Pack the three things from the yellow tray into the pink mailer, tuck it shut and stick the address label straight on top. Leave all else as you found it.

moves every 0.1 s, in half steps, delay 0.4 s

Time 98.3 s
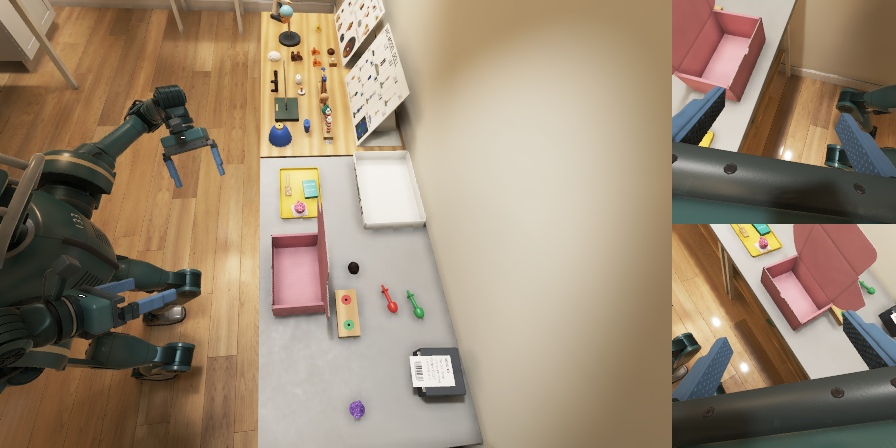C560 R424661305550567555587459471110e341633225 L422692390532565430405521477110e361707463

hold
R500496500 L500496500
R500486500e500486500 L500486500e500486500
R500472500e500470500 L500472500e498470499
R500460500e500458500 L500458500e500458500
R500450500e500456500 L500450500e504454500
R500446500e501456503 L500448500e507454498
R500452500e499456502 L500452500e504456500
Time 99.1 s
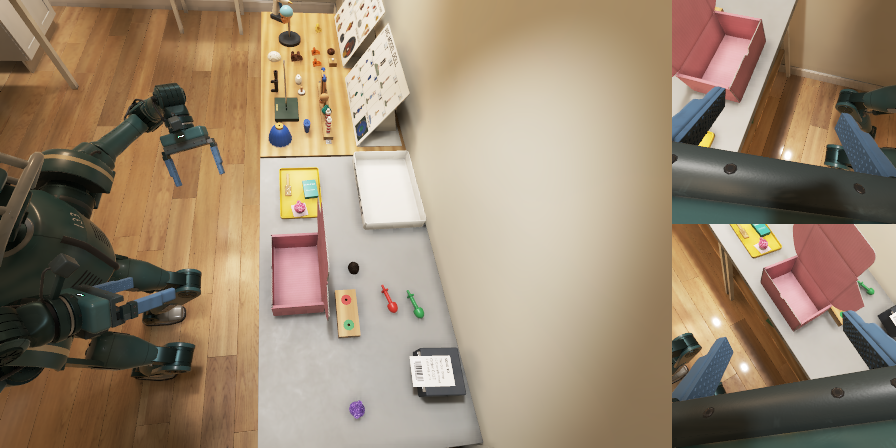C560 R424658305550567555587459471110e340632225 L422690390531565430405521477110e362706463

R500460500e500458500 L500458500e500458500
R500460500e501458498 L500460500e500460500
R500456500e500458500 L500456500e500458500
R500458500e500458500 L500458500e500458500
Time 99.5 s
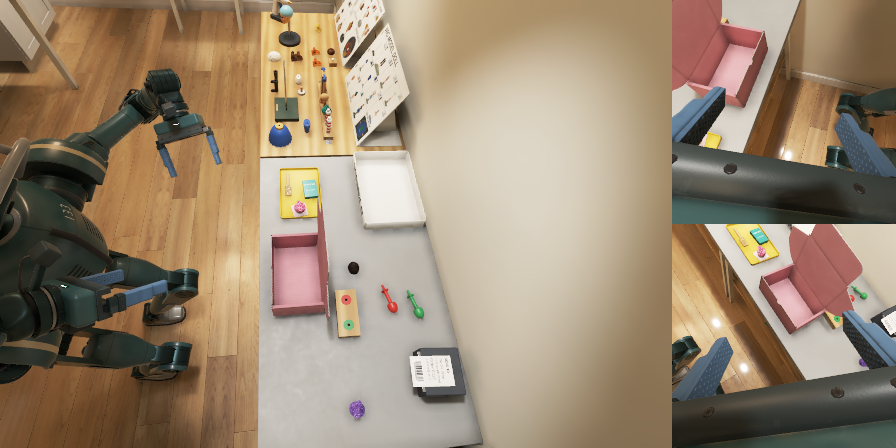C560 R424649304550567555586459471110e341623225 L422681390532565431405522477110e362697462

R500460500e500458500 L500460500e497458501
R500460500e500458500 L500460500e500458500
R500458500e500458500 L500458500e500458500
R500460500e500460500 L500460500e498460499
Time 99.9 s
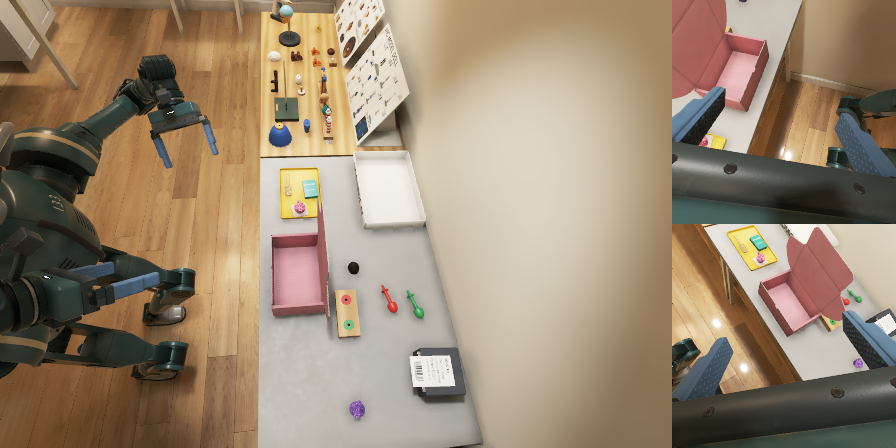C560 R424639304550567555586459471110e341614225 L422670390532565430405521477110e363688462

R500468500e501460498 L500468500e493462502
R500480500e501468498 L500480500e490470503
hold
hold
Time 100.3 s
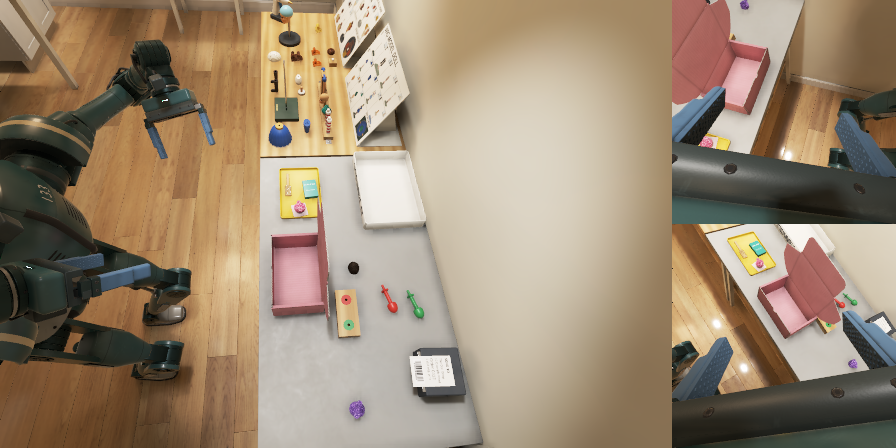C560 R424630304550567555586459471110e341605225 L422662390532565430405521477110e362679462

hold
hold
hold
B501501500
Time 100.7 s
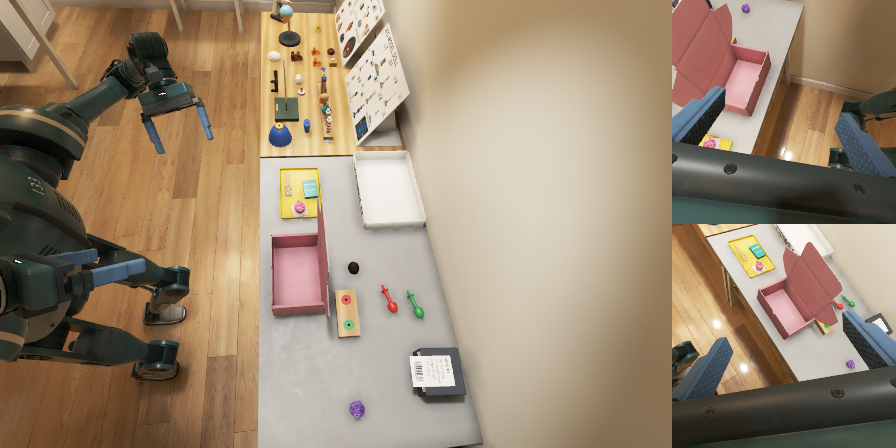C560 R424627304550567555587459471110e341598225 L422658390532565430405522477110e361673463

B503504498
B507510495
B511516491
B516522488
B520527486
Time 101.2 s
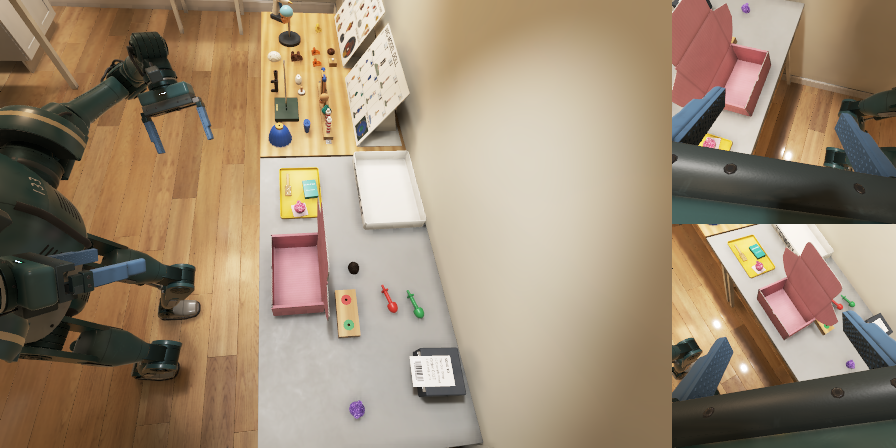C560 R424626305550567555586459471110e341599225 L422658390532565431405522477110e361673463

B522530485
B524533483
B526535481
B527536480
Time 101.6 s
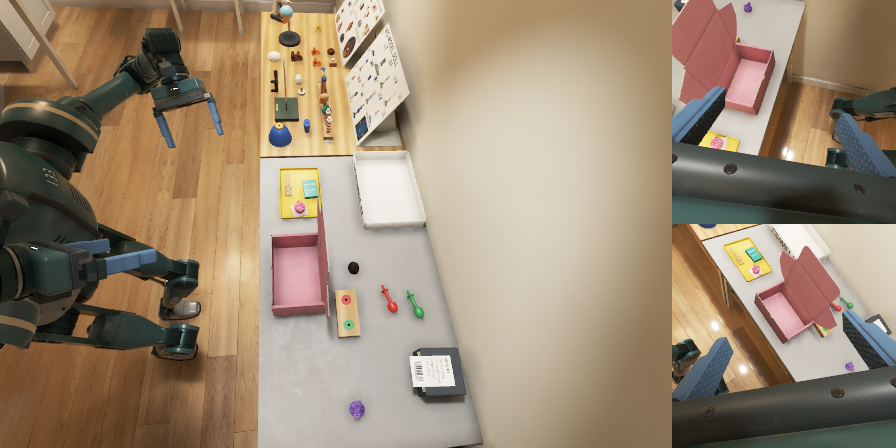C560 R428626310552567554586459468110e342599232 L428658396530565430405522480110e368673469

B527536481
B526535482
B524533483
B522529484
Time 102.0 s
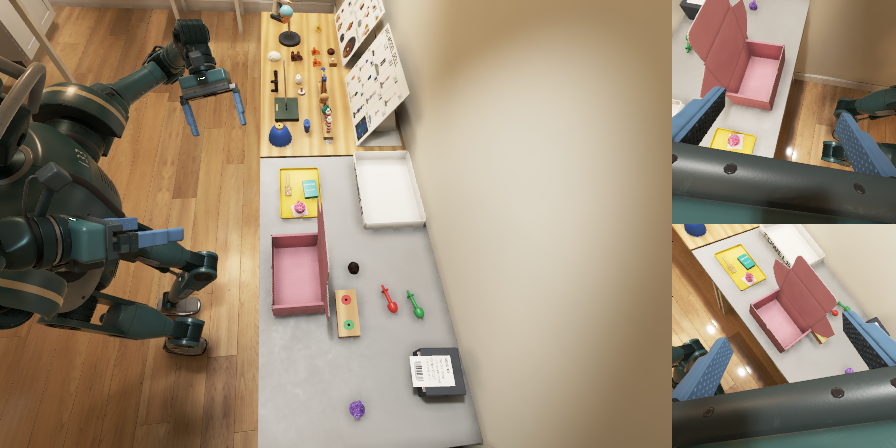C560 R436626320554567551584459464110e346599246 L441658406526565428404522485110e384673481

B519526486
B515521488
B512516491
B508510495
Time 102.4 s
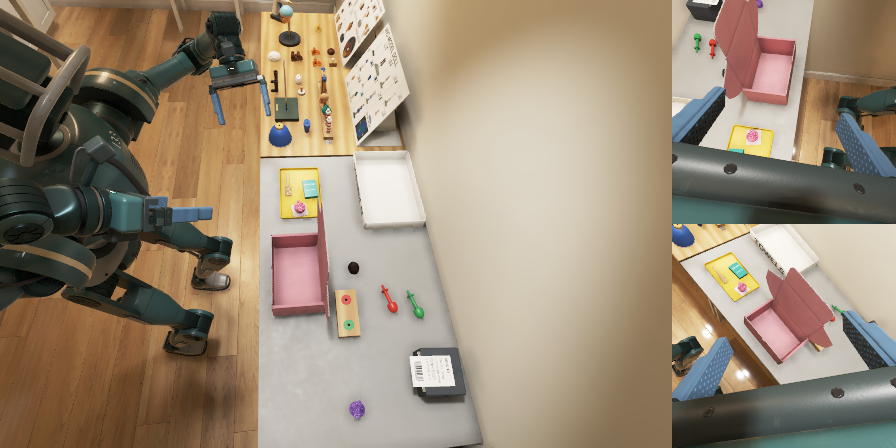C560 R445626331557567548582459460110e351599261 L455658416522565427403521490110e402673494

B503505498
hold
hold
hold
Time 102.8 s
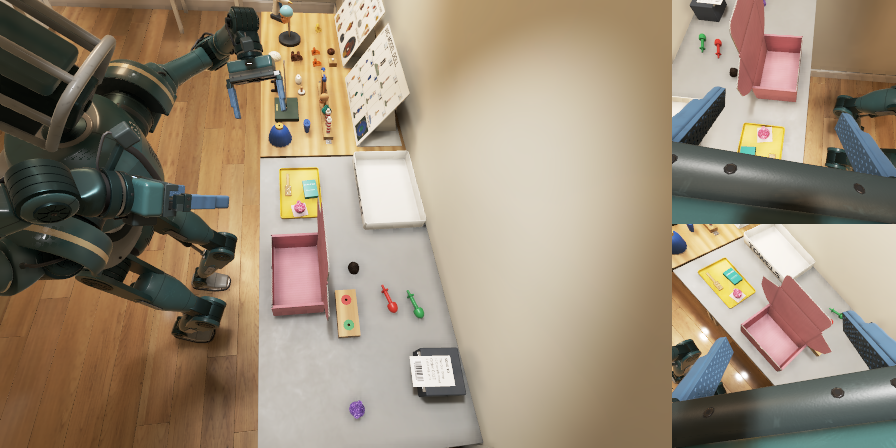C560 R451626336558567546581459457110e355598271 L463658421520565426403521493110e414673502

hold
hold
hold
hold
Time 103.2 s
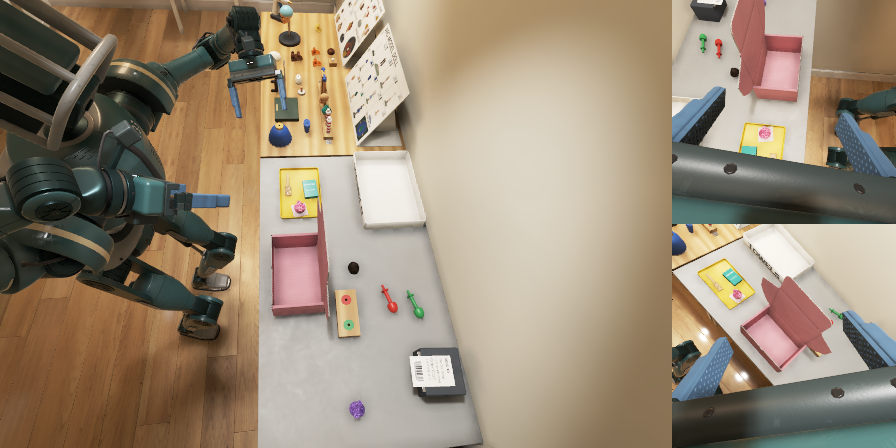C560 R451626336559567546580459457110e355598272 L463658421519565426403522493110e415673503

hold
R499520487502500501460e504518478 L505524498501498503460
R498542471504498501460e508536456 L513552494502494505460
R499564457507496505460e508556439 L522582491508486512460
R497580445512494507460e509576431 L527602491513476518466
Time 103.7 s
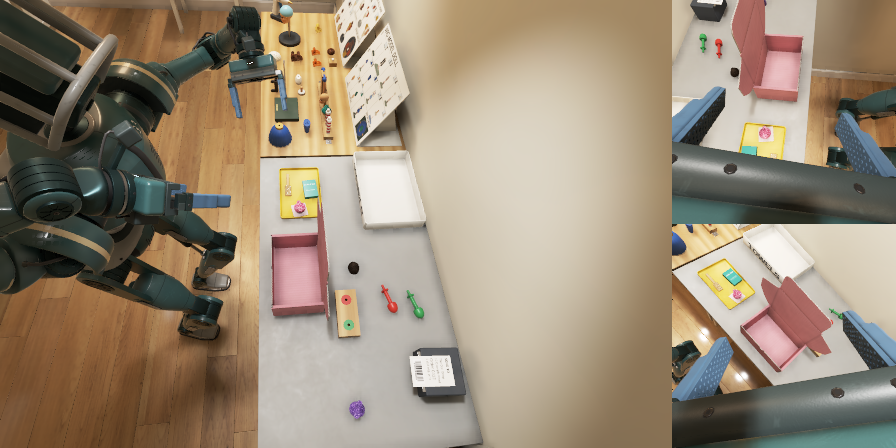C560 R451626336559567546580459457110e355598272 L463658421519565426403521493110e415673503

R494590442519490511460 L530612490516468521500
R493590444525488514460 L529612492518464522500
R493590444522486515460 L529612492518464522500
R494586447518486513467e499594463 L528608493516464519500
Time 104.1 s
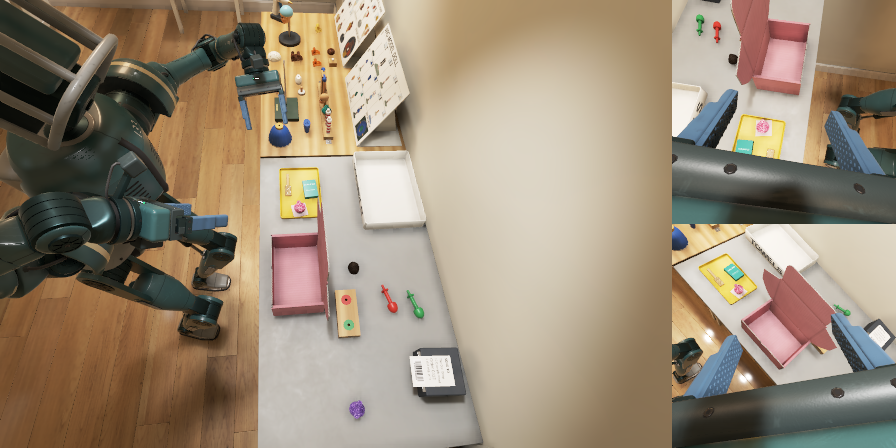C560 R451636329556566550582463457085e356605264 L467671420520569430402516487083e413675503

R494586447517484511500e489556485 L528608493515462516500
R495590445515484510500 L528610493515460516500
R506594445509480510500 L528614493515458516500
R520594448502478511500 L528614493516458515500
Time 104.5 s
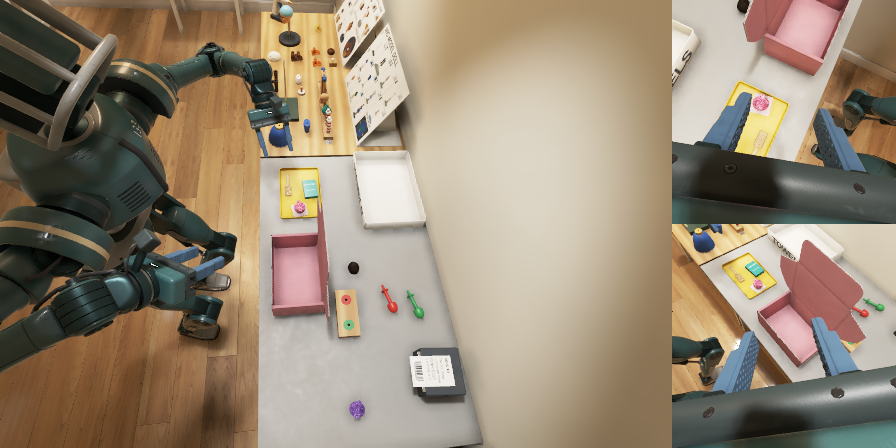C560 R449655318545561565589477460049e358629248 L473695418525580445407504464063e414680501

R541588460494476511500 L526608495515464510500
R560580471486476510500 L522602493511474506500
R578566487478476509500e636636498 L515584495505484504500
R592548500471480508500 L508562496
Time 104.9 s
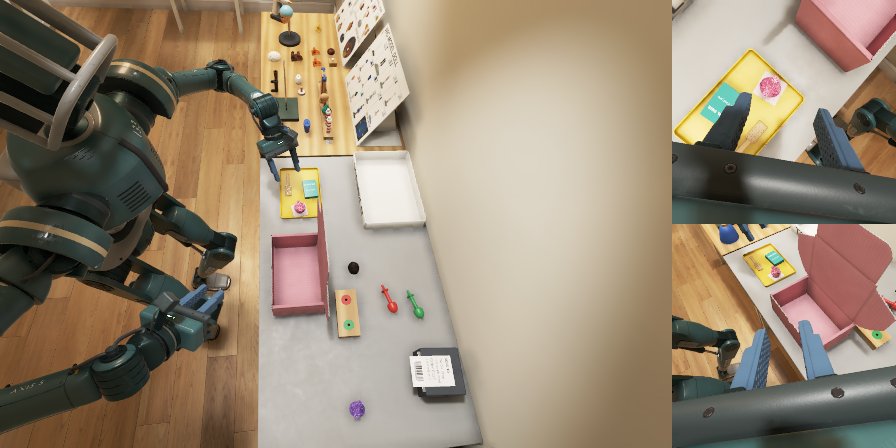C560 R450674307531557577595487471030e359640245 L478719416528588463422498438063e418689495

R599528514466482506500 L503534499
R604520520463484507500
R607514523461484507500
R607512523462486505500
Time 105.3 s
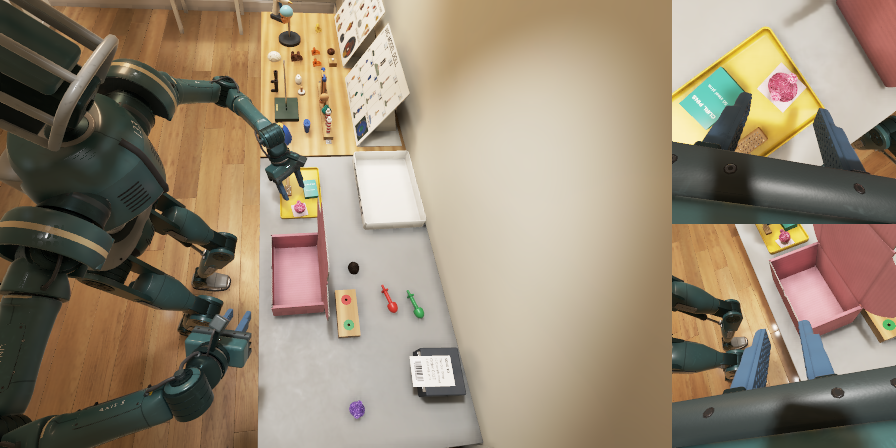C560 R463690302513566574599492490030e380662242 L482738415529592473433499426063e420698488

R601512521469490503500
R596512517478494502500 L500500500
R581514511485498501500
R563514509
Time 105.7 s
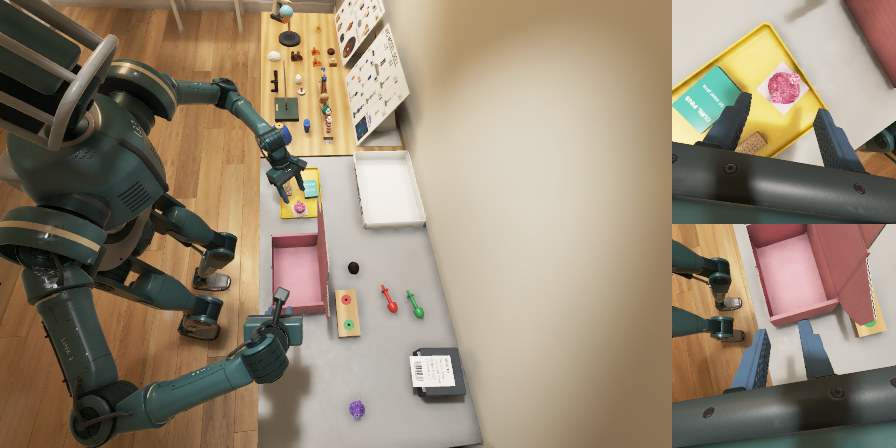C560 R485695306499583555600497505030e413674253 L482741415529592473433500426063e420700487

R537510503
L500500500
hold
hold
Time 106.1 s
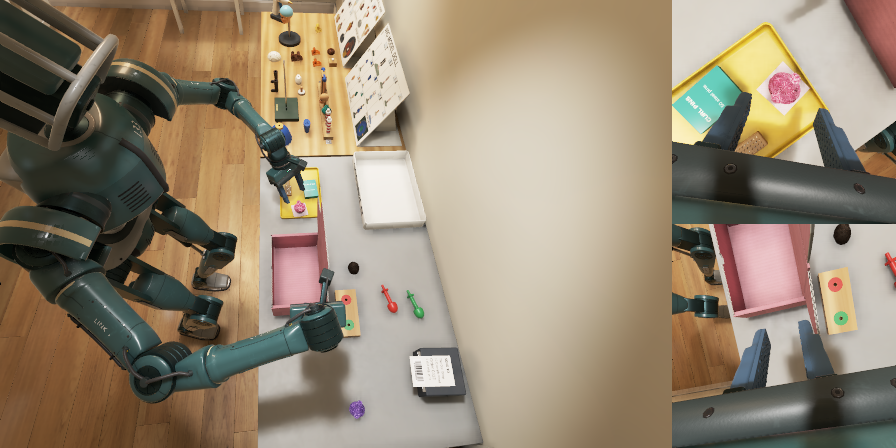C560 R503698310494590542599501511030e434670270 L482741415529592473433500426063e420700487

hold
hold
L507520494503502499500
L512542485503506499500
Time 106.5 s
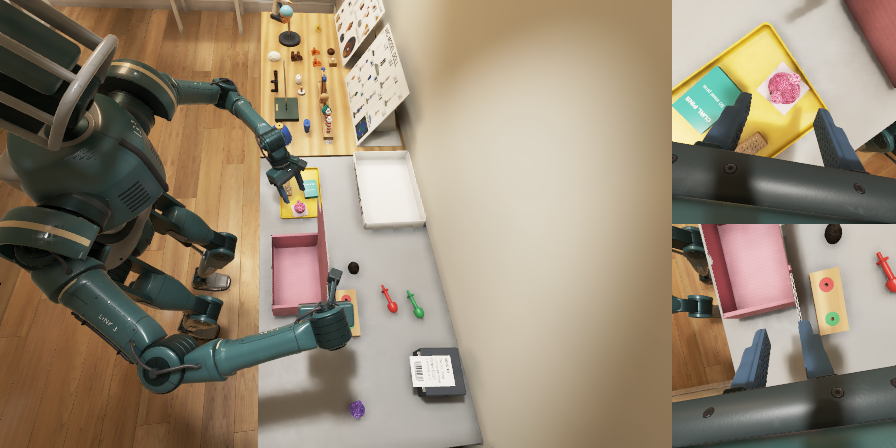C560 R506699310496591542600500510030e437669273 L482741415529592473433500426063e419700487

L515552482
L515550484
L513542488
L510530491500500500467
L504516495
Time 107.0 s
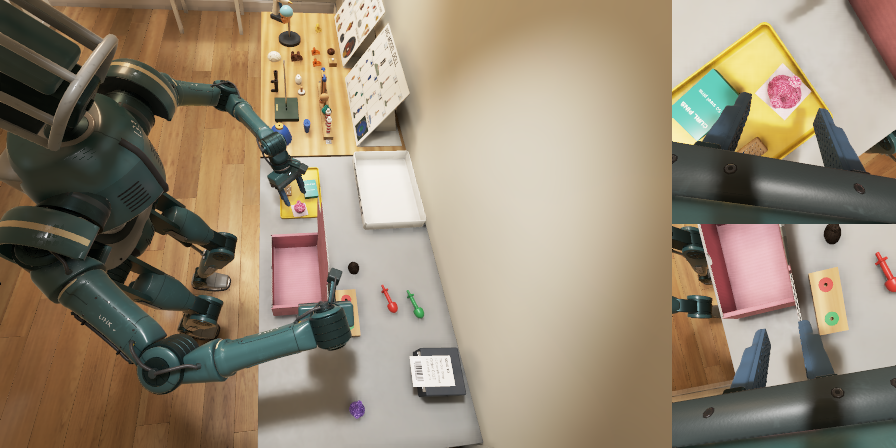C560 R506699310496591542600500510030e437669273 L483744414529592474432501426063e420702486

hold
hold
hold
R502500501
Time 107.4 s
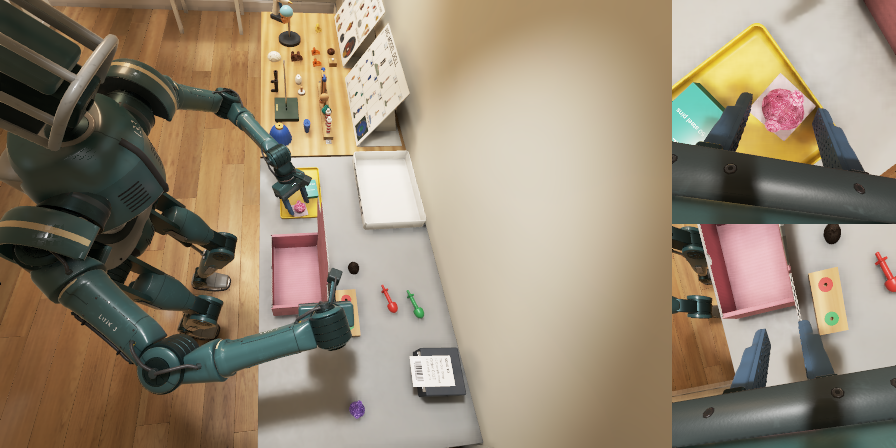C560 R506699310496591542600500510030e437669273 L486755410528592473431500428057e421705481

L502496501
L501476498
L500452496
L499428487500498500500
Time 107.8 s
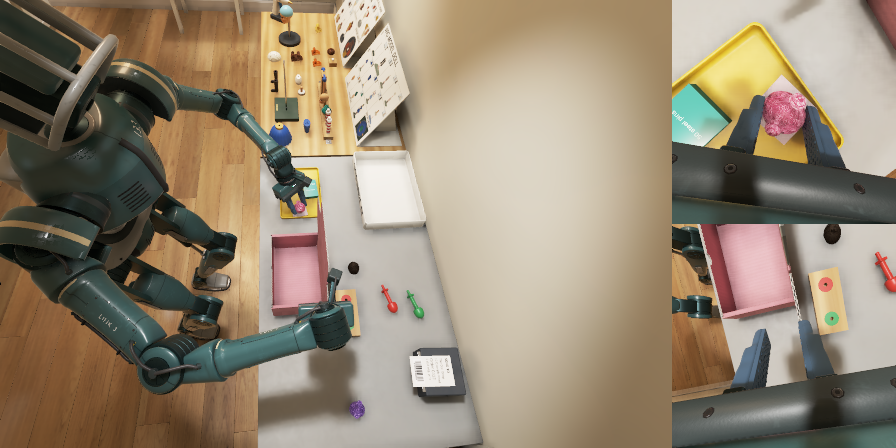C560 R506699310496591542600500510030e437669273 L486755410529592473431500428038e421706481

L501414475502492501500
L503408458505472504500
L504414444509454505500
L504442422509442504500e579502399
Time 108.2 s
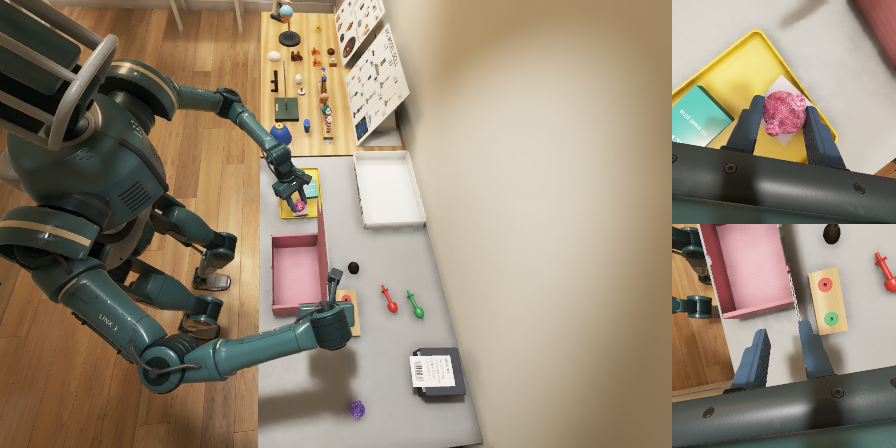C560 R506699310496591542600500510030e437669273 L486750410529592473431500428039e422704482

L504470403508440501500e580486389
L504492393508442496500e577470386
L505500391507444494500e570458383
L503506394505448493500e557454383
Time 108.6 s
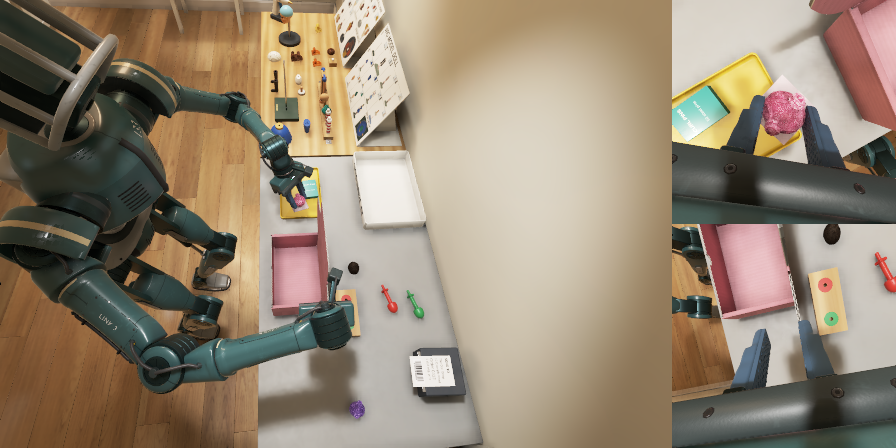C560 R506699310496591542600500510030e437669273 L487732402531593482446502416038e433703473

L503506401505454493500e543452386
L502504420502470494500e528458410
L500502442500486496500e516468442
L501502470e508480473
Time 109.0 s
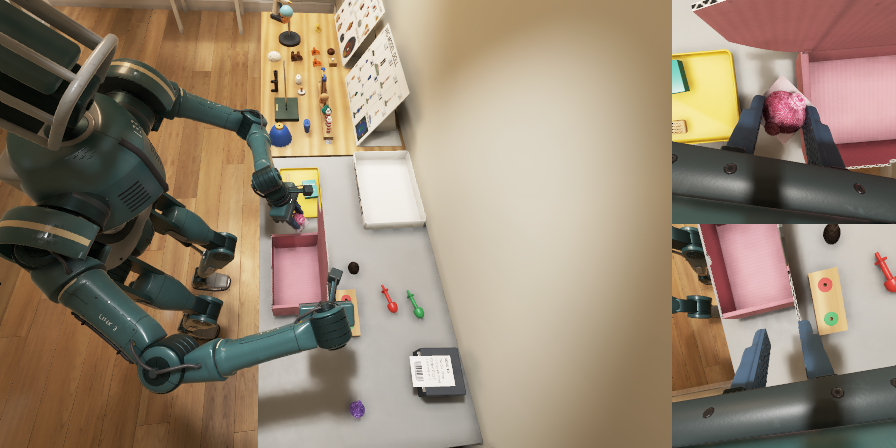C560 R506699310496591542600500510030e437669273 L488728380536593503485508401038e449698449

hold
hold
L500500500500500500500
L502504501
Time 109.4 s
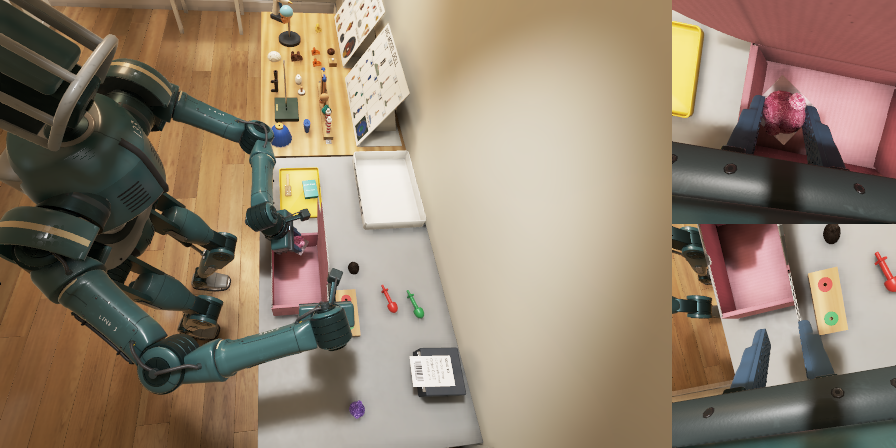C560 R506699310496591542600500510030e437669273 L488729363538591514509511401038e455689429

L506522500e502496501
L513544500e503496503
L513564500e496510499
L508578501
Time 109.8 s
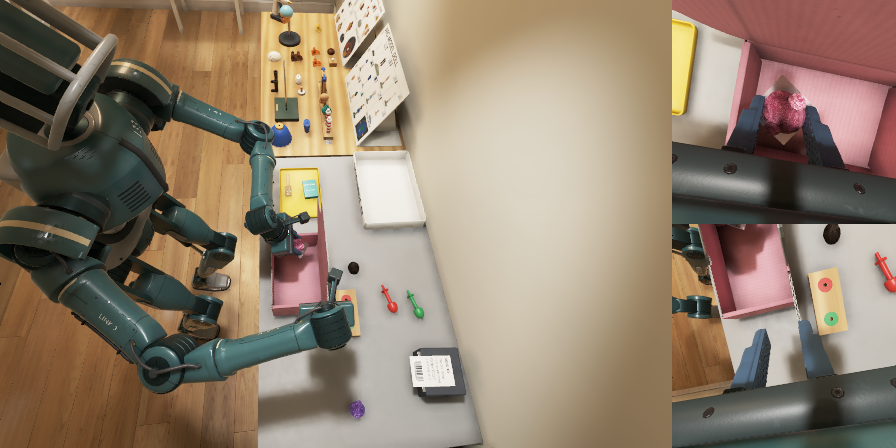C560 R506699310496591542600500510030e437669273 L488730362538591514509511401038e455688428

L502576501497500501500
L500562500
L500548500
L500536500500500500514
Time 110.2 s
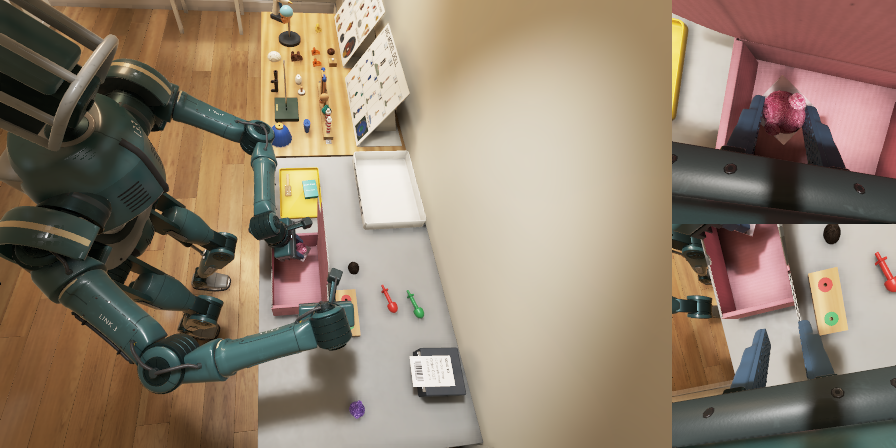C560 R506699310496591542600500510030e437669273 L490738362538591514510511401038e455688428

L498520499
hold
hold
hold
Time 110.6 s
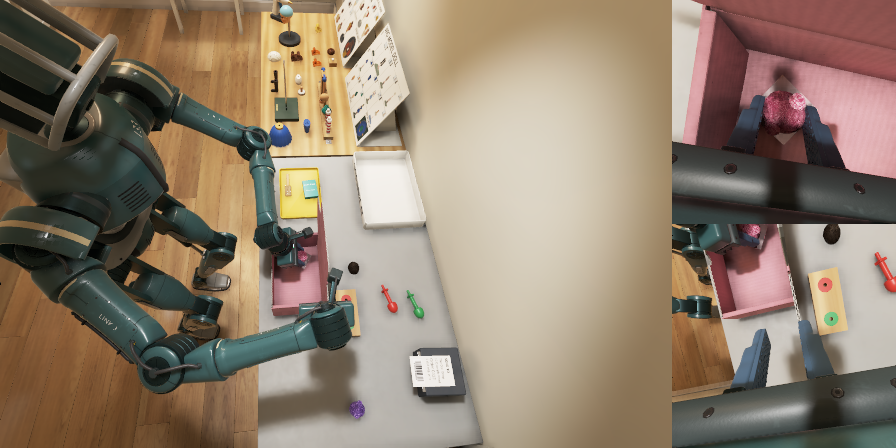C560 R506699310496591542600500510030e437669273 L490752362538592513510510401038e453694428

hold
L500476500
L498448499
L494418500
L488404504500500500539e522454515
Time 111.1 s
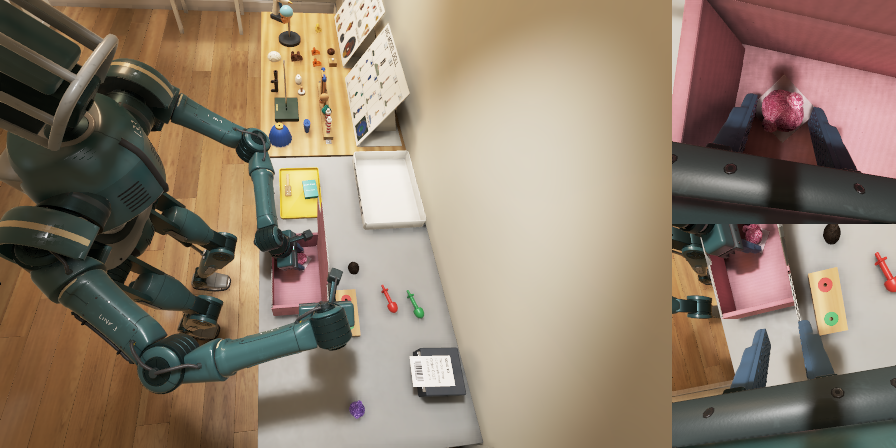C560 R506699310496591542600500510030e437669273 L490754362538592513510510401052e452695427

L486404525e524448533
L488418553500498500500e523440558
L492452584498498499500e510458587
L497480606496496499500
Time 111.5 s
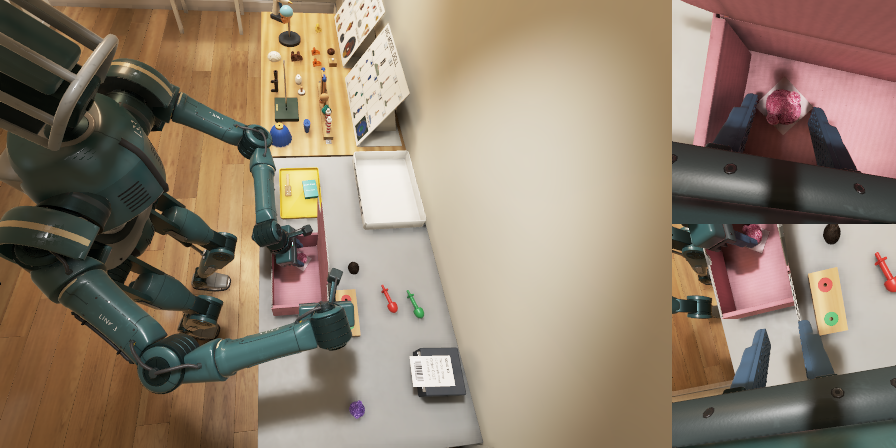C560 R506699310496591542600500510030e437669273 L490744362538592513510510401052e454691428

L498498613496496500500
L499500615496494500500
L499500615
L500498613496496499500
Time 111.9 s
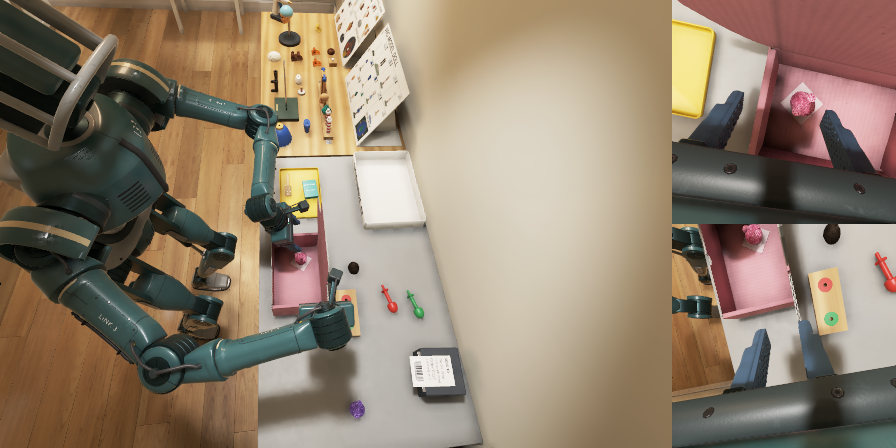C560 R506699310496591542600500510030e437669273 L487728372539591513510509401082e458680440

L500498613496496499500
L501500611496496499500
L501508611496496499500
L502518603496494499500
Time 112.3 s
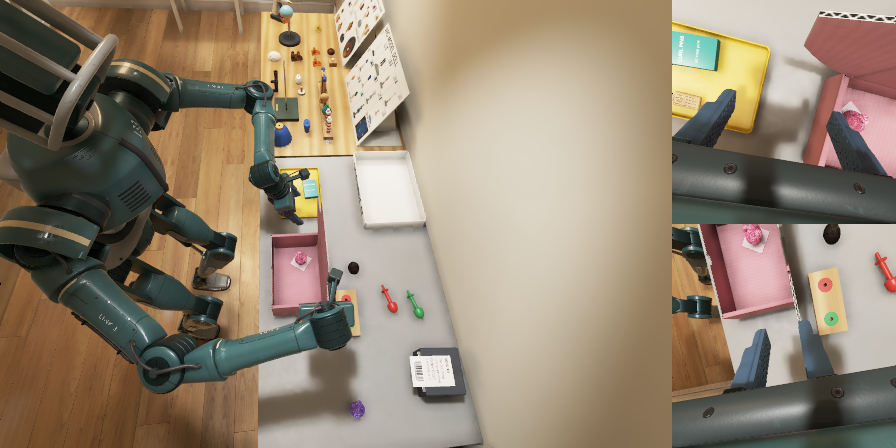C560 R506699310496591542600500510030e437669273 L487727396539592511513506401091e452679464

L503542578496496499500
L504564551498496499500
L503568525e484514509
L504554508500500500500e498508499
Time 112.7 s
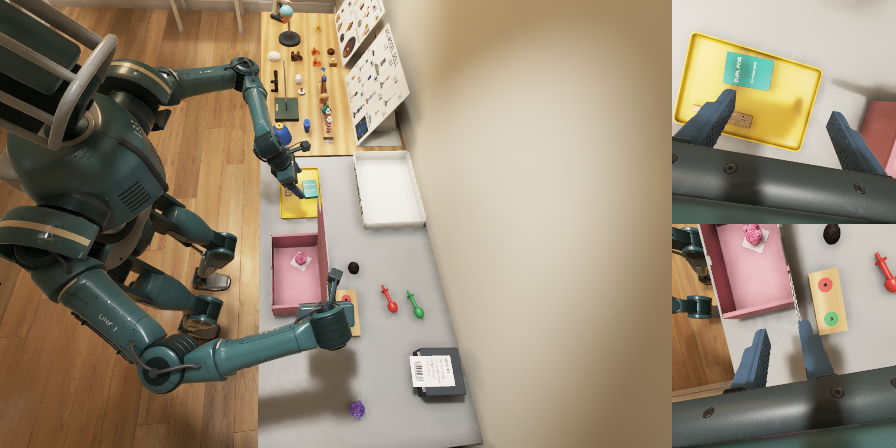C560 R506699310496591542600500510030e437669273 L487727417540591509516503401091e438676485

L502530501e501506498
hold
hold
hold
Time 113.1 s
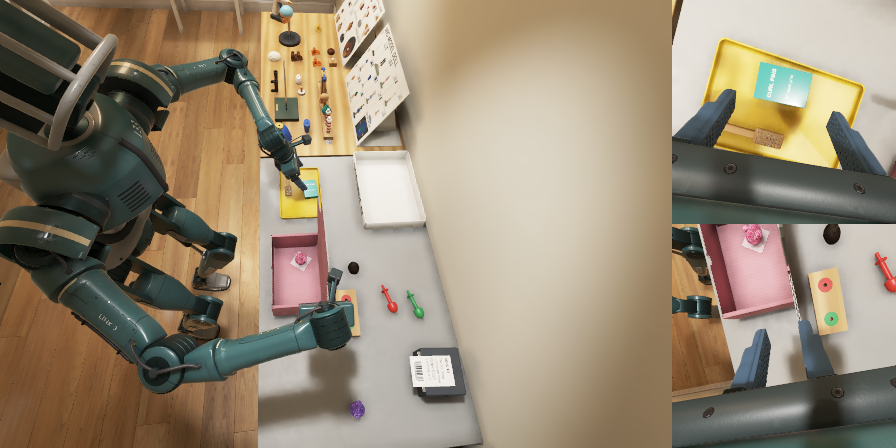C560 R506699310496591542600500510030e437669273 L488737432540591508519500402091e430677493

L509520499
L517542500
L521554501499500502500
L523550502
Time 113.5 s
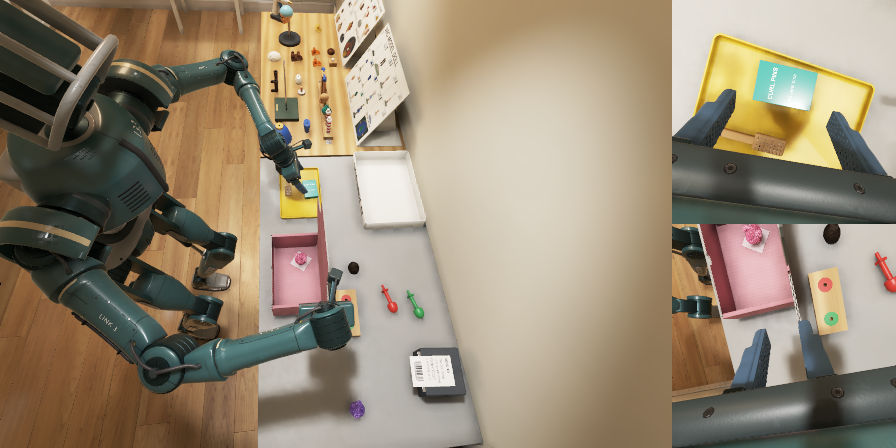C560 R506699310496591542600500510030e437669273 L488743432540591508519500402091e430678492

L518540503
L512530502498500499470
L506516502
hold
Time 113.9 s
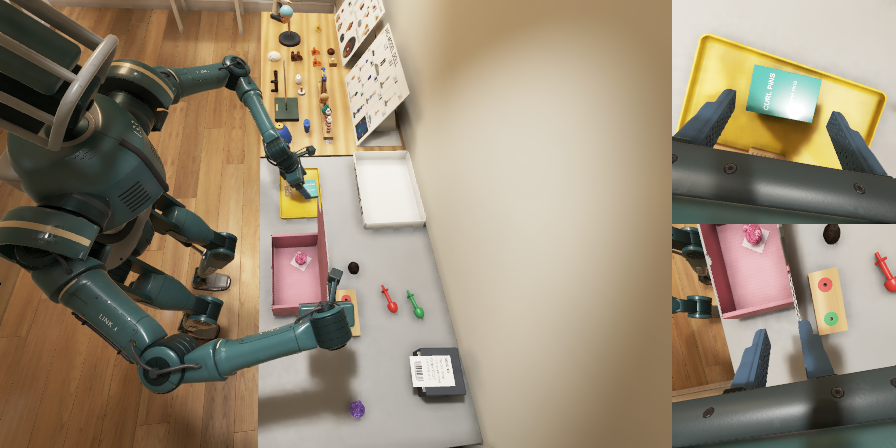C560 R506699310496591542600500510030e437669273 L492751432539592508519500402091e431681490

hold
L500500500
hold
L500496500
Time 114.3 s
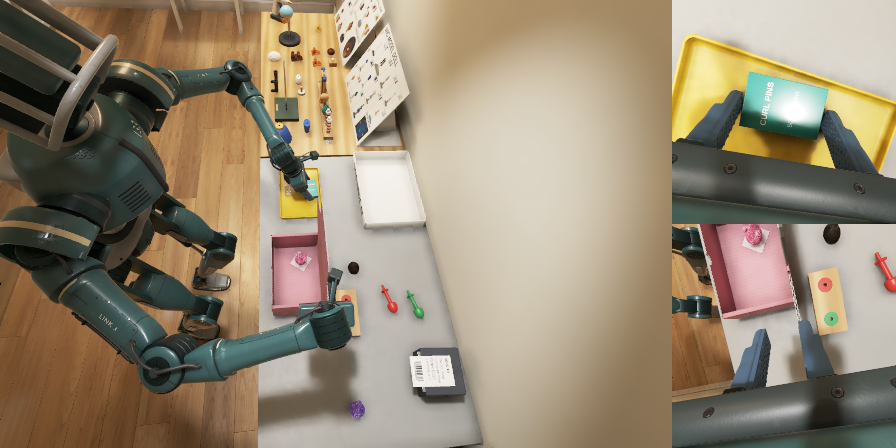C560 R506699310496591542600500510030e437669273 L494756433539592507519499402076e432684488

L501478498
L500456494
L500438478
L498426461502504501500
L496418443502518505500e532472482
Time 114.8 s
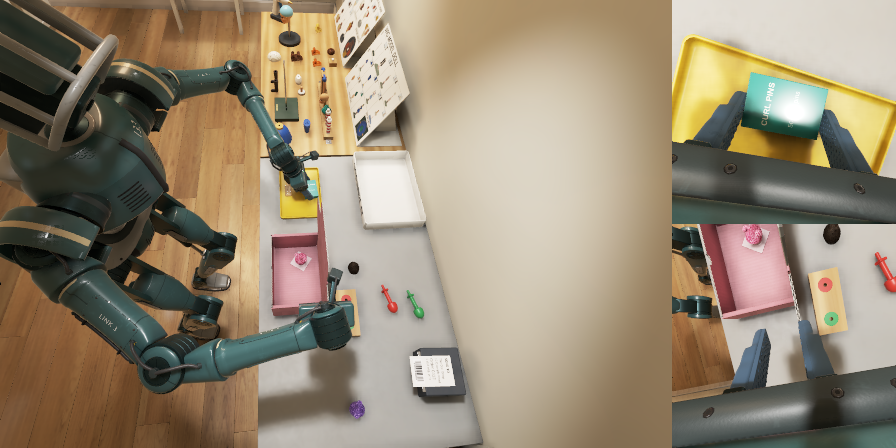C560 R506699310496591542600500510030e437669273 L494756433539592507519499402072e432684488

L494420431503534510500
L487434414504550512500
L482454401504562512500
L478478393502564511500
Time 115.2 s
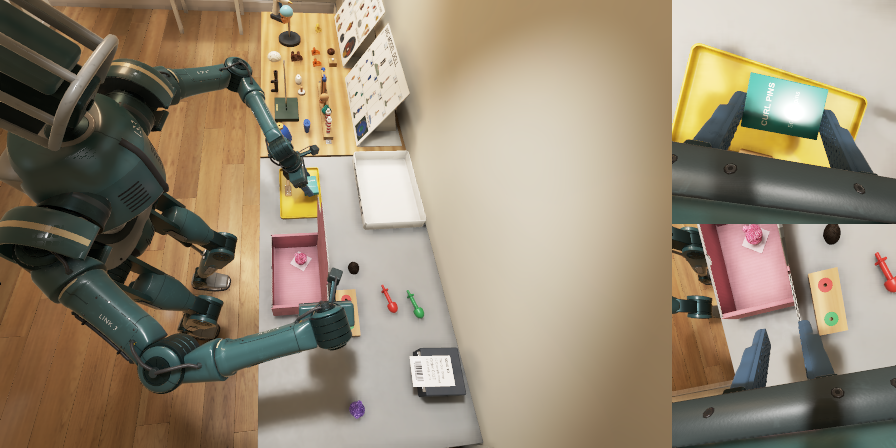C560 R506699310496591542600500510030e437669273 L494744428539592507518500402072e434681488

L476494388499562508500
L474502388498560506500
L476504388498558506500e537504435
L483502387497558503500e537500431
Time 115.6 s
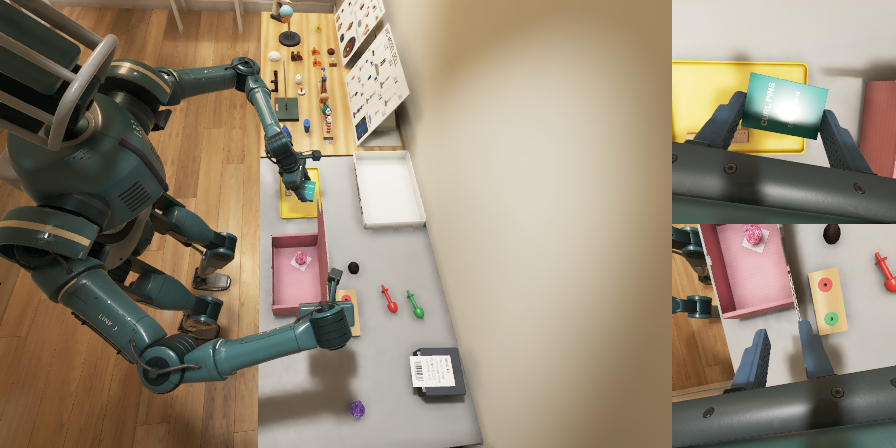C560 R506699310496591542600500510030e437669273 L492730411533594497484503401072e442676481

L487502386494560500500
L492502386492562499500
L498502386493560497500
L504502386491558495500
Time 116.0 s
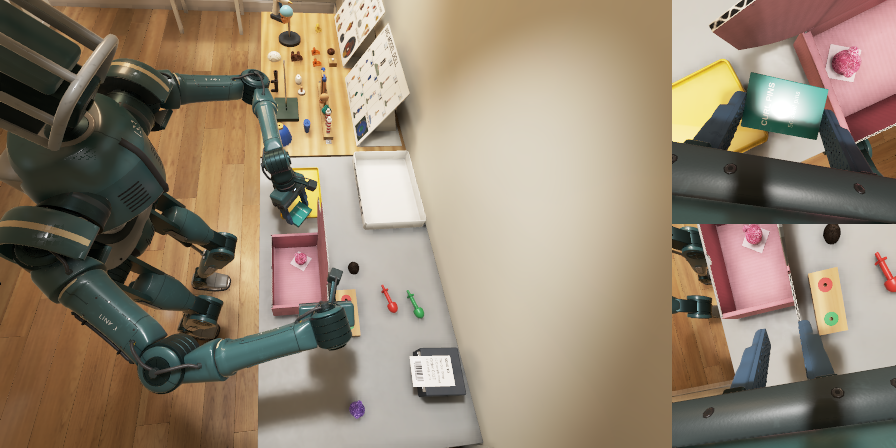C560 R506699310496591542600500510030e437669273 L486730387523596484442500418072e451677468

L508502388489558494500
L512500394488550493500
L512500400489538494500
L511502421493522495500
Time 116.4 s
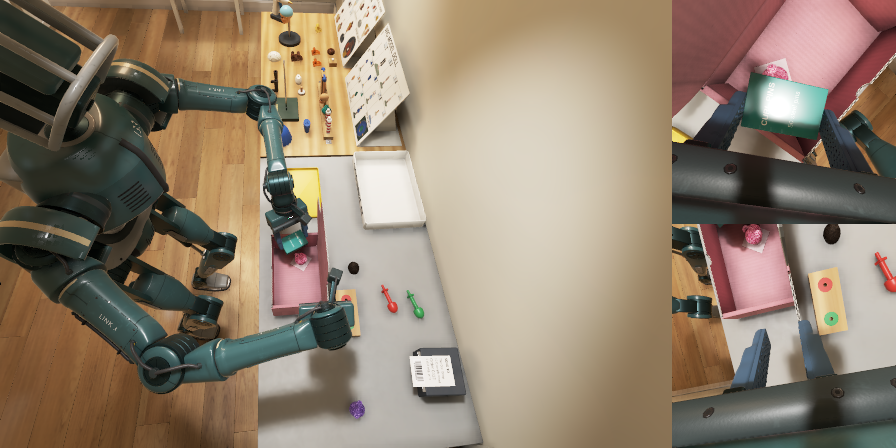C560 R506699310496591542600500510030e437669273 L484730363513595471413497451072e457678452

L509502443497510497500
L506500472
hold
hold
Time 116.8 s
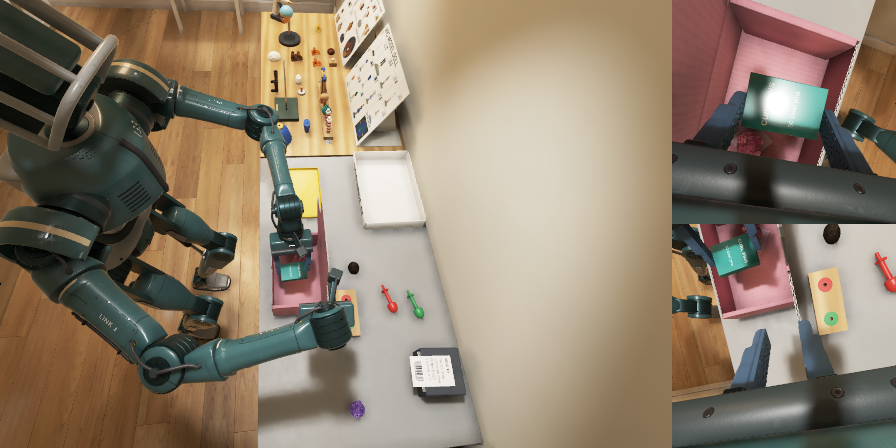C560 R506699310496591542600500510030e437669273 L486731340504592461401498486072e459679433

hold
L507524505
L511548506
L511572506
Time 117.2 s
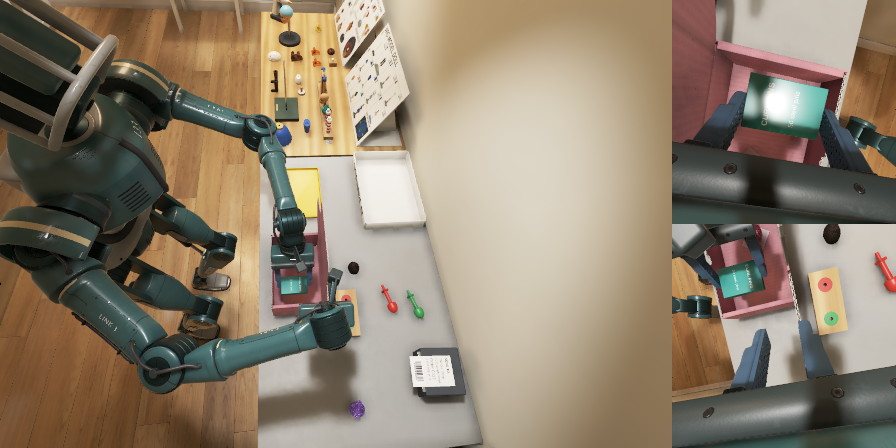C560 R506699310496591542600500510030e437669273 L487731332503591460400500491072e459679425

L507580503
L502578501
L500566500501500498500
L502550501
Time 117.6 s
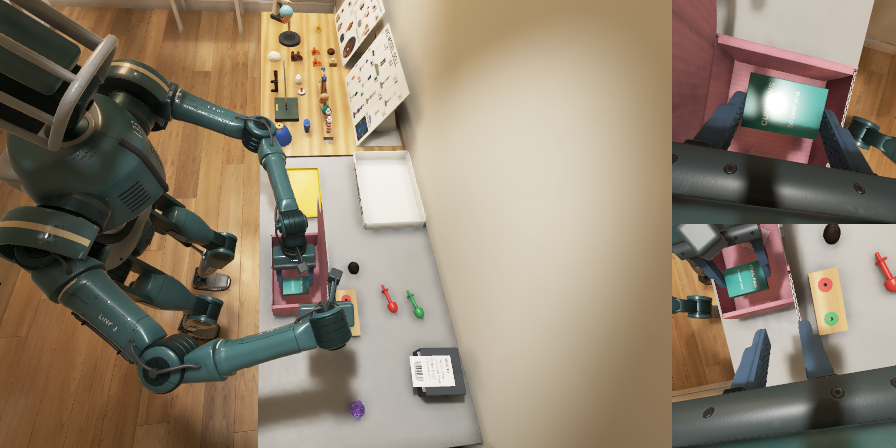C560 R506699310496591542600500510030e437669273 L488736333503591460400500490072e458681425

L499538502500500500511
L499518502
L500506500
hold
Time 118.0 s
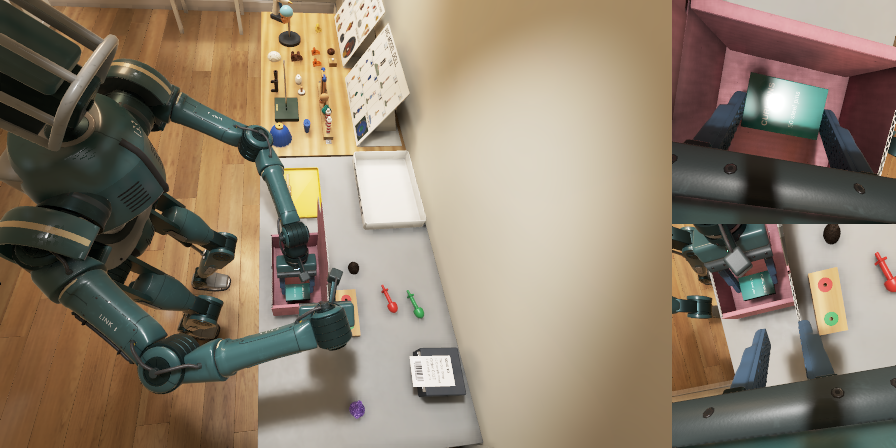C560 R506699310496591542600500510030e437669273 L489751333504591460400500490072e455688423

hold
hold
L500476500
L498450499
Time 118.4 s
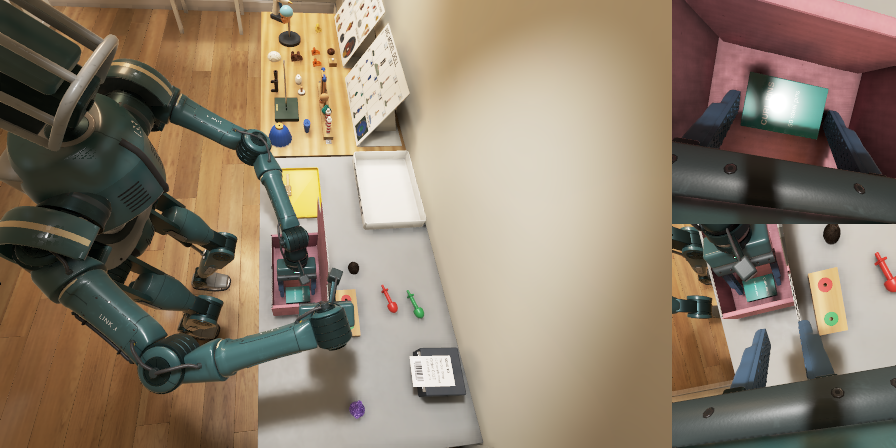C560 R506699310496591542600500510030e437669273 L489756334504591460400500491083e454690422

L496422500
L489406502500500500460
L485400516502500501460
L483410534504500501460
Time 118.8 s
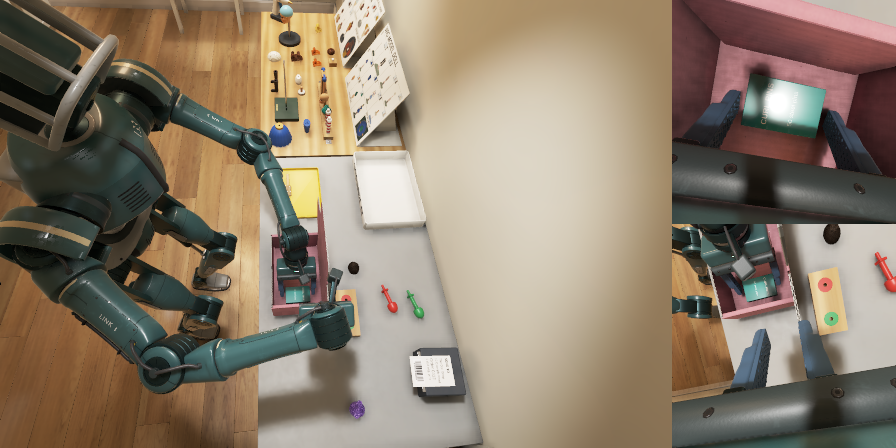C560 R506699310496591542600500510030e437669273 L489753333504591460400500491083e454690422

L483440568512500502467
L483472596520500503500
L485492614526500504500
L485498618528500504500
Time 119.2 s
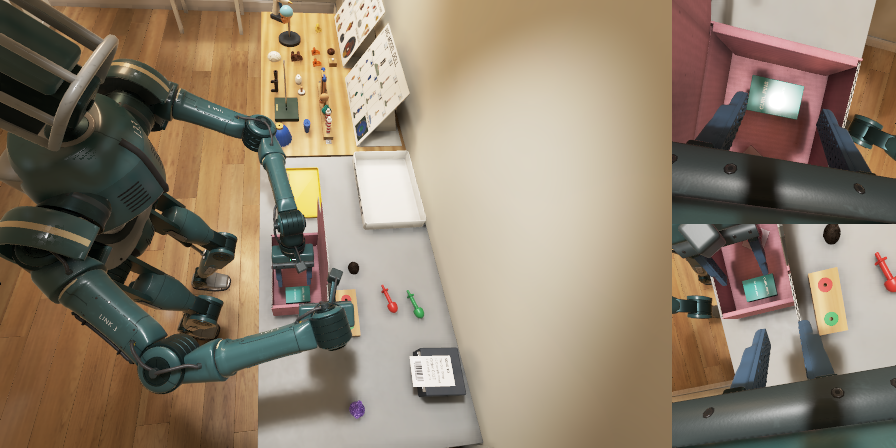C560 R506699310496591542600500510030e437669273 L486734336504592460400500490066e458681427

L485502618530498505500
L487502619530498505500
L486502617528500504500
L487502619528500504500
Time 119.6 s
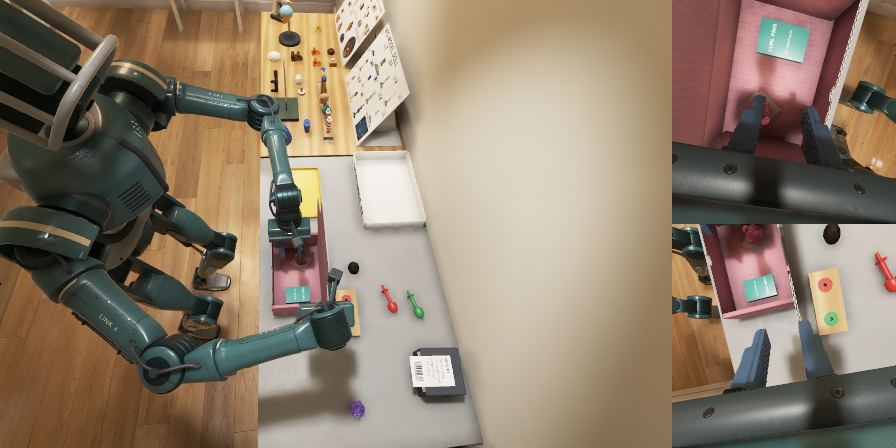C560 R506699310496591542600500510030e437669273 L483727356503597474400500490037e460675441

L487500619530498505500
L485500618530498505500
L485500618530500505500
L485502618528500504500
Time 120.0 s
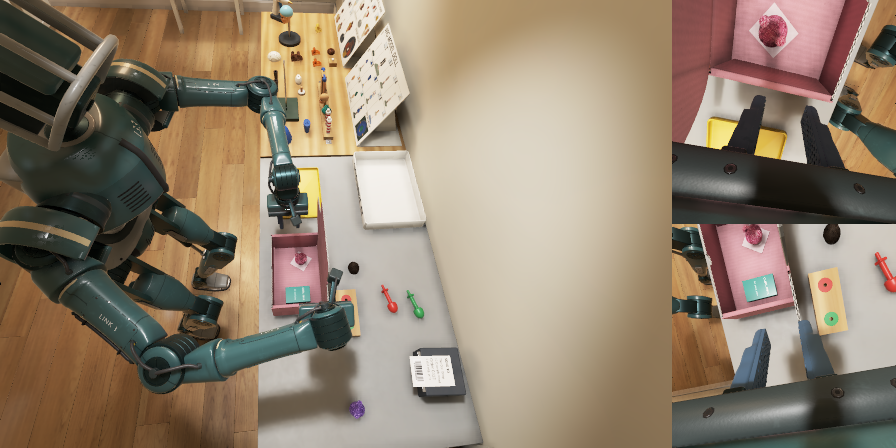C560 R506699310496591542600500510030e437669273 L480727381501600494401500490037e458670454

L486510617530500505500
L490522607531498503500
L492546583526498504500
L495564554518500503500
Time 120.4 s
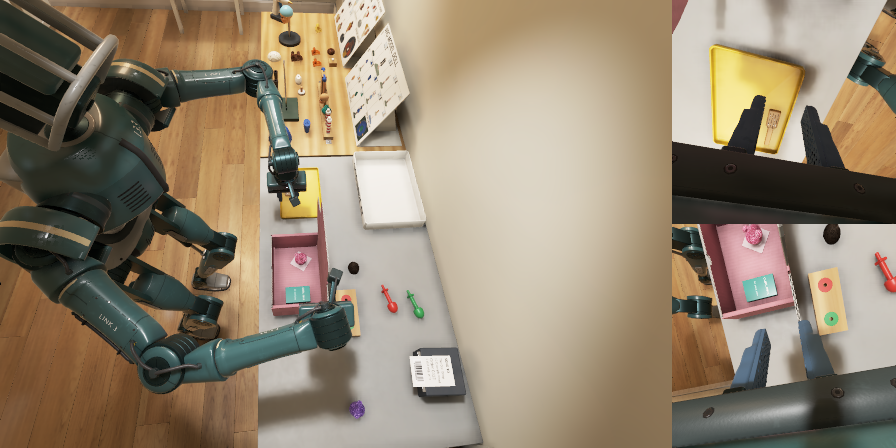C560 R506699310496591542600500510030e437669273 L478727406499599515401500489037e454666467

L496564526
L498550510
L499528502
L500510500
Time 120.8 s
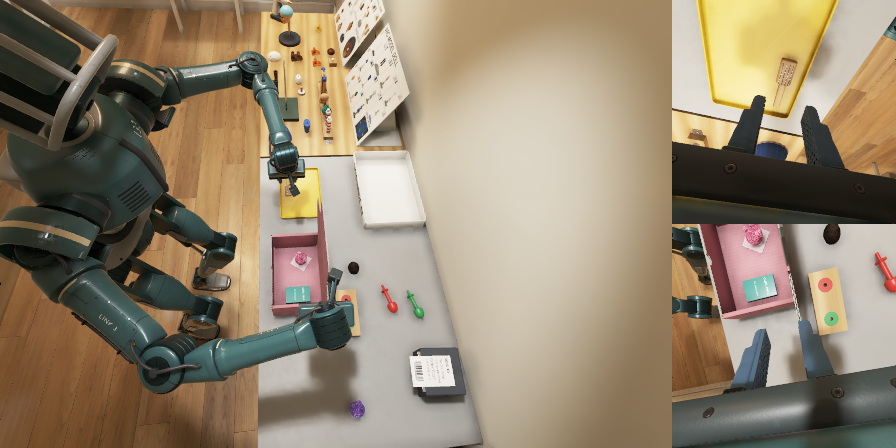C560 R506699310496591542600500510030e437669273 L476734426496594534401500488037e449666475

hold
hold
L499520508
L498542516
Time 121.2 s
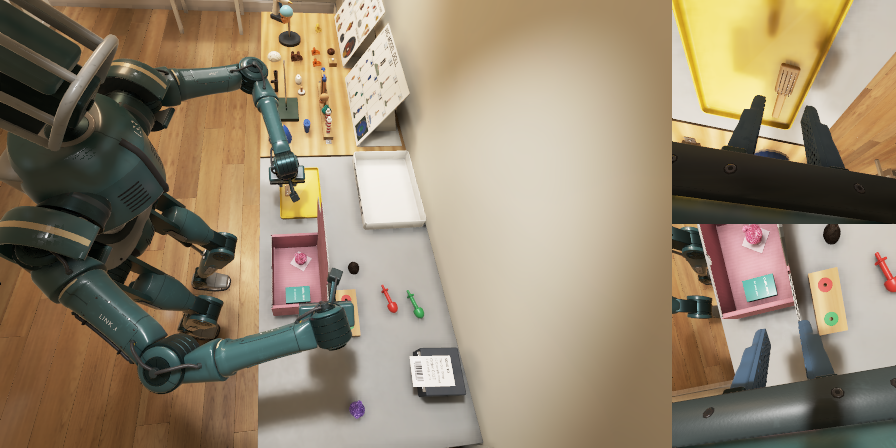C560 R506699310496591542600500510030e437669273 L475742428496593536401500488037e449671475

R500500500 L498554523
L499552521
L498544516
L498530510500500500473
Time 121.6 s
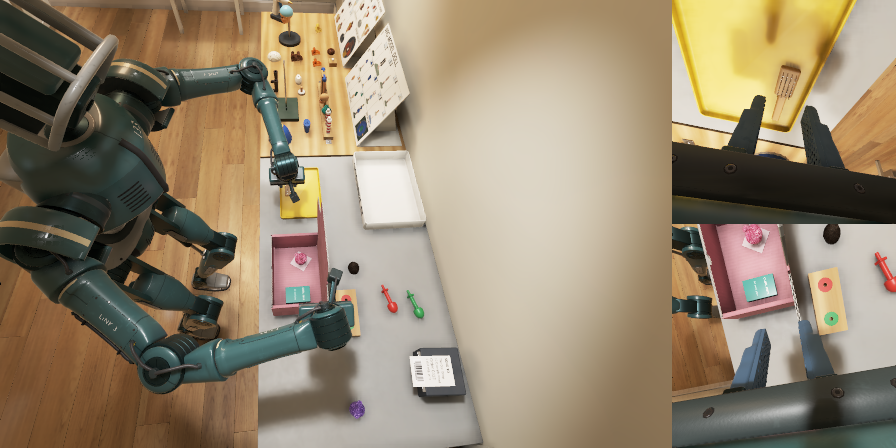C560 R506699310496591542600500510030e437669273 L475745429496593536401500488037e448671475

L500516506
hold
hold
hold
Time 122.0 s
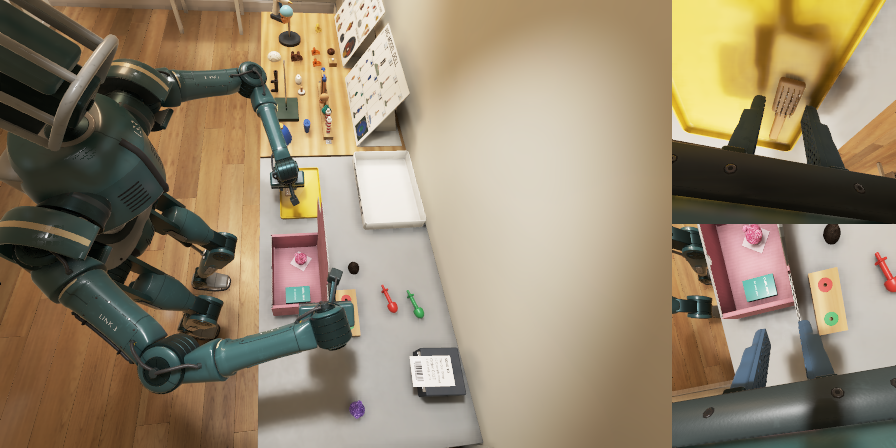C560 R506699310496591542600500510030e437669273 L475755433496593536401500488037e446676476

hold
L500496500
L501478498e504484501
L500458494
L501438481500502500500
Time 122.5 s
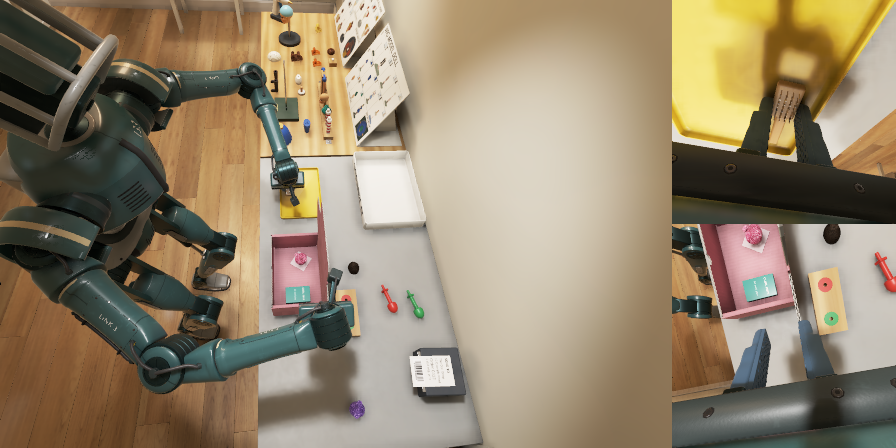C560 R506699310496591542600500510030e437669273 L475757433496593536401500488023e446676476

L502426467499506502500
L506416451497522503500
L507418436492540504500
L509434418490556505500
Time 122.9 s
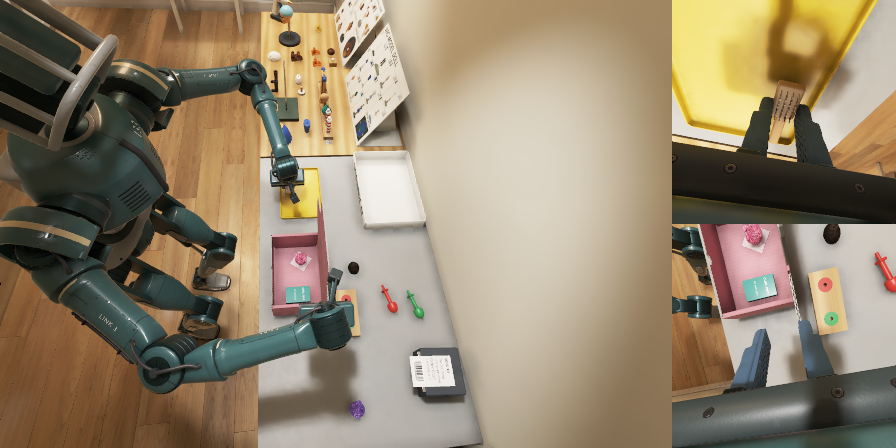C560 R506699310496591542600500510030e437669273 L475751432496593536401500488023e447674477

L513456404490566503500
L513480396493568502500
L514496390494568500500
L514504388494566498500
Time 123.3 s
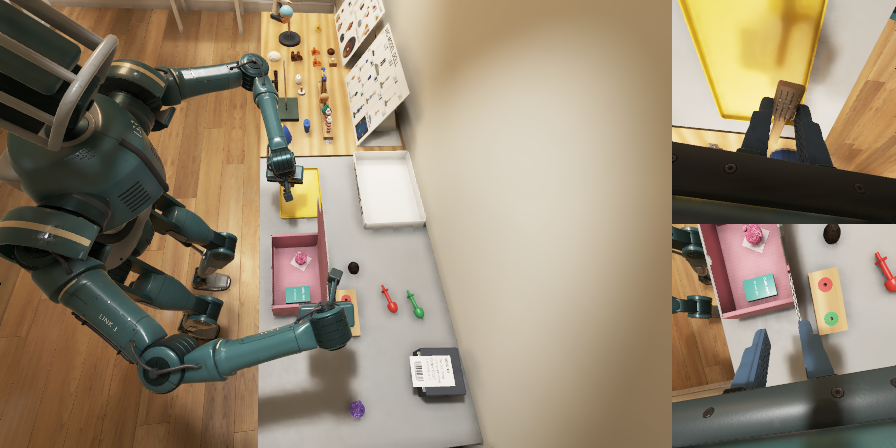C560 R506699310496591542600500510030e437669273 L476734421502595532400499509023e450667474

L514504388497566497500
L512504389500564496500
L512502389500564494500
L514502390501564492500
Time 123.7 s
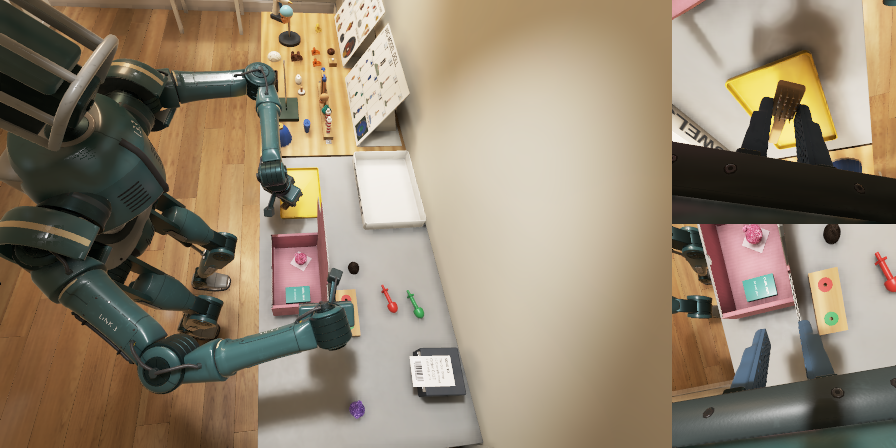C560 R506699310496591542600500510030e437669273 L479730399514596523417499556023e457665461

L514504388504564491500
L512504394505554491500
L510502401505544493500
L507502424502528494500
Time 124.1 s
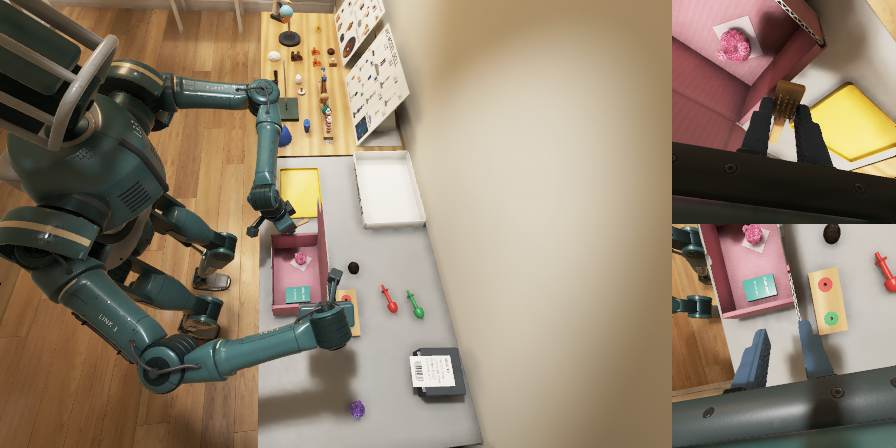C560 R506699310496591542600500510030e437669273 L481731375526596513452501588023e461665444

L505502446
L502502473
L501500492500500500500
L500500500
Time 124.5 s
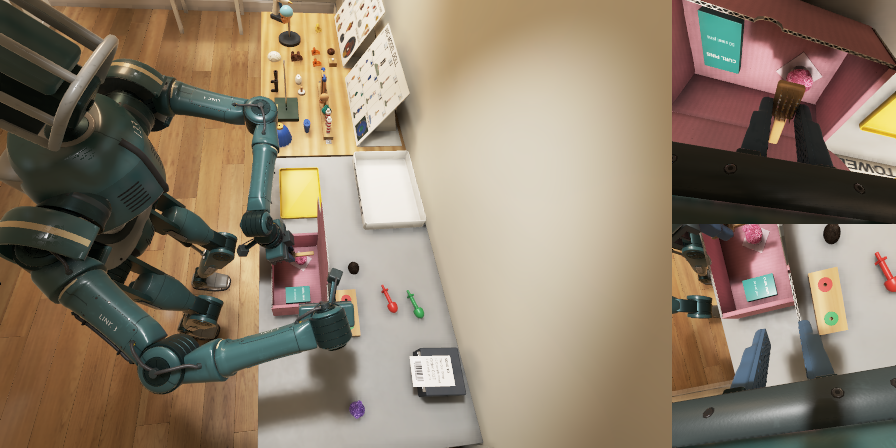C560 R506699310496591542600500510030e437669273 L483732353534594505487499599023e462664426

hold
L502504501
L506522502
L508546501498500499500
L508568501
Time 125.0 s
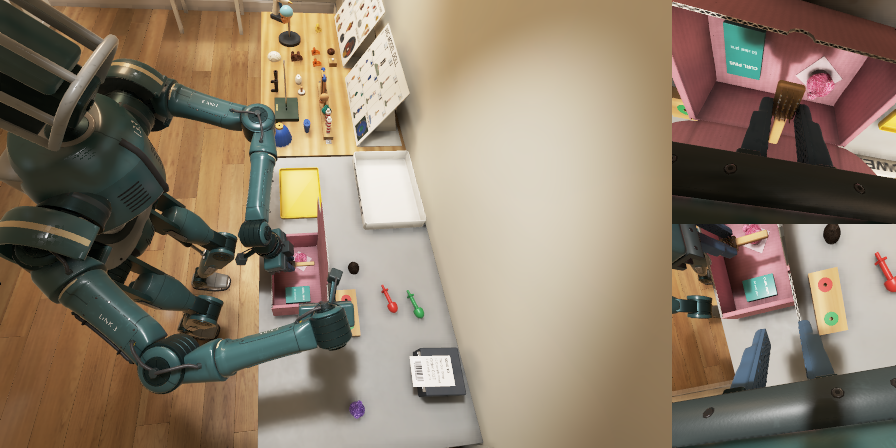C560 R506699310496591542600500510030e437669273 L484732348535593504490499599023e461665419

L506578500498502499500
L503574499
L500562500
L500548500
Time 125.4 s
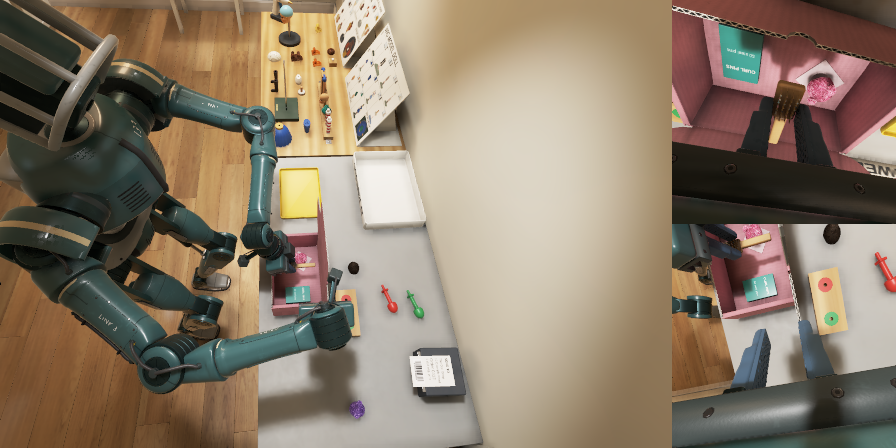C560 R506699310496591542600500510030e437669273 L485737348535593504490500599023e460667419

L500536500500500500510
L500518500
L500506500
hold
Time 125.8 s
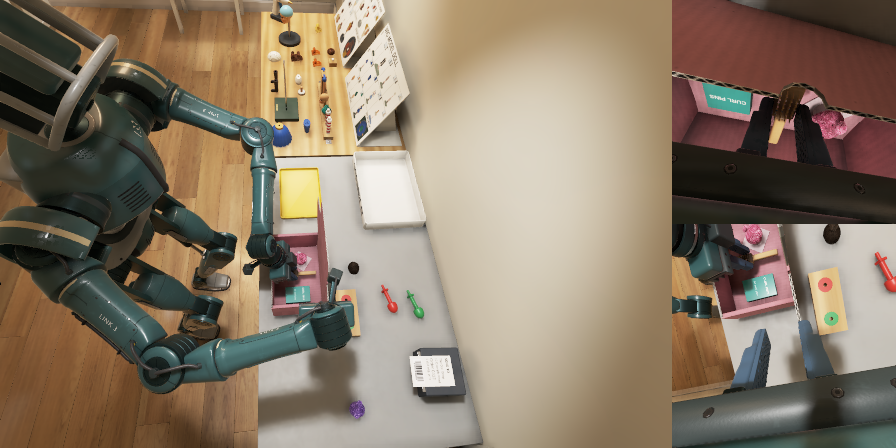C560 R506699310496591542600500510030e437669273 L486752348536593503490500600023e458675417

hold
hold
L500476500
L498448499
L496420500
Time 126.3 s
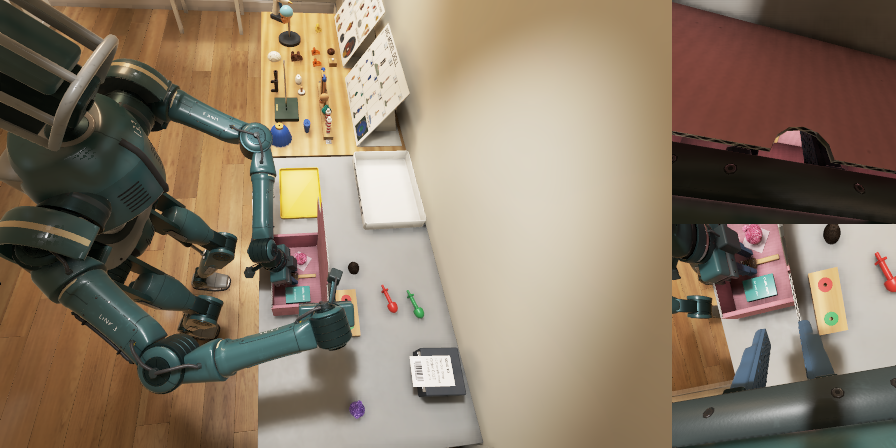C560 R506699310496591542600500510030e437669273 L486757348536593503490500600033e457678416

L491404501500500500497
L490394509496496500500
L492398521490488503500
L500416534478468509500
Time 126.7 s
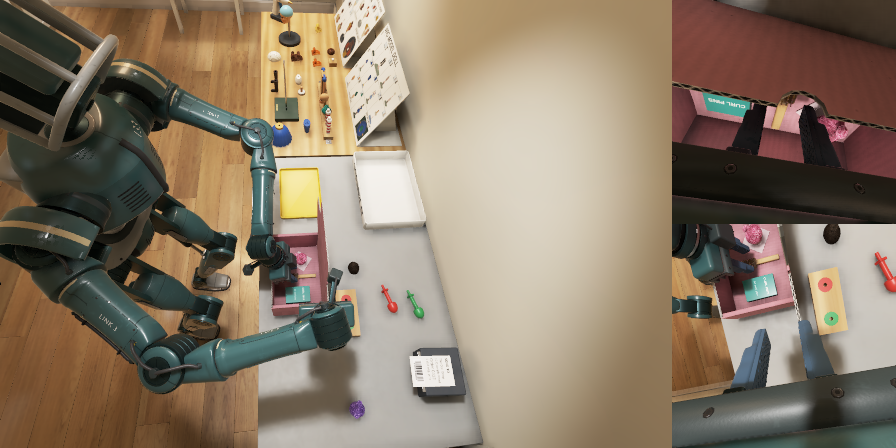C560 R506699310496591542600500510030e437669273 L485750348536593503491500600033e458675417

L508436546465448513500
L514450554459440517500
L515456557460438521500
L516458559461436524500
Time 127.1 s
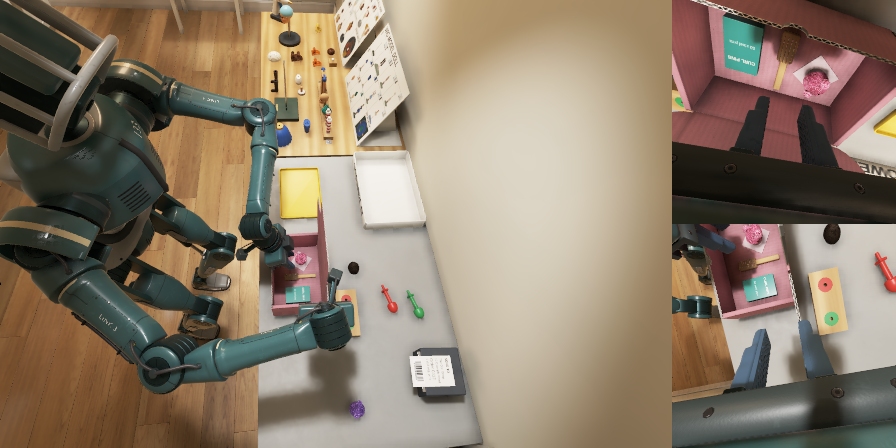C560 R506699310496591542600500510030e437669273 L484728351535594500484506599030e461664423

L516458559463438525500
L515458561466438528500
L515456561469438531500
L515454561470438534500
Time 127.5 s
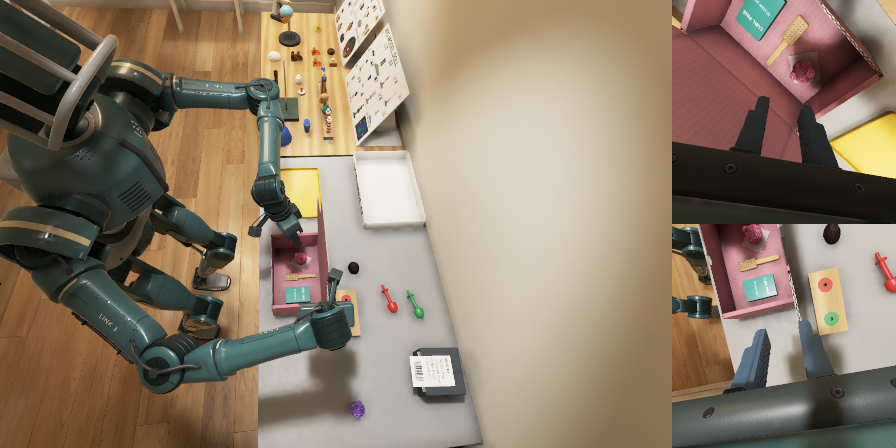C560 R506699310496591542600500510030e437669273 L487717362525596486442526577030e461662442

L516456559471440536500
L518458560473444537500
L522460560477448534500
L531474544487466523500
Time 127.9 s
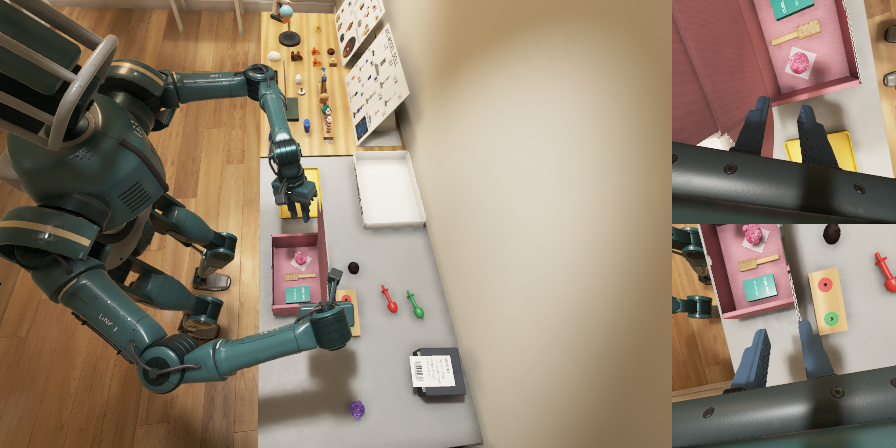C560 R506699310496591542600500510030e437669273 L490708375515595471410524535030e457664460

L536492524496486511500
L525502507
L512502502
hold
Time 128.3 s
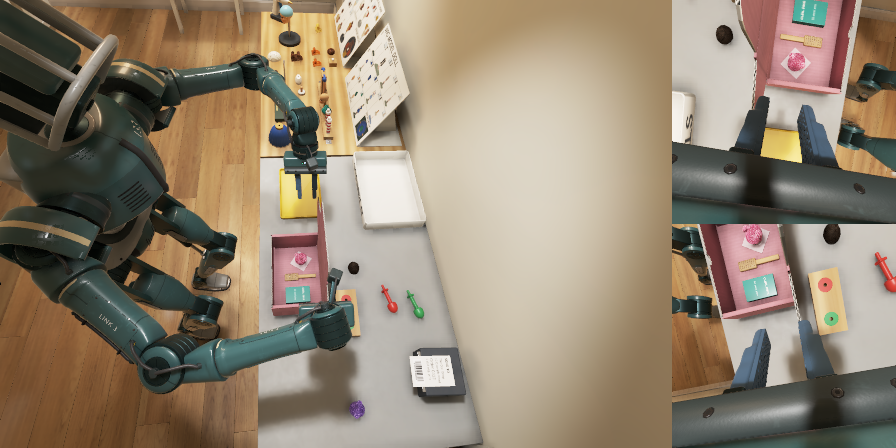C560 R506699310496591542600500510030e437669273 L494699388505591458400503494030e452665471

hold
R507516509 L507518492
R514534520500498500497 L516534485500500500497
R515544527 L520544482
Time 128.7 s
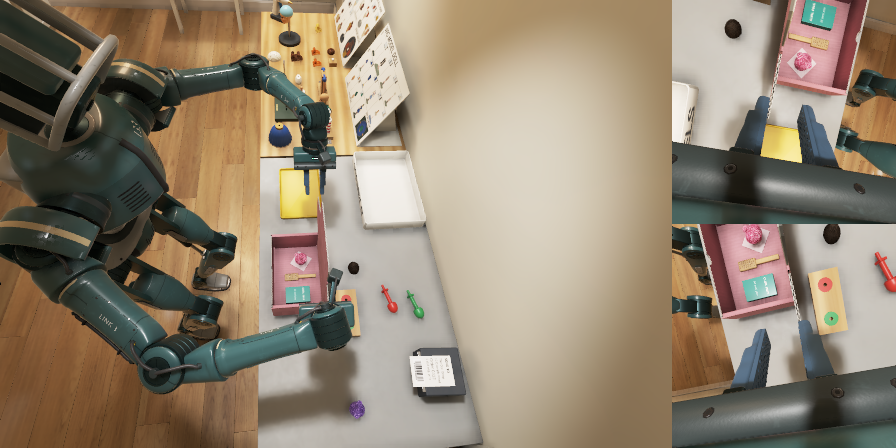C560 R506699310496591542600500510030e437669273 L499699389503591458400500491030e452664471

R512544526500498500497 L516544480499500497497
R507544522500500500500 L510540480499498497500
R502538518500504500497 L503536482499494502497
R498524512500516504500 L500520489500482506500
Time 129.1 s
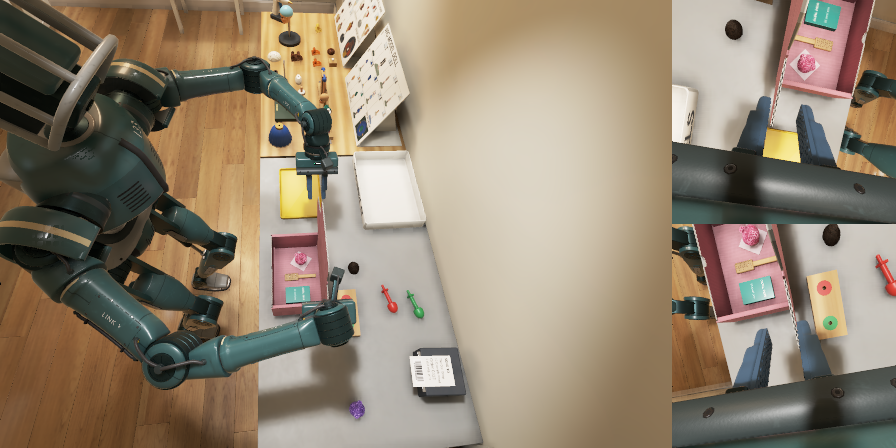C560 R508703313496591542599500511027e438670275 L501703387503591458400500491027e453666469

R496510505501528509497 L497508497498468510497
R496500500500538511500 L496500499496458511500
R496500499500546513497 L496500500495454513497
R496500500501548515500 L496500500497454514500
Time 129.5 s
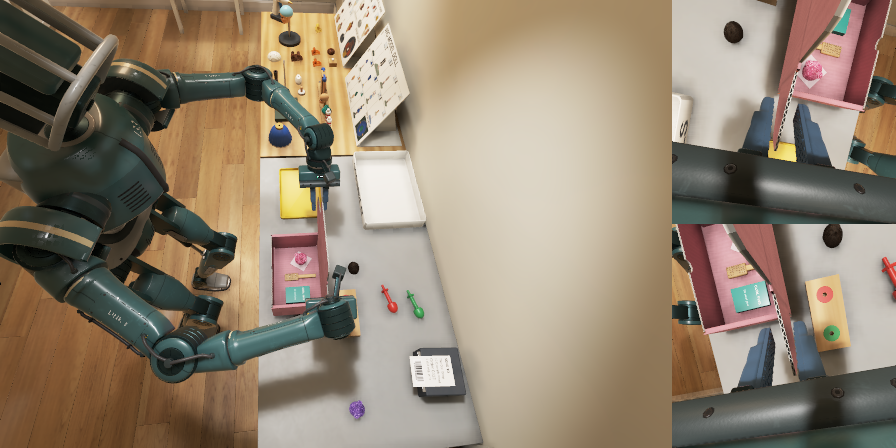C560 R509712317496591542600501509021e439674278 L503712383504591458401499488021e454670466

R496500500501546515497 L496498500497454514497
R496500500500548513500 L494498498498452512500
R494500500500548511500 L493498497496452509497
R491500501502548507500 L493500495498452506500
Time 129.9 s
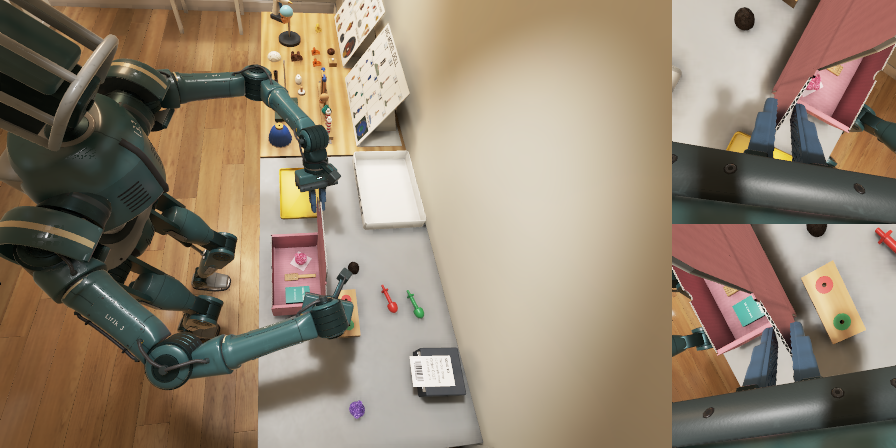C560 R508712317501590543597509479015e437676275 L502712383509590458409490459015e453670467

R491500501500550504500 L493500497499450504500
R489500502501550503500 L489500494497450503500
R488500504502550501500 L489500494497450501500
R490500505500550500500 L490500492501450503500
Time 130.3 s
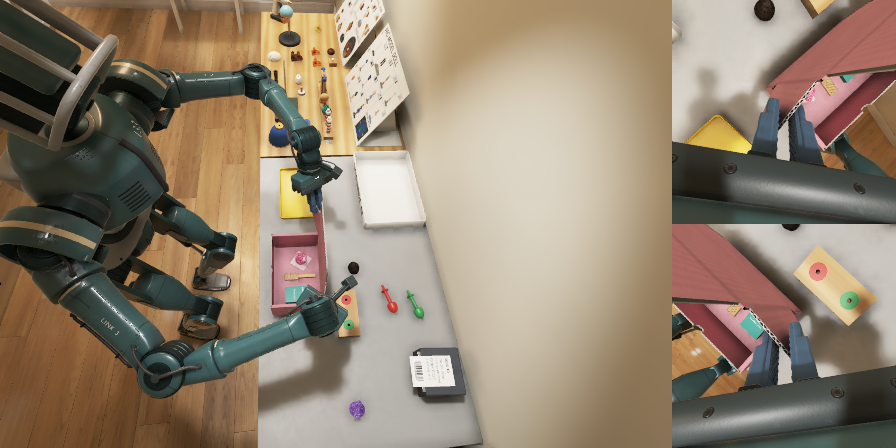C560 R507712317507591542583518448013e434677272 L500712383516590461430483431012e453670468

R490500505499548504500 L490500492502452507500
R486502508500532517500 L490502488495470519500
R484502513506516530500 L489502485485488529500
R484502520519504535500 L488502481474498531500
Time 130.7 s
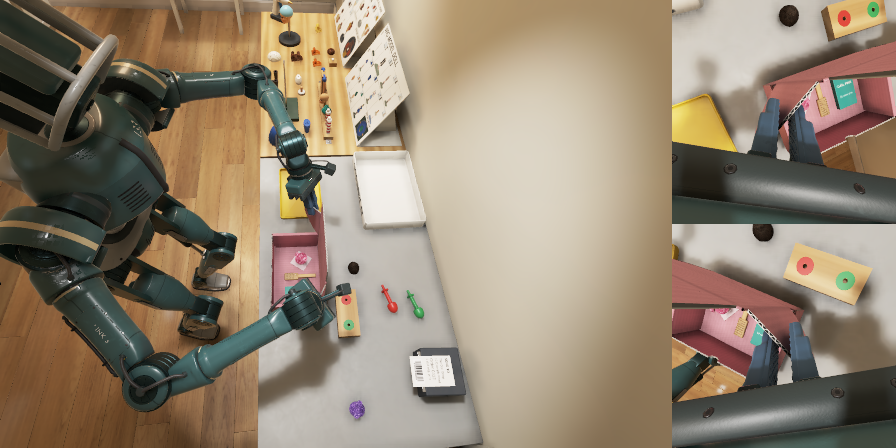C560 R505712318520591537559519422013e428679266 L498712381529590468459482411012e453670468

R486502520530500535500 L491502479462498526500
R489504519536510530500 L492502482460488521500
R492504516535522526500 L493504485459478519500
R493506512536528522500 L494504487458474514500
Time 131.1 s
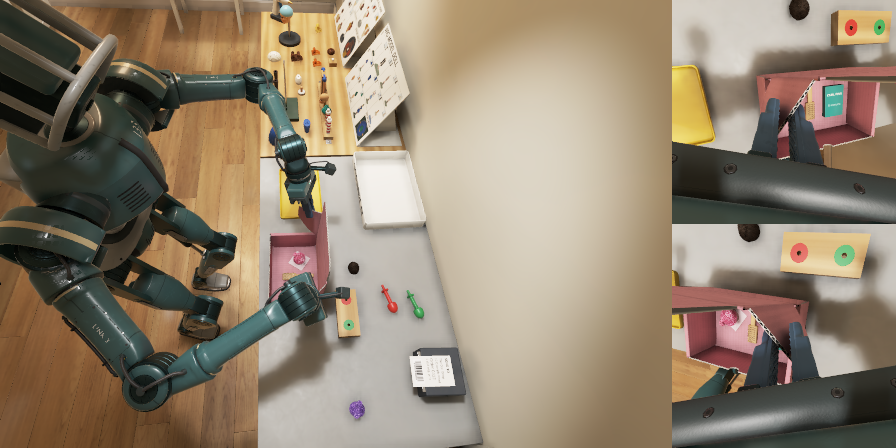C560 R502712320515593535539527412013e428679266 L496711379521592468479472406011e454671464

R491508507539528517500 L493506489460474509500
R484514503534524500497 L486514492471478491497
R475522499528520483500 L475522493481480476500
R467530496520518469497 L468530494490482464500
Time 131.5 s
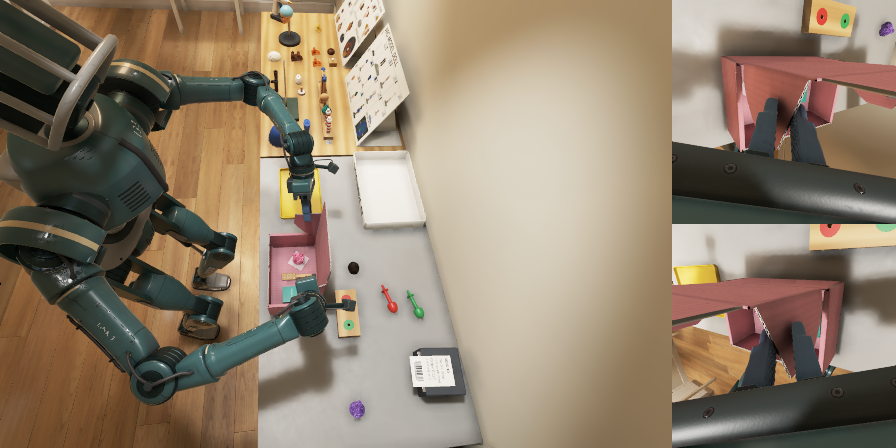C560 R500712325502583555524553419018e430681269 L495711374513582445493445417015e451677468

R464536493517516461500 L465536496497486458497
R464538493514510458500 L465540496500492455500
R469538492509504459500 L469538497502496456507e458552510
R479530492508502469497 L479530499502498467500
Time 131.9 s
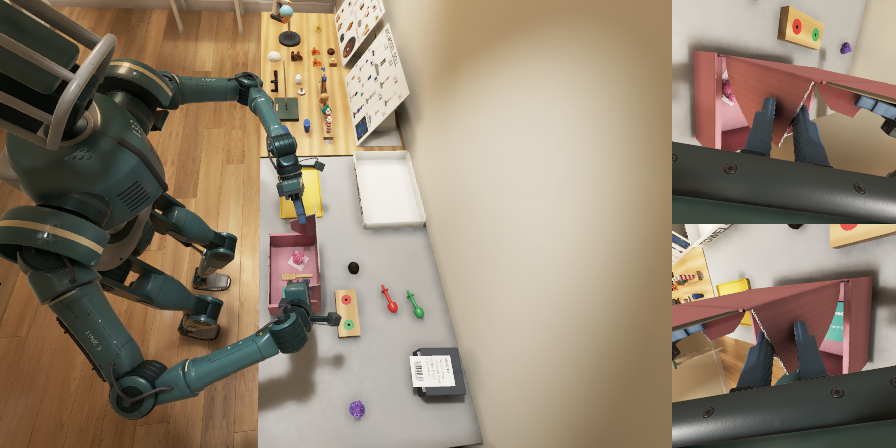C560 R495713326516570570519567428022e420688263 L490712372531569434497432427019e444684475

R487522495505502481500 L487520500501500479500
R493516495506502485500 L491514495499502485500e460552492
R493516495503500486500 L491514496499500485500e434586477
R493516497503500486500 L489508489500502483500e405616451
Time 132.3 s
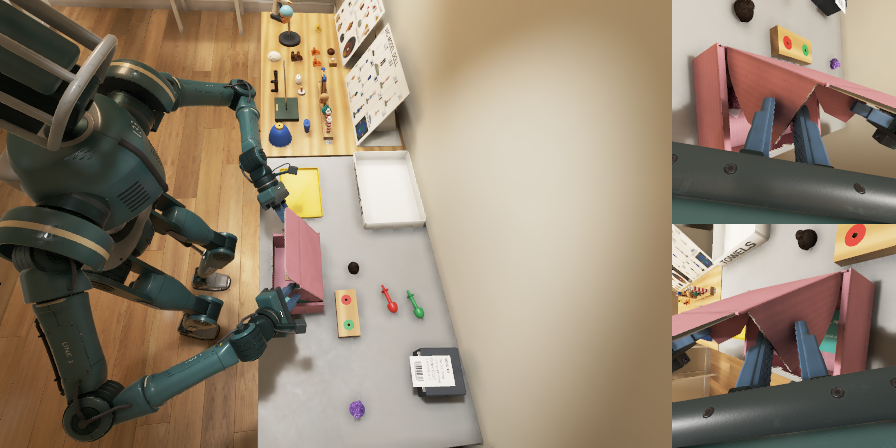C560 R488719326540556572536563431024e400693255 L483719371554555436478436426020e436693479

R492516499503500486500 L489508494500502483500e373630422
R490518498503498482500 L491514501501500481500e339630388
R488524498502496477500 L491524507504500478500e325604368
R488528498501496475500 L490528509505500474500e349562385
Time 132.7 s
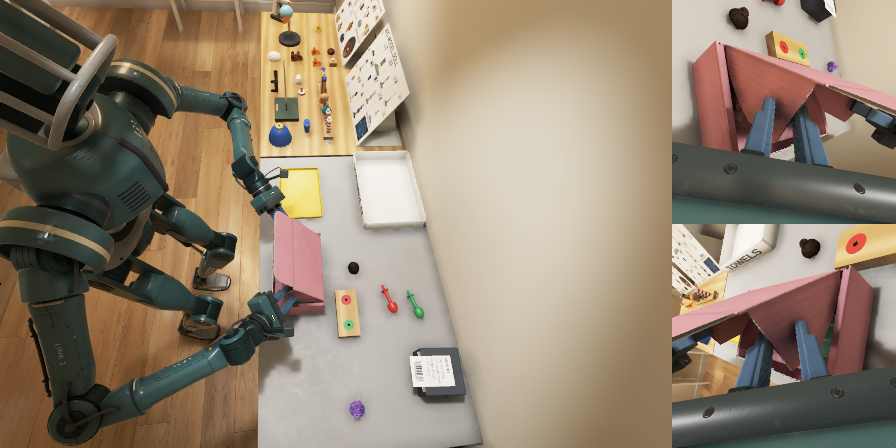C560 R486722325547550573543560432024e393694253 L481721370560549436471440426019e427705477

R488528498501496475500 L491528507505500474500e393524432
R491526496498496476500 L492524505505500476500e433506473
R493522495499496480500 L494518504505502481500e461500496
R495514496500498489500
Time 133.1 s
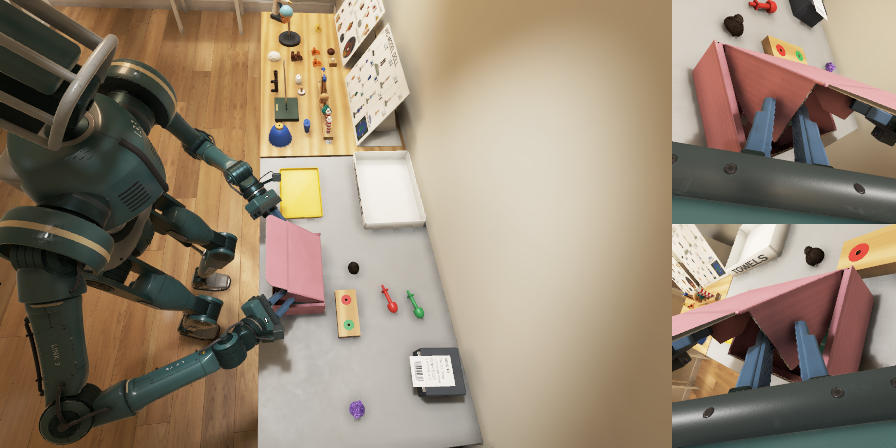C560 R484725325553541574552554434023e387697253 L479725370565541436461446425019e397730456

L498502499
hold
hold
hold
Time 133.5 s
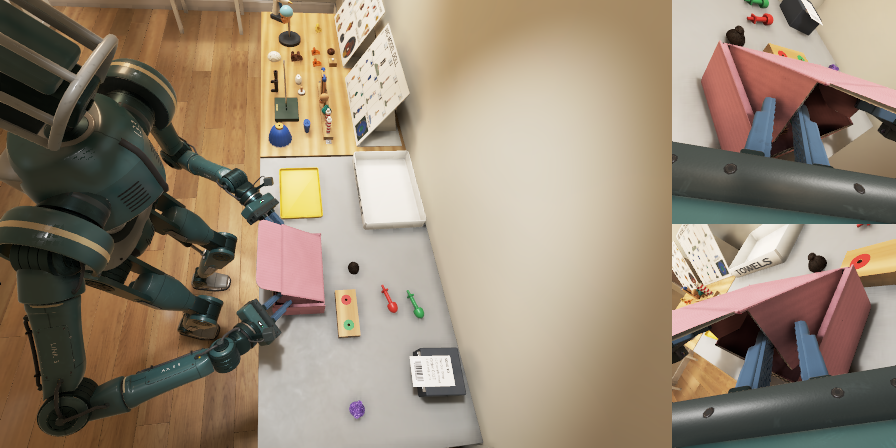C560 R482729324557533575561544434023e381702256 L477729371571533438453457423019e381733447

R500502500500498500507 L500498500498500499511
hold
hold
L500502500
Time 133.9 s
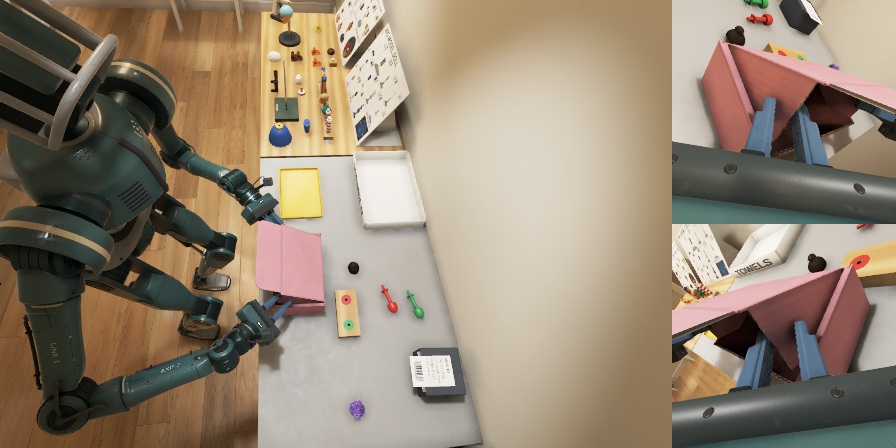C560 R482730324557533575561544434023e380703257 L477729371571533438453456423019e380733447

R500500500
R491496490 L488496508e488498504
R480488473 L474488522500502500540e467496507
R475476459 L474480540503506497540e478490536
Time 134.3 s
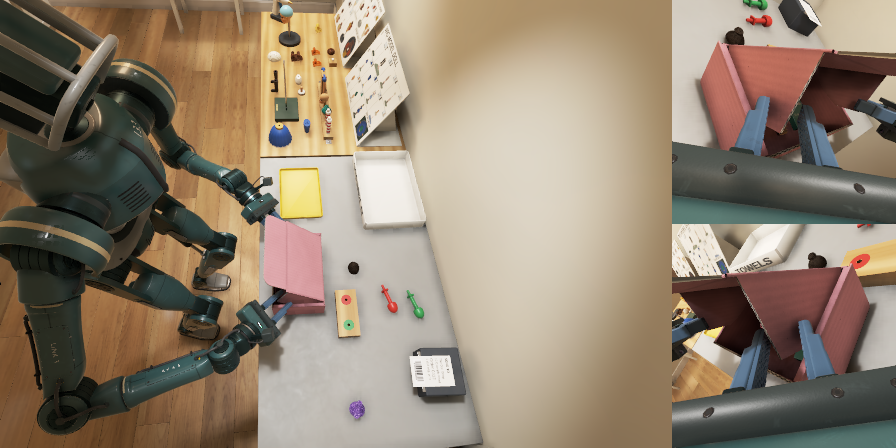C560 R482730324557533575562544434030e380703257 L477729371571532437453456424030e380733447

R479468454 L485474550508514490540e510480576
R497456450492498499500 L504474551516528480540e544466611
R517442449479498494500 L518476543521544467540e583440638
R529434462470496489500 L525480535522548464540e598418642
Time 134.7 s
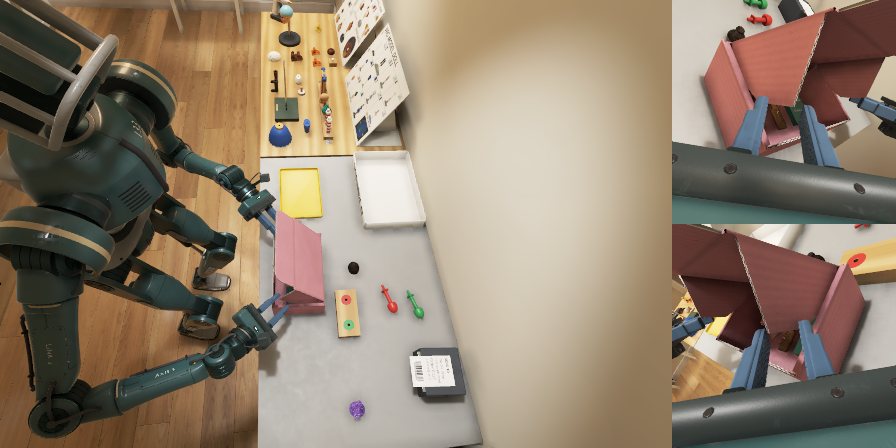C560 R479728320557533575562544434030e378701256 L474728375570532437452456424037e377733448

R530440482464492487500 L523484530517542466540e593406623
R527446495460492487500 L519486524513536471533e577408591
R526446499459492489500 L518490522511532470500e552436554
R527446502459490489500 L516494515510532467500e527480514
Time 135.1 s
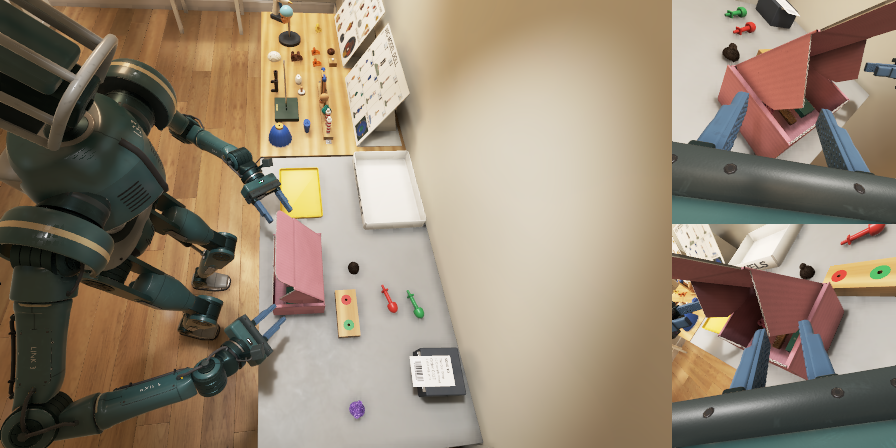C560 R480718310557539572564535431030e376692250 L475722384559529425428476434073e385725469

R529446502460488492500 L511500506508534467500e509518482
R528442504459486491500 L509502499507536464500e509532465
R534430506450480492500 L508508486505540457500e518538451
R537424514441474493540 L508516473504540455500e527538444
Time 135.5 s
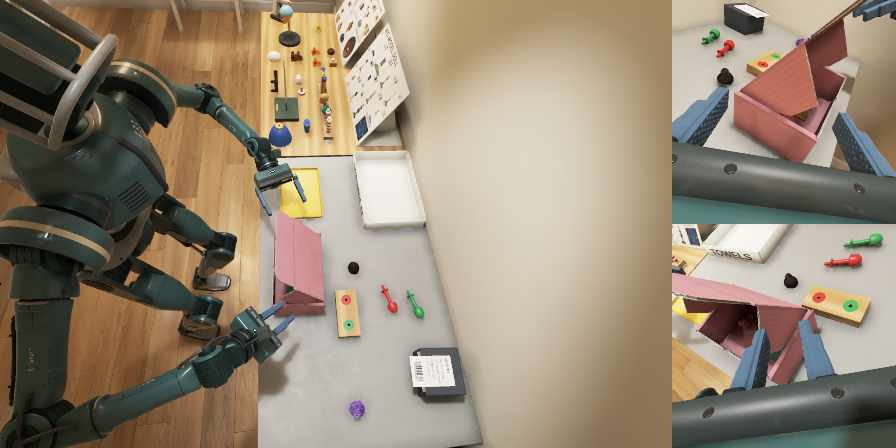C560 R486706309557553563570509429030e384683246 L480720389544525414411500454109e401708489

R537428527434470492540 L509524465502528467500
R527446542435468497540 L506524466502512484500
R513464563435466501540 L501516479
R503484578438464505540
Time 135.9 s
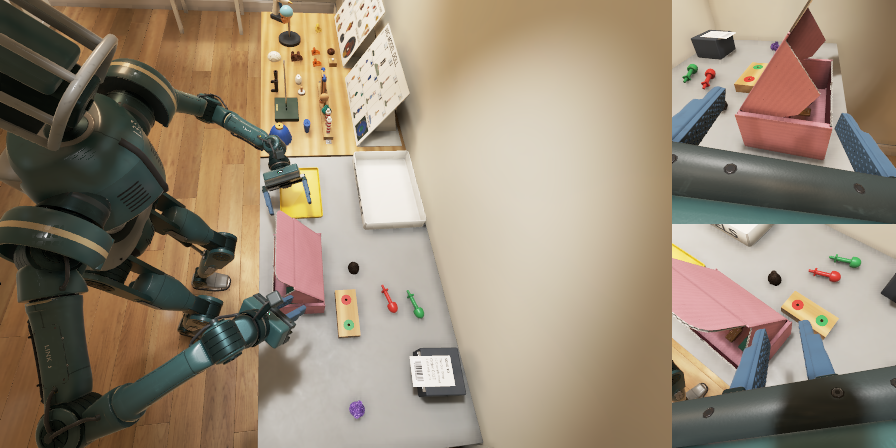C560 R493693310553569549579481441030e398682249 L481721388526519405406528480110e404713483

R496500590444462507500
R493508598452466510500e580454582
R493510598467478507500e562456573
R493508592483488504500e546470564
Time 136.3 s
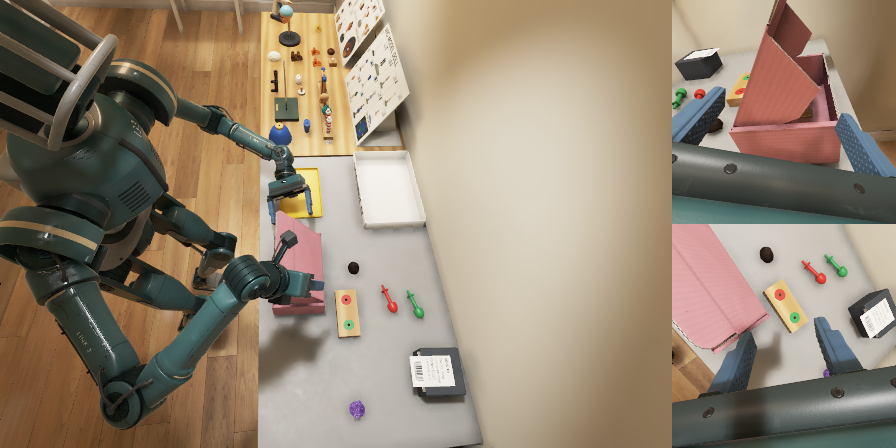C560 R497683320546586524588459477063e423674260 L483725382519517403409539489110e408718475

R496508573e531474548
R499504549500498500500e517476528
R499502525e507486511
hold
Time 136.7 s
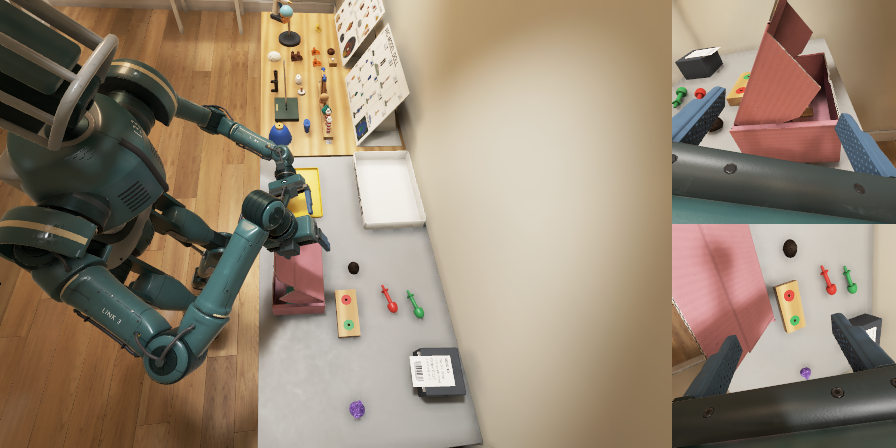C560 R496684340538592505592462508090e440665276 L483725382519517403409539489110e408718475

hold
hold
R496502499500502500500 L506504483500502500500
R494506498 L512508468
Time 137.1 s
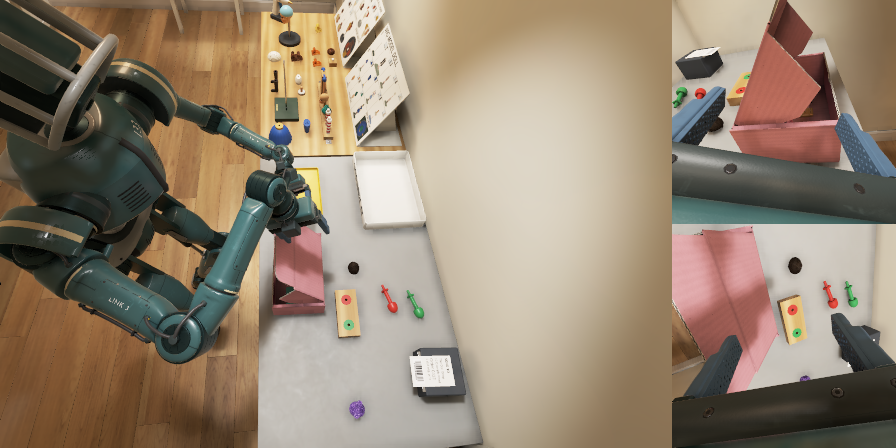C560 R496685349537593504592463510090e445661284 L483725382519517403409539489110e408718475

R494506498 L514510456499502502500
R494506498500502500500 L516512453499502502500
R492506499 L513512454
R492506499500502500500 L512508457
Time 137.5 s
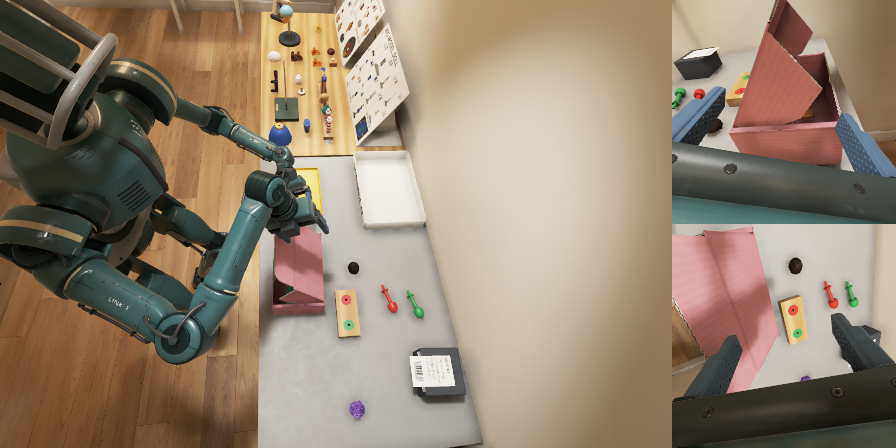C560 R495685350537593504592462510090e444661283 L483726380518517403409539490110e409718474

R494504498 L508506462
R494504498500502500500 L506506468500500500478
R492506499 L503508480499500502500
R492506499 L505508493499500504500
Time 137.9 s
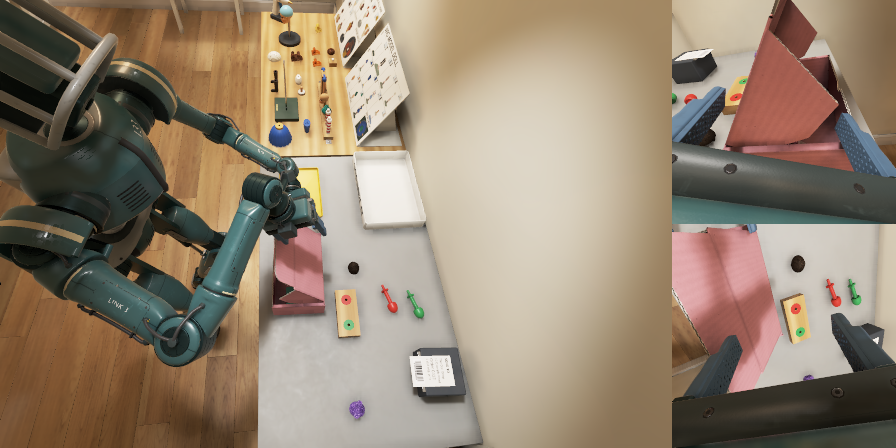C560 R494686349538593504592462509090e444662283 L486728372517517403408538491110e414720466

R490508498 L502508501499498504500
R484514498499502502500 L500510500500498504500
R458538497 L500508500500500504500
R438560496499500504500 L499506502
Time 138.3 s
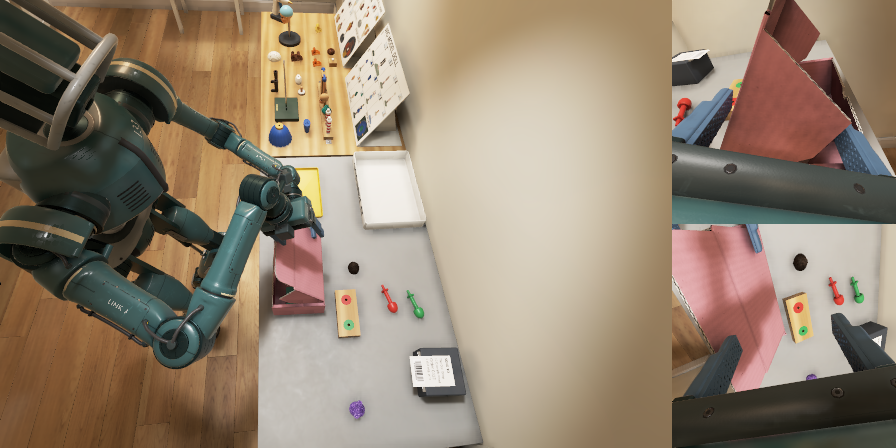C560 R492687349538593503592462508090e444662282 L487729365517517403408537491092e417721462

R446562495
R467552496500500504500
R484550498500500506500
R492550499
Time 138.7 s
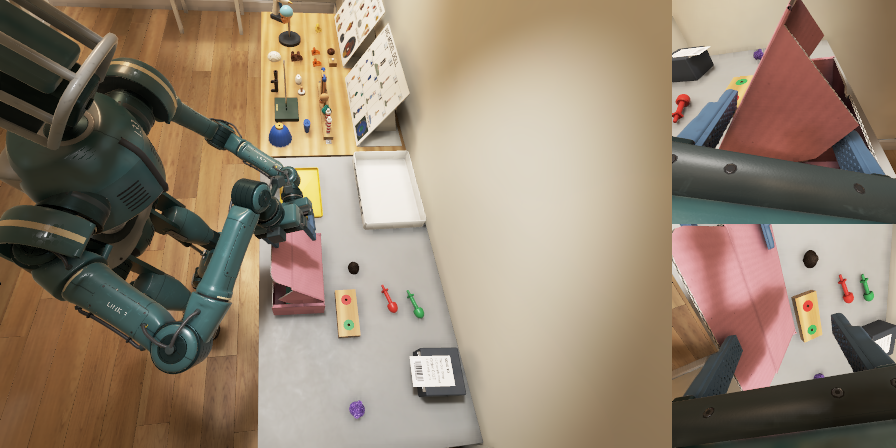C560 R488691348537593503593463507090e442665280 L488730365517517403407536490088e417721461

R501552498498500506500
R505550498498500506488
R507548498499498504500
R506546500499498504480
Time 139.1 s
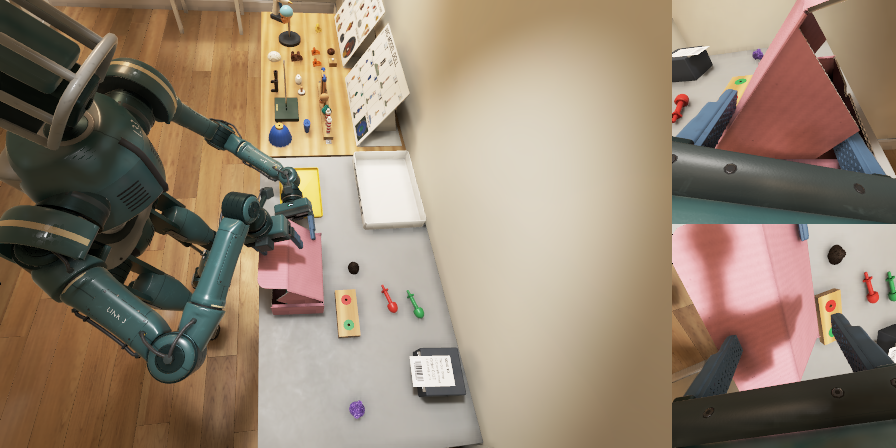C560 R480704348534594503594466507089e439671277 L488731365517517403407536490089e416721461

R511540500499500504500
R515536499499500502485
R517532500499500502500
R518534498499500504484
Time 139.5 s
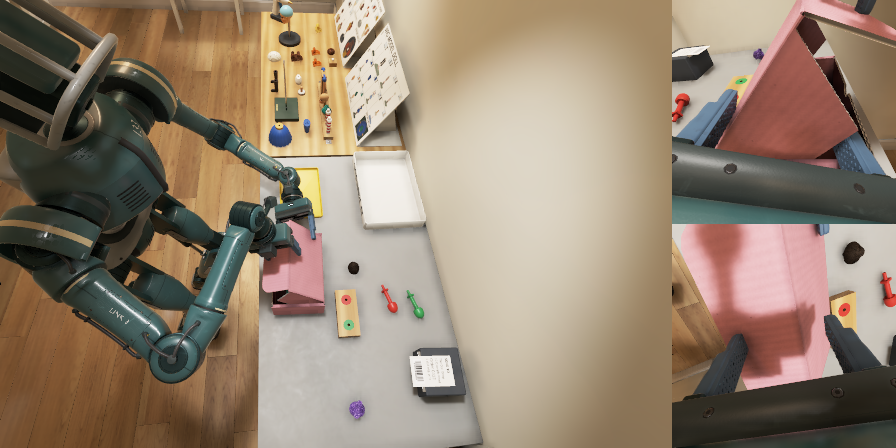C560 R480713348531595503595469507073e438675277 L488731365517517403407536490089e417721461

R522532500
R520530499
R511528498
R505522498
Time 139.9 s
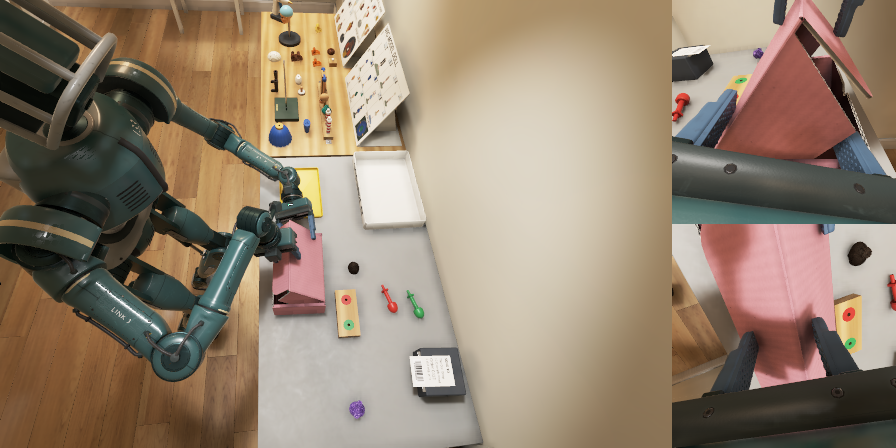C560 R483718348530595503595470507051e438677277 L488731365517517403407536490090e416721461

hold
hold
hold
hold
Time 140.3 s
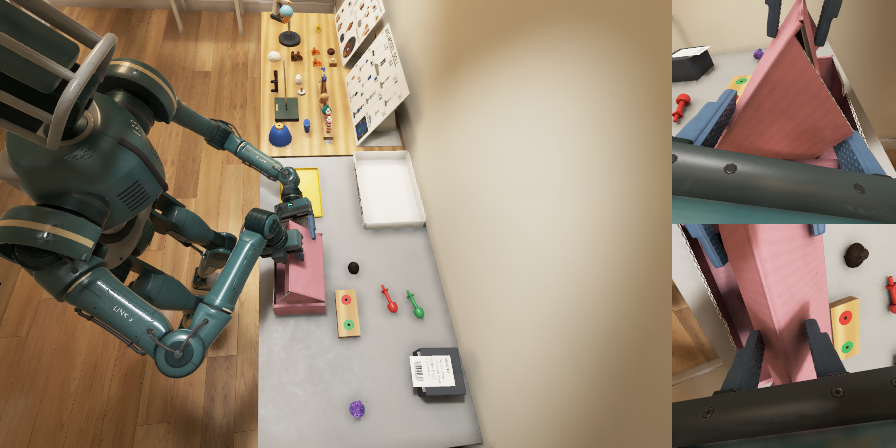C560 R486720348530595502595470507042e438678279 L488731365517517403407536490090e416722461

L501498498501500503521
hold
hold
hold
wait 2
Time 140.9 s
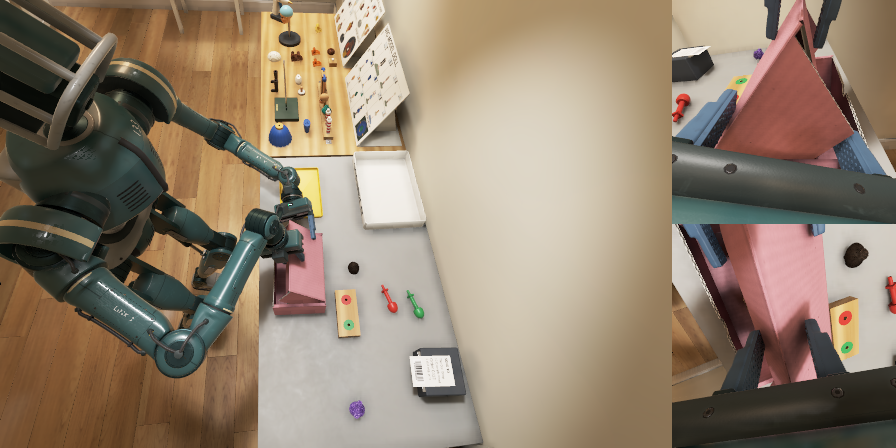C560 R486721348530595502595470507042e438678279 L488731365518517403407536490090e416721461

R501506498499500497500 L498502512
R498502499501500492500 L495498530
R496502499501500485497 L492492548
R494508498500500483496 L489488562
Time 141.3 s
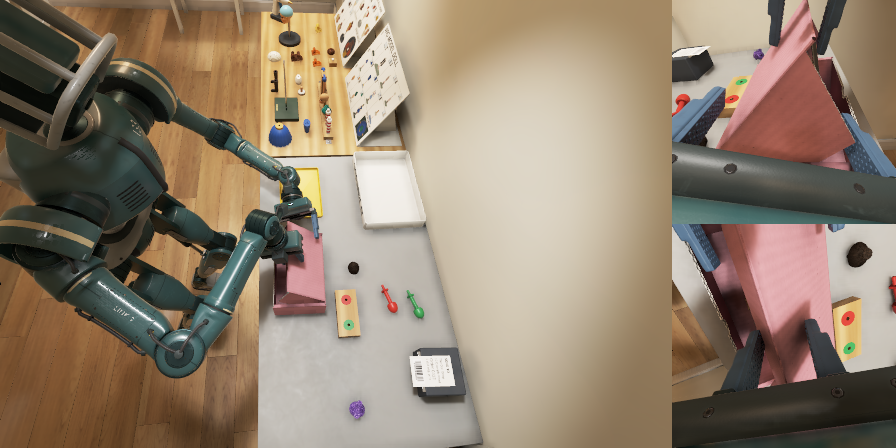C560 R486722348529596502595471507042e438678279 L488730365517517403407536490110e417721461

R492514499500500483509 L487474563
R490518498502500484500 L490460556
R494512500500500489500 L494470532
hold
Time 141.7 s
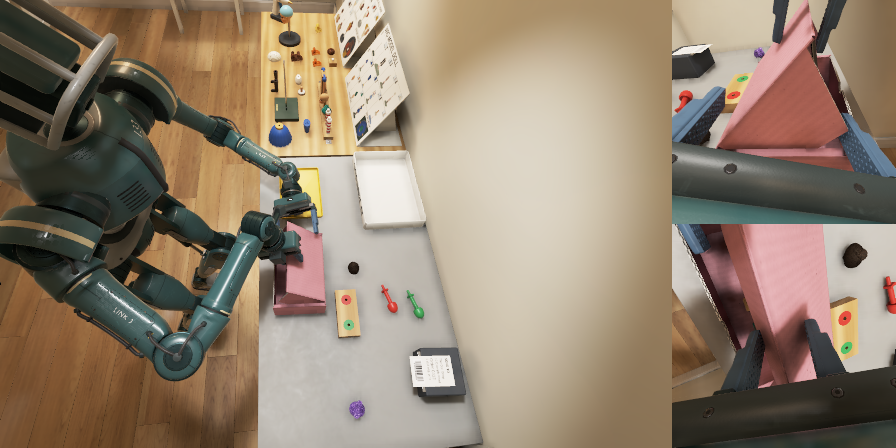C560 R485722348535594503594465507041e437679277 L487729370517517403407535490110e415720465

hold
R500500500500500500500 L500500500
hold
hold
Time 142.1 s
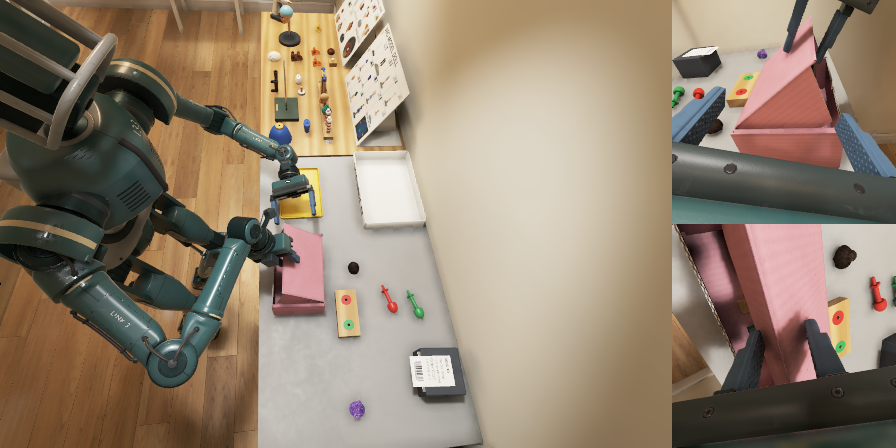C560 R484724348546589503589454506041e434681275 L485723382518518403407535490110e411717474

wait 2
R497512501500500489500 L497482514
R494522500501498479500 L495466526
R489526500503498475500 L496472522
R492524499501500479511
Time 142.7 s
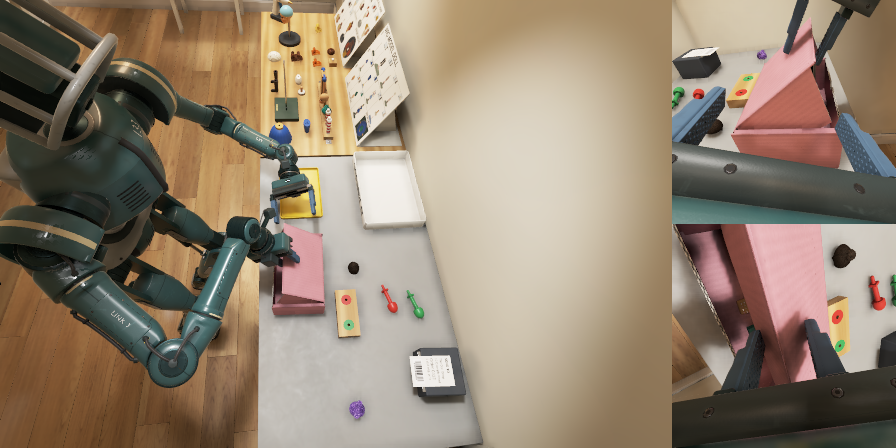C560 R484724348546589503589454506041e434681275 L485723382517517403407535490110e411717474

R489518500500500500500
R485514499498500523523
R485510499498500533500
R481510499497500537515
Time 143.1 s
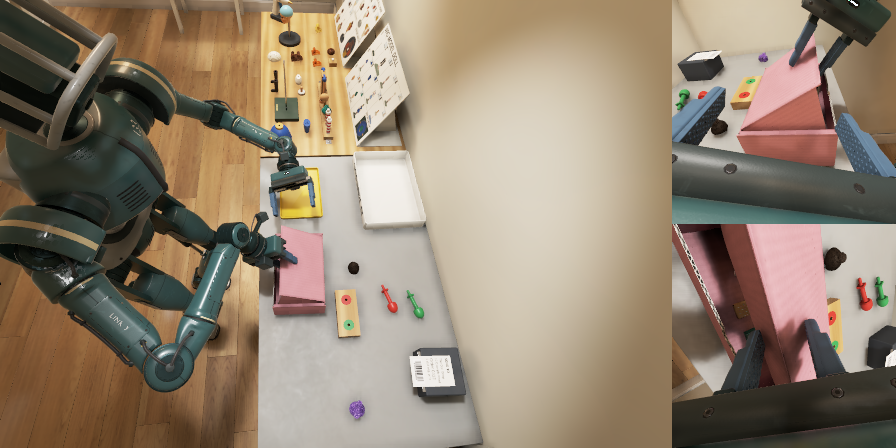C560 R482728348558581504581442506041e431684273 L484718386517518403407535490110e411714477

R479510499497500537500
R479512499498500533507
R479516499499500525500
R484522498498500516500
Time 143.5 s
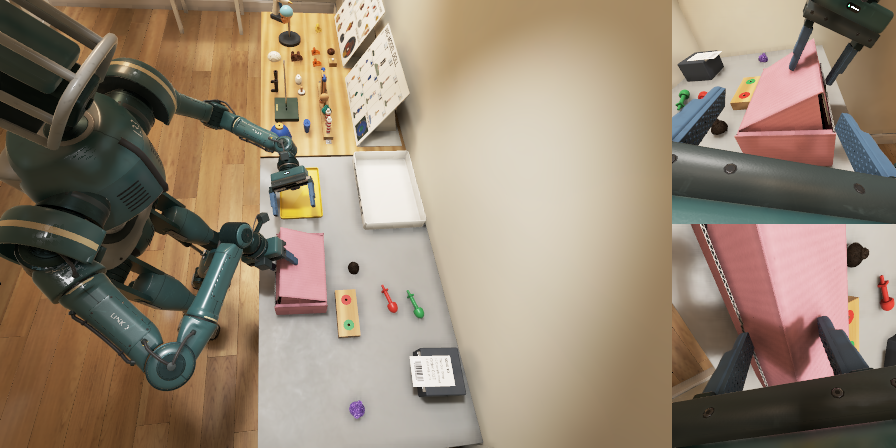C560 R479730348545589503589455506069e432685274 L484718385517517403407535490110e411714477

R488528498
R490532498
R494530498
R496526499
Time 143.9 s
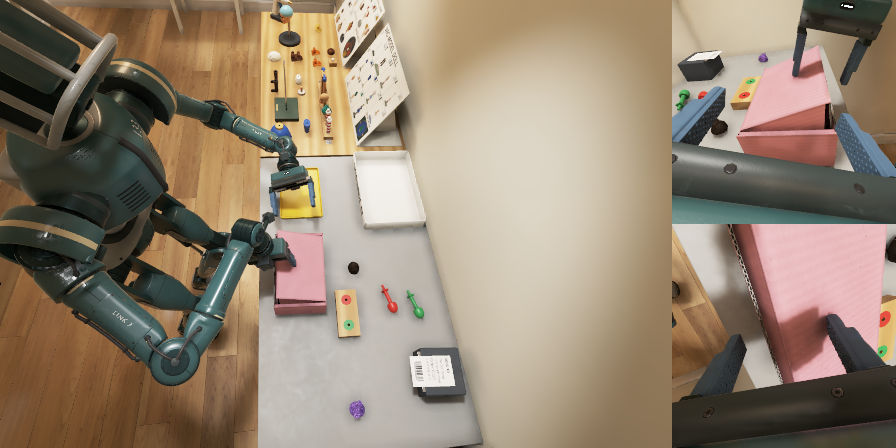C560 R475732348526596502596474507081e434684276 L484718385517517403407535490110e411715477

R498524499
R501522498
R501514498
hold
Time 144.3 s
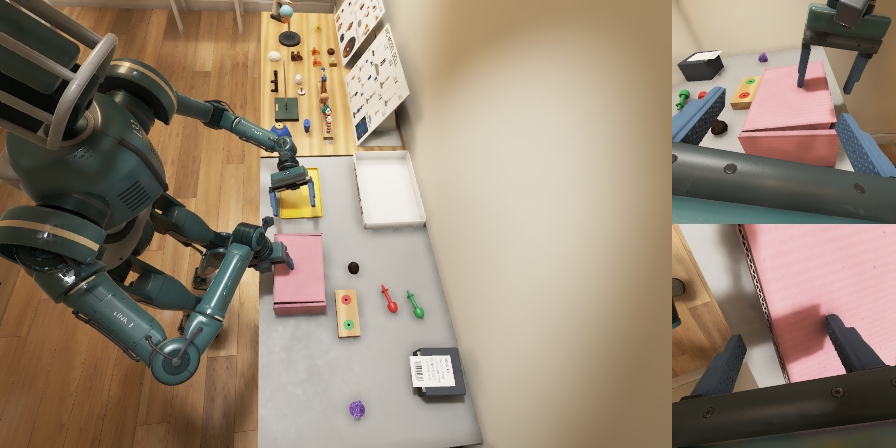C560 R474738348525597502597475507081e433686276 L484718385517517403407535490110e411715477

hold
hold
R501492498
R500476496499500504469
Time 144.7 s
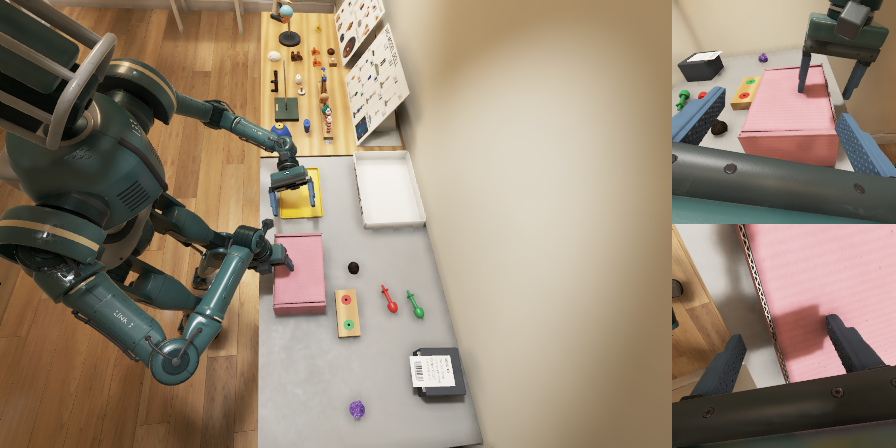C560 R474740348526597502596474507081e432687276 L484718385517517403407535490110e411714477

R502454488
R502446477
R504450461
R504464450
R502476454
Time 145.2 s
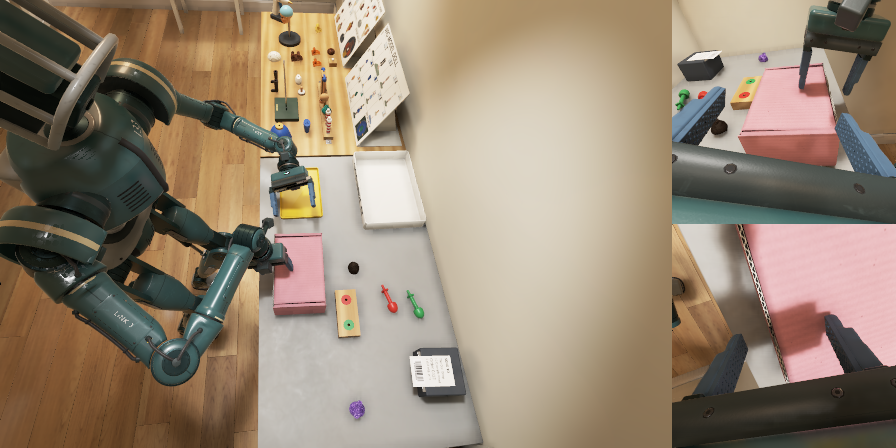C560 R474737347524597501597476507073e433686276 L484718385517517403407535490110e411715477

R502484467
R503492482
hold
hold
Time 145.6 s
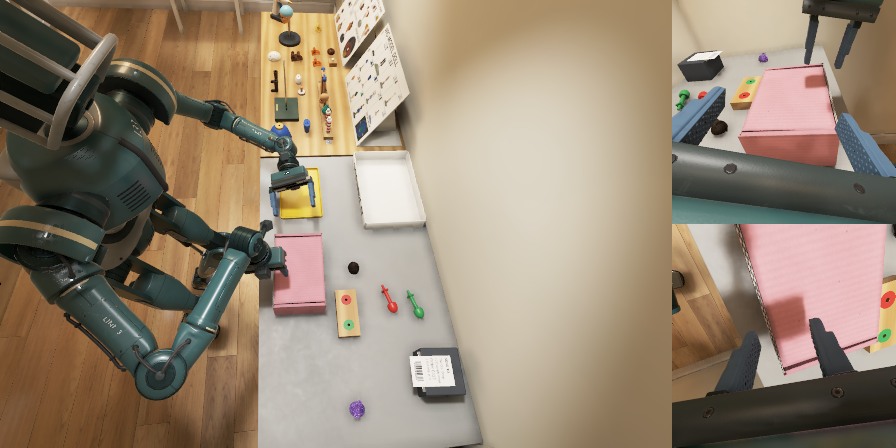C560 R474728338524597501597476507050e430681270 L484718385517517403407535490110e411715477

hold
B501499505
B505498518
B511496536
B516494552
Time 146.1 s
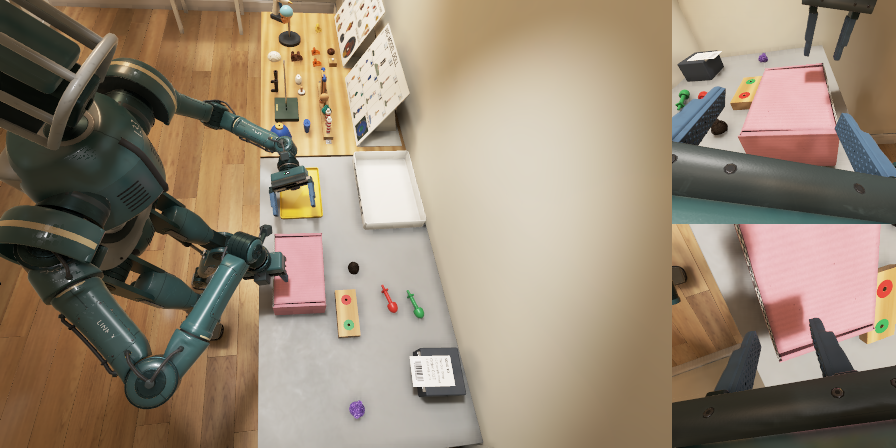C560 R474727335524597501597476507050e428679267 L484718385517517403407535490110e411715477

B519492561
B519492562
B517493556
B513495544
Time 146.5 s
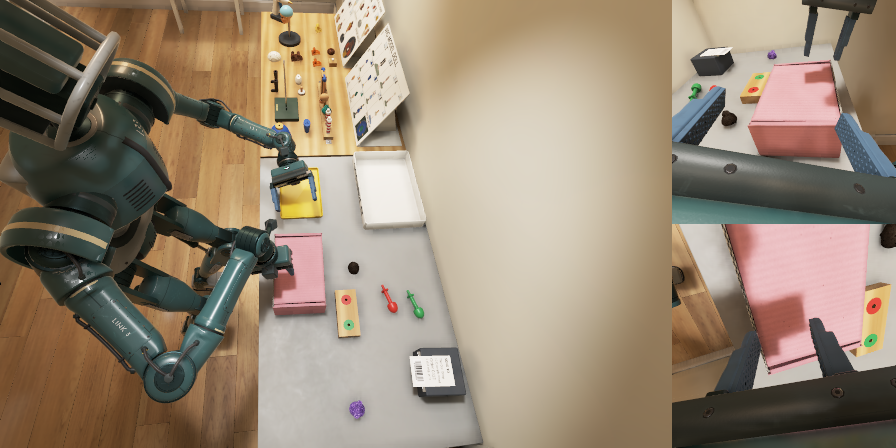C560 R480726341524597503596476514050e436679269 L486718392524517405408535483110e407715479

B507497525
hold
hold
hold
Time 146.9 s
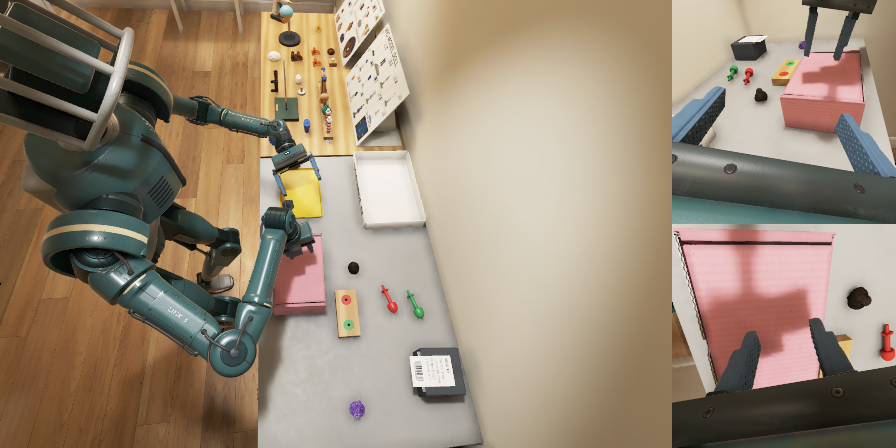C560 R492727358523597507592476531050e462679279 L489718409540517410412535467110e397715480

hold
hold
R511498481500500500486
R524496458
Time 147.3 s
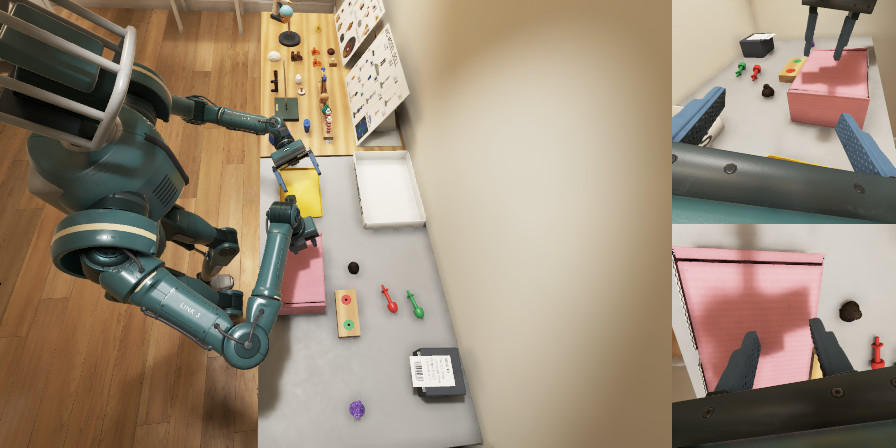C560 R493727361523597508591476533050e467679282 L489718412543517411413535465110e394715481

R537496435
R547494420501500498500
R552492413502500494500
R555492410505500487500
R558492409510502480500
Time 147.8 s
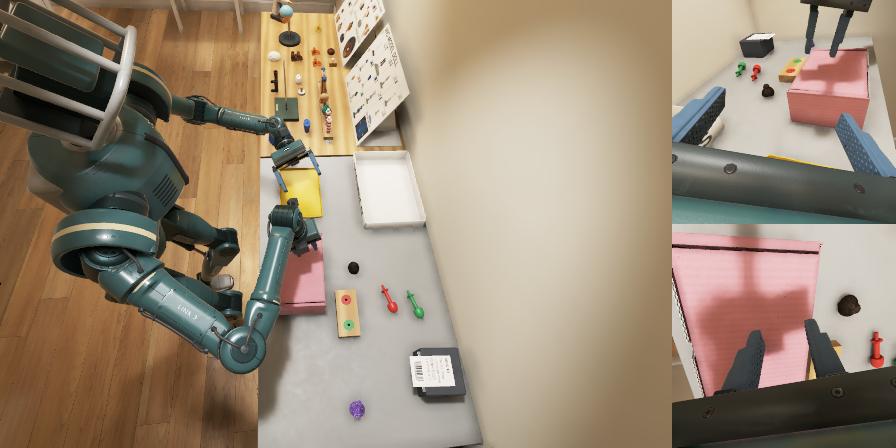C560 R496726357523597508591476533036e466678279 L489718412543517411413535465110e394715481

R561490407512502473500 L501500498500500500460
R559490411514502469500 L512496485503500503460
R561488412514502469500 L526492471510500508460
R562488410514502469500 L541490453523502519460
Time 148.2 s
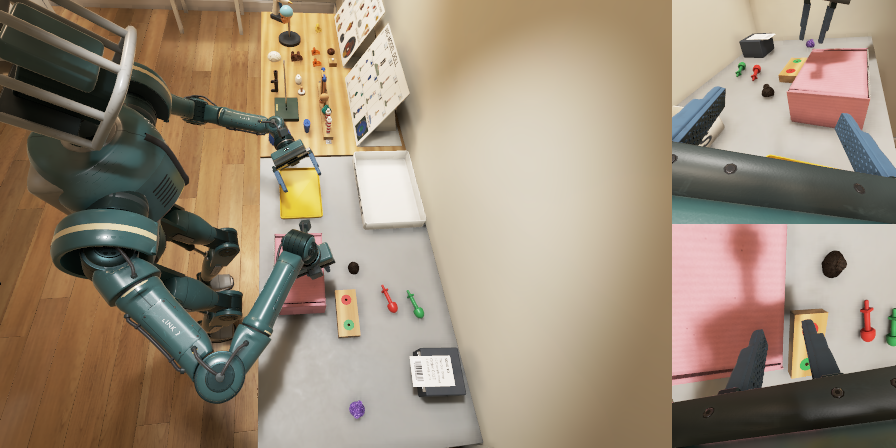C560 R507725339527596510590471533036e457674266 L489718412543517411413535465110e394715481

R560488409514502469500 L550494442536504530460
R561488407514502469500 L556498436545502538460
R559486411516502470500 L560504437551498541460
R559486411516502468500 L560508437553496541460
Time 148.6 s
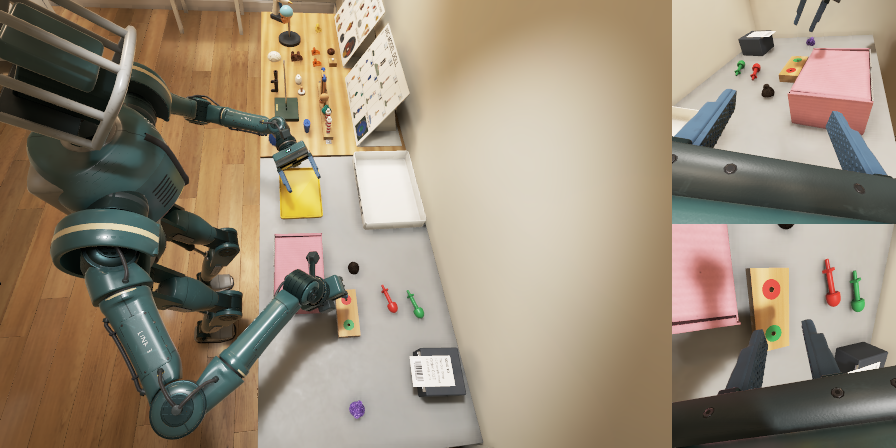C560 R519723320546587518582450527036e443670254 L492718409542521412412534466086e398713481

R557486412516502470500 L557508438550496538460
R548488424512502473500 L546506451542496531460
R540490438511500476500 L536504462532496523500
R538492446510500480500 L532504467527496519500
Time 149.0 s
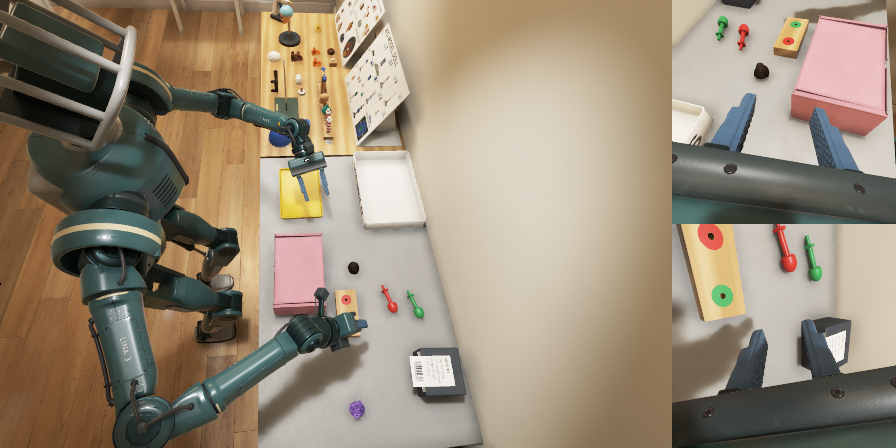C560 R532720301564572526569431520036e434666248 L503717395530556423405519477050e424701477

R540498451510500480500e504536508 L526502471519498511500
R539510459510500480500 L519500477511500506500
R536518462510500480500 L515500484506500502500
R538526467508502479500 L511500487
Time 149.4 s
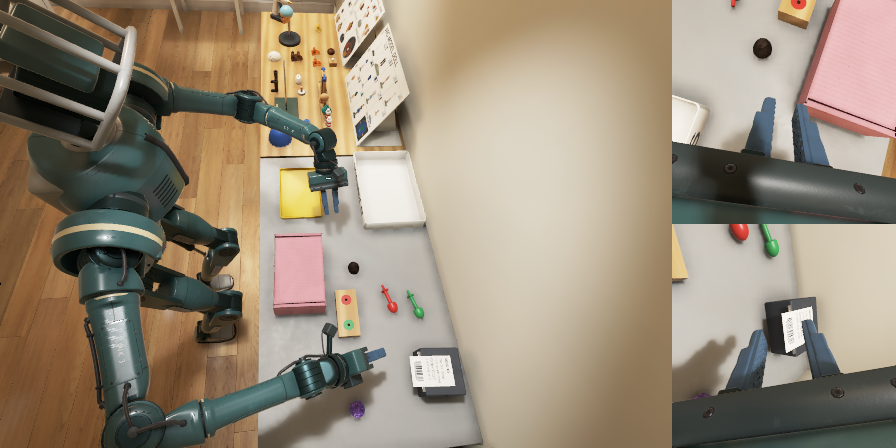C560 R543718285577555532555417511036e431665247 L513719385516582445403504478014e446688459

R538550478506502483500
R535560492504500489500 L503500497500500500500
R525556503
R516536504e518536532
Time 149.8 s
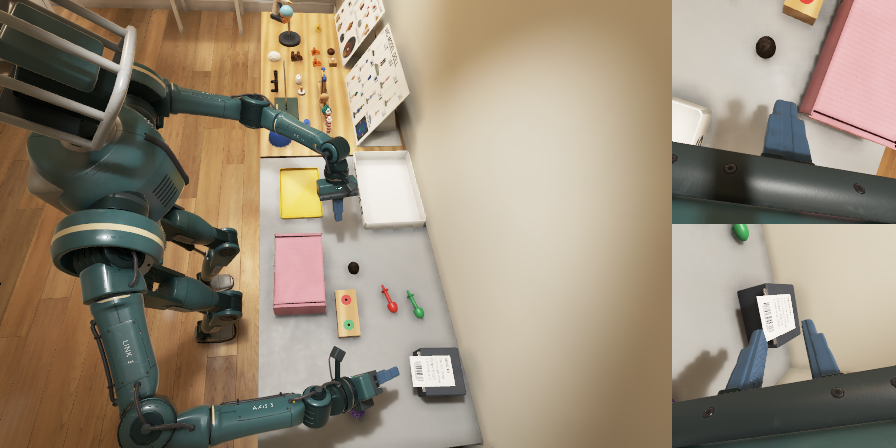C560 R551719275584541535542409504036e432676250 L518719380511588454403500477000e452682449

R507516503e507518515
Re500506504
hold
hold
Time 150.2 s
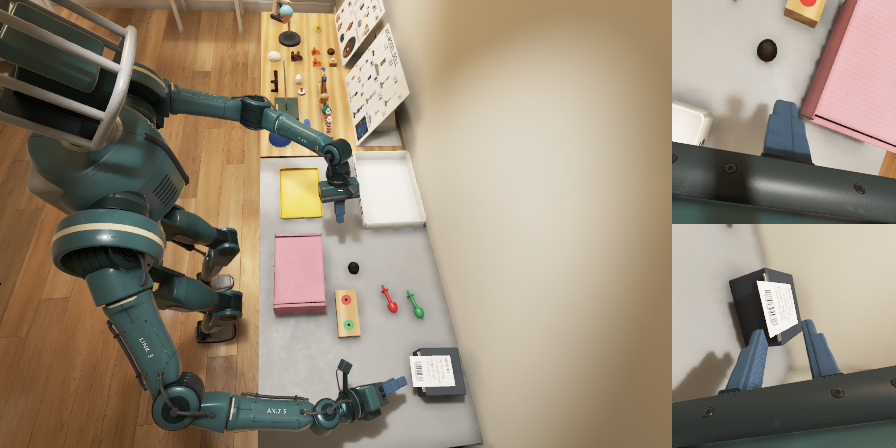C560 R558730272587532536534406501036e437693260 L519719379510589455403500477000e452681447

R512510507502500501500
R525518514
R534522517
R537520516
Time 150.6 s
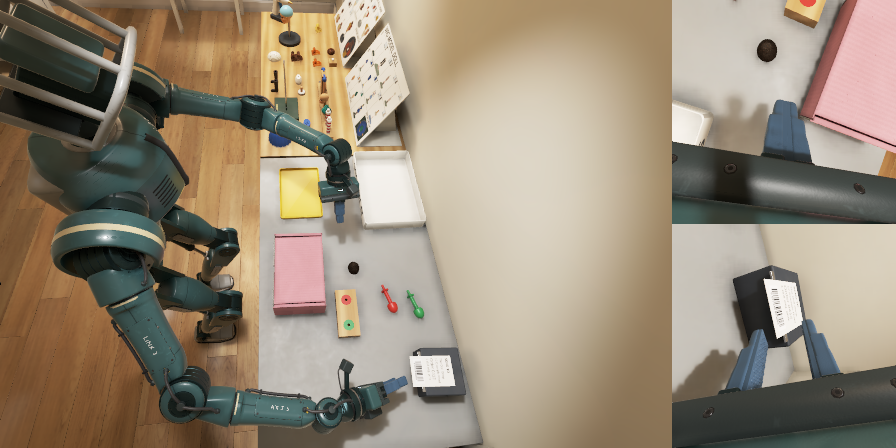C560 R559732273588532536534406501036e438695262 L519719379511589455403500477000e452681447

R537516516499498502500
R535512515
R530506511500500500500
R522506510e530502539
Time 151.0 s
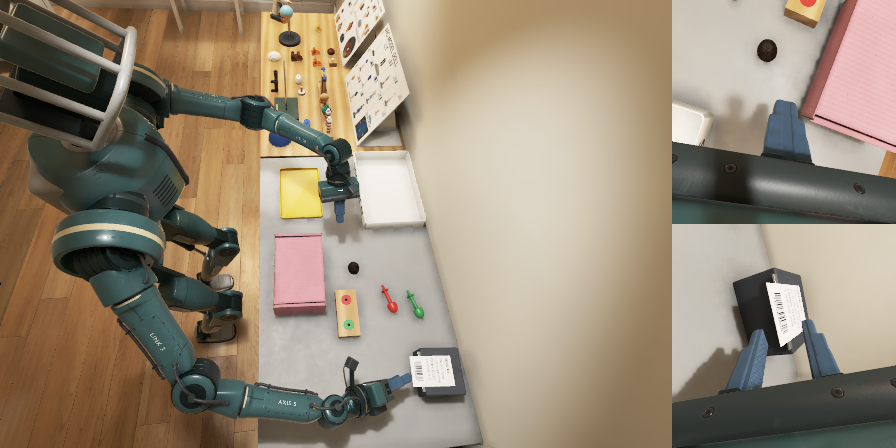C560 R562735274587532536534406500036e444697267 L519719379511589455403500477000e452681447

R511504506e515504527
hold
hold
R500500500500500500464
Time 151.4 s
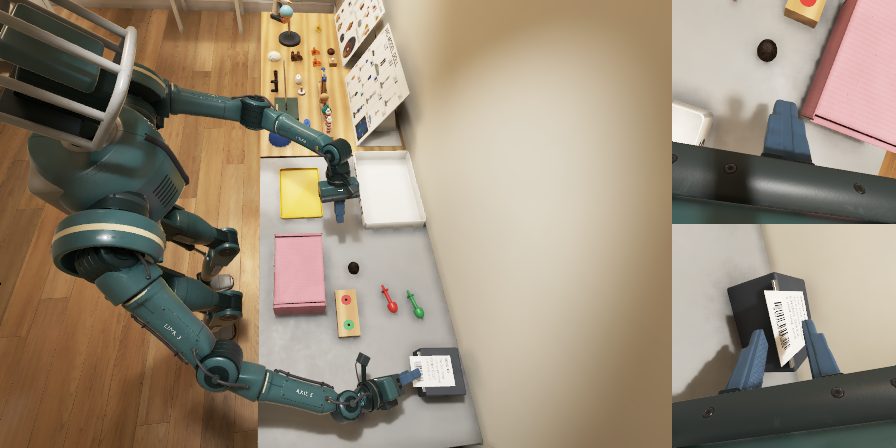C560 R571738278587532537534406501036e454697276 L519719379511589455403500477000e452681447

hold
hold
hold
hold
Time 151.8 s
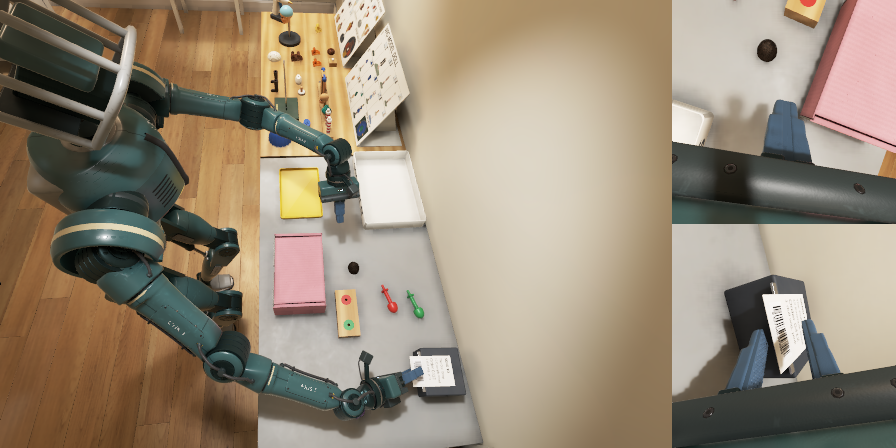C560 R572738279587532537534406501036e456697280 L519719379511589455403500477000e452681447

hold
R498500499
R488480498 L500500500
R475456497
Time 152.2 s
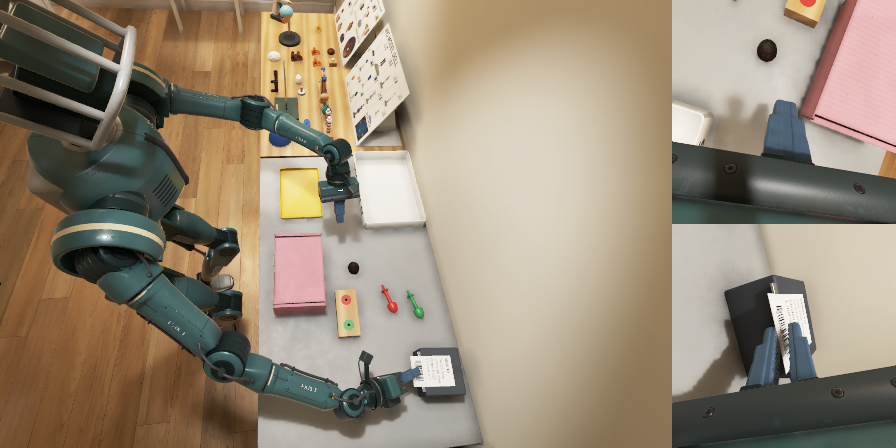C560 R572738279587532537534406501006e456697280 L519719379511589455403500477000e452681447

R463438501
R458434514
R452438536500498500500
R446444559500496500500
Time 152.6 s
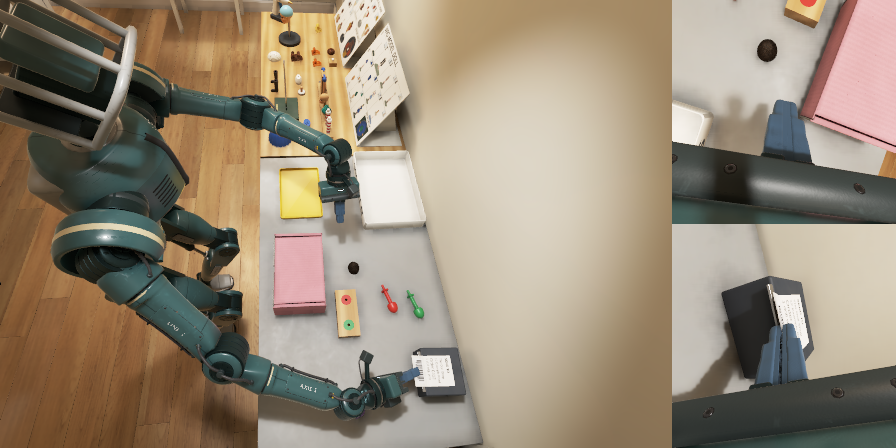C560 R572736279587532537534406501000e454698278 L519720379510589455403500477000e452681447

R443454577499492502500
R446466587501492503500
R458476572502494501500e493444474
R468486552502494501500
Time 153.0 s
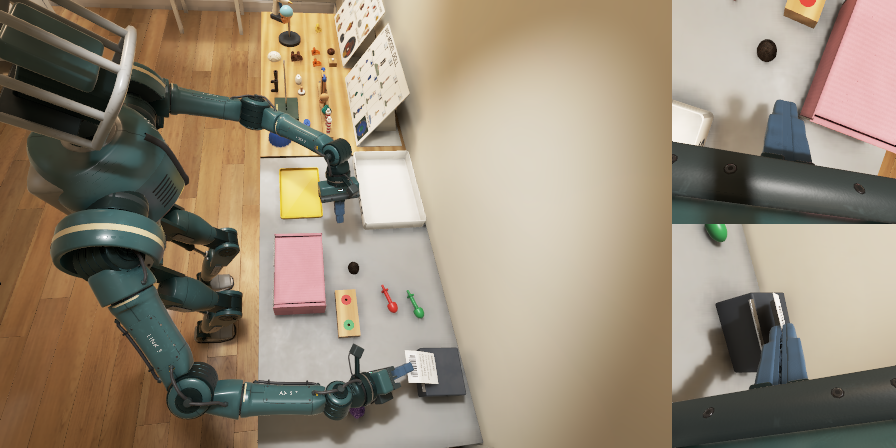C560 R563724282587533537535406501000e441693262 L519719379511589455403500477000e452681447

R473492543502494501500
R476492542502496501500
R474492546499496502500
R463496565499496502500
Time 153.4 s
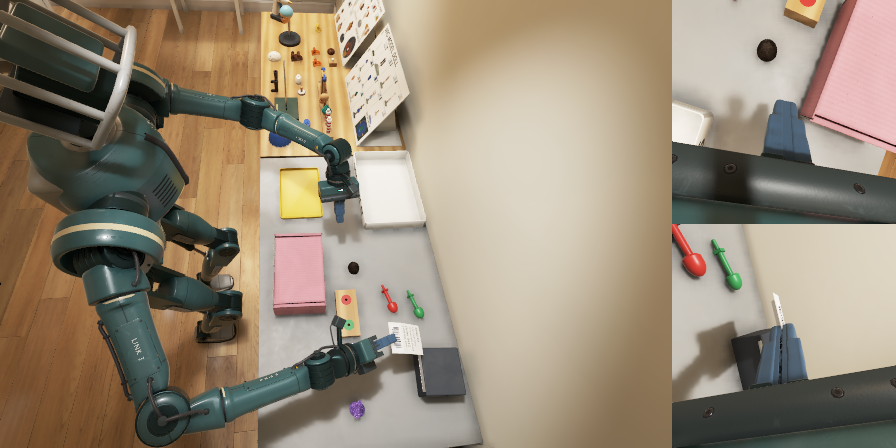C560 R552716297585534540535407503000e436679252 L518719379511589455403500477000e452681447

R449498583499494502500
R441502593499492502500
R441502595499492502500
R437504598499492502500
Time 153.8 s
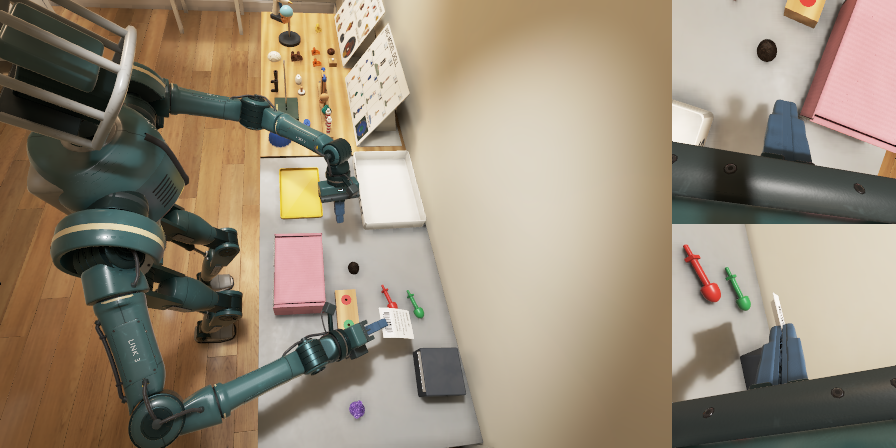C560 R546714306583534544536407504000e434679251 L518719379511589455403500477000e452681447

R437506598499492502500
R437506598499492502500
R439506599502492501500
R440506597502492501500
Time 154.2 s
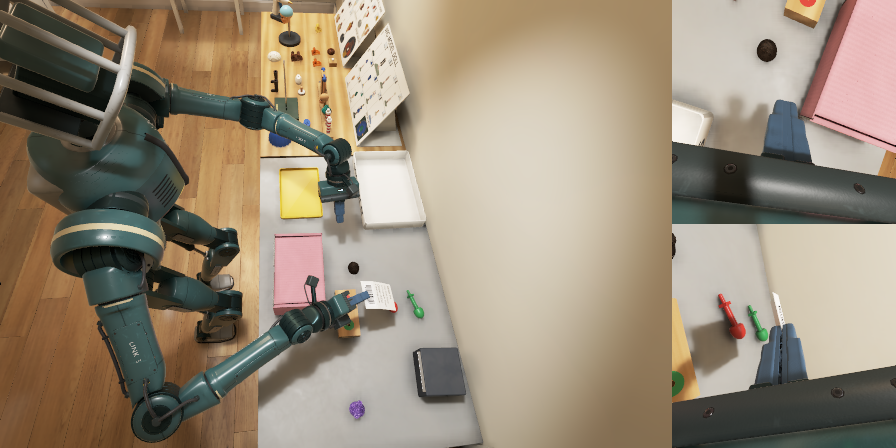C560 R534714325581535547537407506000e429692255 L518719379511589455403500477000e452681447

R442506591499494502500
R453504574499496502500
R466502556e487546551
R480504531500498500500e483536539
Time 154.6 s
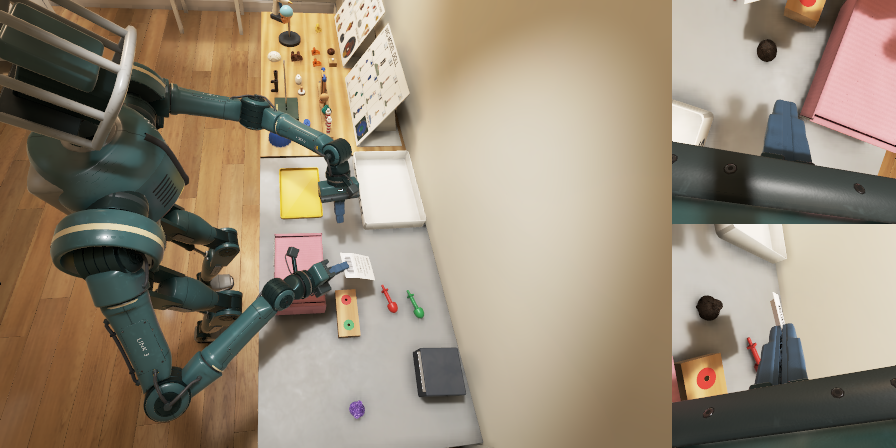C560 R521715346578536552538408508000e427706264 L518719379511589455403500477000e452681447

Re489516517
R499500502
hold
hold
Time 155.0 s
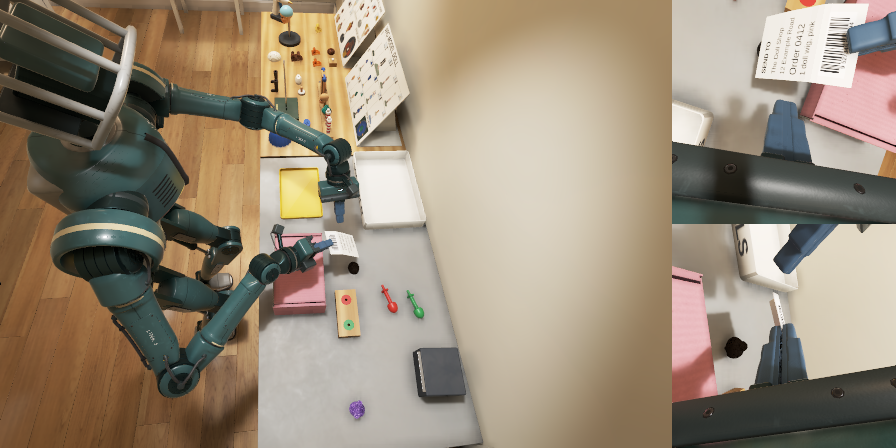C560 R512716360576537554538408509000e425717275 L518719379511589455403500477000e452681447

B493504491
B481511475
B468519457
B461523448
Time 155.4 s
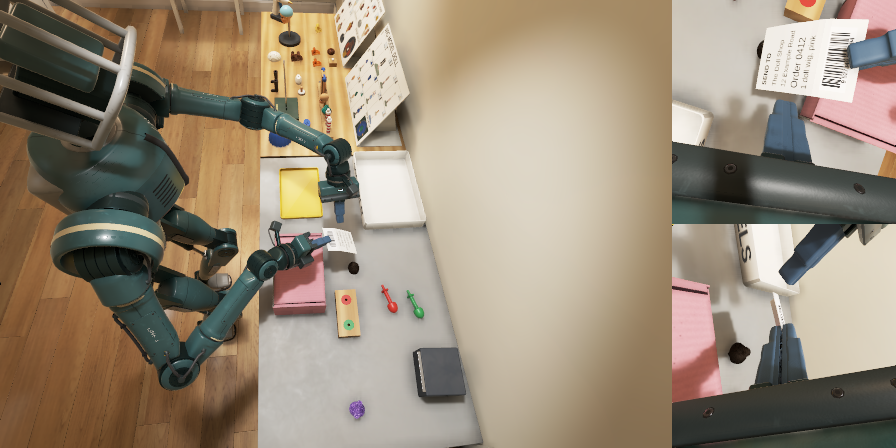C560 R510716363576537554538408509000e424719278 L518719379511589455403500477000e452681447

B462522450
B471516462
B486508481
hold
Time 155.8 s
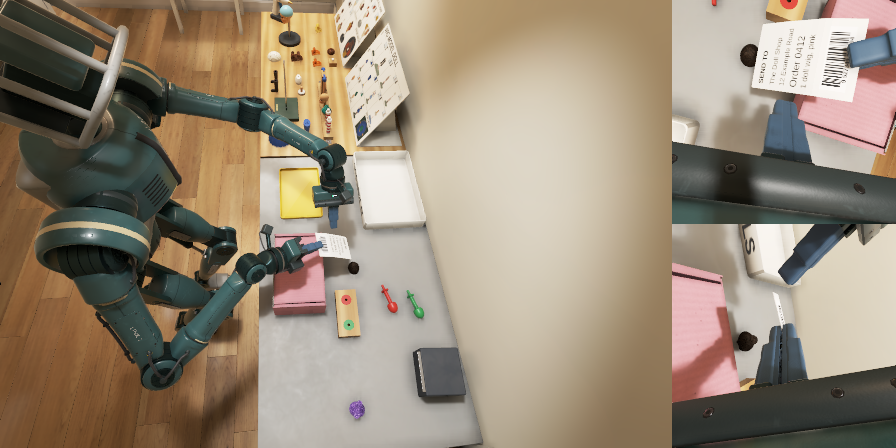C560 R505716359578537551539408507000e410719277 L514720374508589454402500482000e449681445

hold
hold
hold
hold
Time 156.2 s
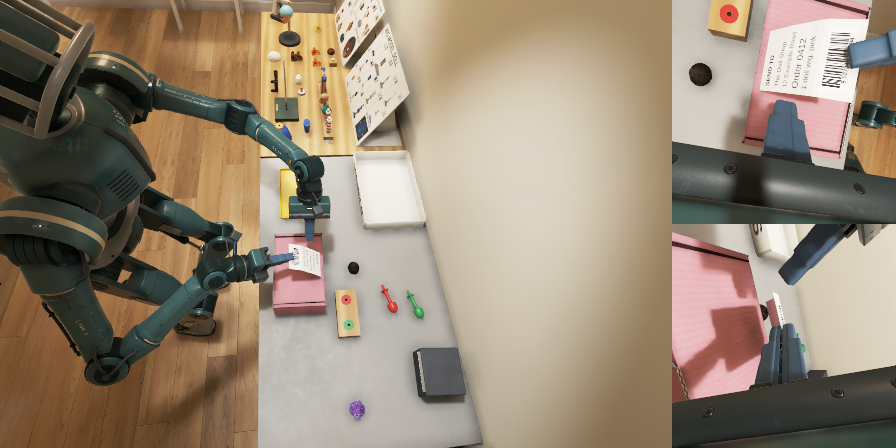C560 R485716348584536540539408502000e385719279 L496719362503589454400501495000e444681441

hold
R498520499500500504500 L501508481
R496538499498500510500 L501518462
R493544497500500513500 L503528441
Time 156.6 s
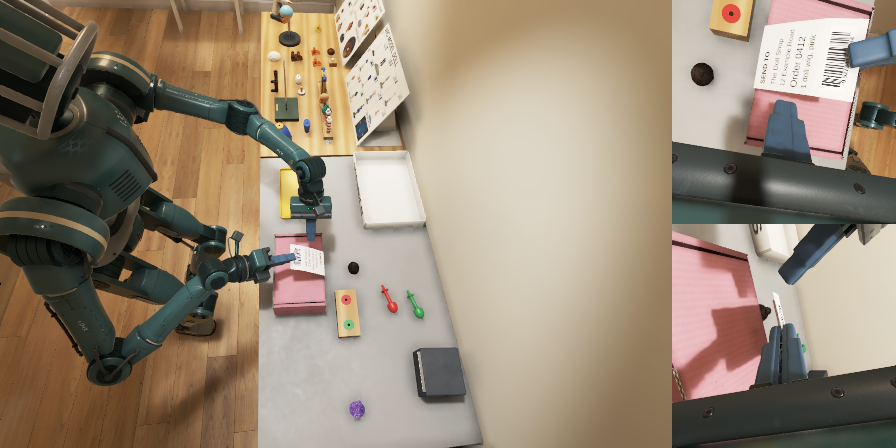C560 R486716348584537540539408502000e386719279 L497719362503589454400500495000e444681441

R490538498500500513500 L504536433
R484534498498500512500 L502542443
R482530497498502510500 L501546462
R479528499498502510500 L503544482
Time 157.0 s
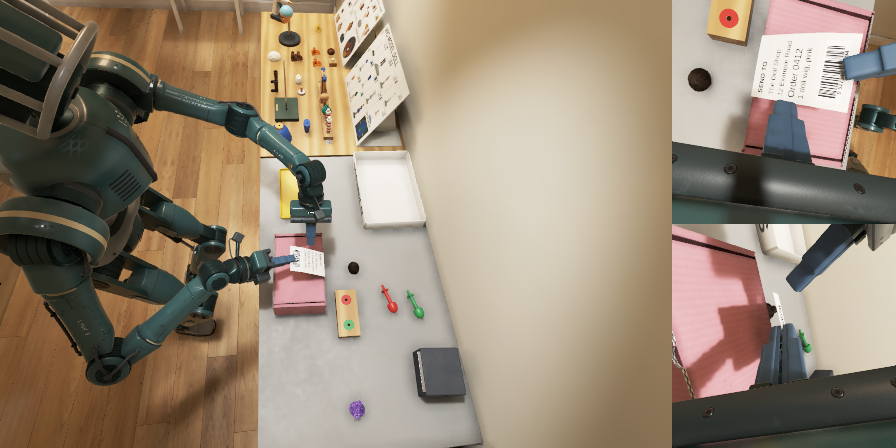C560 R486720348583540540542409503000e385719279 L497721358502588453400500495000e444681438

R481526499499500508500 L500538494
R489516500 L500532500
L499526502
R500500500
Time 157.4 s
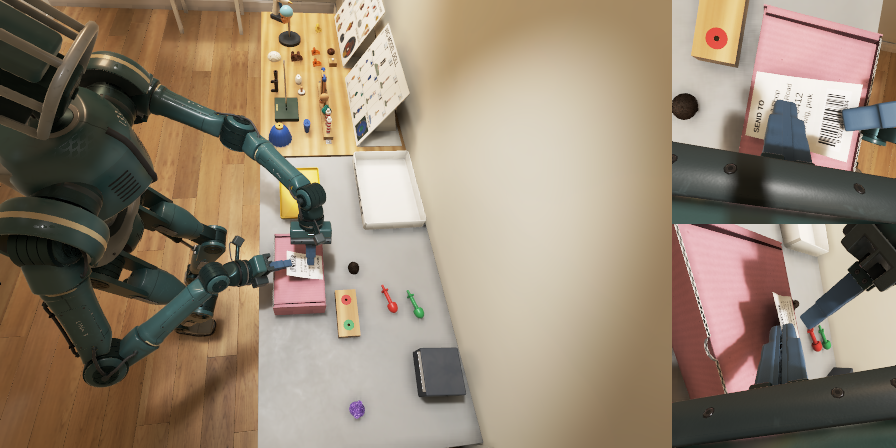C560 R483727348579547539550413503000e383719279 L498730347502589454400500495000e443682425

L500506500
hold
hold
R500500500500500500512 L503508499500480500500
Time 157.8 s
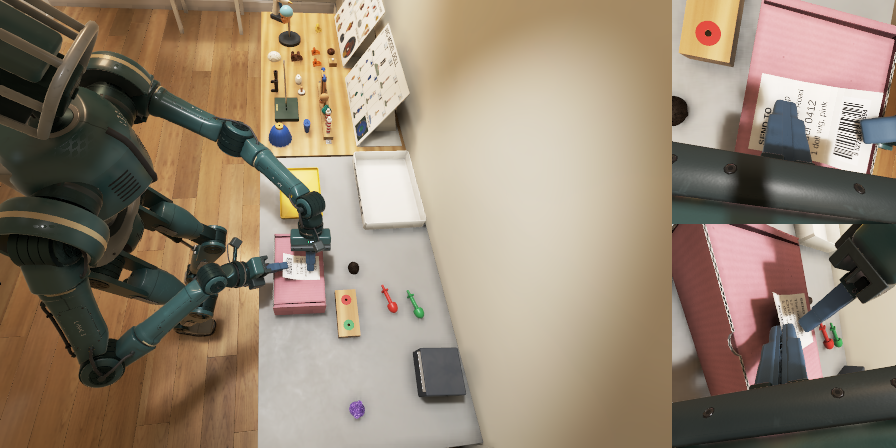C560 R480731348577550539553415504000e382719279 L498736346502589454400500495000e442684423

R498498499 L504510500500464500500
R485488499 L504510501500472500500
R470476495500500500540 L501508503
R463466484502500501540 L499498504502496501500
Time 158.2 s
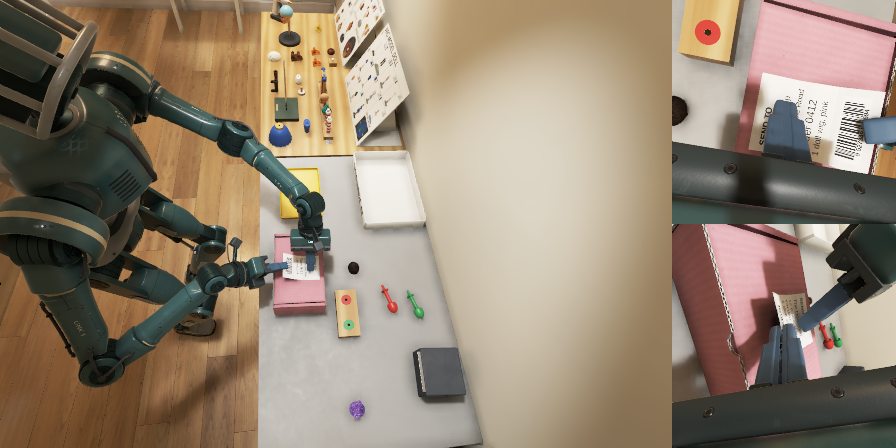C560 R480731348577550539553415504000e382719279 L498737346503588453400500495000e442684423

R468458466500500500540 L493486506
R482454440499500502540 L478488502
R496452419499500502533 L465498497
R502450411500500500500 L473516498
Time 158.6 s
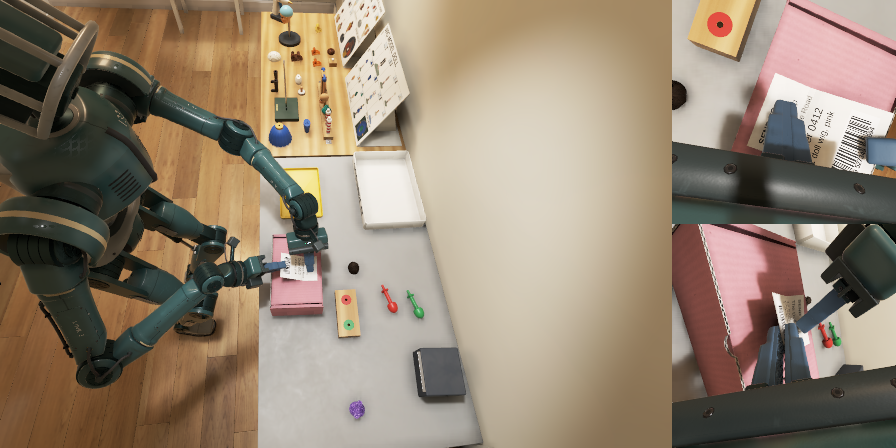C560 R478729347578550539553415503009e380718278 L497736345510588454402500479000e441686426

R501452413 L488522498
R500462432 L498516499
R503472452 L497508501
R504486474 L494496500
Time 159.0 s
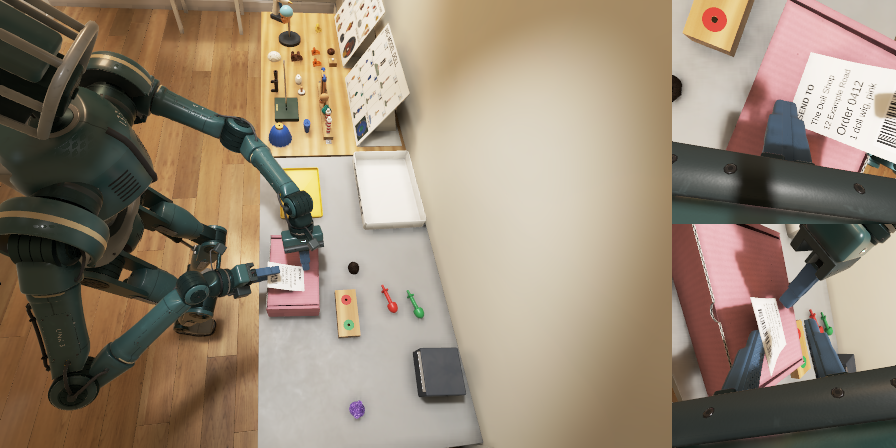C560 R474719336577550539553415503045e376707265 L493735346511589455403500477000e441687430

L485486499
L473486498
L467498498
L475516499
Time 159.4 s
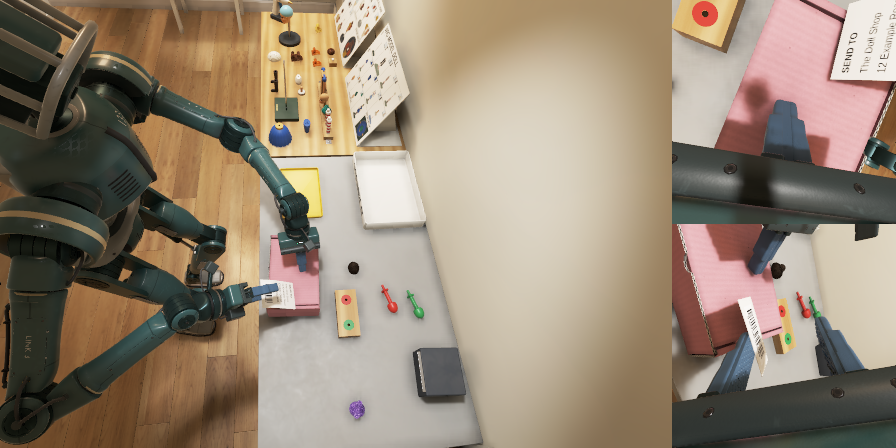C560 R474711321577550539553415503060e372689253 L492737346511588455403501477000e441688431

L489524500
L496516499
hold
L492498499e496508500
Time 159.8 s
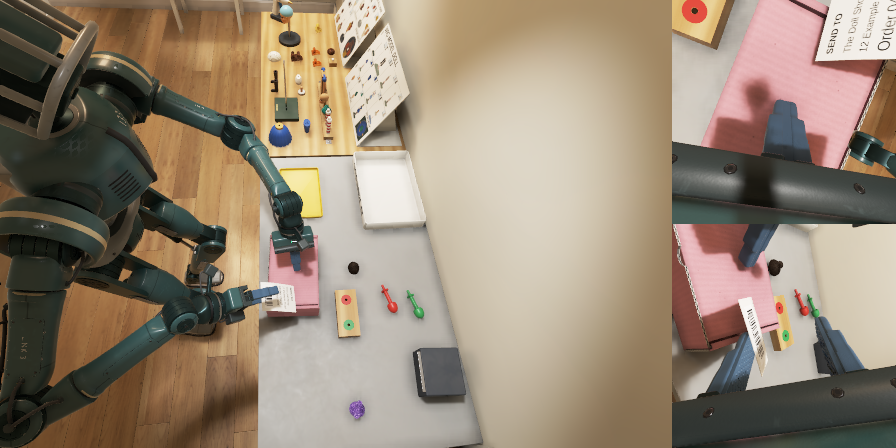C560 R474711320577550539553415503060e372687253 L487735346511589455403500477000e441689434

L484486498
L472486496
L465498497
L473516498
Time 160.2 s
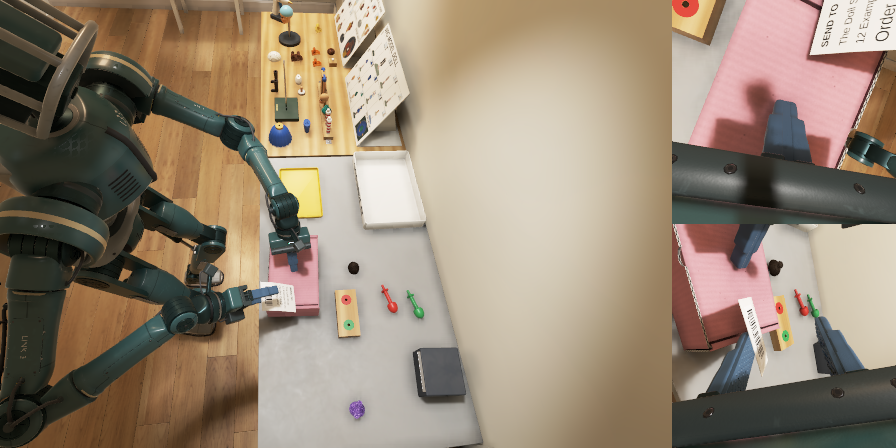C560 R474711320577550539553415503060e372688253 L486737346511589455403501477000e440690435

L487524500
L498516499
hold
hold
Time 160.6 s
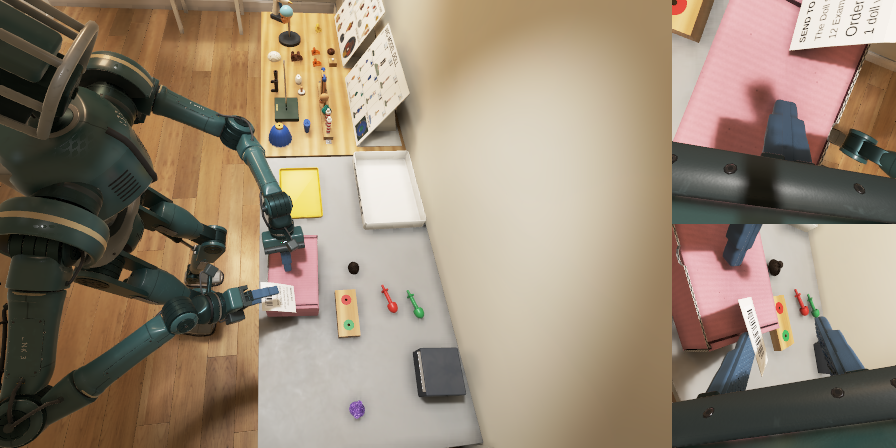C560 R474711320577550539553415503060e372688253 L480735345511589455403500477000e440692436

hold
hold
R503500499
hold
R503502499
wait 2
L499490502
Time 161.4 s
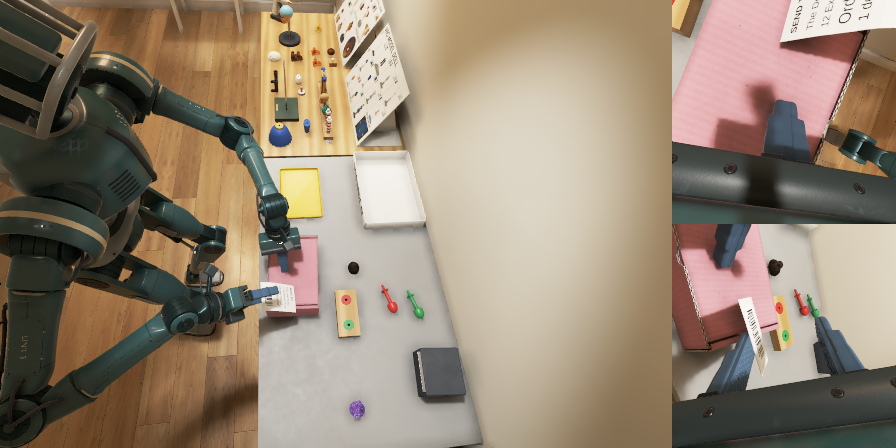C560 R474711320577550539553415503060e372688253 L479737345511588455403501477000e439693437

L497468507501500503540
L491442529500500500540
L481434555500500500540
L476438574500500500540
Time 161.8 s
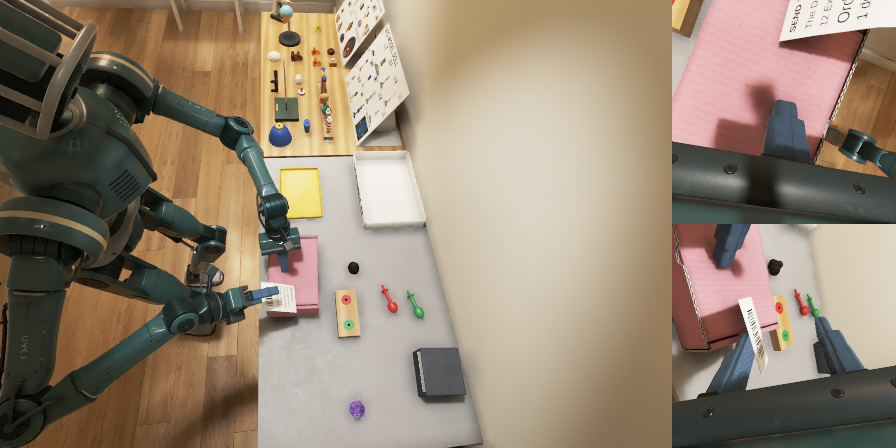C560 R474711320577550539553415503060e372688253 L479737345511589455403500477000e439693437

L475446584500500500540
L472452586500500500533
L474456580
L479466562
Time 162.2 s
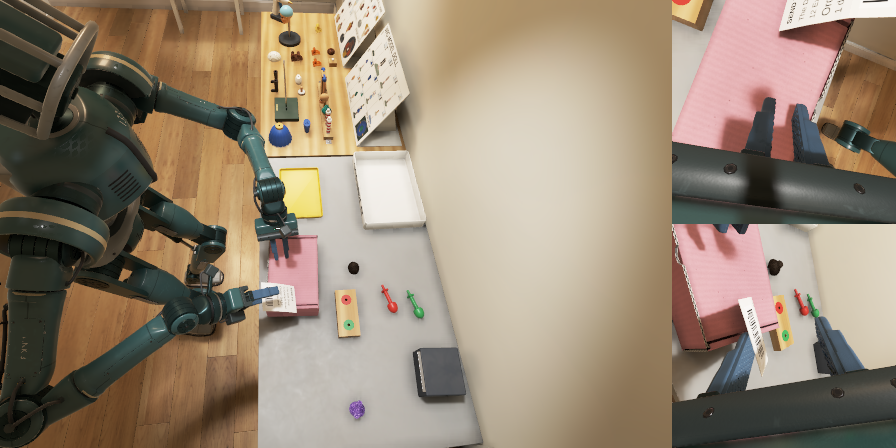C560 R474711320577550539553415503060e372688253 L476726353511589455403500477023e440690444

R500500500 L486476544
L493488523
hold
hold
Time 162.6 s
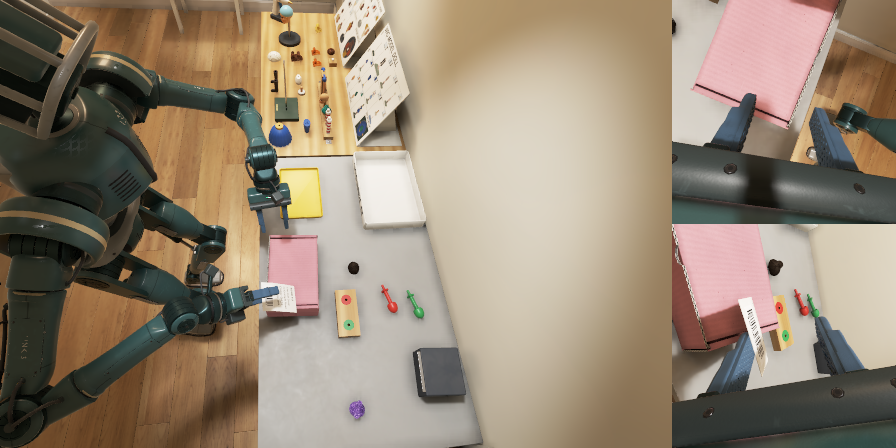C560 R474711320577550539553415503060e372688253 L471717369512588455403501477054e438687461

L500500500
R500500500500500500460
R500500500500500500460
R500500500500500500460
R500500500500500500460
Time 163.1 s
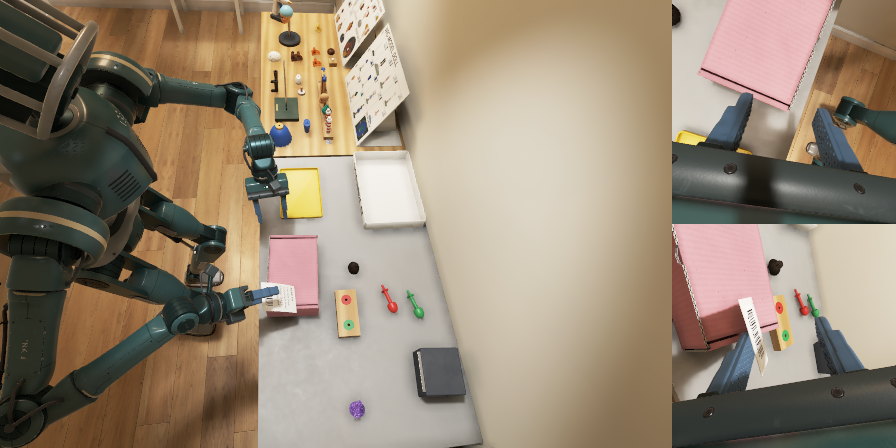C560 R474711320577550539553415503060e372688253 L470714375511589455403500477060e436686466

R500500500500500500460
R500500500500500500467
hold
hold
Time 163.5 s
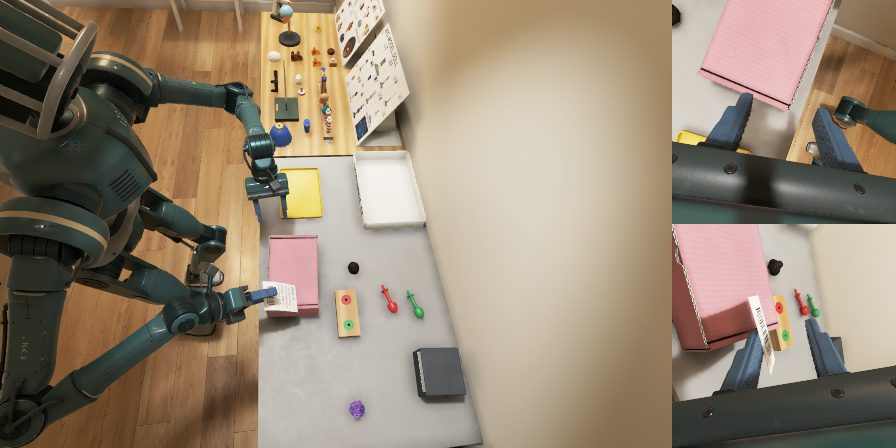C560 R474711320577550539553415503038e372688253 L469714375511589455403500477060e436686466

hold
hold
R503502503 L503500499500500500460
R514504518499500497500 L521504491500502500460
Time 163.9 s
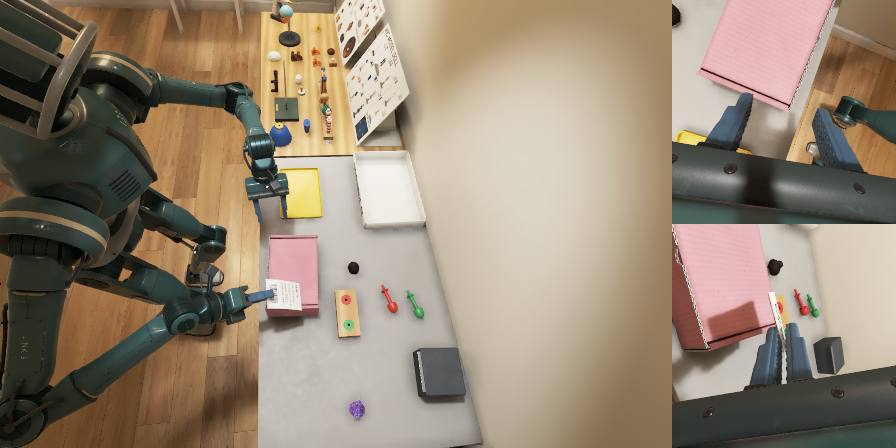C560 R474711320577550539553415503006e372688253 L469714375511589455403500477060e436686466

R532508535500500496500 L545508483499502502460
R549512557498500489500 L570514473499504502460
R562516575497500484500 L588518465500506500462
R565516582496500483500 L595518463500506500500
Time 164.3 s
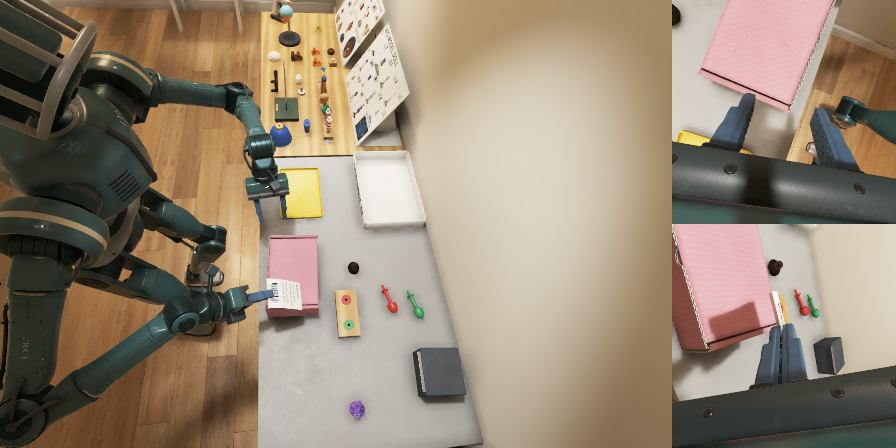C560 R475711320577550539553415503000e372688253 L470714374511589455403500477052e436686466

R559516582496500483500 L593516464498504499500
R535516571496500488500 L575514471498504499500
R510514553498500493500 L553510479
R498508527e498524533 L528502489
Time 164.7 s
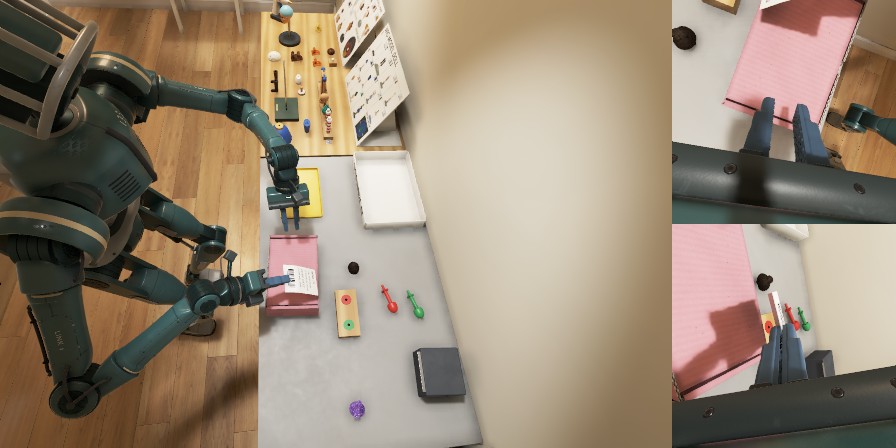C560 R486714333581544538546411505000e382705264 L485717368508589455402499481016e440684457

L510500497
R500502500
hold
hold
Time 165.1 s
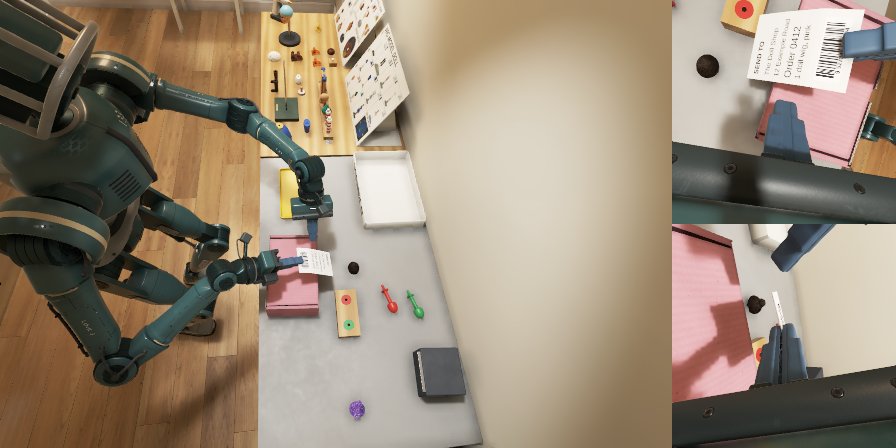C560 R492716347584538537539408507000e391717279 L499720362506588454401499483000e444680443

B499505495
B497513485
B495521476
B493527470
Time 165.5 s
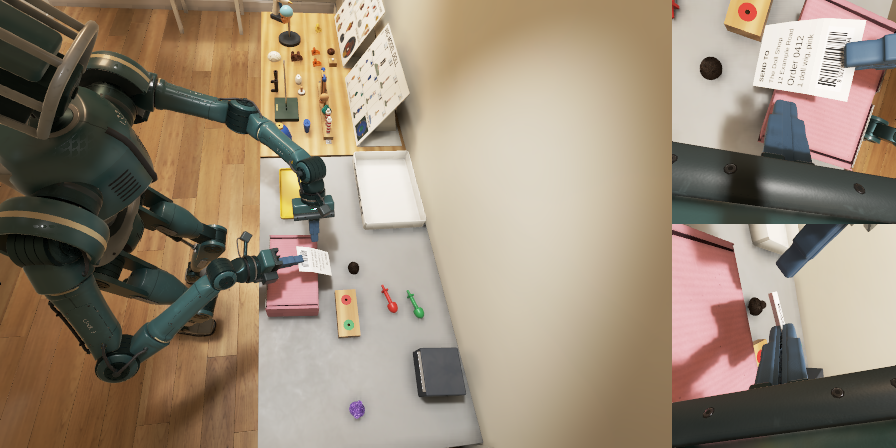C560 R492717347585538537539408507000e390719281 L500720362507588454401499483000e444680442

B493528469
B494526471
B495520478
B497511487
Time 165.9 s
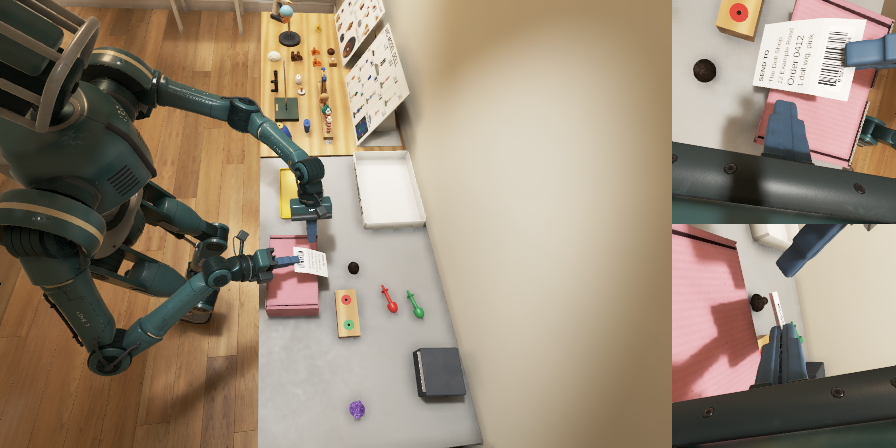C560 R489717347586538534539408505000e385719285 L498720362505588454401499487000e445680443

hold
hold
hold
hold
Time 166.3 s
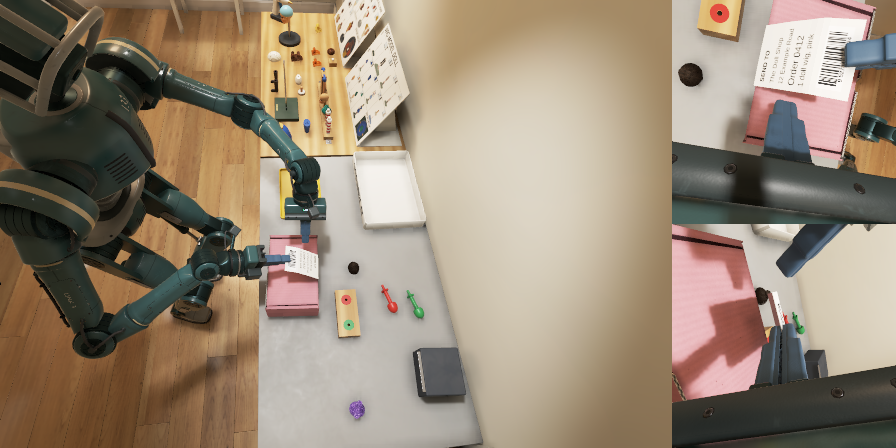C560 R483717347589538526539408502000e374719294 L493720361501588453400499496000e448680447

hold
hold
R496518500500500504500 L501510481
R491536501501500509500 L501520462
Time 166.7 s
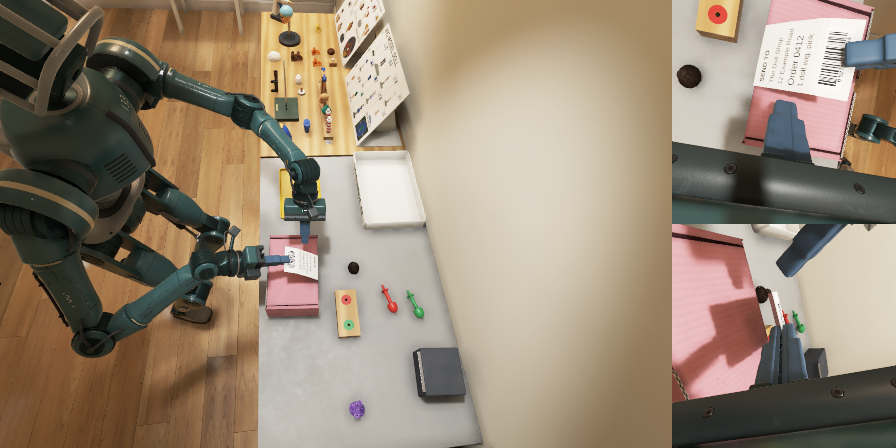C560 R483717347589538526539408502000e373719294 L493720361501588453400499496000e448680447

R487542500500500513500 L503530441
R485536499500500513500 L504536433
R481534499500502513500 L503544441
R479532499498502510500 L501546462
R480528501498500510500 L503544482
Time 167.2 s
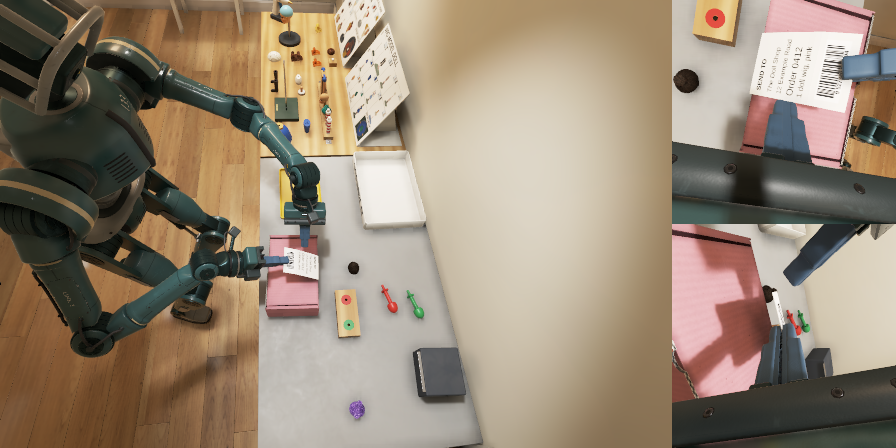C560 R482720347587541526542409501000e372719294 L493722357501588453400499496000e447680443

R483524500499500508500 L502538494
R489516500 L500532500
L500524500
L500514500
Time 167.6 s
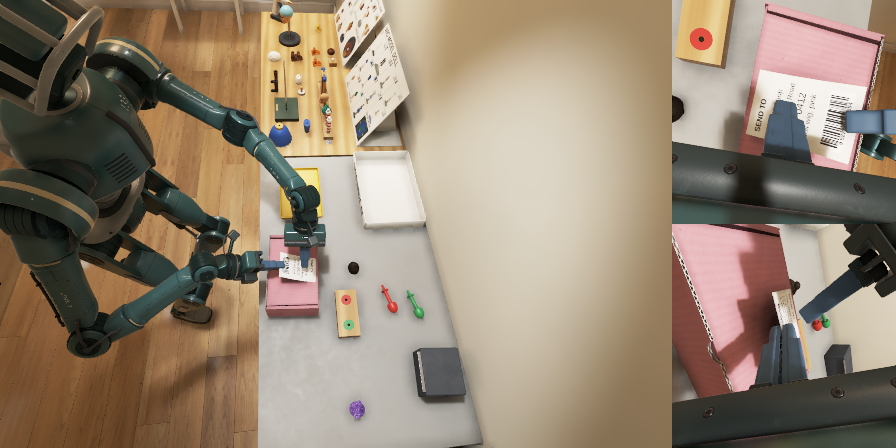C560 R478728346584549525550413501000e370719294 L493730345501588453400499496000e444680429

hold
hold
hold
hold
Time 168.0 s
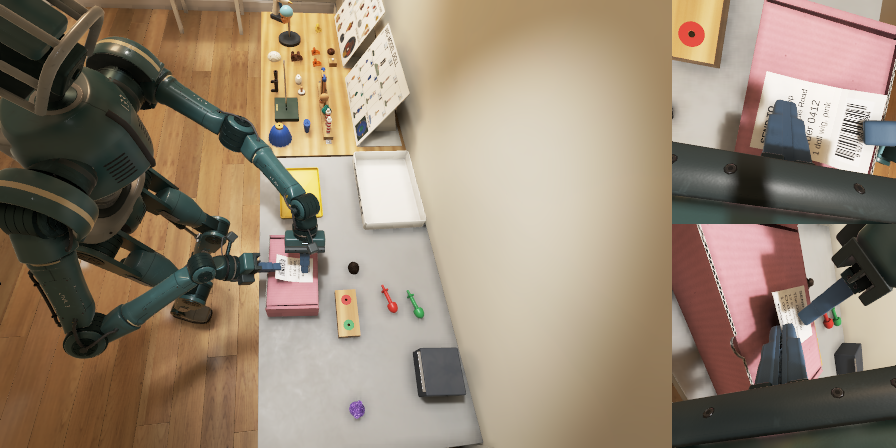C560 R476731347582552525553415502000e368719294 L493736345501588453400499496000e443682426

R500500500500500500512
hold
hold
hold
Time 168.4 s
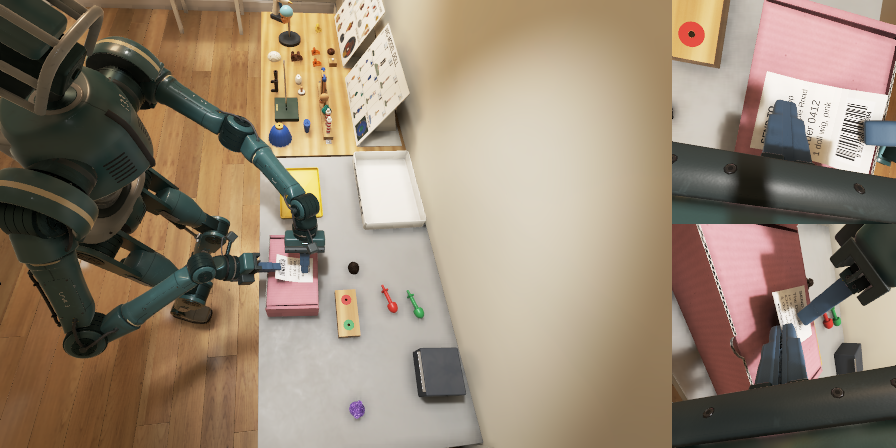C560 R476731347582552525553415502000e368719294 L493737345501588453400499496000e443682426

R494494498
R479482499
R468472488500500500540
R469466475500500500540
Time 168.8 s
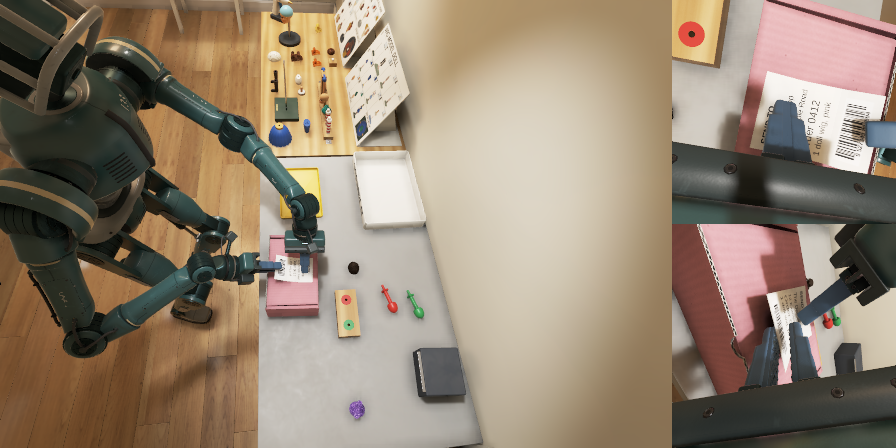C560 R476731347582551525553415502012e368719294 L493737345501588453400499496000e443682426

R481460454500500500540
R490456430500500500538
R496452413
R500450408
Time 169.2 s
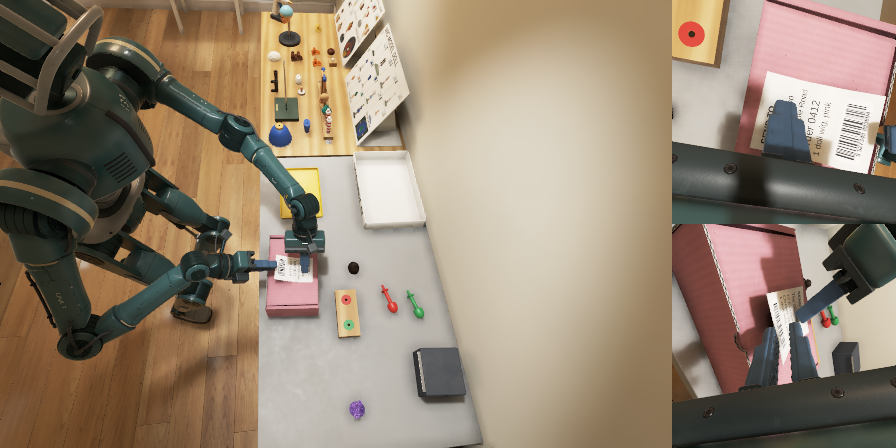C560 R472728346582551525553415502013e366718292 L493737345501588453400499496000e443682426

R500456421
R501466441
R501480462
hold
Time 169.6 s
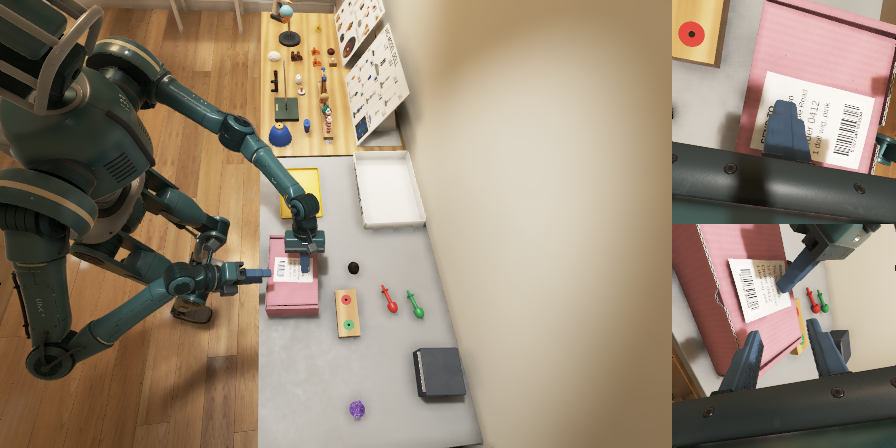C560 R468718332582551525553415502049e361706279 L493737345501588453400499496000e443682426

hold
hold
L494496500
L485484499
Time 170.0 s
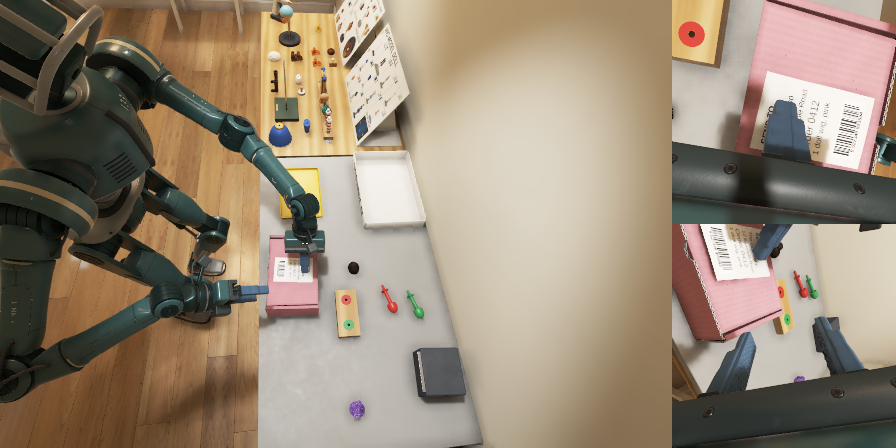C560 R468711319582551525553415502060e358692270 L493737345501588453400499496000e443682426

L475486499
L466500500
L473516498
L488522498
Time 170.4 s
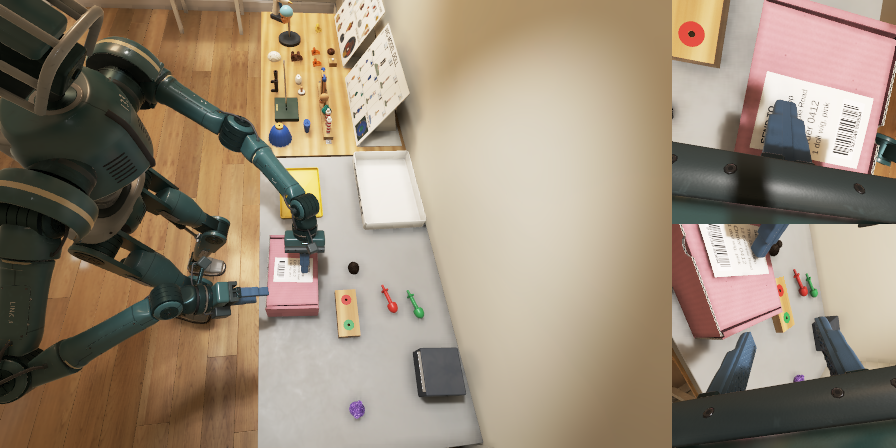C560 R468711319582551525553415502060e357692270 L493736345501588453400499496000e443682427

hold
L497508501
R501502498 L494496500
L485486501
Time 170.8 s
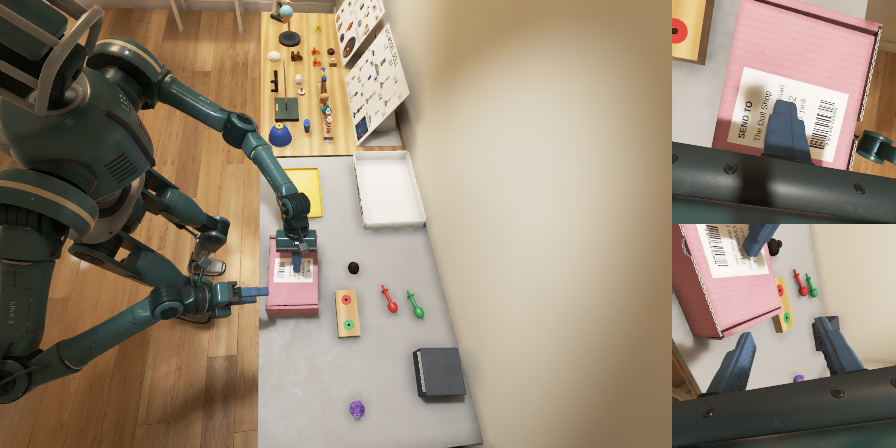C560 R468711319582551525553415502060e357692270 L487736344501588453400499496000e443685432

L473486498
L464498499
L475516499
L490522498
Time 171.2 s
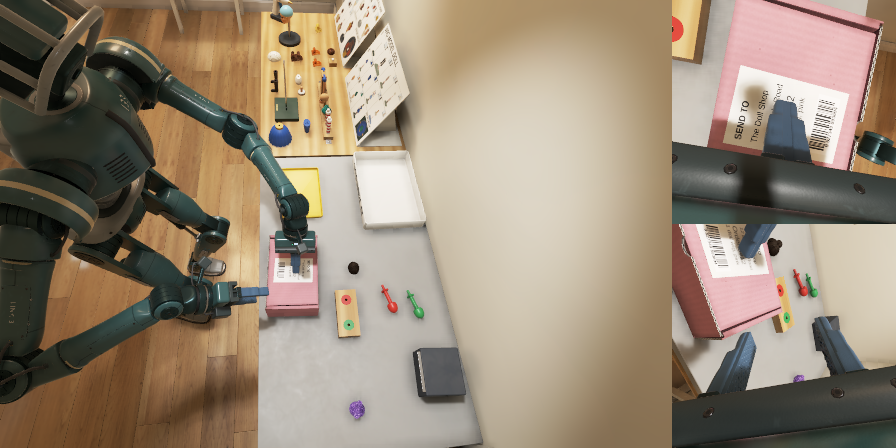C560 R468711319582551525553415502060e357692270 L486737344501588453400499496000e443685432

L498518499
L497508501
L491496501
L483486500
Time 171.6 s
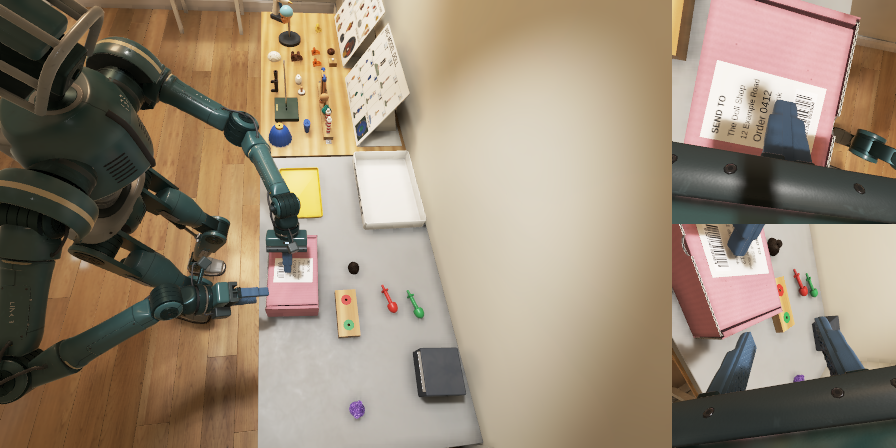C560 R468711319582551525553415502060e357691270 L481735344501588453400499496000e443687436

L473486498
L465498497
L473516498
L489522500
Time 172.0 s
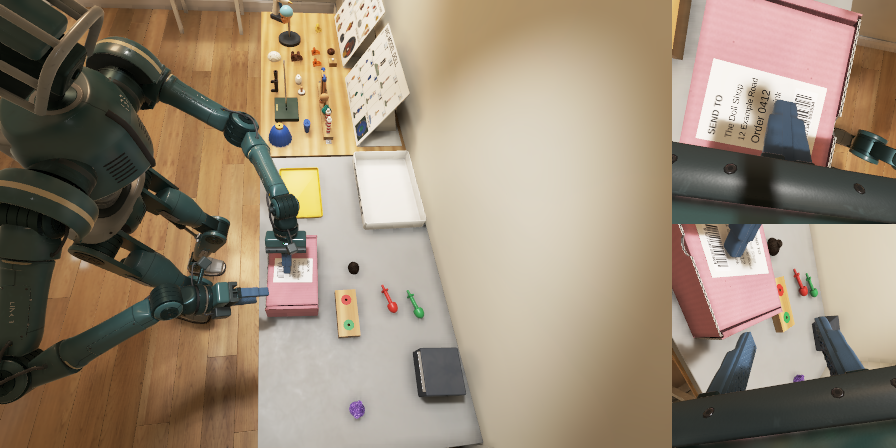C560 R468711319582551525553415502060e357691270 L480737344501588453400499496000e443688436

L497518501
hold
hold
L499490504
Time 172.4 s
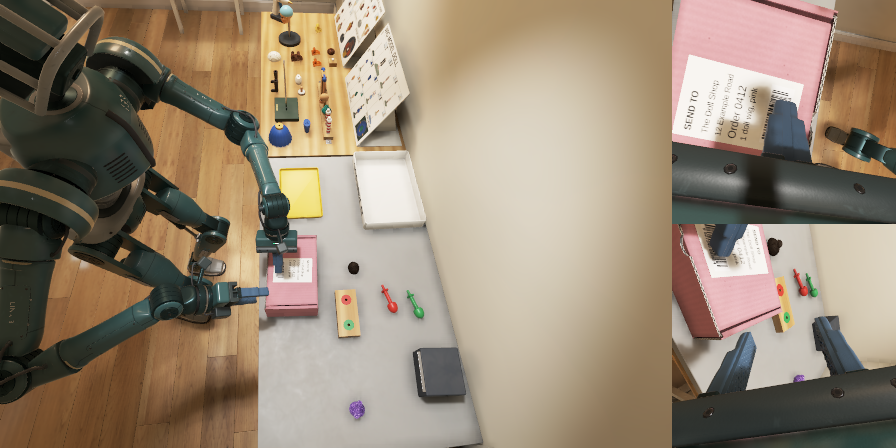C560 R468711319582551525553415502060e357691270 L474736344501588453400499496000e443689439

L496466509502500501540e505494508
L491442529500500500540
L484434554500500500540
L478438575500500500540
L475446584499500502540
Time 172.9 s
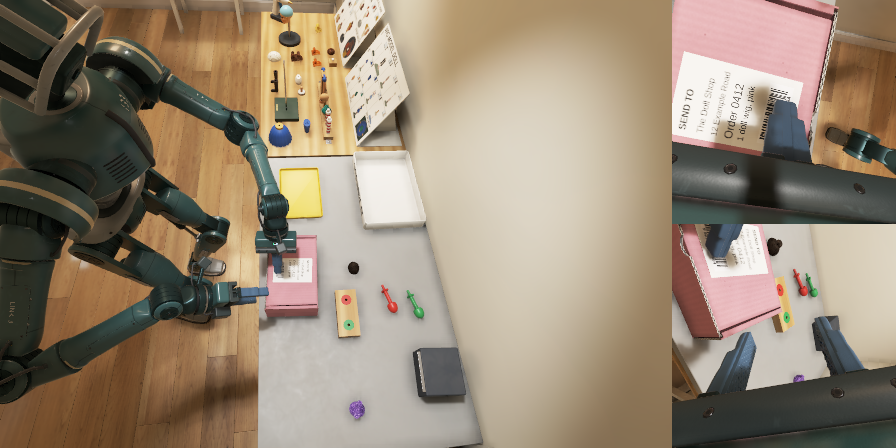C560 R468711319582551525553415502060e357691270 L474737344501588453400499496000e443689439

L474452586
L476456581
L480466565
L486476544502502501500
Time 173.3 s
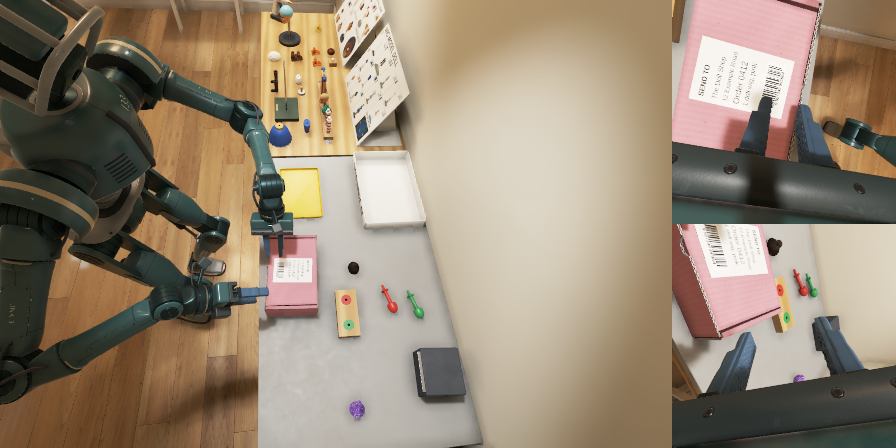C560 R468711319582551525553415502060e357691270 L471724354502588453400500496029e445687450

L493486523
hold
hold
hold
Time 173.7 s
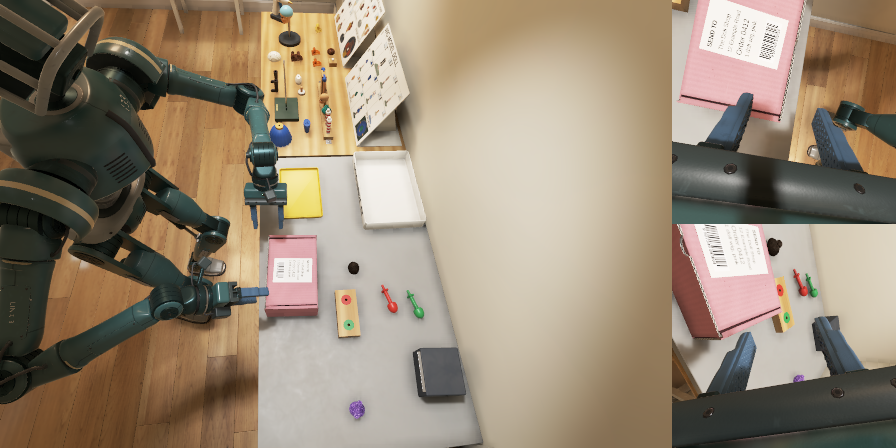C560 R468711319582551525553415502060e357691270 L466715371502588453400499495060e445685467

hold
hold
hold
hold
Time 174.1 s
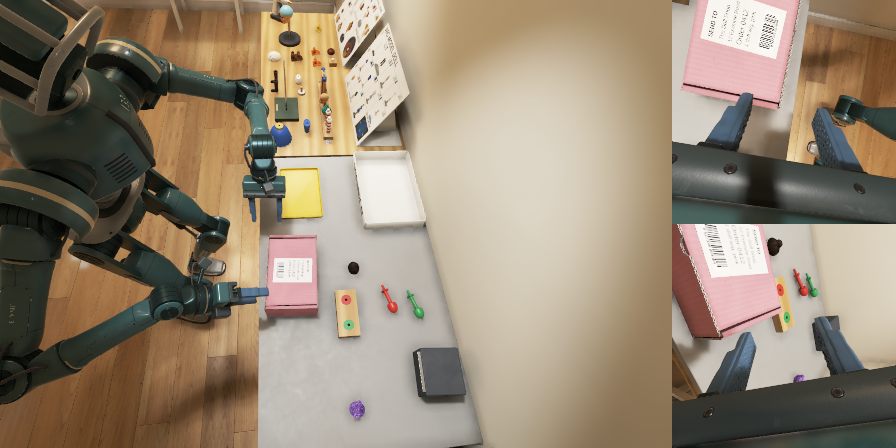C560 R468711319582551525553415502060e357691270 L465713374501588453400499496060e445684469

hold
hold
hold
hold
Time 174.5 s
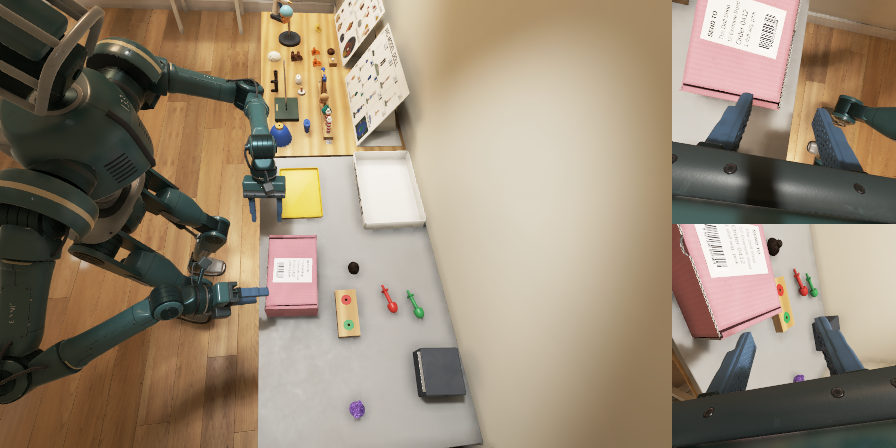C560 R468711319582551525553415502060e357692270 L465713374501588453400499496060e445684469

hold
hold
hold
hold
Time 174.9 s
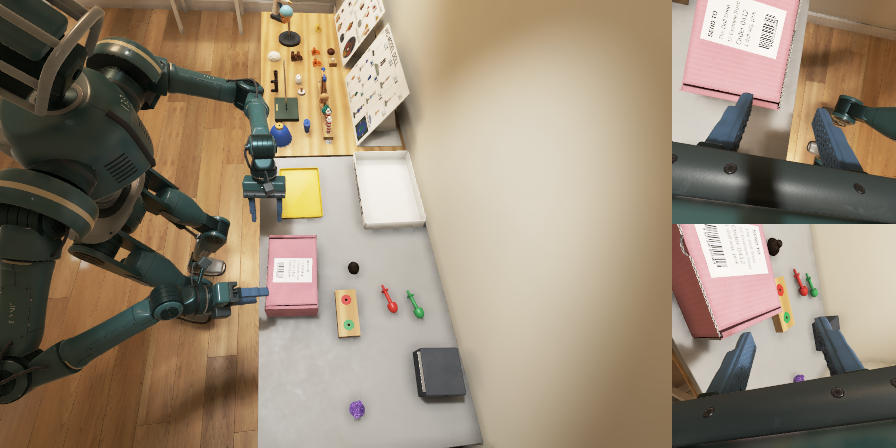C560 R468711319582551525553415502060e357692270 L465713374501588453400499496060e445684469

done
